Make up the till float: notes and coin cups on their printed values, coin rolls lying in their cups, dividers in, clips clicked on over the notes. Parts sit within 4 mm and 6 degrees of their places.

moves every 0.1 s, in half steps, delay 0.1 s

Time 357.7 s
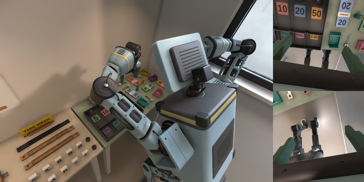C544 R600638431500600500576500565110e676575441 L509644419500600499576500565110e481603350

hold
B500502500
B499508500
B498515500
B498522500
B497528500
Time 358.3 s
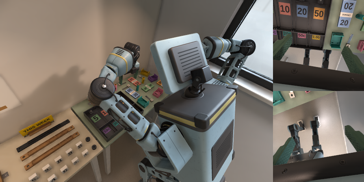C544 R596638427500600500576500565110e672575437 L505644415500600499576501565110e478603346

B497532500
B497533500
B497531499
B497529499
B497525500
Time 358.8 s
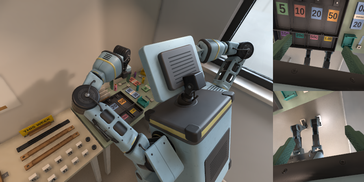C544 R584638415500600500576500565110e660575425 L493644403500600499576500565110e466603334

B498519500
B499511500
B500505501
B500505509
B500510521
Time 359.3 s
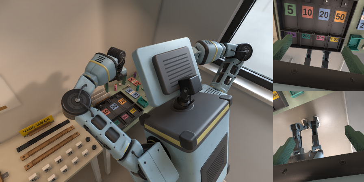C544 R579638411500600500575500566110e655575421 L488644398500600499575501566110e461603328

B499518535
B498526547
B498531555
B498532559
B498532560
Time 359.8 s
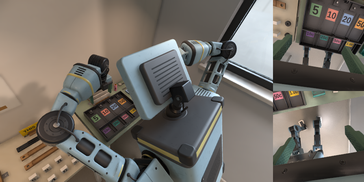C544 R553638397500600500563500578110e627575421 L466644369500600499562500578110e452603295

B498531557
B499527550
B499521540
B499514527
B500507513
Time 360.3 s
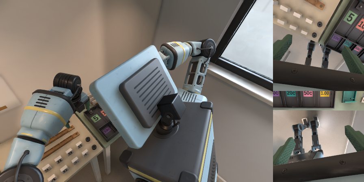C544 R532638381500600500549500587110e602575417 L451644339501600500549500587110e449603266

hold
hold
hold
hold
hold
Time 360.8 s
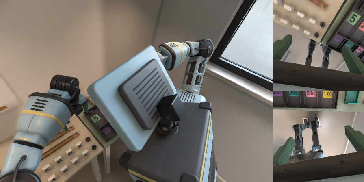C544 R531638380500600500548500588110e599575417 L451644337500600499548500588110e449603262

hold
hold
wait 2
R500498506500502500500
R499496513500504503500
R499494521502506504500
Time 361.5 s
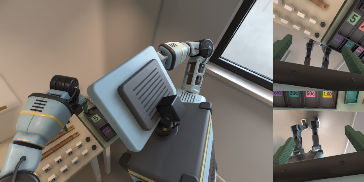C544 R531637381499600500549501587110e600576417 L450644337500600499548500588110e449603262

R501492528500508506500e524506501
R502488535502510507500e531508499
R504486542500510508500e535514503
R504488548500512508500e538520506
R507488556502514510500e541524506
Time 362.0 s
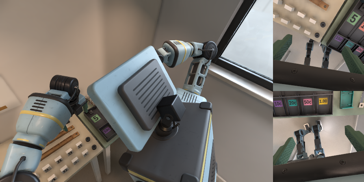C544 R531634392492600500557504582110e608579418 L450644337500600499548500588110e449603262

R510488562500516511500e544530509
R513488565499518510500e547530509
R517492569499518510500e546536510
R520498572497516511500e547544512
R523502572496516510500e546550513
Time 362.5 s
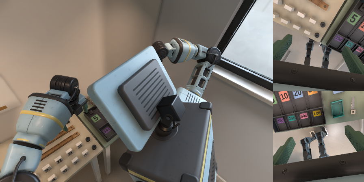C544 R535632408483599500567511573110e618587420 L450644337500600499548500588110e449603262

R526508572496516510500e540552513
R526514572495516509500e537558516
R524522570493514507500e530560518
R521532565494512506500e523564519
R517538560493510504500e516566521
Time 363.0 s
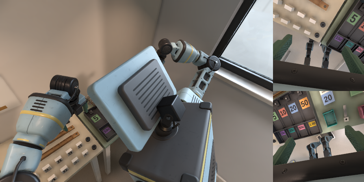C544 R542637429474596497576523561110e630606426 L450644337500600499548500588110e449603262

R513544556492508503500e509566522
R508550549493506502500e499566524
R501552542493504499500e492564526
R494556536494500497500e484562526
R487556529496498496500e475556526
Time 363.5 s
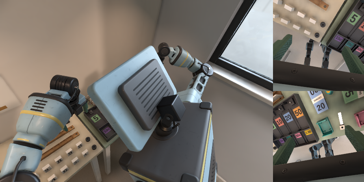C544 R543649441472596491578528556110e630620431 L450644337500600499548500588110e449603262

R481554523497496494500e468554528
R476552519497494494500e461548529
R471550513498492493500
R468546511501490490500
R468540508504490490500e452528524
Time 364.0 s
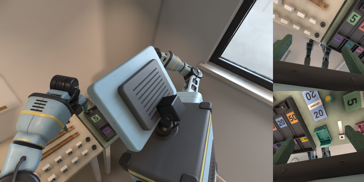C544 R536664447479597487576524560110e619636439 L450644337500600499548500588110e449603262

R468536505504488490500e454518520 Le500500500
R468530505505488491500e457510517
R468524505507490490500e451506517
R469520504508490488500e454502514
R472518504510490490500e459502511
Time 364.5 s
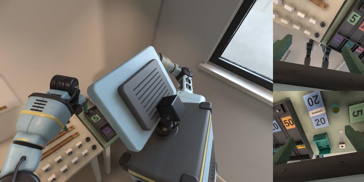C544 R527672448490599490571514569110e606639444 L450644337500600499548500588110e449603262

R477514503508492491500e465500508
R480510503508492491500e472496506
R482506502508492494500e473494505
R486504503508494494500e477496503
R489504503506496494500e480496503
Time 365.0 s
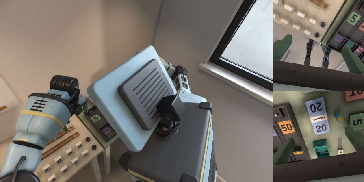C544 R522674449498600498567503574110e598638445 L450644337500600499548500588110e449603262

R492504503504498496500e487498502
R493500502504498498500e490498502
Re497496500
hold
R500500500
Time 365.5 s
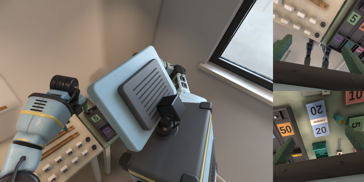C544 R521675449500600500566500575110e596638446 L450644337500600499548500588110e449603262

hold
hold
R500512500499500499460 L488500478
R500528500499500499460 L473500455
R500548500500500500461 L462500433
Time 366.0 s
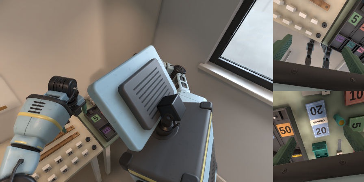C544 R521678449500600499566500575090e596638446 L448644332500600500548500588110e448604258

R501562499 L456500419
R501560499 L450498411
R500546500 L448498412e504514421
R500526500 L451500415e507512429
L456500422e508512436
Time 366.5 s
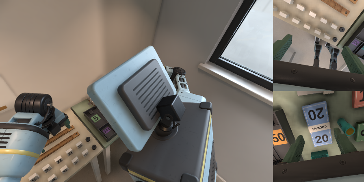C544 R521691449500600500566500575065e597642445 L436644312501600500548500588110e448608241

L466498440
L475500457
L485500478
L496500493
hold
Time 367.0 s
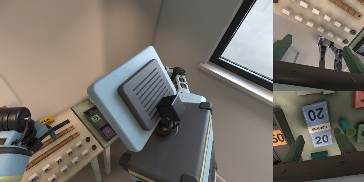C544 R521691449500600500566500575065e597642445 L429644299501600500548500588110e449610229

hold
R503520503
R504538504
R503544503
R501538501
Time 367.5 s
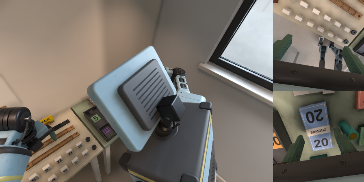C544 R521697450500600500566500575065e598643445 L430644299501600499548500588110e449610229

R501534499
R500526500
R500514500
hold
hold
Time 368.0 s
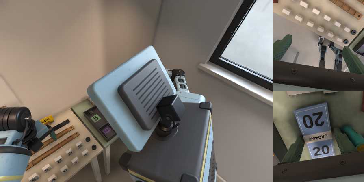C544 R521703450500600500566500575065e598645445 L430644299501600499548500588110e449610229

R500500500500500500460
R500500500500500500460
R500500500500500500460
R500500500500500500490
R500496500500500500490e499490501
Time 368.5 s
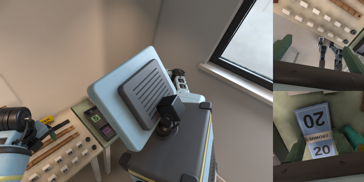C544 R521703450500600500566500575057e598645445 L430644299501600499548500588110e449610229

R499480499500500500490
R497460494
R491452486
R484452476500502500500
R475460465
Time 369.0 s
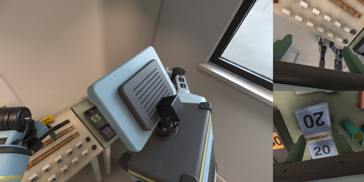C544 R520693447500600500566500575057e596642445 L430644299500600499548500588110e449611229

R469468454
R462476442499502499500
R456484433
R450490425500502500500
R446494421
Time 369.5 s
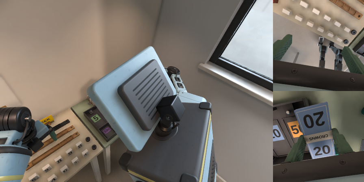C544 R509688431501600500567500574057e583643446 L430644299501600499548500588110e449611229

R446498418499502501500e426500493
R446500418499502501500e425498489
R450502425
R457506435500502500500
R469510451
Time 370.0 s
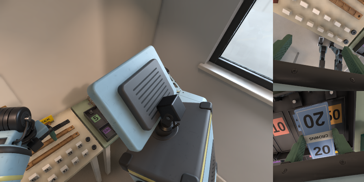C544 R496688411500600500568500573057e567643444 L430644299501600499548500588110e449610229

R479512467
R490510485
hold
R500500500
hold
R500502500
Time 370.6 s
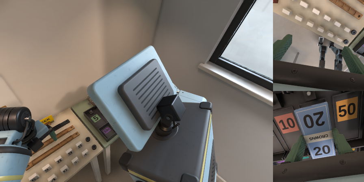C544 R492690405500600500569500572057e559645442 L430644299501600499548500588110e449610229

R500516500
R500532500
R500542500
R499542501
R500534500
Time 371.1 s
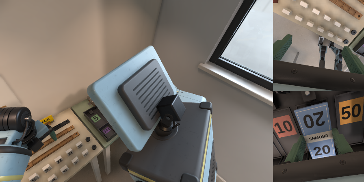C544 R492698406501600500569500572057e560649441 L430644299501600499548500588110e449610229

R500522500
R500510500
R500504500
hold
hold
R500500500499502499510
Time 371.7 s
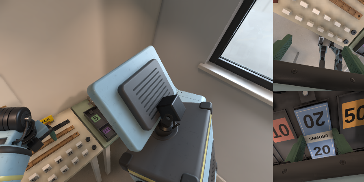C544 R492701406501600500569500572057e560650441 L430644299501600499548500588110e449610229

R500500500499502499509e499490501
R500500500500500500500e503494503
Re501498501
R500496500
R500474500
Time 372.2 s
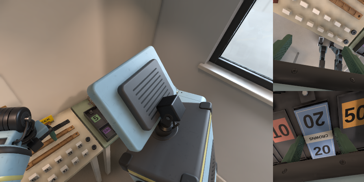C544 R492701405501600500569500572066e560649441 L430644299501600499548500588110e449610229

R500452500
R506444506
R514448511
R533460526
R552470541
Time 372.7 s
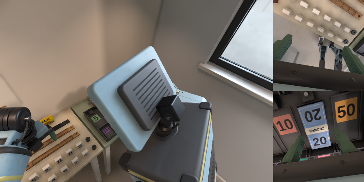C544 R494689407501600500569500572066e563644443 L430644299501600499548500588110e449610229

R569482555
R581490563
R585498567e608488509
R585500567e609484502
R585502567
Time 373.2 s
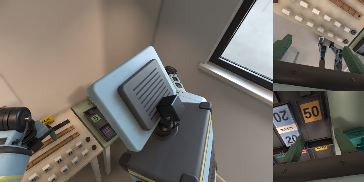C544 R515686423500600499569500572066e590641446 L430644299501600500548500588110e449610229

R585502567
R585502567
R585502567
R585502567500498500500
R585500567
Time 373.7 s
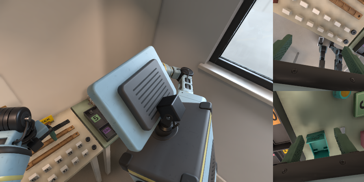C544 R535686440500600499569500572066e612639442 L430644299501600499548500588110e449610229

R585502567
R585502567
R585502567
R585502567501500499500e545492471
R585502567e542498471
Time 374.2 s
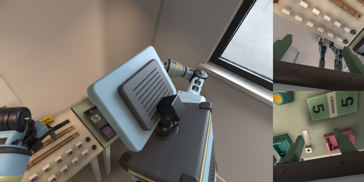C544 R561686460500600499568501573066e633634431 L430644299501600499548500588110e449610229

R587500569e532496475
R587502569e525494480
R585504567e518494484
R578506563e514498488
R571508556e508504494
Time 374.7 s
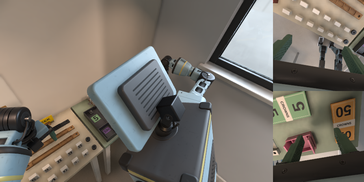C544 R582687477500600499568501573066e640633426 L430644299500600500548500588110e449611229

R553512543e504498496
R536516526e501496499
R516510512e500500500
Re500498500
R500502500
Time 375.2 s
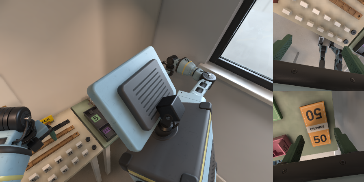C544 R594690487499600500568501573066e641633425 L430644299500600500548500588110e449610229

hold
R500504500499498499514
R497522497
R496540496500500500500
R497544494
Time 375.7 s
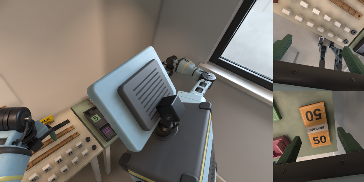C544 R594693486500600499568500574080e640633426 L430644299501600499548500588110e449611229

R500540497
R500534500
R500528500
R500516500
hold
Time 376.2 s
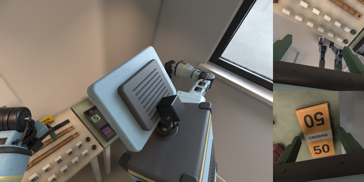C544 R594703486500600500568500573080e640633426 L430644299501600499548500588110e449611229

hold
hold
R500498500500500500460
R500500500500500500460
R500500500500500500460
R500500500500500500460
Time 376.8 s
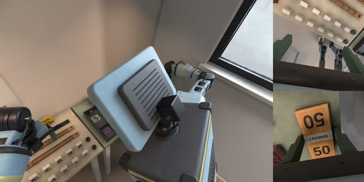C544 R594703486500600500568500573058e640633426 L430644299501600499548500588110e449611229

R500500500500500500490
R500500500500500500490
R499486499500500500490
R499464499e504506498
R493448496
R484442490
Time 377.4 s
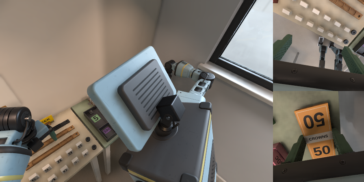C544 R593698486500600500568500573057e641634426 L430644299500600499548500588110e449610229

R476446482
R465452475
R457462467
R448472462
R437482453
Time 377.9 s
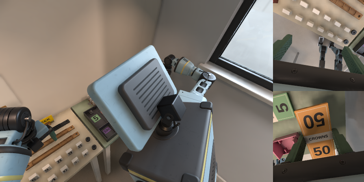C544 R585685479500600500568500573057e640633426 L430644299501600499548500588110e449610229

R425492445
R418498438500502500500
R415498438e468512525
R414500437e457516531
R414500437
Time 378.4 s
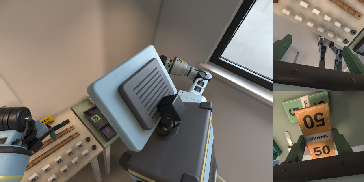C544 R564683464501600500569499573057e632635432 L430644299501600499548500588110e449610229

R415498436
R415500436
R412500436
R412500436499500501500
R415500436
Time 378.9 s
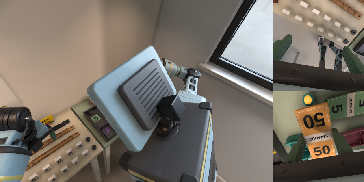C544 R540683446501600500569499573057e614638441 L430644299500600499548500588110e449610229

R415500436
R414500437e406510521
R414502437e403504515
R418508438
R426514444
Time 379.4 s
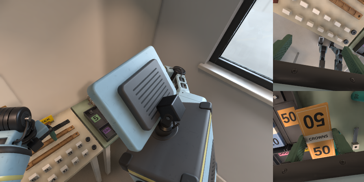C544 R517684429501600500569500573057e588641446 L430644299501600499548500588110e449611229

R444522458
R463528473
R481524485
R494512494
hold
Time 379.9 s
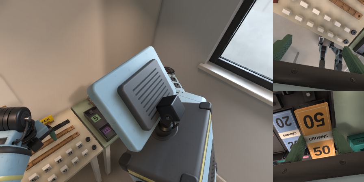C544 R506690420501600499569500573057e578644446 L430644299501600499548500588110e449610229

hold
hold
hold
R499518499
R500536497
R500542497
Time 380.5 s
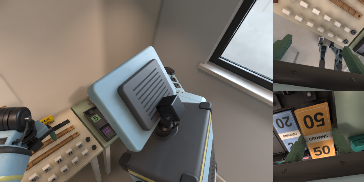C544 R506691420501600499569500573057e578645446 L430644299501600499548500588110e449610229

R500540500
R500532500
R500524500
R500512500
hold
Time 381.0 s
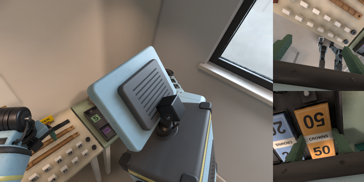C544 R506701420501600499569500573057e578649445 L430644299501600499548500588110e449611229

hold
R500500500500500500510
R500500500500502500505
hold
hold
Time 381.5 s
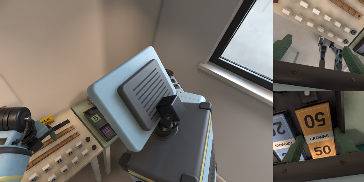C544 R506701420501600499569500572062e578649445 L429644299501600499548500588110e449611229

R500486500
R500462500
R502446504
R503446511
R508454527e511476503
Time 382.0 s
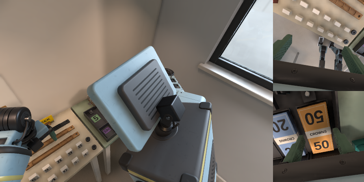C544 R506695420501600499569500572062e578646445 L430644299501600499548500588110e449611229

R514466546e520476502
R519478567500498500500
R525488587
R526494600
R528500604
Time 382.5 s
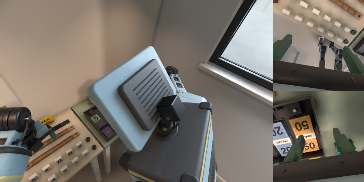C544 R511686437500600499569500573062e587642446 L430644299501600499548500588110e449610229

R528502604501498499500
R531504604
R531504604
R529504605501498501500e508492500
R526506600
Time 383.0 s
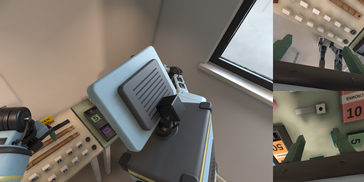C544 R519687466501600499568500573062e592641446 L430644299501600499548500588110e449610229

R525508593
R520512574
R513516553503500500500
R506514531
hold
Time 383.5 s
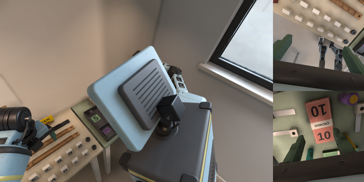C544 R524690486500600499567501574062e589642446 L430644299501600499548500588110e449610229

hold
R500500500
hold
R500512500500500500518
R500532500
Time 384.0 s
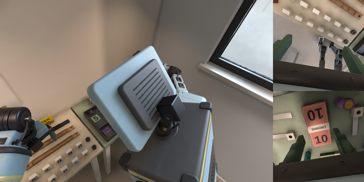C544 R524690487500600500567500574062e589642446 L430644299501600499548500588110e449610229

R501544499
R500544500
R500538500
R500532500
R500520500
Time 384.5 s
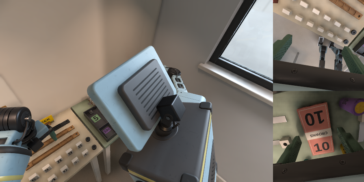C544 R524700487500600500567500574080e590645446 L430644299501600499548500588110e449610229

hold
R500502500
hold
hold
R500498500500502500460
R500498500500500500460
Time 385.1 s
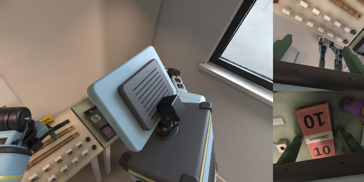C544 R524703487500600500567500574080e590646446 L430644299501600499548500588110e449610229

R500500500500500500460
R500500500500500500460
R500500500500500500490
R500500500500500500490
R500486500500500500490
R500462500
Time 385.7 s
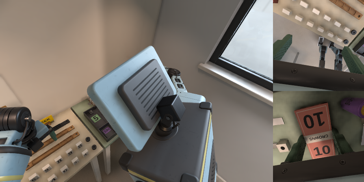C544 R525702487500600500568500574057e590646446 L430644299501600499548500588110e449610229

R497438494e501478501
R494426489e497470503
R490430479e494476503
R485448469
R478468454
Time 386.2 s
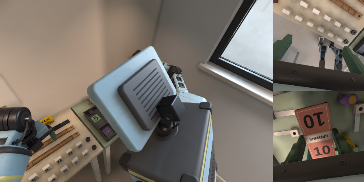C544 R522685482500600500568500574057e590640446 L430644299501600499548500588110e449610229

R470484438500502500500
R461494425
R455500413
R454502406
R454502404e472498501
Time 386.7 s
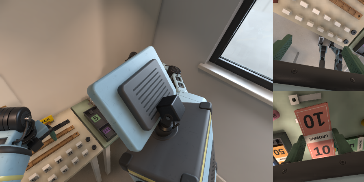C544 R513683464500600501568499573057e588641446 L430644299501600499548500588110e449610229

R452500402
R454498404
R454498404499500501500
R454500404
R454500404
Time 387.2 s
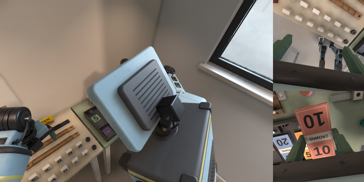C544 R500683435500600500568500573057e575642445 L430644299500600499548500588110e449611229

R452500405
R452500405499502501500e430498483
R454500404e429498479
R454498404e429500476
R454500404e421500469
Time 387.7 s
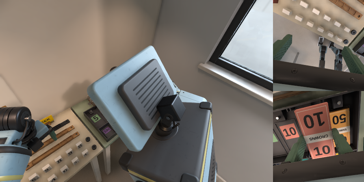C544 R487683409500600500569500572057e556643441 L430644299501600499548500588110e449610229

R458504413
R463510426
R473522447
R485532469
R494528486
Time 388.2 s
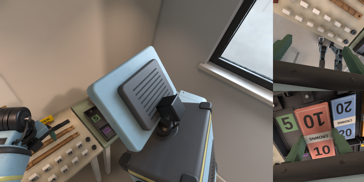C544 R479688392500600500569500572057e542645434 L430644299501600499548500588110e449610229

R497514494
hold
hold
hold
R501516501499500499500
R500534500
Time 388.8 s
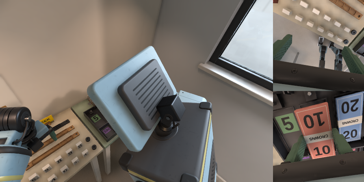C544 R478690391500600500569500572057e542647433 L430644299501600499548500588110e449610229

R500544500
R499542499
R500534500
R501524499
R500510500
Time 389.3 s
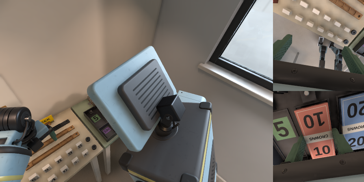C544 R478700391501600499569500572057e542652433 L430644299501600499548500588110e449610229

hold
hold
R500500500500500500510
R500500500500500500509
hold
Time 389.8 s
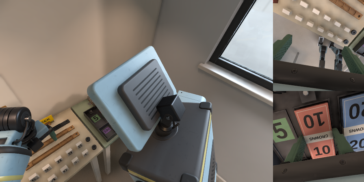C544 R478701391500600499569500572067e542652433 L430644299501600499548500588110e449610229

hold
R500496500
R500476500e500482503
R501454501e497470503
R504444504
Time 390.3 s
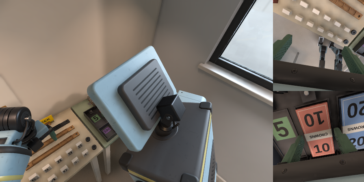C544 R478696391500600499569500572066e542649433 L430644299500600499548500588110e449610229

R512448511500504500500
R528458529500510500500
R542468546499518499500
R552480555499526499500
R558488558500532500500
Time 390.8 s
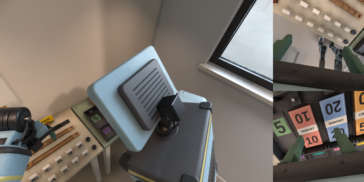C544 R487686400500600499578500563066e552644439 L430644299501600499548500588110e449610229

R559494559501536499500
R558496561500538500500e578492525
R558498561500536500500e581488522
R560500562500536500500
R558500561500536500500
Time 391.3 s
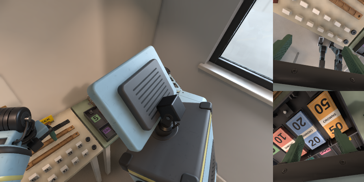C544 R503685416500600499594501533066e573643445 L430644299501600499548500588110e449610229

R558500561500536500500
R558498561501536499500
R561500561501538499500
R558500561500538500500
R558498561500536500500
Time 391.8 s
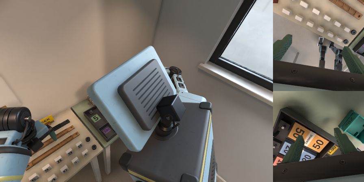C544 R517685431500600500600500502066e590642446 L430644299501600499548500588110e449610229

R558498561500536500500
R560500562501536499500
R560500562501536499500
R558498561500536500500
R558500561500536500500
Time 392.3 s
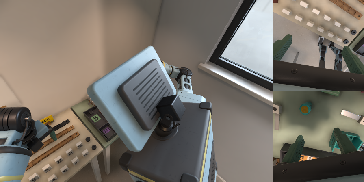C544 R533684448500600500595500468066e608640443 L430644299501600499548500588110e449610229

R561500561500538500500
R561500561501538499500
R558504561501536499500
R555510558500530500500
R551516554500522500500
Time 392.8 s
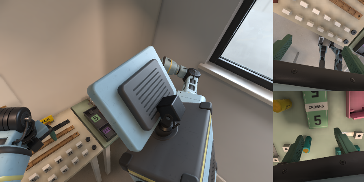C544 R550685466500600500577500436066e622637438 L430644299501600499548500588110e449610229

R539524540501514499500
R525528523
R512520511500502500500
hold
hold
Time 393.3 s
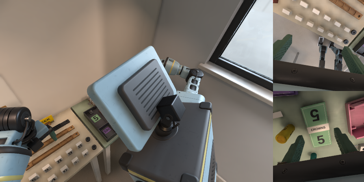C544 R556690472500600500572500431066e624636437 L430644299501600499548500588110e449610229

hold
R499520499500500500514
R497540497
R499546499
R501542499
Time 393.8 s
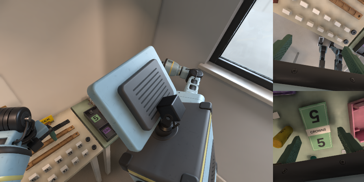C544 R556697472500600500572500431080e624636437 L430644299501600499548500588110e449610229

R501534499
R499526499
R499514499
R500506500
hold
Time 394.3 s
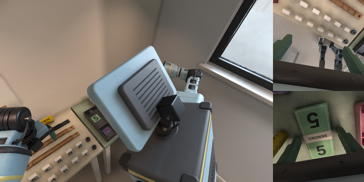C544 R556703472500600500572500431080e624637437 L430644299501600499548500588110e449610229

hold
R500500500500500500460
R500500500500500500460
R500498500500500500460
R500498500500500500460
R500500500501500501490
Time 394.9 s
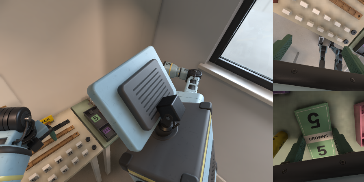C544 R556703472500600500572500431057e624637437 L430644299501600499548500588110e449610229

R500500500501500501490
R500496500500500500490
R500474500
R496448499500498500500
R493430493500492500500
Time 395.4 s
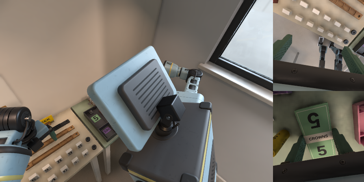C544 R556697472500600500573500431057e624636437 L430644300501600499548500588110e449610229

R487424488500488500500
R480438478500484500500
R471458470499482499500
R456478456499476499500
R443492443500472500500
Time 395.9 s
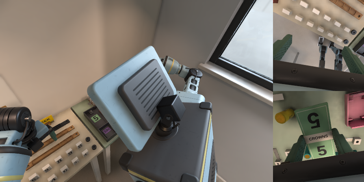C544 R549683465500600500583500444057e621636438 L430644299501600499548500588110e449610229

R432500432500468500500
R427500425500464500500e447508521 Le500502500
R425500423500462500500
R423498421500462500500
R424502420499462501500
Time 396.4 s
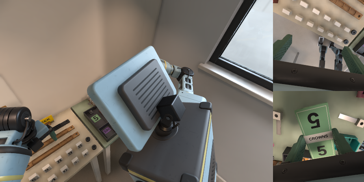C544 R532683447500600500596500471057e610639443 L430644299501600499548500588110e449611229

R425500423499464501500
R425500423500464500500
R423500421500462500500e405508507
R423500421500462500500e405502501
R425498423499464501500
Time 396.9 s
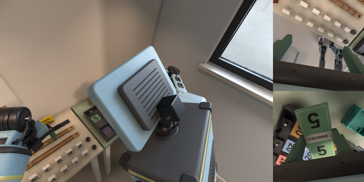C544 R511684425500600500600500506057e587642446 L430644299501600499548500588110e449611229

R425498423499464501500
R426500421500462500500
R425500423500462500500
R425500423500462500500e402498467
R426500421500462500500e403492460
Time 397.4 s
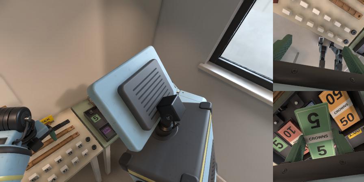C544 R489683402501600500590499544057e554643440 L430644299501600499548500588110e449611229

R426500421499464501500
R425500423499464501500
R426502424500466500500
R436506434501474501500
R448514448500484503500
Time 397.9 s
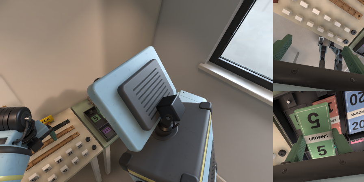C544 R469684382501600500572499570057e531643425 L429644299501600499548500588110e449611229

R467526465499492501500
R484534482
R494522494
hold
R500500500
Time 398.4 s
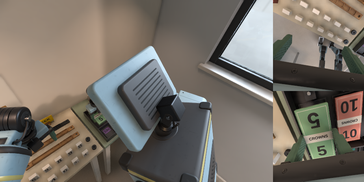C544 R464690377500600499569500572057e526646421 L430644299501600499548500588110e449611229

hold
R500504500
R500516500500498500500
R500532500e503512500
R500542500e503514500
R499542499
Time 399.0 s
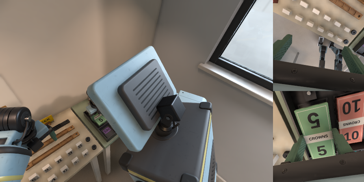C544 R464695377500600500569500573057e527648421 L430644299500600499548500588110e449610229

R500536500
R500524500
hold
R500502500
hold
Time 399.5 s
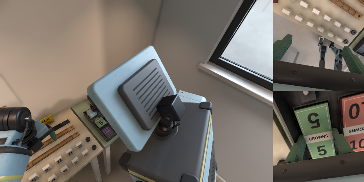C544 R464701377500600499569500573057e527651421 L430644299501600499548500588110e449611229

hold
R500500500500500500510
R500500500500500500505
hold
hold
R499486499
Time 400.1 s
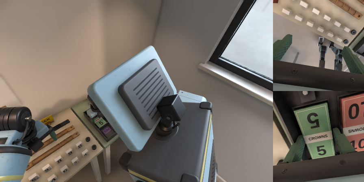C544 R464701377500600499569500573062e527651421 L430644299501600499548500588110e449610229

R500464500
R503448503
R509444505
R522452515
R540462527
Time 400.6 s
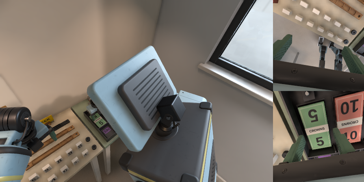C544 R466689378500600499569500573062e528646423 L429644299501600499548500588110e449610229

R559472542e551484545
R573480551e569488555
R582488556499498499500e582496556
R586494560e590498553
R588496562501498499500
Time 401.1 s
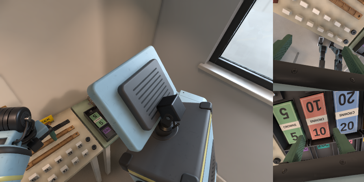C544 R486684392500600499568501573062e547644437 L430644299501600500548500588110e449610229

R589496560501496499500
R588498559
R586498560
R586496560500498497500
R588496562
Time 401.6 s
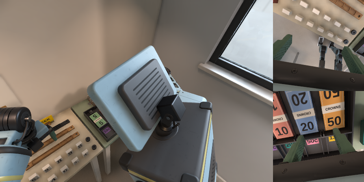C544 R510683408500600500566500575062e576643445 L430644299501600499548500588110e449610229

R588496562500498500500
R588496559500498500500
R588496559
R586498560500498497500
R586496560501496499500
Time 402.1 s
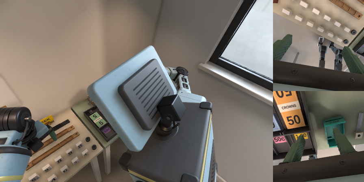C544 R533682425500600500565500576062e607639443 L430644299501600499548500588110e449610229

R586496560
R586496560500498500500
R588496562e589484453
R586496560500498500500e581492450
R586498560501498499500e570490450
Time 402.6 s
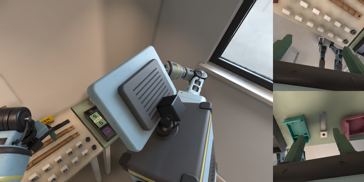C544 R555682439499600500563501577062e629634434 L430644299501600499548500588110e449611229

R583500557500498497500
R579502553
R563506544
R545512531
R526514519
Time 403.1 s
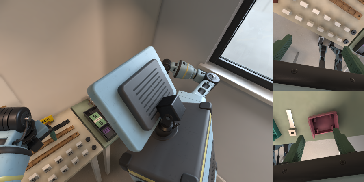C544 R576683454500600499562501578062e645631421 L430644299501600499548500588110e449611229

R512508508
hold
hold
hold
R499518499500500500536
R497536500e497504503
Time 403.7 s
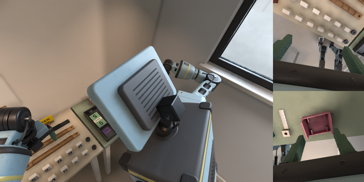C544 R577684455500600500562500578062e646631420 L430644299501600499548500588110e449611229

R497542500e501508501
R500536500
R501530499
R501524499
R499512499
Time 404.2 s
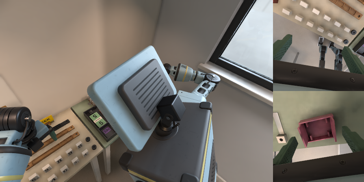C544 R577694455500600500563500578098e645631421 L430644299501600499548500588110e449610229

R500504500
hold
R500500500
R500500500500500500460
R500500500500500500460
R500500500500500500460
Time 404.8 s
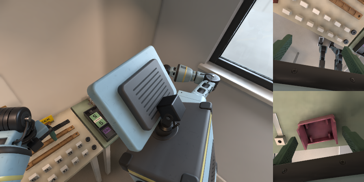C544 R577695455500600500563500578094e645631421 L430644299501600499548500588110e449610229

R500500500500500500460
R500500500500500500490
R500500500500500500490
R500496500500500500490
R499478499500498500500
R494456494500496500500
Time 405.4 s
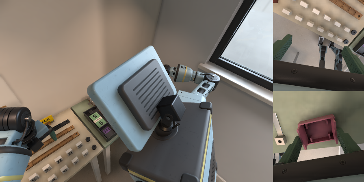C544 R577695455500600500563500578075e645631421 L430644299501600499548500588110e449610229

R484448485500490500500
R475452474500484500500
R465462464500476500500
R455472454500468500500e479510522
R449480446500464500500e471514528
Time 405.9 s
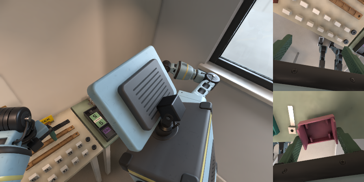C544 R570682448500600500550500587075e642632424 L430644299501600499548500588110e449610229

R448488445500462500500
R446494443500462500500
R446498443499464499500
R445500442497464500500
R445498442499462501500
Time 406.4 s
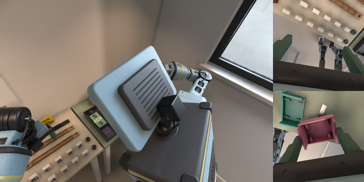C544 R556680433501600500517500599075e631634433 L430644299500600499548500588110e449611229

R448498442500462500500
R448498442500462500500
R446500443500462500500
R446500443500462500500
R446498443499464501500
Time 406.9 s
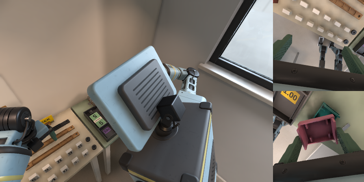C544 R543679418500600501484499599075e615637441 L430644299500600499548500588110e449611229

R445498442499462501500e406508521
R445498442500462500500e406502518
R446498443500462500500
R446500443500464500500
R445500442500464500500
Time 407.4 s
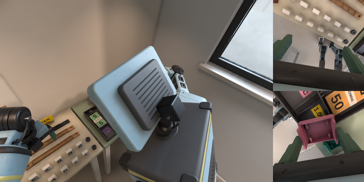C544 R527679401500600501448500585075e584640446 L430644299500600499548500588110e449611229

R445502442500466500500
R449506443500472500500
R458510454499482501500
R470514468499490501500
R485510483
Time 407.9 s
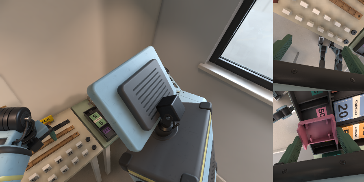C544 R514681387500600500428500570075e563643443 L429644299501600499548500588110e449611229

hold
hold
hold
hold
R500514500
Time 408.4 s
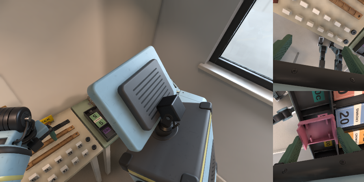C544 R513682386500600500428500569075e562643443 L430644299501600499548500588110e449611229

R497530500500500497500
R499538499
R500536500500500500500
R500528500
R500522500e504504501
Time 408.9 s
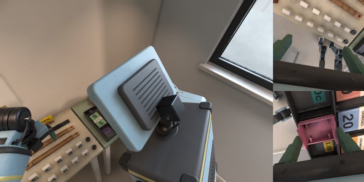C544 R512690386501600500428501569075e563648442 L430644299501600499548500588110e449611229

R500518500
R500516500
hold
hold
hold
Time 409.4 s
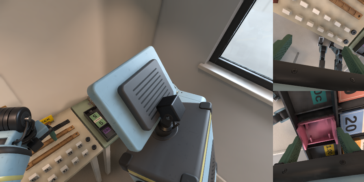C544 R512693386501600500428500569075e563648442 L430644299501600499548500588110e449611229

R500500500500500500523
hold
hold
hold
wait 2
R500490500
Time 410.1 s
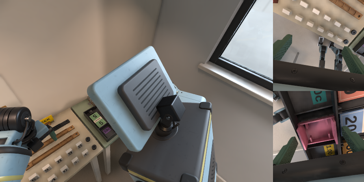C544 R512693386501600500428500569098e563648442 L430644299501600499548500588110e449611229

R501472501
R506460508
R516460521
R531466537500498500500
R544474556
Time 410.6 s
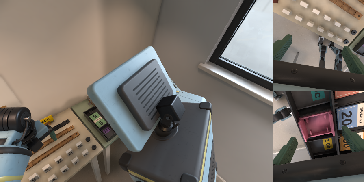C544 R515685389501600500427500569098e569644444 L429644299501600499548500588110e449611229

R554482568500498500500
R560488574500496500500
R561494578
R563498579500498500500
R561498578500498500500
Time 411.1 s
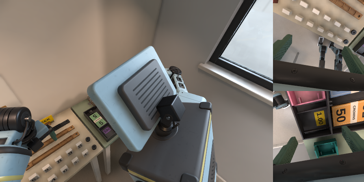C544 R530681408500600500426500567098e599640445 L430644299501600499548500588110e449611229

R555502569501496499500
R544506556
R531512540
R519512524500500500500
R507506510
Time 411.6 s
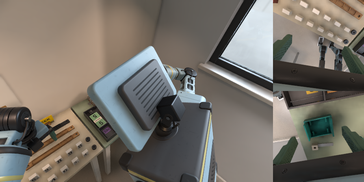C544 R542683423500600500424500565098e616638441 L430644299501600499548500588110e449611229

R501502501
hold
R500500500
R500510500
R500528500
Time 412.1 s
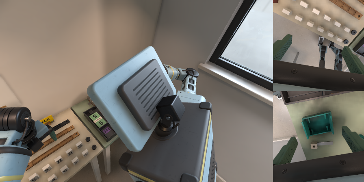C544 R543684424500600500424500565098e617637440 L430644299501600499548500588110e449611229

R499540499
R500540500
R500532500
R500526500
R501520499
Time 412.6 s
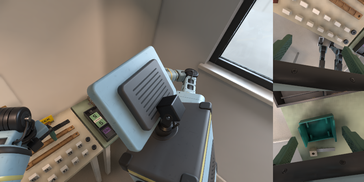C544 R542694424500600500424500566098e618639440 L430644299501600499548500588110e449611229

hold
hold
hold
R500500500500500500460
R500500500500500500460
R500500500500500500460
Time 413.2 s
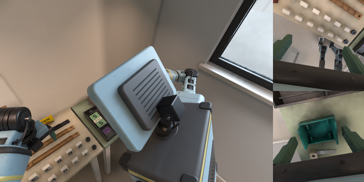C544 R543695424500600500424500565085e618639440 L430644299501600499548500588110e449611229

R500500500500500500460
R500500500500500500490
R500500500500500500490
R499488499500502500490
R497468497
R491452492
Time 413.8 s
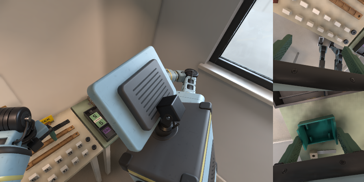C544 R543693424500600500425500566075e618639440 L430644299501600499548500588110e449611229

R484448482
R472454468
R461462454e430500522
R448470442500502500500
R440478432
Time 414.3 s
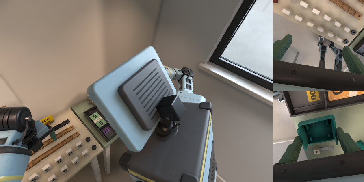C544 R535681415500600500425500566075e603639444 L430644299500600499548500588110e449611229

R437488424500502500500
R434492421
R433492420499502501500
R432492421e381498486
R433494420500502500500e381496477
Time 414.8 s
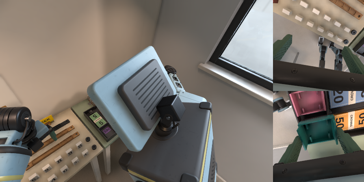C544 R518678395500600501426500568075e569641445 L430644299501600499548500588110e449610229

R433498420500502500500e386484469
R437502424e403474466
R443506435499502501500e420478462
R458516449e441502472
R471526467e463516481
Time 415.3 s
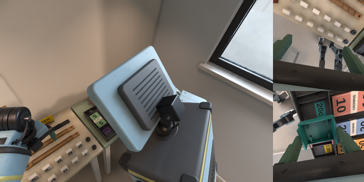C544 R501678375501600501428500569075e544637435 L430644299500600499548500588110e449610229

R485524483e480514486
R494510494
hold
hold
hold
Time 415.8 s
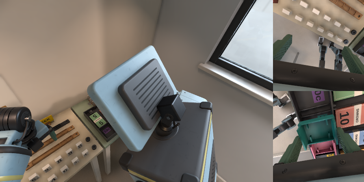C544 R499682371500600500428500569075e542639434 L430644299501600499548500588110e449610229

R500514500
R500528500500500497500
R500536500
R500534500
R500528500
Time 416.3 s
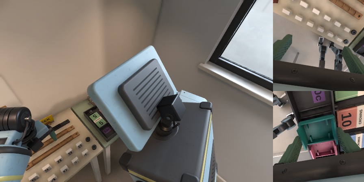C544 R498688371502600500428501569075e542643434 L430644299501600499548500588110e449610229

R500522500
R500518500
R500516500
hold
hold
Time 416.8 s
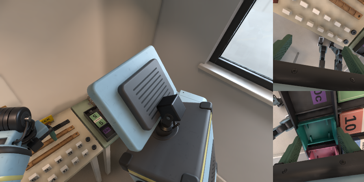C544 R498693371501600500428501569075e542646434 L430644299501600499548500588110e449610229

hold
R500500500500500500511
hold
hold
hold
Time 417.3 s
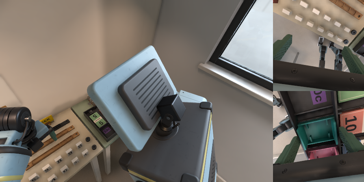C544 R498693371501600500428501569086e542646434 L430644299501600499548500588110e449610229

R500486500
R500460500
R500442500
R500440500
R500456500e496470499
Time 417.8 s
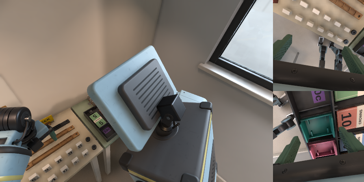C544 R498684371501600500428501569086e542642434 L430644299501600499548500588110e449610229

R500478500
hold
hold
hold
B500498500
B499492500
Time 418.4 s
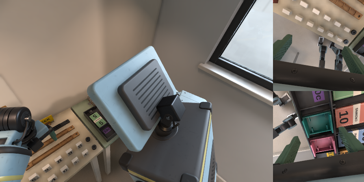C544 R499680372501600500428501569086e542638434 L430644299501600499548500588110e449611229

B498483500
B497476501
B497472501
B497471501
R499500499 B497473500
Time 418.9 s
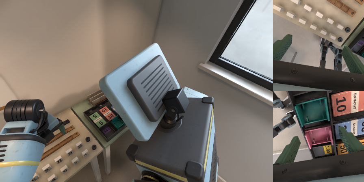C544 R506680382501600500428501569086e548638444 L437644310501600499548500588110e457611239

B498477500
B499485500
B499493501
hold
hold
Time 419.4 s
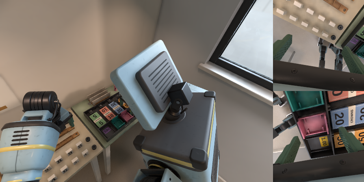C544 R510680388501600500427501569086e552638450 L441644315500600499548500588110e461611245

hold
hold
hold
hold
hold
R503484511500500500512
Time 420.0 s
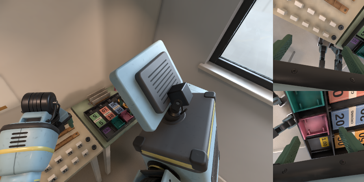C544 R510680387501600500427501569086e552638449 L441644315501600499548500588110e461611245

R508470524
R514470544
R520478563500498500500
R528488584500496500500
R531496598500494500500
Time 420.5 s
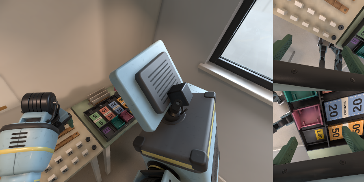C544 R513674398501600500427501568098e565636456 L441644315501600499548500588110e461611245

R532504602501494499500
R532506602501494499500e593502525
R531506604500494500500
R532506605500494500500
R534506604501492501500
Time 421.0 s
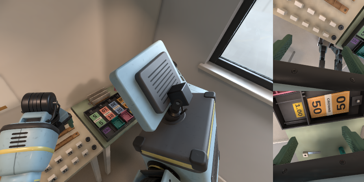C544 R522675426501600499423501564098e589638462 L441644315501600499548500588110e461611245

R532506602503492500500
R532506602501494499500
R532506602500494500500
R532506605501494501500
R532506602501494499500e540492496
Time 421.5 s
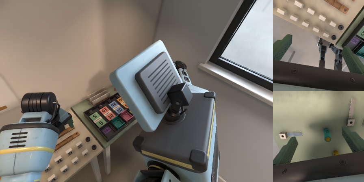C544 R531677455500600500419501558098e606639462 L441644315501600499548500588110e461611245

R532506602501494499500
R531506604501494501500
R534508604501494501500
R534506604501494499500
R531506604501492499500
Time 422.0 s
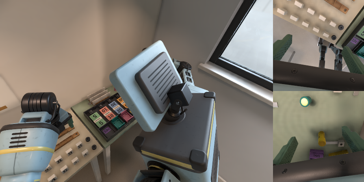C544 R540678483500600500416500554098e612638461 L441644315500600499548500588110e461611245

R529506603501492501500
R531506604501494501500
R531506601501494499500
R528510596e459494505
R523512586503496500500
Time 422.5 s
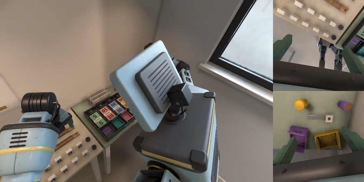C544 R548680510500600499412501548098e605638462 L441644315500600499548500588110e461611245

R519514565
R511518544
R503512523
hold
R500500500500500500500
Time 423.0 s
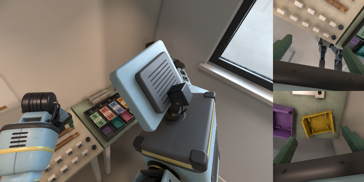C544 R552684523500600500412500547098e598638462 L441644315501600499548500588110e461611245

hold
hold
hold
hold
R497518497
R496536496
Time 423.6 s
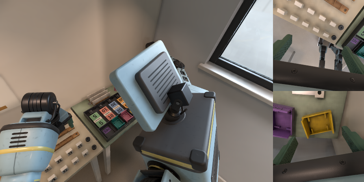C544 R552685523500600500412500547098e599639462 L441644315501600499548500588110e461611245

R497542497
R499538499
R501530499
R501524499
R500514500
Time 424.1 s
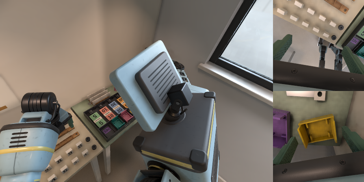C544 R552694523500600500412500547098e600642462 L441644315501600499548500588110e461611245

hold
hold
hold
R500500500500498500460
R500500500500498500460
R500500500500500500460
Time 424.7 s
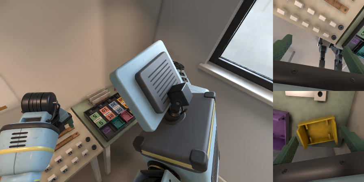C544 R551695523500600500411500546079e599643462 L441644315501600499548500588110e461611245

R500500500500500500460
R500500500500500500490
R500500500500500500490
R499486499500500500490
R500462497
R500444492500502500500
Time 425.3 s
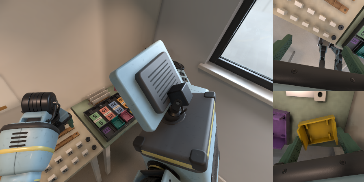C544 R551693522500600500411500546075e599642462 L441644315501600499548500588110e461611245

R497440483
R492444470500502500500
R489452456500504500500e525482499
R489464442500506500500
R486476431
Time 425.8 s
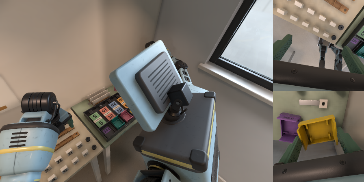C544 R549678513500600501413500549075e606637462 L441644315501600499548500588110e461610245

R482486417499504501500
R479492406497508500500
R479498397497508500500
R478500393499506501500
R478502390499506501500
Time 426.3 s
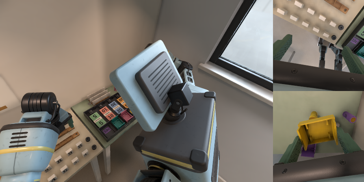C544 R544675487500600501416499554075e615638461 L441644315501600499548500588110e461611245

R476502389497508500500
R475500390497508500500e496498502
R475500390497508500500e489496503
R475500390497508500500e479496505
R476502392499506499500
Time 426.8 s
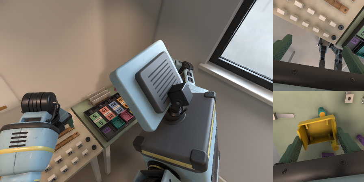C544 R539676461500600500420500560075e614637461 L441644315501600499548500588110e461611245

R475502390499506501500
R478502390499508501500
R478500390497508500500
R475500390497506500500e429498505
R476502392500506500500e419492501
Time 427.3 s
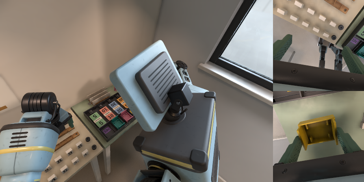C544 R532676429500600500424500565075e599638462 L441644315501600499548500588110e461611245

R476502392500508500500
R478506396497506500500
R479514406497504500500
R485522425
R490528449499502501500
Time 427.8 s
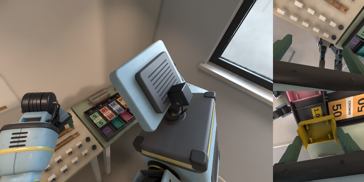C544 R527679403500600500427500569075e576638460 L441644315501600499548500588110e461611245

R495524473
R498512490
hold
hold
R500514503500500497500
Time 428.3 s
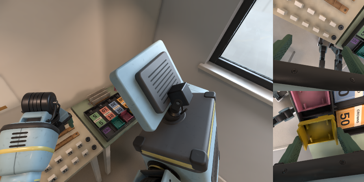C544 R526682399500600500428500569075e573640459 L441644315501600499548500588110e461611245

R500528506
R502536504
R501536501501500499500e503512500
R500530500e500508500
R499522499
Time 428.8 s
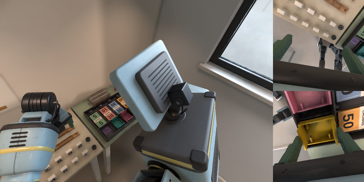C544 R526690400502600500428501569075e574643459 L441644315500600499548500588110e461610245

R500518500
R500514500
R500510500
hold
hold
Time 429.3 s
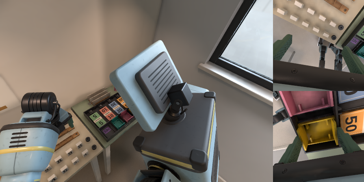C544 R526694400502600500428501569075e574645459 L441644315500600499548500588110e461611245

R500500500500500500511
hold
hold
hold
R500492500
R500478500
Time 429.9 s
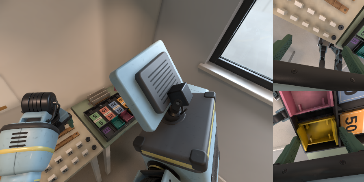C544 R526693400502600500428501569086e574645459 L441644315501600499548500588110e461611245

R500462500
R500452500
R500452500
R499460501
R499472501
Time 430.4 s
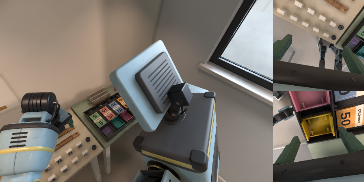C544 R526682400502600500428501569086e573640459 L441644315501600499548500588110e461611245

hold
hold
R500500500
hold
B501502500
B503508500
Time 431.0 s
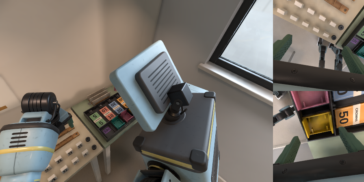C544 R526680400502600500428501569086e572639459 L441644315500600499548500588110e461611245

B505517500
B507524500
B509528499
B509529499
B508527500
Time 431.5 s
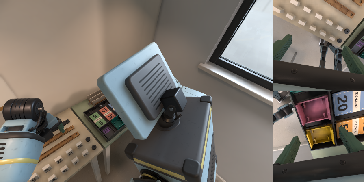C544 R516680391502600500428501569086e563639450 L431644306501600499548500588110e451611236

B507521500
B505513500
hold
hold
hold
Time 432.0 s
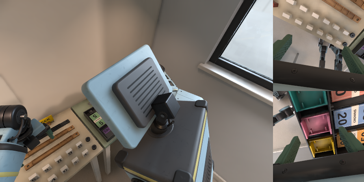C544 R511680387502600500428501569086e558639445 L426644302501600499548500588110e446611231

hold
hold
hold
hold
R501498501500500500512
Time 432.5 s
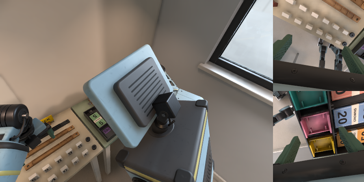C544 R512680387502600500428501569086e558639445 L427644302501600499548500588110e446611232

R504484510500502500500
R510470521500504500500
R521470542500510500500
R530480559500516500500
R536490573500526500500
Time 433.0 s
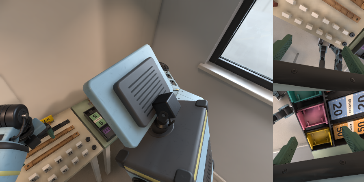C544 R516674395502600500433501574098e569637448 L427644302501600499548500588110e446611231

R539496578500534500500
R539502581500536500500
R539506581500536500500
R540506580500538500500
R540504580503538500500
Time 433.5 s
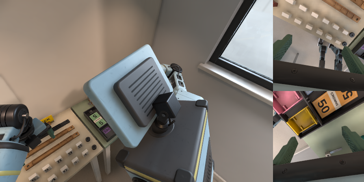C544 R526675417501600499461502592098e594637448 L427644302501600499548500588110e446611231

R539506581503538500500
R539506581500536500500
R542506581500536500500
R542506581503538500500
R540506580503538500500
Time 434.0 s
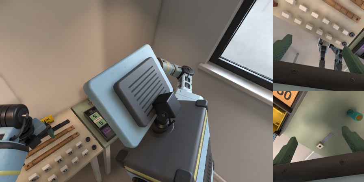C544 R537676439501600499496501600098e612637443 L427644302501600499548500588110e446611231

R537504580500536500500
R539504581500536500500
R540506580500538500500
R540506580503538500500
R540506580503538500500
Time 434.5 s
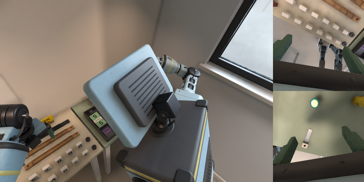C544 R548678460500600499531501595098e621636440 L427644302501600499548500588110e446611231

R539506581503536500500
R539506581500536500500
R542506581500538500500
R542506581503538500500
R540506580503538500500
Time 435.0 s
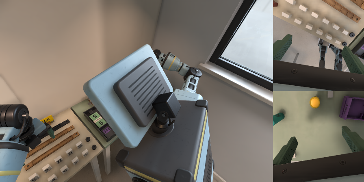C544 R559679483500600499562501579098e621635439 L427644302501600499548500588110e446611231

R539506581501536499500
R539510581501530499500
R536512576501522499500
R530516559503514500500
R519518541
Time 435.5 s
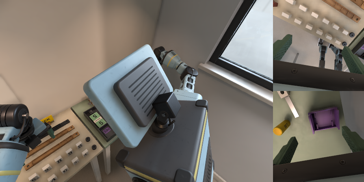C544 R569682503500600499579500561098e615637442 L427644302501600499548500588110e446611231

R509512520
R502504504500500500500
hold
hold
R499518499
R498536496
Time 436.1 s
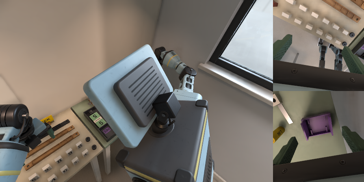C544 R570684505500600500580500560098e614638443 L427644302501600499548500588110e446611231

R498540496
R501536499
R501530499
R501524499
R500514500
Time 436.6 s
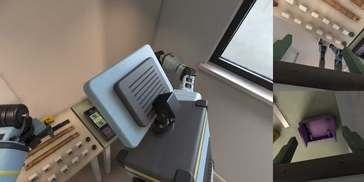C544 R570694504500600500580500560098e615638442 L427644302501600499548500588110e446611232

hold
hold
hold
R500498500500500500460
R500498500500500500460
R500500500500500500460
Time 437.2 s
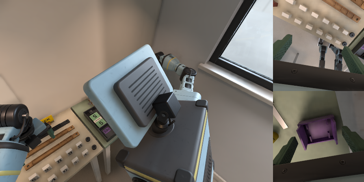C544 R570695504500600500580500560084e615638442 L427644302501600499548500588110e446611232

R500500500500500500460
R500500500500500500490
R500500500500500500490
R499488499500500500490
R499464499
R496446493500498500500
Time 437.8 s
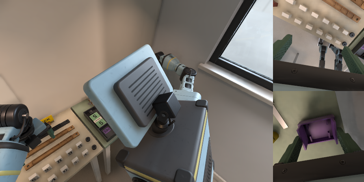C544 R570693504500600500580500560075e615638442 L427644302501600499548500588110e446611232

R490440485500496500500
R484444474500492500500
R478454462500488500500
R472464451500484500500
R467474441499480499500
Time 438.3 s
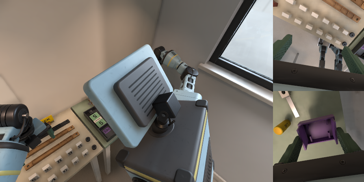C544 R566679497500600501575500566075e618636441 L427644302501600499548500588110e446611232

R460482432499476499500
R453492419499472501500
R447498411499468501500
R445500407497466500500
R445500407499466499500
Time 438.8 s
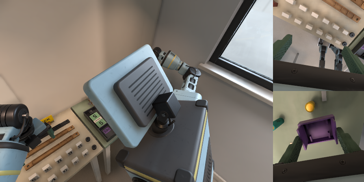C544 R554675476500600501556499583075e620635440 L427644302501600499548500588110e446611232

R445500407499466501500
R445500407499466501500
R444502405499466501500
R444502405499466499500
R444500405499466499500e448512522
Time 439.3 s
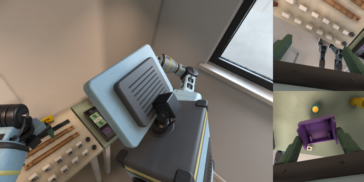C544 R539676451500600501527499596075e612638443 L427644302501600499548500588110e446611232

R444500405499466501500e442510520
R445500407499466501500e430510519
R447500405499466499500
R445498407500466500500
R445500407499466501500
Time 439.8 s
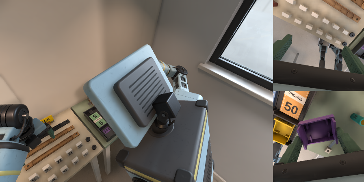C544 R525676425501600501495499600075e592641448 L427644302501600499548500588110e446611232

R445500407499468501500
R447500405500468500500e392504497
R445500407500466500500e395486491
R445500407497466500500e399474484
R445502407497466500500e395476474
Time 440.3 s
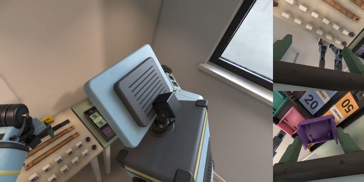C544 R510676400500600501464499593075e564640447 L427644302501600499548500588110e446610231

R445500407500466500500e393482467
R447500405500466500500e393486456
R447500405499468501500e403474451
R445504407499468501500e407476444
R448508412499474501500e414490440
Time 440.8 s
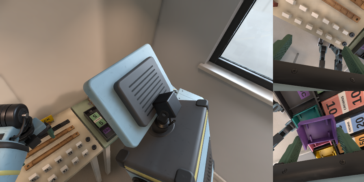C544 R497676377500600500439500580075e541636438 L427644302500600499548500588110e446610231

R453512419499482501500e425500440
R464522436500490500500
R478528460500494500500
R488526480
R496512493
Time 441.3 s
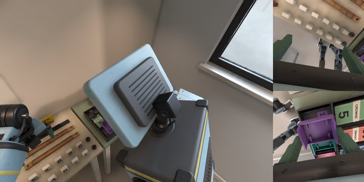C544 R485681357501600500428500569075e522637423 L427644302501600499548500588110e446610231

hold
hold
R499514501
R497528503
R497536503
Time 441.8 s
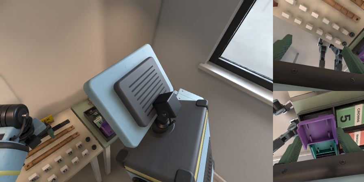C544 R485683357500600500428500569075e522638423 L427644302501600499548500588110e446610231

R499536501
R500528500
R501522499
R501518499
R500516500
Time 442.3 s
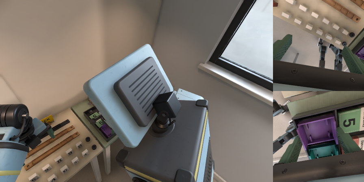C544 R485692357501600500428500569075e523643423 L427644302501600499548500588110e446610231

hold
hold
R500502500500500500511
hold
hold
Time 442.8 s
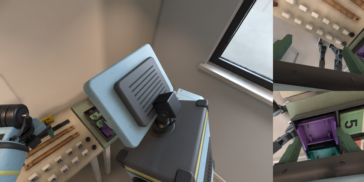C544 R485694357500600501428500569084e523644423 L427644302501600499548500588110e446610231

hold
R501496501
R501480501
R502464504
R508460518499502501500
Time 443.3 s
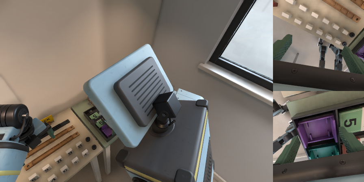C544 R485690357500600500428500569086e523642424 L427644302501600499548500588110e446610231

R516464535497502503500
R525472555493506507500e561486555
R533482570488510510500
R537490580485512516500
R540494585483514517500
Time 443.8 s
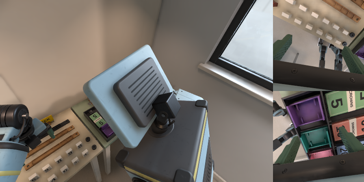C544 R491683370493600493432500573086e535639434 L427644302501600499548500588110e446611232

R540498588482514519500
R540500588484514520500
R542500590486514520500e658502529
R540498591486514520500e659494513
R539498590485514522500e656490496
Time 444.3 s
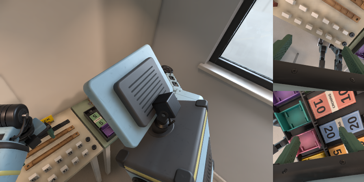C544 R503683397471594480443499582086e583642449 L427644302501600500548500588110e446611231

R540500591485514522500
R539498592485516522500
R540498591488516522500
R540498591489514523500
R539498592489514523500
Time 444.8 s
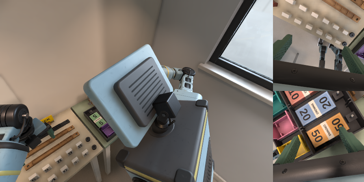C544 R514682422449582474455500589086e619637441 L427644302501600499548500588110e446611231

R540498594489516523500
R540498594489514523500e561486462
R540498594491514524500e549496466
R539498592492514523500
R537502585493512519500
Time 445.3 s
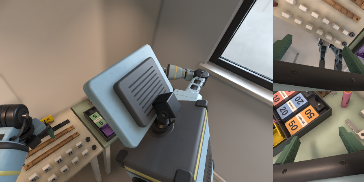C544 R525681447429566476468500595086e634633431 L427644302501600499548500588110e446611231

R534506574496508513500
R527512556499504507500
R518516536499502504500
R508510518
hold
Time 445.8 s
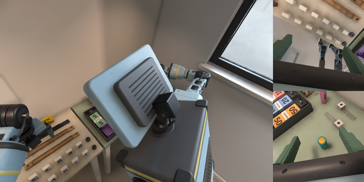C544 R531684461423560477472500596086e635634430 L427644302501600499548500588110e446611231

hold
hold
R501524501501500499460
R502548504500500500460
R502554504500500500461
R501548501
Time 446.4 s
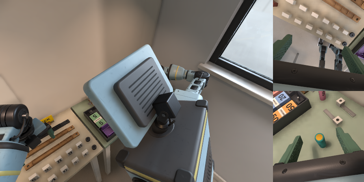C544 R531690461423560477472500596060e633635432 L427644302501600499548500588110e446611232

R501540499
R501530499
R500516500
R500506500
hold
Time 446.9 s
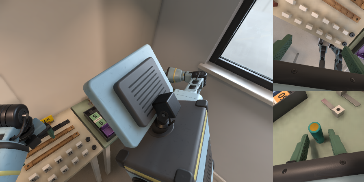C544 R531698461423560478472500596043e632636433 L427644302501600499548500588110e446611232

hold
R500500500500500500460
R500500500500500500460
R500500500500500500460
hold
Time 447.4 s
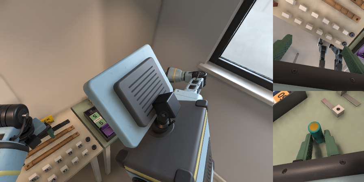C544 R531698461423560478472500596020e632636433 L427644302501600499548500588110e446611232

hold
hold
R499496499
R498480496
R496462490500502497500
R488458475503506491500
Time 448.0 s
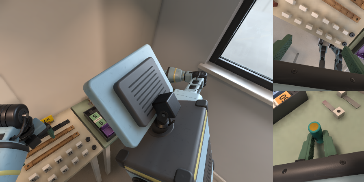C544 R531694460424561478473500596020e633635432 L427644302501600499548500588110e446611232

R482462458505510486500
R479472450504516479500
R479482447504518473500e494486503
R479488447504520470500
R477488445504522470500
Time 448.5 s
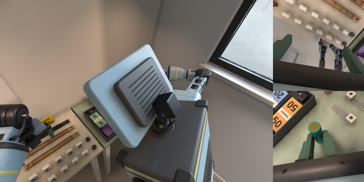C544 R525688447437577491486500599020e633631432 L427644302500600499548500588110e446610231

R479492444502522469500
R480494445502522469500
R480494445501522470500
R479494444499522469500
R479492444496522469500
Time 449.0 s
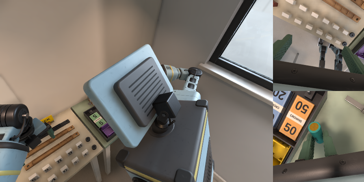C544 R520686432461592502506500600020e618637441 L427644302500600499548500588110e446611232

R480492442496522469500
R482492441496522469500
R482492438494522469500
R482492438491520469500
R482492438491520469500e386514504
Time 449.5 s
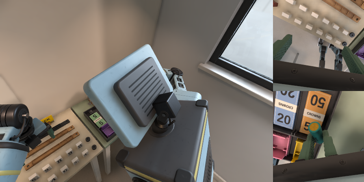C544 R516684417487599503525500597020e594645448 L427644302500600499548500588110e446611232

R482492438491522469500e394502498
R480490437489522471500e402486492
R480490437487520471500e413472489
R480490437485520472500e426466488
R481488435485522472500e432470485
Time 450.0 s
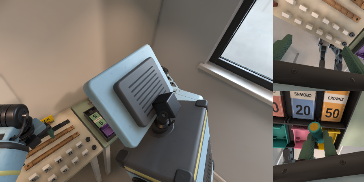C544 R510682400515599493543500590020e566644447 L427644302501600499548500588110e446611232

R481488435484522474500e432486479
R480492434484522474500e440502479
R477494434482520475500
R479498435481520476500
R480506440481520479500
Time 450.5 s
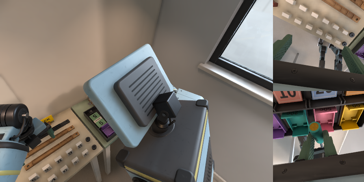C544 R504679381538588471561500579020e546642440 L427644302501600499548500588110e446610231

R480514445484516482500
R483524454488512486500
R488532469493508493500
R494534483494504497500
R497524494
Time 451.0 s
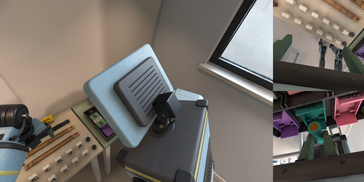C544 R500685370543580459569500573020e540648436 L427644302501600499548500588110e446610231

R499508499500500500500
R500500500
hold
hold
R500506500
R499514499497500500500
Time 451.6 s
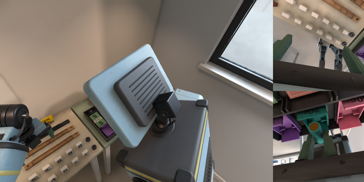C544 R500687370543580458569500572020e540650436 L427644302501600499548500588110e446610231

R499518499
R500518500
R500520500
R500520500
R500518500
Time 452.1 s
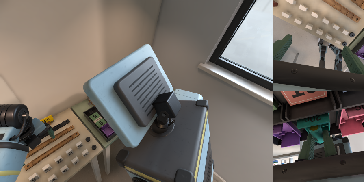C544 R500693370543579457569501572020e540653436 L427644302501600499548500588110e446610231

R500518500e501502501
R500518500
R499518501
R499518501
R500516500
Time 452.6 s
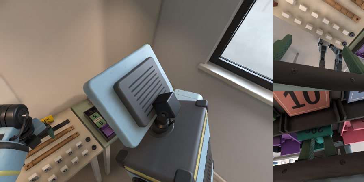C544 R500698370543580458569501572020e541655435 L427644302501600499548500588110e446611231

R500510500
hold
hold
hold
R500502500501500501510
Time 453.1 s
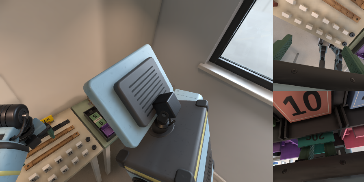C544 R500699370544579457569501572020e541655435 L427644302500600499548500588110e446611231

R500502500501500501506
hold
hold
R501486501
R500462500
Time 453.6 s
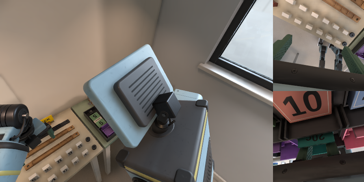C544 R500698370543580458569501572026e541655436 L427644302501600499548500588110e446611231

R501446501
R503442506
R508448521503500503500
R518460542507500507500
R526474563513500512500
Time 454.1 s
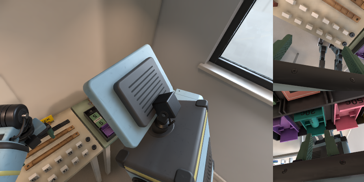C544 R501686373541581459569501572026e542650437 L427644302501600499548500588110e446611231

R530486581520500519500e569466535
R533494590525500523500
R532498591525500526500
R532500591525500526500
R532502591528500526500
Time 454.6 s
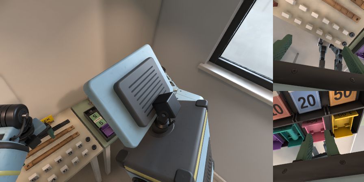C544 R511683398521595478569501572026e566642447 L427644302501600499548500588110e446611231

R532502591528500526500
R532500591528500526500
R530500590526500528500
R530500590526498528500
R532498591526500525500
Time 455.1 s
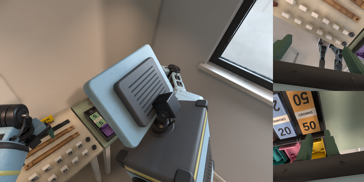C544 R519684423495600503569501572026e593640448 L427644302501600499548500588110e446611231

R532498591526500525500
R532498591526500528500
R532496591526500528500
R533496590528500526500
R533496590528500526500e588490457
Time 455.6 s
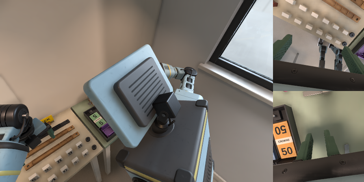C544 R528683448471592527569500572026e620636440 L427644302501600499548500588110e446611231

R532494588526500528500
R532492588526500528500
R533496590526500528500
R533496590526500528500
R535496588523500525500e540500464
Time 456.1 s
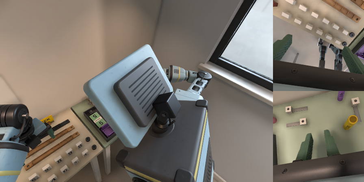C544 R537681472450572548569500572026e638634427 L427644302501600499548500588110e446611231

R535500585519500521500e528506474
R530506573513500515500
R522514552509500508500
R512512531
hold
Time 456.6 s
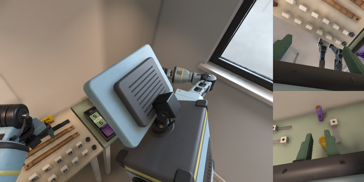C544 R544683489442560555569500573026e642634424 L427644302501600499548500588110e446611231

R500502503
hold
hold
R500500500500502500519
hold
R500500500500500500500
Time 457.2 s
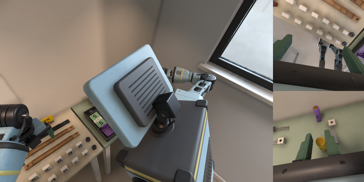C544 R544683490443560556569500572041e642634424 L427644302501600499548500588110e446611232

hold
R501512499
R506536497
R506552497
R503556497
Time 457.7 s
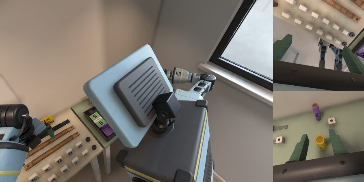C544 R545688489443560556569500572045e642635424 L427644302501600499548500588110e446611232

R500548497
R500538500
R500524500
hold
hold
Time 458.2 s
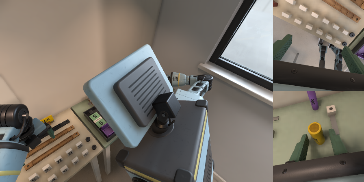C544 R545699489443560556569500572045e640638426 L427644302501600499548500588110e446611232

R500500500
hold
R500500500500500500460
R500500500500500500460
R500500500500500500460
hold
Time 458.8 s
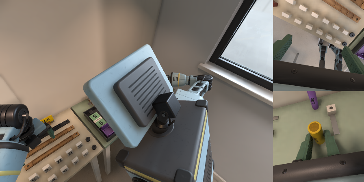C544 R545699489443560556569500572023e640638426 L427644302501600499548500588110e446611232

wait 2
R500490497
R500472494499500499500
R497462483496500496500e507488493
R492464465490500490500e506492494
R489472451484500485500e500492500
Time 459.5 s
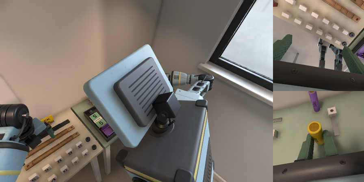C544 R544693486444563554570500572022e641636425 L427644302501600499548500588110e446611232

R487482444481500479500e488490510
R486490440477500475500
R487494435475500474500
R487496432475500474500
R487498432475500474500
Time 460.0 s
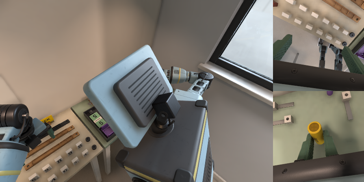C544 R541689470459583539569500572022e636634429 L427644302501600499548500588110e446611232

R487500435475500474500
R487500435475500474500
R488498434475502474500
R487498432474502472500
R487498432474502472500
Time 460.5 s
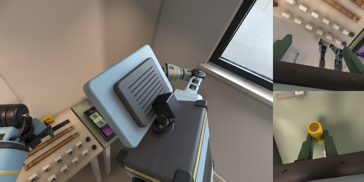C544 R538689452482597518569500572022e623636438 L427644302500600499548500588110e446611232

R487498432474500475500
R487496432474500475500
R488494434475502474500e433508527
R488494434475502474500e431504523
R488494434475500474500
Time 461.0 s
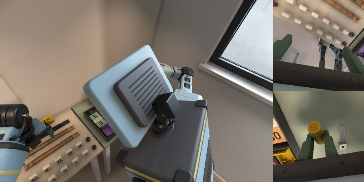C544 R535688433506600494570500572022e606639446 L427644302500600499548500588110e446611232

R487494432475500474500
R487492432475500474500
R488494434474500475500
R488494434474500475500
R487494432477500475500
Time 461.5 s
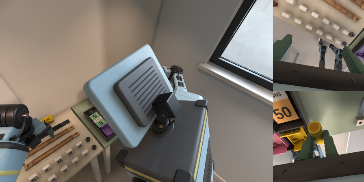C544 R532686417527593474569500572022e591641448 L427644302501600499548500588110e446611232

R486496431480502478500
R487502438483502483500
R490508452490500490500
R492508470496500496500
R495504487
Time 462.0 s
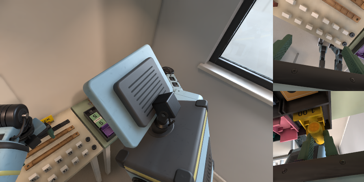C544 R528687399543580459569499572022e576646448 L427644302501600499548500588110e446611232

hold
hold
R500508500499500501500
R500516500
R500518500
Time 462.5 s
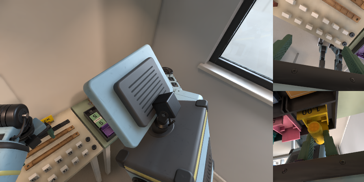C544 R528688399543580458570501572022e577647448 L427644302501600499548500588110e446611232

R500518500
R500518500
R500518500e500500500
R500518500
R499518501
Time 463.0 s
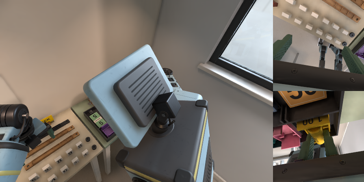C544 R528693399543580458570501572022e577648448 L427644302501600499548500588110e446611232

R500518500
R500518500
R500518500
R500516500
R500510500
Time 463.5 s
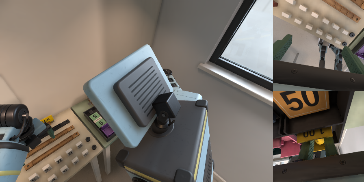C544 R528699399543580458570501572022e577650448 L427644302501600499548500588110e446611232

hold
hold
R500502500500500500510
R500500500500500500506
hold
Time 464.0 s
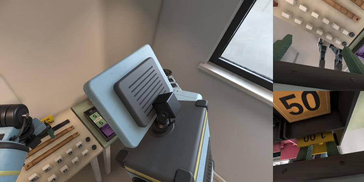C544 R528699399543580458570501572028e577650448 L427644302501600499548500588110e446611232

hold
R500486500
R500464500
R499446501
R499442507501502501500
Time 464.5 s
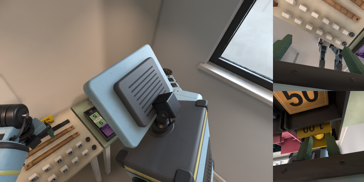C544 R528693399543580458570501572028e577648448 L427644302501600499548500588110e446611232

R499448521504504504500
R498460542509506508500
R497476558513510512500
R496488568519512518500
R496494571525514521500
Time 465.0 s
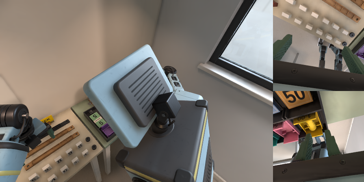C544 R527683411531588463575501566028e584643449 L427644302501600499548500588110e446611232

R495496572527516521500
R495500572527516521500
R495502572526516519500e545482496
R495502575527516518500
R495500575530516518500
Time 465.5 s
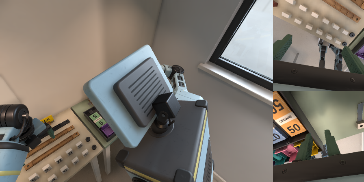C544 R526683428512598481583501555028e594640448 L427644302501600499548500588110e446611232

R496500574530516518500
R498500575530516518500
R498500575530516515500
R498500575530516515500
R498498575531516513500
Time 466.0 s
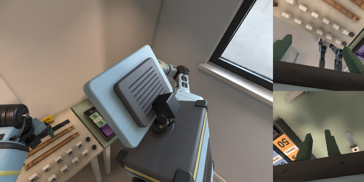C544 R525683449496600508591500542028e603639446 L427644302501600499548500588110e446611232

R499498574533516512500
R500498575533516512500
R500496575531516511500
R500496575531516511500
R500496575533516509500
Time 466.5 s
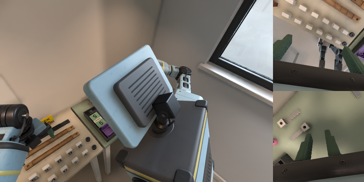C544 R525683471489591541597500526028e608639445 L427644302501600499548500588110e446611232

R500496575534518508500
R502496574533516506500
R502494574534516505500
R502494574534516505500
R502498574533516503500
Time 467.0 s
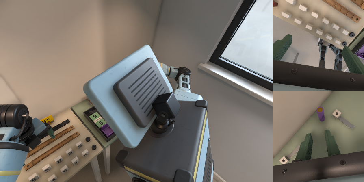C544 R525681492493573568599500511028e606641446 L427644302501600499548500588110e446611232

R503500575528514502500e485502505
R503504569521510501500
R501510554513506501500
R501516531506502500500
hold
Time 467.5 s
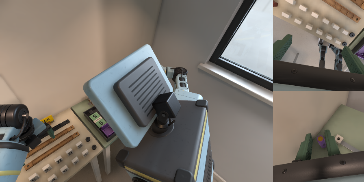C544 R526683508498561580600500502028e602642447 L427644302501600499548500588110e446611232

hold
hold
R500500500
R500506500500500500513
R500518497
R500528494
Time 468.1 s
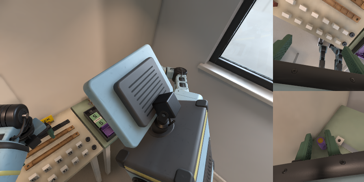C544 R526684508498560580600500502041e602643447 L427644302501600499548500588110e446611231

R500530494
R501528496
R501528499
R501528499
R500528500
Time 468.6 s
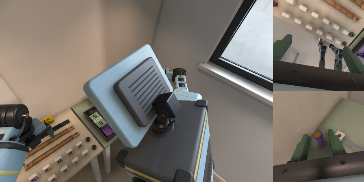C544 R526691507498560580600500502041e601644447 L427644302501600499548500588110e446611231

R500528500
R500528500
R500520500
hold
hold
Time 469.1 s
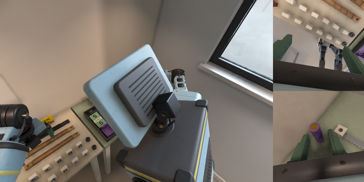C544 R526698507498560580600500502041e600646447 L427644302501600499548500588110e446611232

hold
R500500500500500500460
hold
hold
hold
hold
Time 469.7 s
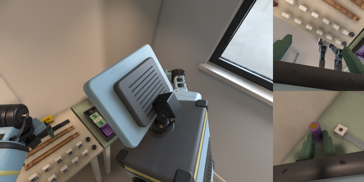C544 R526698507498560580600500502018e600646447 L427644302501600499548500588110e446611231

hold
R499488499
R498466496
R495450487497498500500
R492448473494498500500
R488454455490496499500
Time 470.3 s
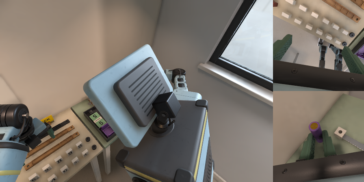C544 R526691505498562579600500503018e602644447 L427644302501600499548500588110e446611232

R480466437484492499500
R474478420476488499500
R471490406470486496500e492486503
R468498398469484495500
R468500395466484495500
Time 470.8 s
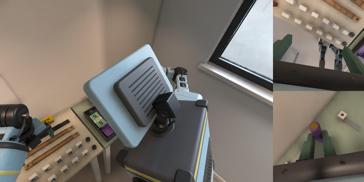C544 R520684484492576565599500513018e601641447 L427644302501600499548500588110e446610232

R468502395464484494500
R466502393466484492500
R468502392467482491500
R470502392467482491500e456498505
R470502392466484490500e451494505
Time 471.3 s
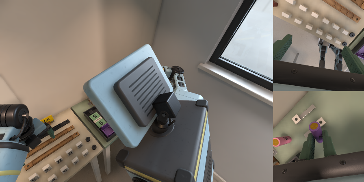C544 R511684456489592537596500529018e591641448 L427644302501600499548500588110e446611231

R470500392467484488500
R470498392467484488500
R470500392469484487500
R470500392468484484500
R473498392468484484500e425504492
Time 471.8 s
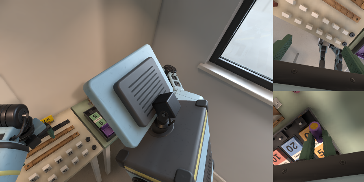C544 R503684426497600507590500543018e574642448 L427644302500600499548500588110e446611232

R473496392468484484500e423502488
R473496395471482484500e422508484
R475496396471482484500e423512479
R475496396471484481500e420514474
R475494396473484479500e414516465
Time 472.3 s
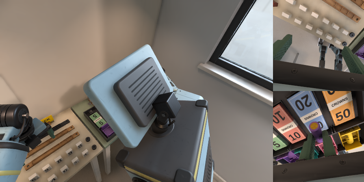C544 R497683400512598483583500556018e558644445 L427644302500600499548500588110e446611232

R476494394473484479500e418518461
R476494394473484479500e421520455
R475496396475484479500e418520447
R475500402480486481500e424518444
R478508410486490486500
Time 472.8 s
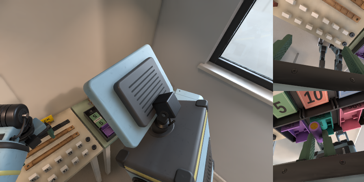C544 R490682369537585462572500569018e531649430 L427644302501600499548500588110e446611232

R483518431491494492500
R488526455496498496500
R494524478
R497512492499500501500
hold
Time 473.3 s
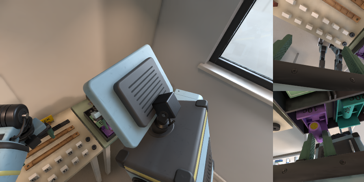C544 R486687356543580459569500572018e524654423 L427644302501600499548500588110e446611232

R500498500
hold
R500504500
R500512500499500499500
R500518500
R499518501
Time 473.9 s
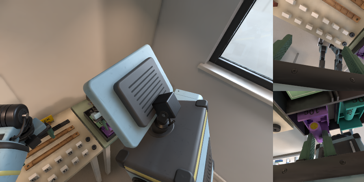C544 R486689356544580458569500572018e524655423 L427644302501600499548500588110e446611232

R500518500
R500520500
R500520500
R500520500
R500518500
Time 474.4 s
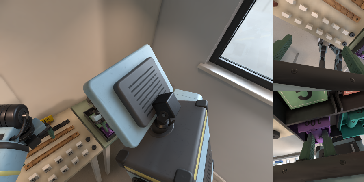C544 R486693356544580458569500572018e525657422 L427644302501600499548500588110e446611232

R500518500
R500518500
R500518500
R500514500
hold
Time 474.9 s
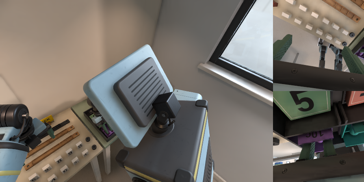C544 R486699356544580458569500572018e525660422 L427644302501600499548500588110e446611232

hold
R500502500499500501510
R500502500499500501506
R500502500500500500500
hold
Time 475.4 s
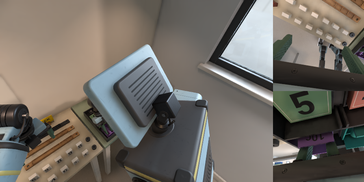C544 R486699356543580458569501572024e526660422 L427644302501600499548500588110e446611232

R500486500
R500462500
R500446503
R502442507501498501500
R502450521504496504500e500462511
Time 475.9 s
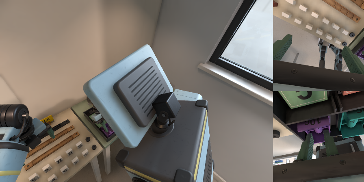C544 R486689356543580458569501573024e525656423 L427644302501600499548500588110e446611232

R501462540507492507500
R501474557512488514500e516458524
R502486565516484518500e520446528
R502494568518480522500
R500498566518478525500
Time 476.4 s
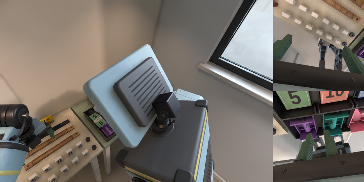C544 R487683371535590473559501581024e530644430 L427644302501600499548500588110e446611232

R499498565518480525500
R499500565518480525500
R497502567516480526500
R497502567515480528500
R497500564512480528500
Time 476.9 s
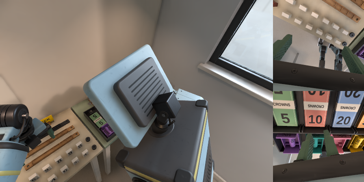C544 R486684387517598491544501590024e537641436 L427644302501600499548500588110e446611231

R497500564512480528500
R497502564512480528500
R499500562511480529500e567496528
R497500561509478528500
R497498561508478530500
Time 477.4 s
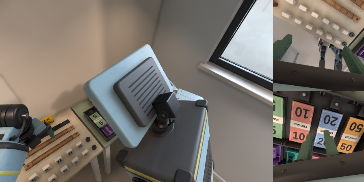C544 R485683406488599503524500597024e557640445 L427644302501600500548500588110e446611231

R497500561506480531500
R497498561506480531500
R496498560505480530500
R496496560502480530500
R497496558501480531500
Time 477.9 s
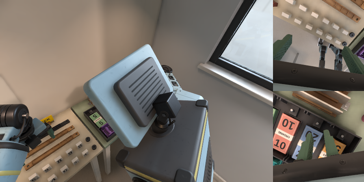C544 R484683422460592502505500600024e578643449 L427644302501600499548500588110e446611231

R500496558501480531500
R499498557498480531500
R499498557496480530500
R499498557496480530500
R500496555495480531500
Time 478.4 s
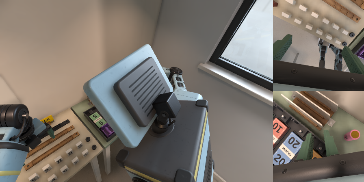C544 R484682438436576491486500599024e596644448 L427644302501600499548500588110e446611231

R500498558494480530500
R502500562495482526500
R503506558498486520500
R503514547499492513500
R502512530
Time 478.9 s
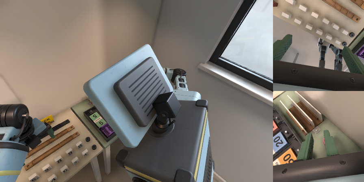C544 R484683453424561478472500596024e601646446 L427644302501600499548500588110e446611231

R500506511
hold
hold
R500500500
R500500500499500501522
hold
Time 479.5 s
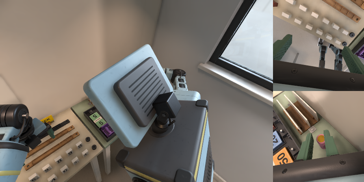C544 R484684455423560478472500596024e601646446 L427644302501600499548500588110e446611231

R500500500500500500500
hold
R499514501
R499536504
R499550504
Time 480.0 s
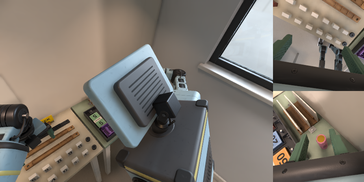C544 R484686455423560478472500596046e600647446 L427644302501600499548500588110e446611231

R499552501
R500546500
R500536500
R500524500
hold
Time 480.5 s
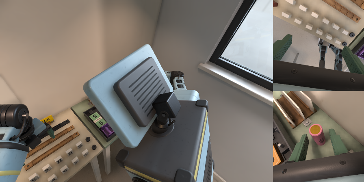C544 R484697455423560478472500596046e599650446 L427644302501600499548500588110e446611231

hold
hold
R500500500500500500460
R500500500500500500460
R500500500500500500464
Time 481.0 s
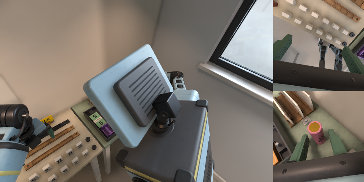C544 R484698455423560478472500596029e599651446 L427644302501600499548500588110e446611231

hold
hold
hold
R500488500
R501466499500502497500
R504450490503506491500
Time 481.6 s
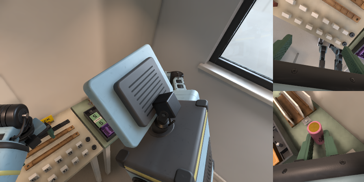C544 R484695455424561478473500596023e599650446 L427644302501600499548500588110e446611231

R511450477505512480500
R515460470506518473500
R516470466505520472500
R517482461504522470500
R519488460504522470500
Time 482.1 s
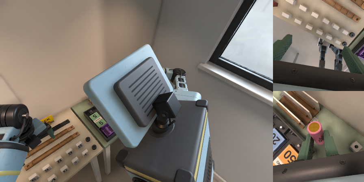C544 R488686447438578493488500599023e599644447 L427644302501600499548500588110e446611231

R519490457502522469500e466488506
R520492456501522467500e465486508
R522494454499522469500e461492507
R522498454498520468500
R523500453496520469500
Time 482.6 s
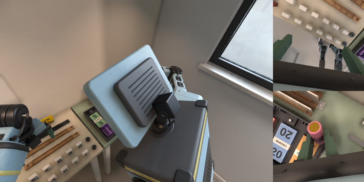C544 R493685436460592503507500600023e592642448 L427644302501600499548500588110e446611232

R521500451495522468500
R523498450494522469500
R523498450492520468500
R523498450491520469500
R521498449491522469500
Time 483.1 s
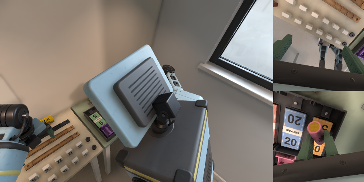C544 R500684423490599503526500597023e578642449 L427644302500600499548500588110e446611232

R521496449488522469500
R521496449487520471500
R523496447487520471500
R523496447487522471500e467496494
R521496446485522472500
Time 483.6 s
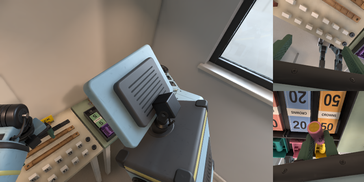C544 R506683408520598490547500588023e564642447 L427644302501600499548500588110e446611232

R520496444484522474500
R521496446481520474500
R520496447481520474500
R518500446481520476500
R517504444482520478500
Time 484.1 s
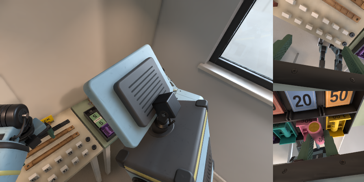C544 R512683393538587469563500578023e558644445 L427644302501600499548500588110e446611232

R516512452485516483500
R512522462490510490500
R508522474494504494500
R504512490
hold
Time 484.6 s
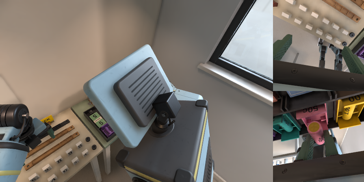C544 R514687384544580459569500572023e557648444 L427644302501600499548500588110e446611232

hold
hold
R499506499499500501500
R499514499
R500520500
R500520500
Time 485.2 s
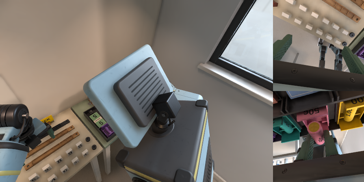C544 R514689384543580458569501572023e558650444 L427644302501600499548500588110e446611232

R500518500
R499518501
R499518501
R500518500
R501518499
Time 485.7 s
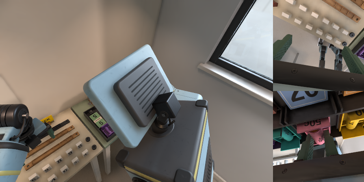C544 R514695384543580458569501572023e558653444 L427644302501600499548500588110e446611232

R500518500
R500518500e500500500
R500516500
R500508500
hold
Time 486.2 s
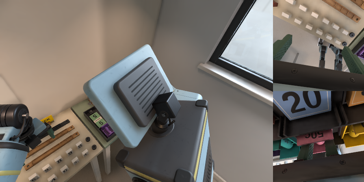C544 R514699384543580458569501572023e558653444 L427644302501600499548500588110e446611232

R500502500
hold
R500502500499500501510
R500502500499500501505
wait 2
R500496500
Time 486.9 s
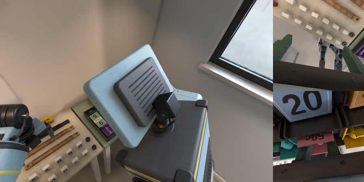C544 R514699384543580457569501572028e558654444 L427644302501600499548500588110e446611232

R500474500
R500452500
R497442503501498501500
R493444507501494501500
R485456516504486504500
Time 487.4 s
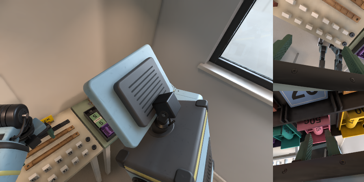C544 R514689385543580459568501573028e557649444 L427644302501600499548500588110e446611232

R478470526507478507500
R474482533509472508500e469462492
R471488533507466510500e469448492
R470492535507464513500e474446492
R470494535507466513500e479446491
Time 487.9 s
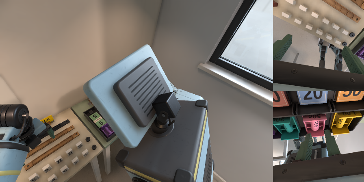C544 R507683392544586474548501588028e550639442 L427644302501600499548500588110e446611232

R468494536507466513500e480448489
R468496536506466514500e484462490
R467498535503466514500e490474493
R467498535503466514500e488474492
R467498535503464514500e493478493
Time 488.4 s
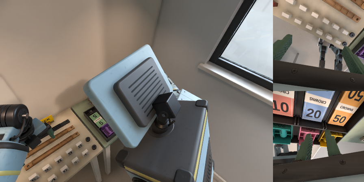C544 R500682401539591490521501598028e547630440 L427644302501600499548500588110e446611232

R467498532503464514500
R467500532500466514500
R467500532500466514500
R467500532500466514500
R465498531498466514500
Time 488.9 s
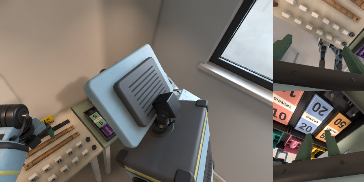C544 R490682410526596504485500599028e545627439 L427644302501600499548500588110e446611231

R464498532496466513500
R465500531496466513500
R467500529495466514500
R467498529495466514500e506496503
R465500531495464514500
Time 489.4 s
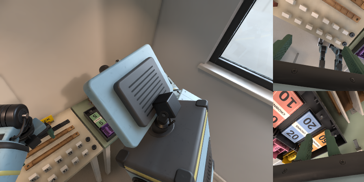C544 R480681419512599505455501589028e547628440 L427644302501600499548500588110e446611231

R465500528493466513500
R468504528493468510500
R468504528495472509500
R470510526494480506500
R475512523496488504500
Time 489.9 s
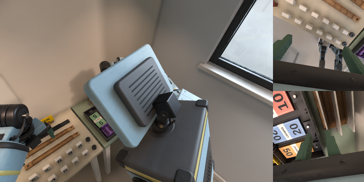C544 R472682426502600502432500573028e546630440 L427644302501600499548500588110e446611231

R485508513
R494504503501498501500
R500500500
R501500499500500500500
R500502500500500500497
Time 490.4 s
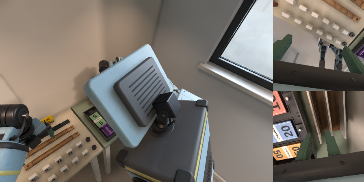C544 R469684429500600500428499569028e545631440 L427644302501600499548500588110e446611231

R500518497
R500532494
R498536496
R499532499
R501528499
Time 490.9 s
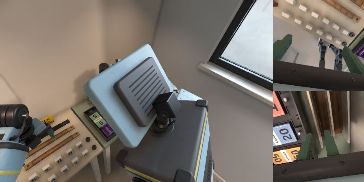C544 R468689428500600501428499569025e545634440 L427644302501600499548500588110e446611231

R501522499
R500514500
hold
hold
hold
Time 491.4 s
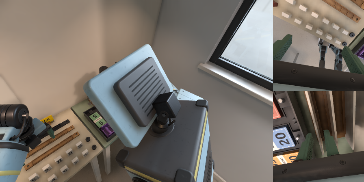C544 R468694428500600501428499569025e545636440 L427644302501600499548500588110e446611231

R500500500500500500475
hold
hold
hold
R500486500e500486500
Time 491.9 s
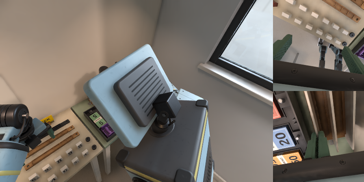C544 R468694428500600501428499569003e544636440 L427644302501600499548500588110e446611231

R500460500
R499440499
R500432497
R503442491499508499500
R504460479499518499500
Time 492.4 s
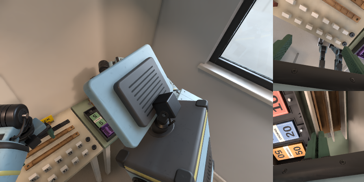C544 R469680427500600500429500571003e545630439 L427644302501600499548500588110e446611231

R504476470500526500500
R503486465500534500500e497484497
R505492463499538501500
R505496463499538501500
R505500463500538500500
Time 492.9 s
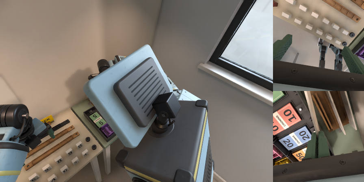C544 R470676419500600500451500587003e544627439 L427644302501600499548500588110e446611232

R505502460500538500500
R505502460500536500500
R506502462499536501500
R505504463497538500500e493496496
R505506463499540499500e490494496
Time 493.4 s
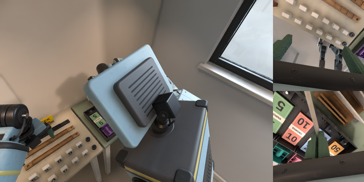C544 R471677407500600500488500599003e542626437 L427644302501600499548500588110e446611232

R505506463500538500500e493496493
R506506462500538500500e490496493
R506504462500538500500e490496493
R505504463499538501500e490496493
R505506463499538501500
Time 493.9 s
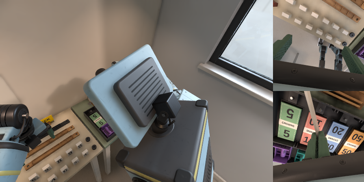C544 R473678398500600500521500598003e540625436 L427644302501600499548500588110e446611231

R505506463500538500500
R505506463500536500500
R505508463500536500500
R505508463499536501500
R506510464499536501500
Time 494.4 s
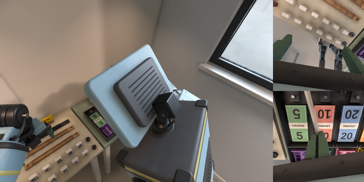C544 R474680387500600500556500583003e536625433 L427644302501600499548500588110e446611232

R505512466500528500500e487498490
R504516470500520500500e484496488
R502514477500512500500
R501508490
R500502497
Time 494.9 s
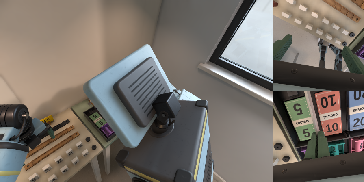C544 R475683380500600500569500572003e533625431 L427644302501600499548500588110e446611232

hold
hold
R500506500
R500514500499500499500
R500518500
R500516500
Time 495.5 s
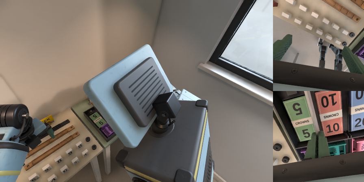C544 R475686380500600499569500572003e533627431 L427644302501600499548500588110e446611231

R500518500
R500516500
R500516500
R500516500
R500516500
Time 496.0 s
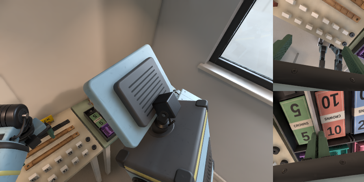C544 R475690380501600499569500572003e532629431 L427644302501600499548500588110e446611231

R500516500
R501516501
R501514501
R500508500
hold
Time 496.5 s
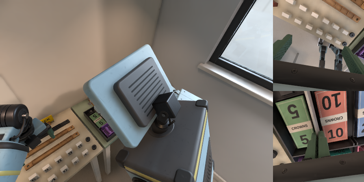C544 R475694380501600499569500572003e532631431 L427644302501600499548500588110e446611231

hold
R500500500500500500523
hold
hold
hold
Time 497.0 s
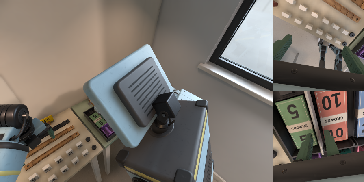C544 R475694380501600499569500572026e532631431 L427644302501600499548500588110e446611232

R500488500
R500466503
R499454510500494500500
R495460523500484500500
R492470531500474500500e514480508
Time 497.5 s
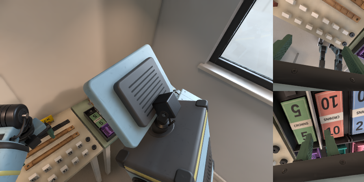C544 R474686383501600499565500576026e533628432 L427644302501600499548500588110e446611231

R491480538500468500500
R490486540500464500500
R491490541501462501500
R490494543503462500500
R490496543501460499500
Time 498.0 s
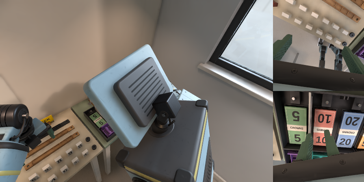C544 R472682393500600500537500593026e537627434 L427644302501600499548500588110e446611232

R490496543500460500500
R490498543500462500500
R490498543500462500500
R490498543500462500500
R490500543501462501500
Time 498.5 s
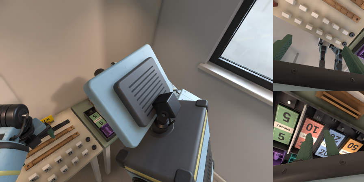C544 R469681405500600499501501600026e539628436 L427644302501600499548500588110e446611231

R490500543503462500500e506496503
R490500546501462499500
R488498544500462500500
R490500543500460500500
R490500543500460500500
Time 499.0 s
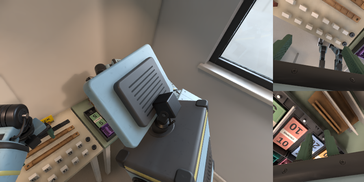C544 R466681417500600500465500594026e540629437 L427644302501600499548500588110e446611231

R491502544500462500500
R490502543501462501500
R491502541501464501500
R490502540500466500500
R490506540501472499500
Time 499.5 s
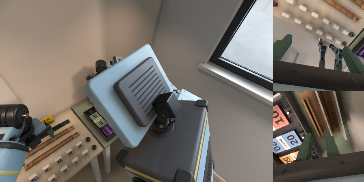C544 R464682427500600499438500578026e540630437 L427644302501600499548500588110e446611231

R491514536501480499500
R494514527500488500500
hold
R500500503
hold
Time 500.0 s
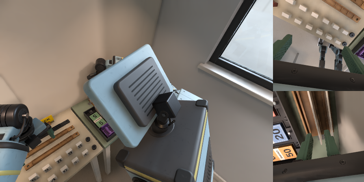C544 R462684434500600499428500569026e539632436 L427644302501600499548500588110e446611231

hold
R499516499e500502500
R500532497e504506501
R500536497
R500532500
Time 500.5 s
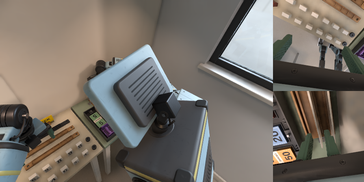C544 R462689434500600500428500569026e539633436 L427644302500600499548500588110e446611232

R500528500
R500522500
R500512500
hold
hold
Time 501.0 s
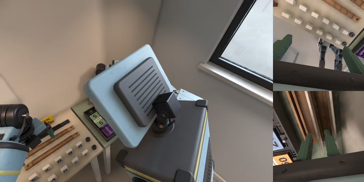C544 R462694434500600500428500569026e539636437 L427644302501600499548500588110e446611232

R500500500500500500474
hold
hold
hold
R500496500
R500474500
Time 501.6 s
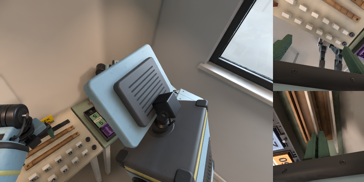C544 R462694434500600500428500569003e539636436 L427644302501600499548500588110e446611231

R500448500
R500434500501502501500
R503436497500504500500
R510450487500512500500e504472501
R515468478500522500500e514480505
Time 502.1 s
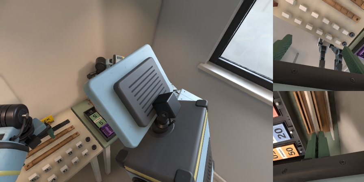C544 R463680433499600500430500571003e539631436 L427644302501600499548500588110e446611231

R519482474500530500500e513486507
R520490470500536500500
R522496468500538500500
R520498470497538500500
R520500470497538500500
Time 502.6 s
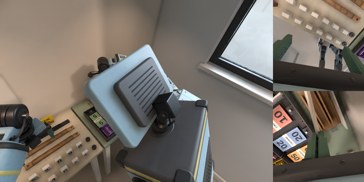C544 R468676425500600501455499589003e543627438 L427644302501600499548500588110e446611232

R522502468500538500500
R522502468500538500500
R519502468500538500500e511494505
R519504468499538501500e509494505
R520506470499538501500e509498505
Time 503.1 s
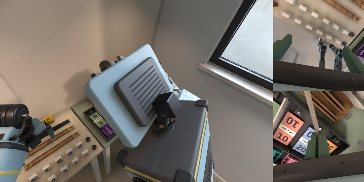C544 R473677417500600500489499599003e547627440 L427644302500600499548500588110e446611231

R523508470499538499500e510498504 Le500504500
R522506468499538499500
R520504470500538500500
R520504470499538501500
R520506470499536501500
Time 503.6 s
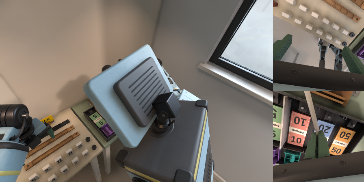C544 R480679408500600500528500596003e549626441 L427644302501600499548500588110e446611231

R520508470500536500500
R520508470500538500500
R520508470500538500500e504496501
R520508470499536501500e503494500
R519510471499532501500e499498499
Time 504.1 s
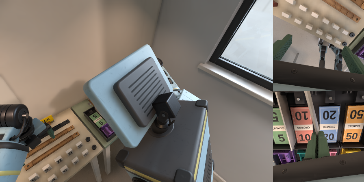C544 R485680401499600500556500583003e550626441 L427644302501600499548500588110e446611232

R518514473499524499500
R515516476499516499500
R510514487
R503504497
hold
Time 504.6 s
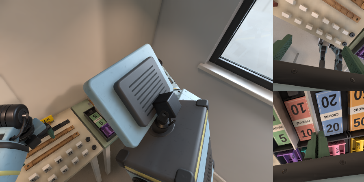C544 R489684395500600500569500572003e550627441 L427644302501600499548500588110e446610231

hold
R500506500
R499512499
R499516499500502500500
R500516500
R500516500
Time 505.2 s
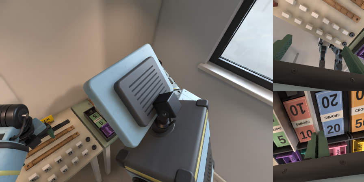C544 R489687395500600500570500572003e550628442 L427644302501600499548500588110e446610231

R500516500
R500516500
R500516500
R500516500
R500516500
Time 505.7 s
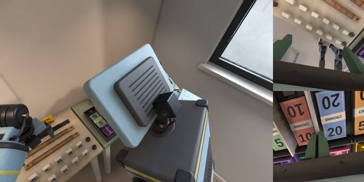C544 R488691395500600500570500572003e549631442 L427644302501600499548500588110e446610231

R500516500e501498501
R500514500e501498501
hold
R500502500
hold
hold
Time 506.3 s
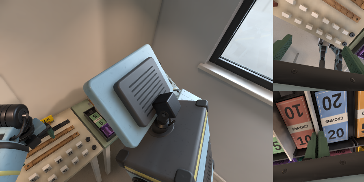C544 R488694395500600500570500572003e549631442 L427644302500600499548500588110e447610231

R500502500500500500532
R500500500
hold
hold
hold
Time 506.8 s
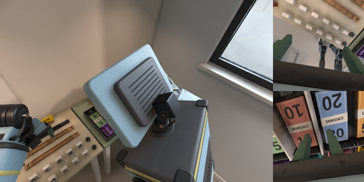C544 R488694395500600500570500572035e549631442 L427644302501600499548500588110e446610231

hold
R500488500
R500470500
R496458507500494500500
R490460516501484499500
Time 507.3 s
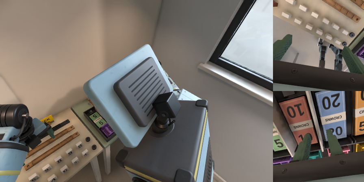C544 R488689395500600500568500573035e550629442 L427644302501600499548500588110e446610231

R484470526503476497500
R481480529504470496500
R480486530506466497500
R478490532506466497500
R478492534506466497500
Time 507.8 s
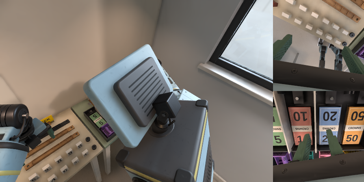C544 R483683403502600504546496589035e548627441 L427644302501600499548500588110e446610231

R478494532507464498500
R478496532507464498500e491494495
R477498533507464498500e491492495
R477498533506466500500
R477500533506466500500
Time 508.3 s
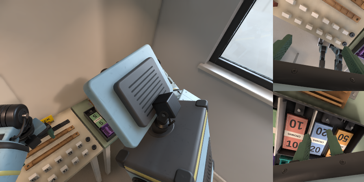C544 R478682411501600509517491598035e546626440 L427644302501600499548500588110e446611232

R477500533506464500500
R477500533506464500500
R477498533506464500500
R477498533507464501500
R477500533507464501500
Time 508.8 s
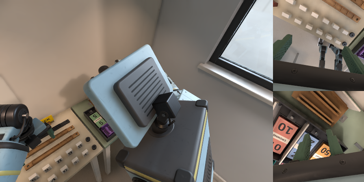C544 R471682420498599514484486598035e545626439 L427644302501600499548500588110e446611232

R477500533507466501500
R475500532506466503500e497498500
R475500532506464503500e500496500
R475500532506464503500
R475502532504466501500
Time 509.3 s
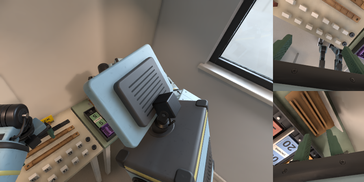C544 R464682430490598517450480584035e544627439 L427644302501600499548500588110e446610231

R477502530503466503500
R477504530504468504500
R478508529504476504500
R481512526503484503500
R485512519501490501500
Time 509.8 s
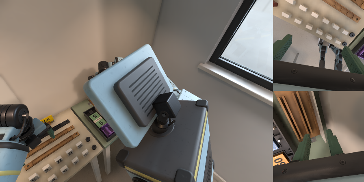C544 R458683438483597517431476568035e544629439 L427644302501600499548500588110e446610231

hold
hold
hold
R501516501
R501532501
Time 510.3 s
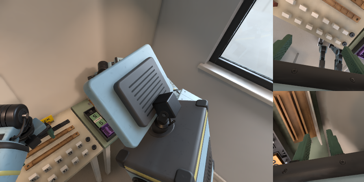C544 R457684439482597517430475567035e543630439 L427644302501600499548500588110e446610231

R503538500
R500530500e497508500
R500526500e496502499
R499520499e496504499
Re500506500
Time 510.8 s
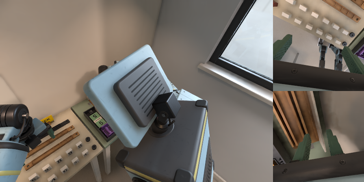C544 R457693439482597517430475567035e543633439 L427644302501600499548500588110e446611232

R500506500
R500500500
hold
R500498500500500500465
hold
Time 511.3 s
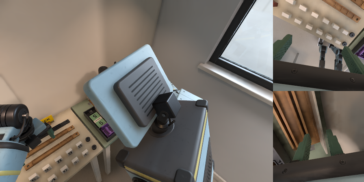C544 R457694439482597517430475567026e543634439 L427644302501600499548500588110e446611231

hold
hold
hold
hold
R501498499
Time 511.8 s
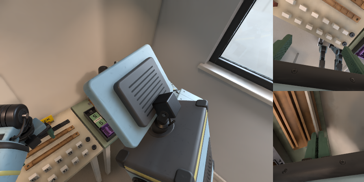C544 R457694439482597517430476567003e543633439 L427644302501600499548500588110e446611231

R504478496
R508452491500500500500
R515432487
R518436487499504499500
R522452485499514499500
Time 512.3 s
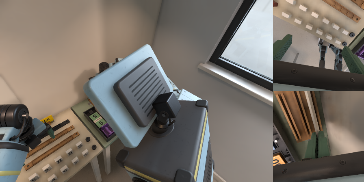C544 R460682436482597517431476568003e546628440 L427644302500600499548500588110e446611231

R528470482497526497500e510478501 Le500500500
R532484478496532496500e510480501
R535490478496536496500
R535496481494538497500
R535498481494538497500
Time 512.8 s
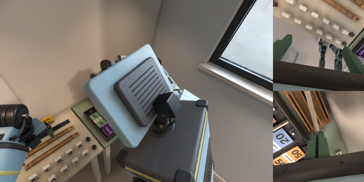C544 R469677431490598517454480586003e549625440 L427644302501600499548500588110e446610231

R535500478494538497500
R535500478494538497500
R533502479493536499500
R533504479493536499500
R535504478493538499500e519498507
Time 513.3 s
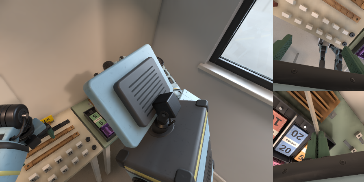C544 R477677426497599514483485597003e551625442 L427644302501600499548500588110e446610231

R535504478494538500500e519498507
R533504479494538500500e519500507
R533506479493538502500e519502507
R533506479493538502500e523504508
R533506477493536502500e521502507
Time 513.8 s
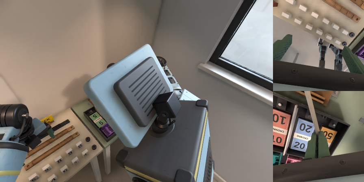C544 R487679419501600508522492597003e558625444 L427644302501600499548500588110e446610231

R532506478493536502500
R532506478493538502500
R532506478494538503500
R532508478494536503500
R531508479494534503500
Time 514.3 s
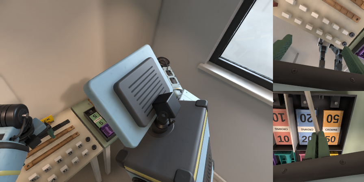C544 R496680413501600503554497584003e565627446 L427644302501600499548500588110e446611232

R529510481496532502500
R528514482497524503500
R524518484499516501500
R515512490
hold
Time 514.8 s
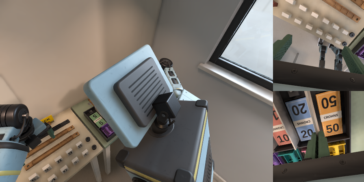C544 R503684409500600501569500572003e569629447 L427644302501600499548500588110e446611232

hold
hold
R500506500
R500512500e500500500
R499516499
R499518499
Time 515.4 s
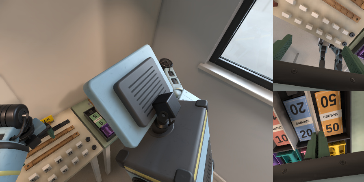C544 R503685409500600501569500572003e569629447 L427644302501600499548500588110e446611232

R500524500499500501500
R500528500
R500518500
R500514500
R500516500
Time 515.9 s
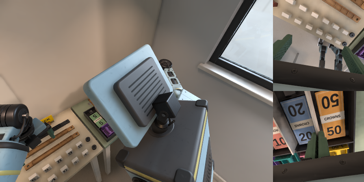C544 R503690409500600500569501572003e569631448 L427644302501600499548500588110e446611231

R500516500
R500516500
R500512500
R500508500
hold
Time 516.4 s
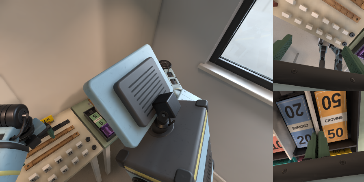C544 R503694409499600500569500572003e569632448 L427644302501600499548500588110e446611231

hold
R500504500500500500537
R500502500
hold
hold
hold
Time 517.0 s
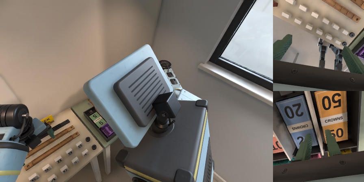C544 R503694409499600500569500572040e569633448 L427644302501600499548500588110e446611232

hold
R501488501
R500468503e501480499
R502458510500496500500
R503462523500488500500
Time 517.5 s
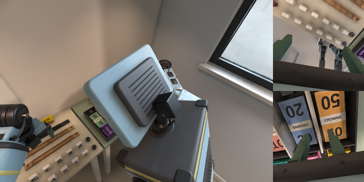C544 R503690410499600500569500572040e570630448 L427644302500600499548500588110e447610231

R507472537500478497500
R507482545501470499500
R507492548500464500500
R505496549500462500500
R508500549501462499500
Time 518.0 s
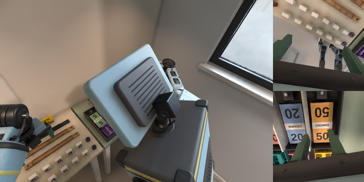C544 R504684419500600500551500586040e576629448 L427644302501600499548500588110e446610231

R508502549501462499500
R507504551500462500500
R507504551500462500500
R508504549500462500500
R508504549500462500500
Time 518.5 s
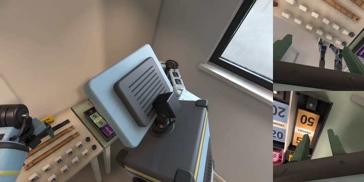C544 R506685434500600500514500599040e582632449 L427644302501600499548500588110e447610231

R508506549501464499500
R507506548501462499500e510498501
R505504549500462500500e511496500
R507504551500462500500
R508506549501462501500
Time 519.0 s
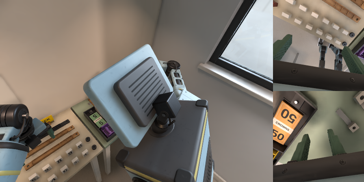C544 R508686447500600499479501598040e585632449 L427644302501600499548500588110e446610231

R508506549501462501500
R508506549501462499500
R508506549501462499500
R507508548500464500500
R507510548500466500500
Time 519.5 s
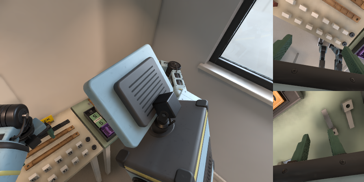C544 R510688461500600500446500584040e587634449 L427644302501600499548500588110e446610231

R507512545501472499500
R505518541501482499500
R504516528500490500500
R502508513
hold
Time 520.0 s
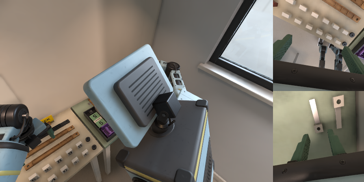C544 R512691471500600499432500573040e585635449 L427644302501600499548500588110e446610231

hold
R500518497500502500504
R500536497500504500500
R501542499e500504500
R499536499
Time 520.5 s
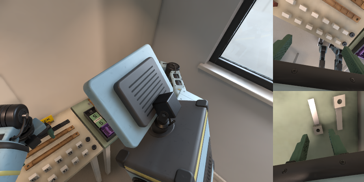C544 R512696471500600500433500574044e585636449 L427644302501600499548500588110e446610231

R499528499
R501524499
hold
R501504501
hold
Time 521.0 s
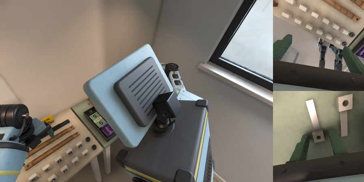C544 R512702470500600500433500574044e585637449 L427644302501600499548500588110e446610231

R500500500
R500500500500500500460
R500500500500500500460
R500500500500500500460
R500500500500500500472
hold
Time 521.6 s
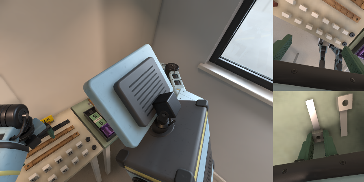C544 R512702470500600500433500574021e585637449 L427644302501600499548500588110e447610231

hold
R500496500
R499478499
R494456494500498500500
R487448485500492500500
R481452474500486500500
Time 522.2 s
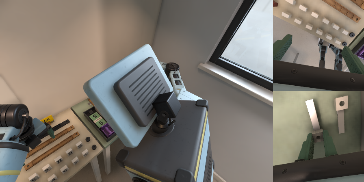C544 R511695469500600500431500572021e585635449 L427644302501600499548500588110e446610231

R469460463500478500500
R462468453500470500500
R458478446500466500500e467486499
R456484442500466500500e463484498
R453488439500464500500
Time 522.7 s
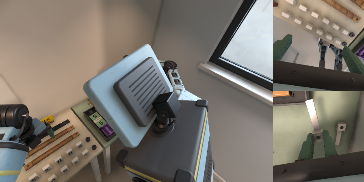C544 R501687456500600500414500551021e578632449 L427644302501600499548500588110e446611232

R452492438500462500500
R452496440500464500500
R452496440500464500500
R453496439500464500500
R453496439500464500500e450492488
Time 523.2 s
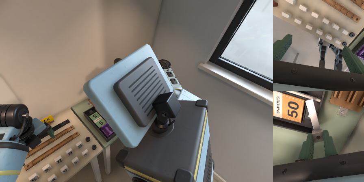C544 R489685441500600500402500522021e567631447 L427644302501600499548500588110e446611232

R453496439500464500500e450488486
R452494440500464500500
R452494440500464500500
R453496439500464500500
R453494439499464501500
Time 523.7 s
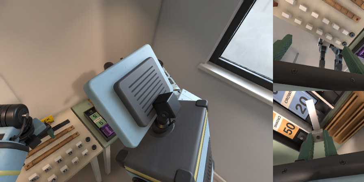C544 R475684423500600500401500485021e550630442 L427644302501600499548500588110e446610232

R453496439500462500500e446494473
R453496439500462500500e440492468
R453494439500464500500e445496467
R452496440500464500500e444496463
R452500440500464500500
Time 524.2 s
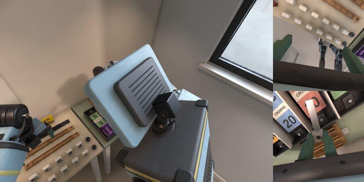C544 R462683406500600500413500451021e534628433 L427644302501600499548500588110e446611232

R453504442500466500500
R459512444500468500500
R463522451499474501500
R469532460499480501500
R478540474500488500500
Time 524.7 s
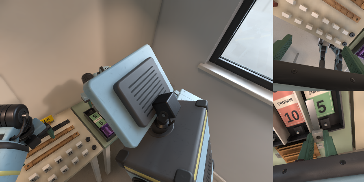C544 R452687392500600499429500430021e522632423 L427644302501600499548500588110e446611232

R488538486501494501500e487512488
R496524496
hold
hold
hold
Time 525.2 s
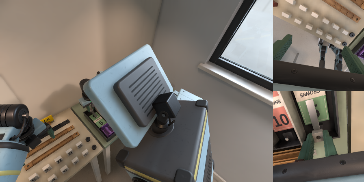C544 R450693391499600500431500428021e521634421 L427644302501600499548500588110e446611232

R500504497499500499500
R500508497
R500512497
R499510499
R500512500
R500512500
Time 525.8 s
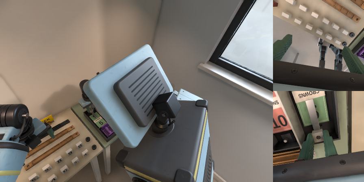C544 R450695390500600499431500428021e520635421 L427644302501600499548500588110e446611232

R500512500
R501510499
hold
hold
R501510499
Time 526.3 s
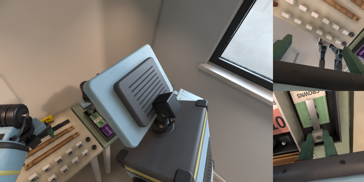C544 R450697390500600500431499428021e520636421 L427644302501600499548500588110e446611232

R501514499
R501520499
R501526499
R501526499
R501524499
R501514499
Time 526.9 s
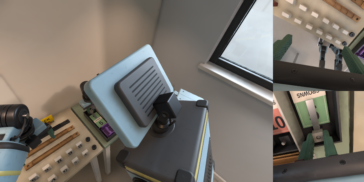C544 R450697390499600499430499428021e520637421 L427644302500600499548500588110e446611232

R500502497
R500500497
hold
hold
hold
R500498497500500497509
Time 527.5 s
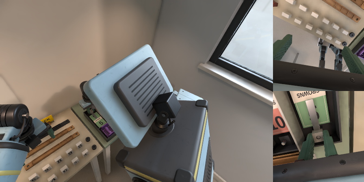C544 R450697390500600500431499428021e520637421 L427644302501600499548500588110e446611231

R500496497
R500494497500500500500
hold
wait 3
R500496497500500500516
hold
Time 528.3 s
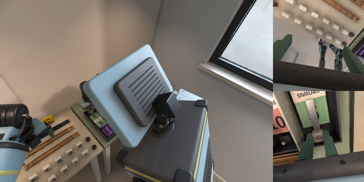C544 R450697390501600500431500428021e520636421 L427644302501600499548500588110e446611232

hold
hold
R501486501
R501460501
R504444501e507466504
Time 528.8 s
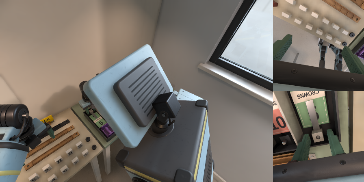C544 R450694390501600500431500428037e520635421 L427644302501600499548500588110e446611232

R510444504
R527456512
R549470519
R570482528500502500500
R589490535
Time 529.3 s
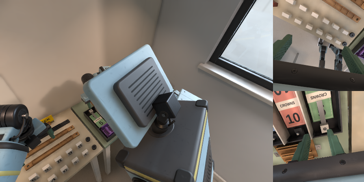C544 R458683393500600500431500428037e529629429 L427644302501600499548500588110e446611231

R600498537499502499500e588494562 Le500500500
R603504540499502499500e590498556
R603508540e597502551
R606508540499502499500
R606506540
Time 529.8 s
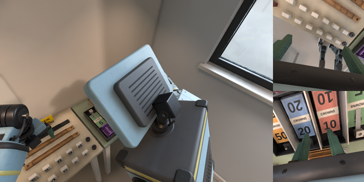C544 R485683404500600500429500429037e554629443 L427644302501600499548500588110e446611231

R603508540
R603508540501502499500
R603508540
R603508540499502499500
R606508540499502499500
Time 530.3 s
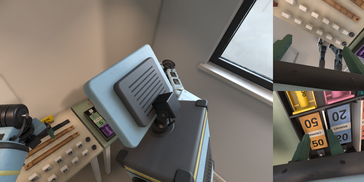C544 R510684413500600500428500430037e578632449 L427644302501600499548500588110e446611231

R603506540
R603506540501502499500
R603506540
R603508540500502497500
R600510537499502499500
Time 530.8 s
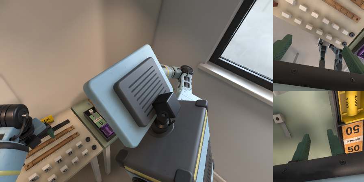C544 R541686425500600500427500432037e619638441 L427644302501600499548500588110e446611231

R591512535500502500500e600524438 Le500500500
R574514529
R554518521
R533516512
R511508505
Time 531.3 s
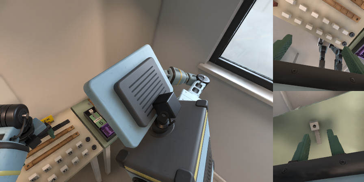C544 R561690433500600500426500433037e638642428 L427644302501600499548500588110e446611231

R501502501
hold
hold
R500518497500502500506
R498538496500504500500
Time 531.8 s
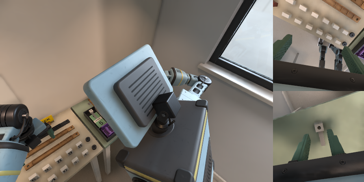C544 R562692433500600500426500433044e638642428 L427644302501600499548500588110e446611232

R498544496
R500538497
R500530500
R500524500
R500514500
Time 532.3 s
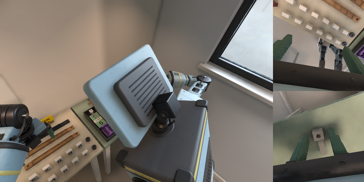C544 R561702433500600500425500434043e638641428 L427644302501600499548500588110e446611232

hold
R500500500
hold
R500500500500500500460
R500500500500500500460
R500500500500500500462
hold
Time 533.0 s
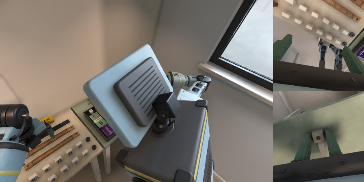C544 R561703433500600500425500434021e638641428 L427644302501600499548500588110e446611232

R500496500
R497478500500502500500e499506499
R493458499500506500500e496508504
R482450496500514500500
R470454491500524500500
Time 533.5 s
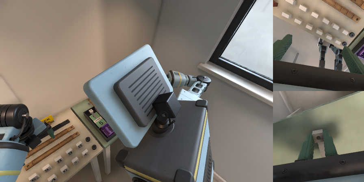C544 R560697433500600500423500437021e637642429 L427644302501600499548500588110e446611232

R463464490500530500500
R463474490500534500500
R463482490500538500500
R460486490500538500500
R459490488500536500500
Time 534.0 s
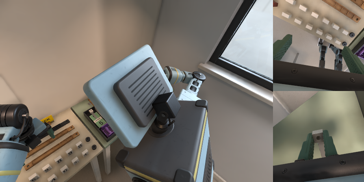C544 R551689430500600500407500463021e626639437 L427644302500600499548500588110e446611232

R460492490499536501500
R460494490499538501500
R460494487500538500500
R460496487500538500500
R459498488500536500500
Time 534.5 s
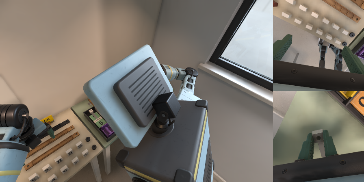C544 R540686426500600500400500497021e613637443 L427644302500600499548500588110e446611232

R459498488500536500500
R459498488501538501500e452488515
R460496490501538501500e454488514
R460496490499536501500e454490511
R460498487499536501500e456492511
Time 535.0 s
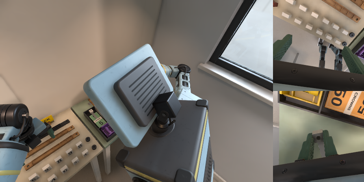C544 R530686424500600500404500529021e603635446 L427644302500600499548500588110e446610231

R459496488500536500500e455490510
R459496488500538500500e452490507
R459498488500538500500
R460498490501536501500
R460498490501536501500
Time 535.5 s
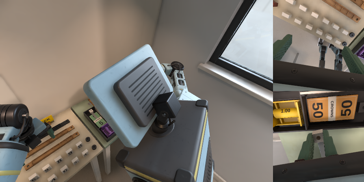C544 R517685420500600500422501563021e588632449 L427644302500600499548500588110e446611231

R460496487500538500500
R459496488500538500500
R459498488499536501500
R460498490499536501500e458490498
R460496490500536500500e457488495
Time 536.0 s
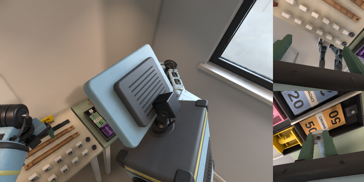C544 R507684417500600500445500584021e578631449 L427644302501600499548500588110e446611231

R459496488501536501500e456490494
R460498487501538501500e457492493
R460498487500538500500
R460496490499536501500
R460496490499536501500
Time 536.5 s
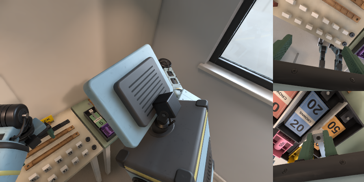C544 R495684414501600500481500598021e564629446 L427644302500600499548500588110e446610231

R459496488500538500500
R459498488500538500500
R459498488501536501500
R460498490501536501500e460492487
R460498490500536500500e460492484
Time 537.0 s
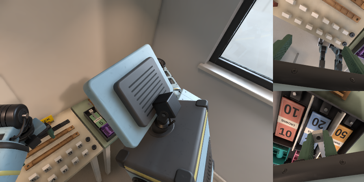C544 R484683411500600500516500599021e553628443 L427644302501600499548500588110e446611231

R459500488500536500500e461494485
R459502488501536501500e461496483
R459504488500538503500e464496482
R459506488499538501500
R462512488500536500500
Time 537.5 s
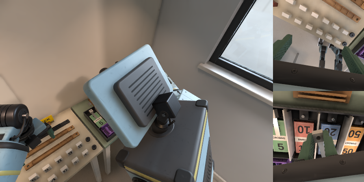C544 R473683407500600500549500587021e543627438 L427644302500600499548500588110e446610232

R462522488500530500500
R463528490501524501500
R473534494501518501500
R484536496499510501500
R494526497499504501500
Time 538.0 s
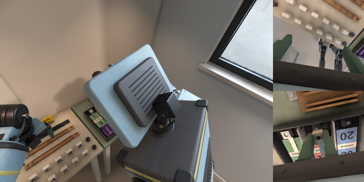C544 R464690405500600500568500573021e535631434 L427644302501600499548500588110e446611231

hold
hold
hold
R499502501499500499500
R499506501
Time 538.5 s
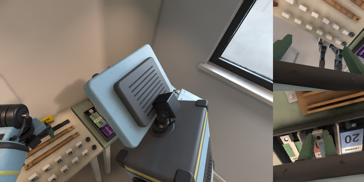C544 R464692405500600500569501572021e535632434 L427644302501600499548500588110e446611231

R500510500
R500510500
R501508501
R501508501
R500508500
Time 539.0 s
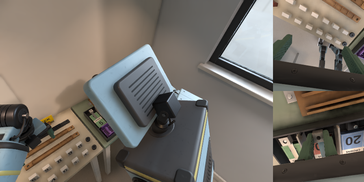C544 R464695405500600499569501572021e535633434 L427644302501600499548500588110e446611231

R500510500
R500510500
R500508500
hold
hold
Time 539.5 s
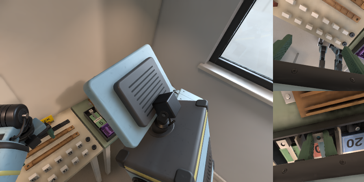C544 R464697405500600499569501572021e535634434 L427644302501600499548500588110e446611231

R500508500
R501514499
R501520499
R500524500e500506500
R501524499e500506500
R501522499e500508500
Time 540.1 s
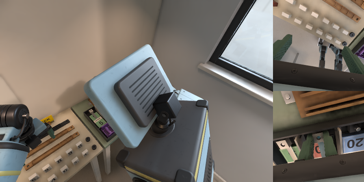C544 R464697405500600499569501572021e535634434 L427644302500600499548500588110e446611232

R501512499e500504500
R501502499e499494499
R501500499e499494499
hold
hold
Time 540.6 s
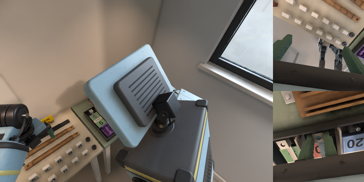C544 R464697405500600499569501572021e535633434 L427644302501600499548500588110e446611231

R500496500499500499509
R500494500
hold
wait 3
R500494500500500500516
R500496500
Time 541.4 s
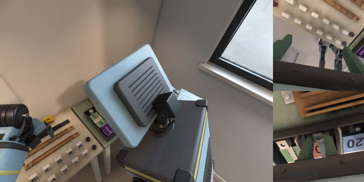C544 R464697405500600498569501572022e535633433 L427644302501600499548500588110e446611231

hold
hold
R500488500
R500464500
R503446503501498501500
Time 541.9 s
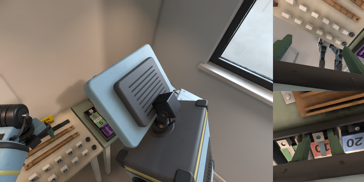C544 R463695405500600498569501572037e535632433 L427644302501600499548500588110e446611231

R506446508501496499500
R509458520501492499500
R515472534500484500500
R521484542500474500500
R524490548501468499500
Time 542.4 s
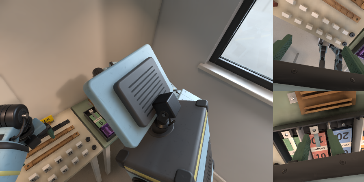C544 R466683410500600499562501578037e540628436 L427644302501600499548500588110e446611231

R524496550501464499500e529494516
R524500550501464499500
R525504552501464499500
R525508552501464499500
R524506553501464499500
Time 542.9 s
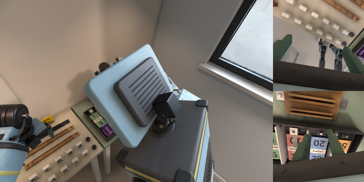C544 R473683424501600500533499595037e548628441 L427644302501600499548500588110e446611231

R522506552503464500500
R524506550503464500500
R524506550503464500500
R524506550501464499500
R524506550500464500500e527498509
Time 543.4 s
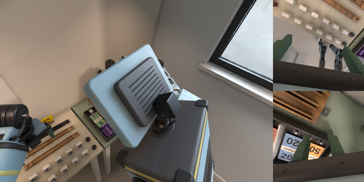C544 R479685438500600502499498600037e556630444 L427644302501600499548500588110e446611231

R522506552501462501500
R524506550503462500500
R524508550501464499500
R522508552500464500500
R525508552501464501500
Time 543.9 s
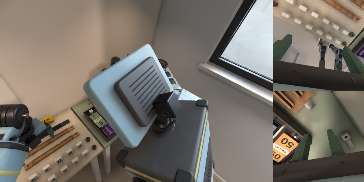C544 R485686452499600503465497594037e564631446 L427644302501600499548500588110e446610231

R524508550501464501500
R522508549501466501500
R522510549501468501500
R522514546501474499500
R518520539501484499500
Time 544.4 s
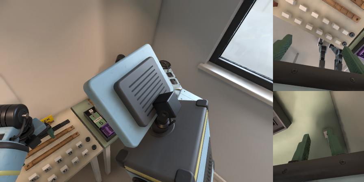C544 R492689465496600503437495578037e569634448 L427644302501600499548500588110e446610231

R512516525500492500500
R506508511
hold
hold
R500518500501500501526
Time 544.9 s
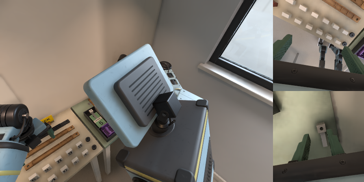C544 R494692470497600503433495574037e570635448 L427644302501600499548500588110e446610231

R500536500e499508501
R501542501500502500500e500508500
R500534500e497508500
R500528500
R500524500
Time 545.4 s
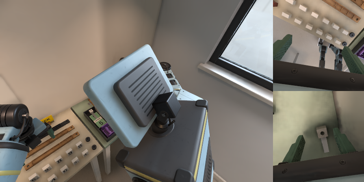C544 R494700470496600503434495575063e570637448 L427644302501600499548500588110e446611232

R500514500
hold
hold
R500500500500500500460
R500500500500500500460
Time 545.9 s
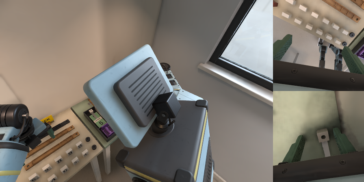C544 R494703470496600504434495575057e570638448 L427644302501600499548500588110e446611232

R500500500500500500460
R500500500500500500460
R500500500500500500472
hold
R499496499
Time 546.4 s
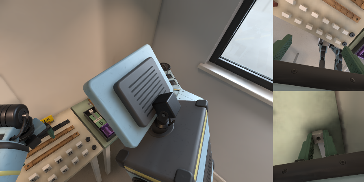C544 R494703470496600504434495575021e570638448 L427644302501600499548500588110e446611232

R498480496500502500500
R498464490500506500500
R495460479500516500500
R491466469500526500500
R488472464499532499500
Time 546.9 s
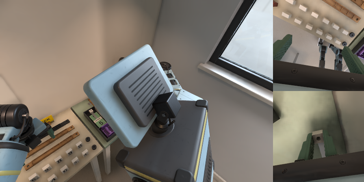C544 R493696467496600504441495580021e570636448 L427644302501600499548500588110e446611232

R488478461499534499500
R486482459499534499500
R486484459497536500500e489488497
R486486459499536501500e489488497
R488488458500536500500e489492497
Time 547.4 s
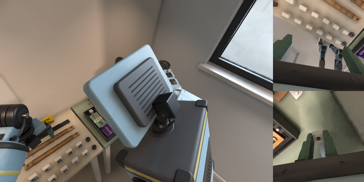C544 R490690456498600503470496595021e567633447 L427644302501600499548500588110e446611232

R486488456497536500500e484492496
R486490456497536500500
R485488458499536501500
R486494456499536499500
R485490458497536500500
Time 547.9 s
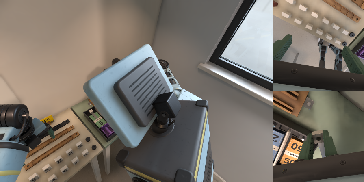C544 R486687443500600502506498600021e563631446 L427644302501600499548500588110e446611231

R485490458499536501500
R485492458499536501500
R486494456499536501500e479488493
R486496456497536500500
R485496458497534500500
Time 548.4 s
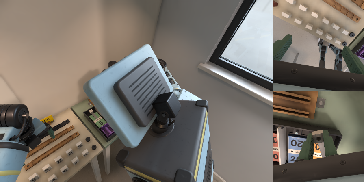C544 R482685431500600501540499592021e557629445 L427644302501600499548500588110e446611231

R485502455499534501500
R486508456500536500500
R488516464499532501500
R489522471499526501500
R492530479499518501500
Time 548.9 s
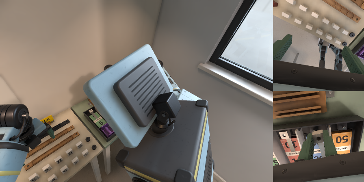C544 R478688421500600500565500576021e552630443 L427644302501600499548500588110e446611231

R495534487500512500500
R498522496
R500508500500502500500
R500500500
hold
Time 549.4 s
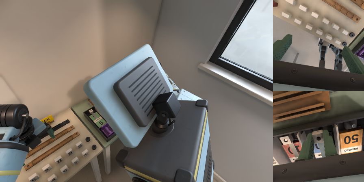C544 R478693419500600500569500572021e551633442 L427644302501600499548500588110e446611231

hold
R500502500499500501500
hold
R500504500497500503500
hold
R500504500499502501500
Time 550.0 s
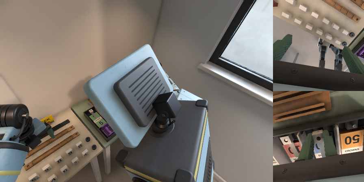C544 R477693419498600498569502572021e552633443 L427644302501600499548500588110e446611231

R499506499499502501500
R500510500
R500510500
R500510500e500498500
R500510500e500498500
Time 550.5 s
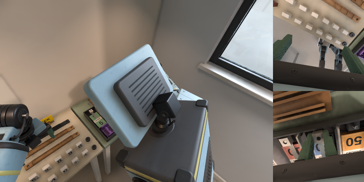C544 R477695419498600498570503571021e552634443 L427644302501600499548500588110e446611231

R500510500e500500500
R500510500
hold
hold
R500508500
R500514500
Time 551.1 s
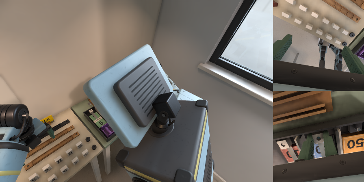C544 R477697419498600498570503571021e552634443 L427644302501600499548500588110e446611232

R500520500
R500524500
R501524499
R500522500
R500512500
R500502500
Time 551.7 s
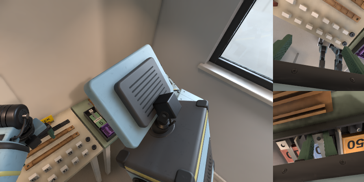C544 R477698419498600498570503572021e551635443 L427644302500600499548500588110e446611232

R500500500
hold
hold
R499496499497500503509
hold
R500494500
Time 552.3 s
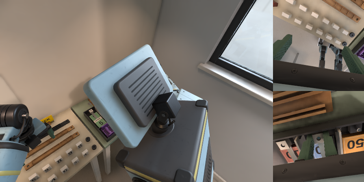C544 R477698419498600498570502572021e551635443 L427644302501600499548500588110e446611231

hold
hold
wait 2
R500496500501500499516
hold
R501498499500500500500
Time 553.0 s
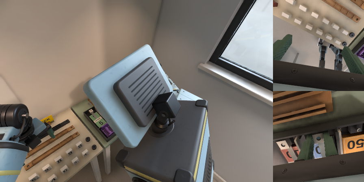C544 R477698419498600498570503572026e552635443 L427644302501600499548500588110e446611232

hold
R500488500
R500460500
R502444504
R507444510
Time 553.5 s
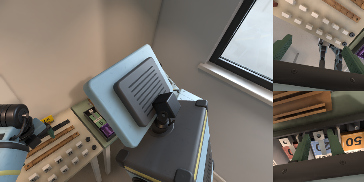C544 R477693419498600498570503572038e552633443 L427644302501600499548500588110e446611232

R518456525e521480507
R528468543e538480512
R543482563
R553492578501500499500
R560502588
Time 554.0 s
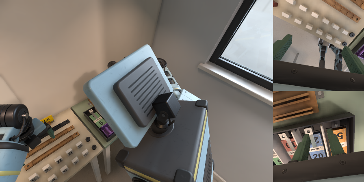C544 R485682430498600498569503572038e564629446 L427644302501600500548500588110e446611231

R562506592
R563508590501500499500
R563508590e560504507
R562508592501500499500e552502503
R563506593501500499500e545506502
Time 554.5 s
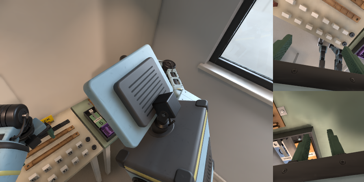C544 R502684455498600498569503572038e580631449 L427644302501600499548500588110e446611231

R563508593e541508500
R562508592501500499500e534506499
R562508592e530506498
R564508592501500499500e520506500
R564508592e514504500
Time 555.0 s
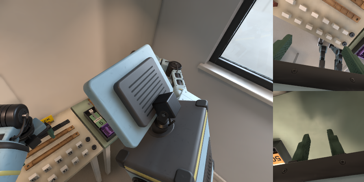C544 R519686480499600499569502572038e589633448 L427644302501600499548500588110e446611231

R562508592501500499500
R560510588503500497500
R556512581
R546514568
R532518550
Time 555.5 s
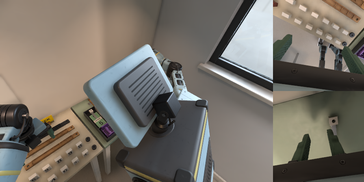C544 R535689504500600499569501572038e588635449 L427644302501600499548500588110e446611231

R516516529
R506508511
hold
hold
hold
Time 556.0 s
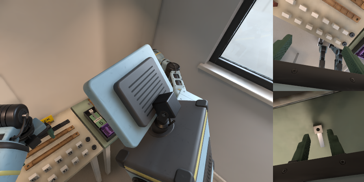C544 R538691509500600500569500572038e586636449 L427644302501600499548500588110e446611231

R500518497500502500506
R501536496
R501540499500502500500
R501534499
R499530499
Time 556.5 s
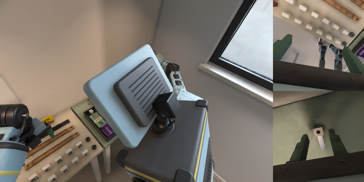C544 R538698509500600500570500571044e586638449 L427644302501600499548500588110e446611232

R500524500
R500514500
hold
hold
hold
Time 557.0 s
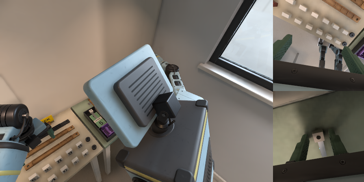C544 R538702508500600500570500571044e586640449 L427644302501600499548500588110e446611232

R500500500500500500460
R500500500500500500460
R500500500500500500460
hold
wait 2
R499490499
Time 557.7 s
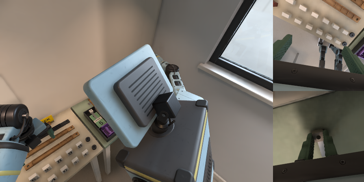C544 R538702508500600500570500571021e586640449 L427644302501600499548500588110e446611231

R497472494e506482500
R490460485
R479462467
R468470447
R456478430
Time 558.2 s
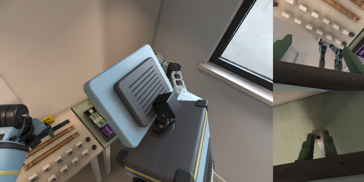C544 R534694501500600500570500571021e590636449 L427644302501600499548500588110e446611231

R449486421
R444492414
R444494411499498501500
R444496411e490492502
R444498411e479490502
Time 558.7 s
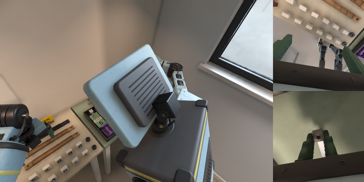C544 R520691478500600500570500572021e590635448 L427644302501600499548500588110e446611232

R443496409e473490502
R443496409
R443496412
R444498411
R444496411
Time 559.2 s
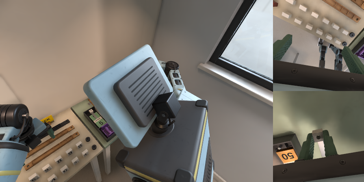C544 R504690454500600500570500572021e581633449 L427644302501600499548500588110e446611232

R447498414499498501500
R450502422e452492496
R460508437
R472512454
R482512472
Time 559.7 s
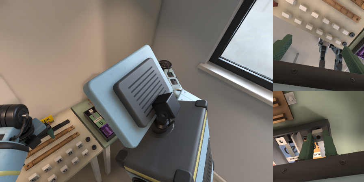C544 R493691436500600500569500572021e570632448 L427644302501600499548500588110e446611232

hold
hold
hold
R500500500
hold
R500504500
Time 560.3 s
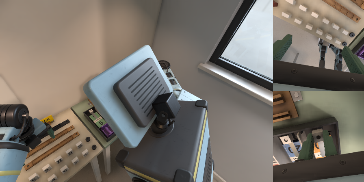C544 R491692434500600500569500572021e567633447 L427644302501600499548500588110e446611232

R500508500
R500510500
R500508500
R500508500
R500510500
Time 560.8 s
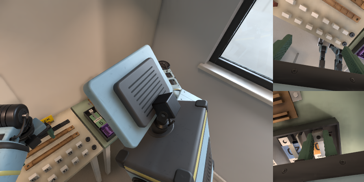C544 R491694434500600500569500572021e567634447 L427644302501600499548500588110e446611232

R500510500
R500508500
R500508500
R500508500
R500506500
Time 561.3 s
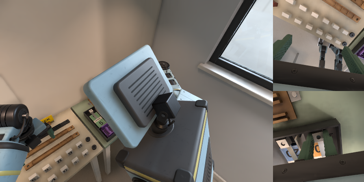C544 R491697434500600500569500572021e567635447 L427644302501600499548500588110e446611232

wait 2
R500510500
R500514500
R500520500
R500526500
hold
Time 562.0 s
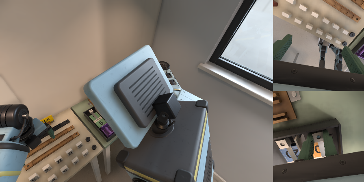C544 R491697433500600500569500572021e567635447 L427644301500600500548500588110e446611232

hold
R500512500
R500502500
R500500500
hold
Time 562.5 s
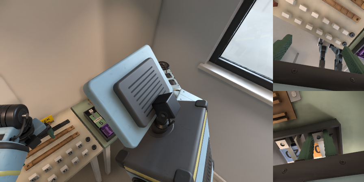C544 R491697433500600500569500572021e567635447 L427644302501600499548500588110e446611232

hold
hold
R500498500499500501509
R500496500
R500494500
hold
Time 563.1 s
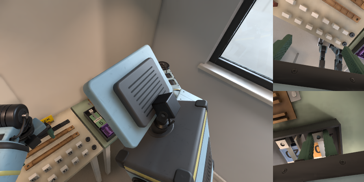C544 R491697433500600499569500572021e567635447 L427644302501600499548500588110e446611232

hold
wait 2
R500496500500500500510
hold
R500498500
hold
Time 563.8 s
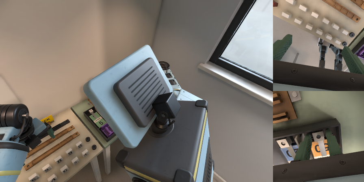C544 R491696434500600499569501572031e567635447 L427644302500600499548500588110e446611232

R500492500
R500474500e499482499
R500450500
R500434500
R500428500
R500428500
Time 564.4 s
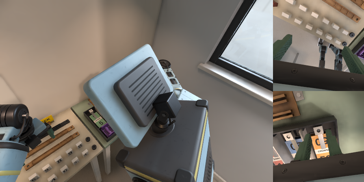C544 R491687434500600499569501572031e567631447 L427644302501600499548500588110e446611231

R500438500
R500450500
R500466500
hold
hold
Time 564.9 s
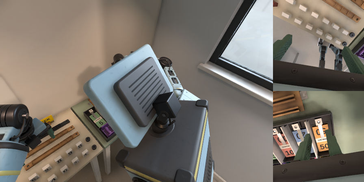C544 R491671433500600499569501572031e567626446 L427644302501600499548500588110e446611231

hold
hold
R500500500
hold
hold
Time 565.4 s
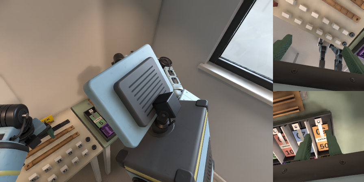C544 R491671434500600499569501572031e567626447 L427644302501600499548500588110e446611231

hold
hold
hold
hold
hold
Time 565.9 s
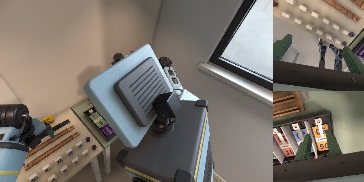C544 R491671434500600499569501572031e567626447 L427644302501600499548500588110e446611231

done
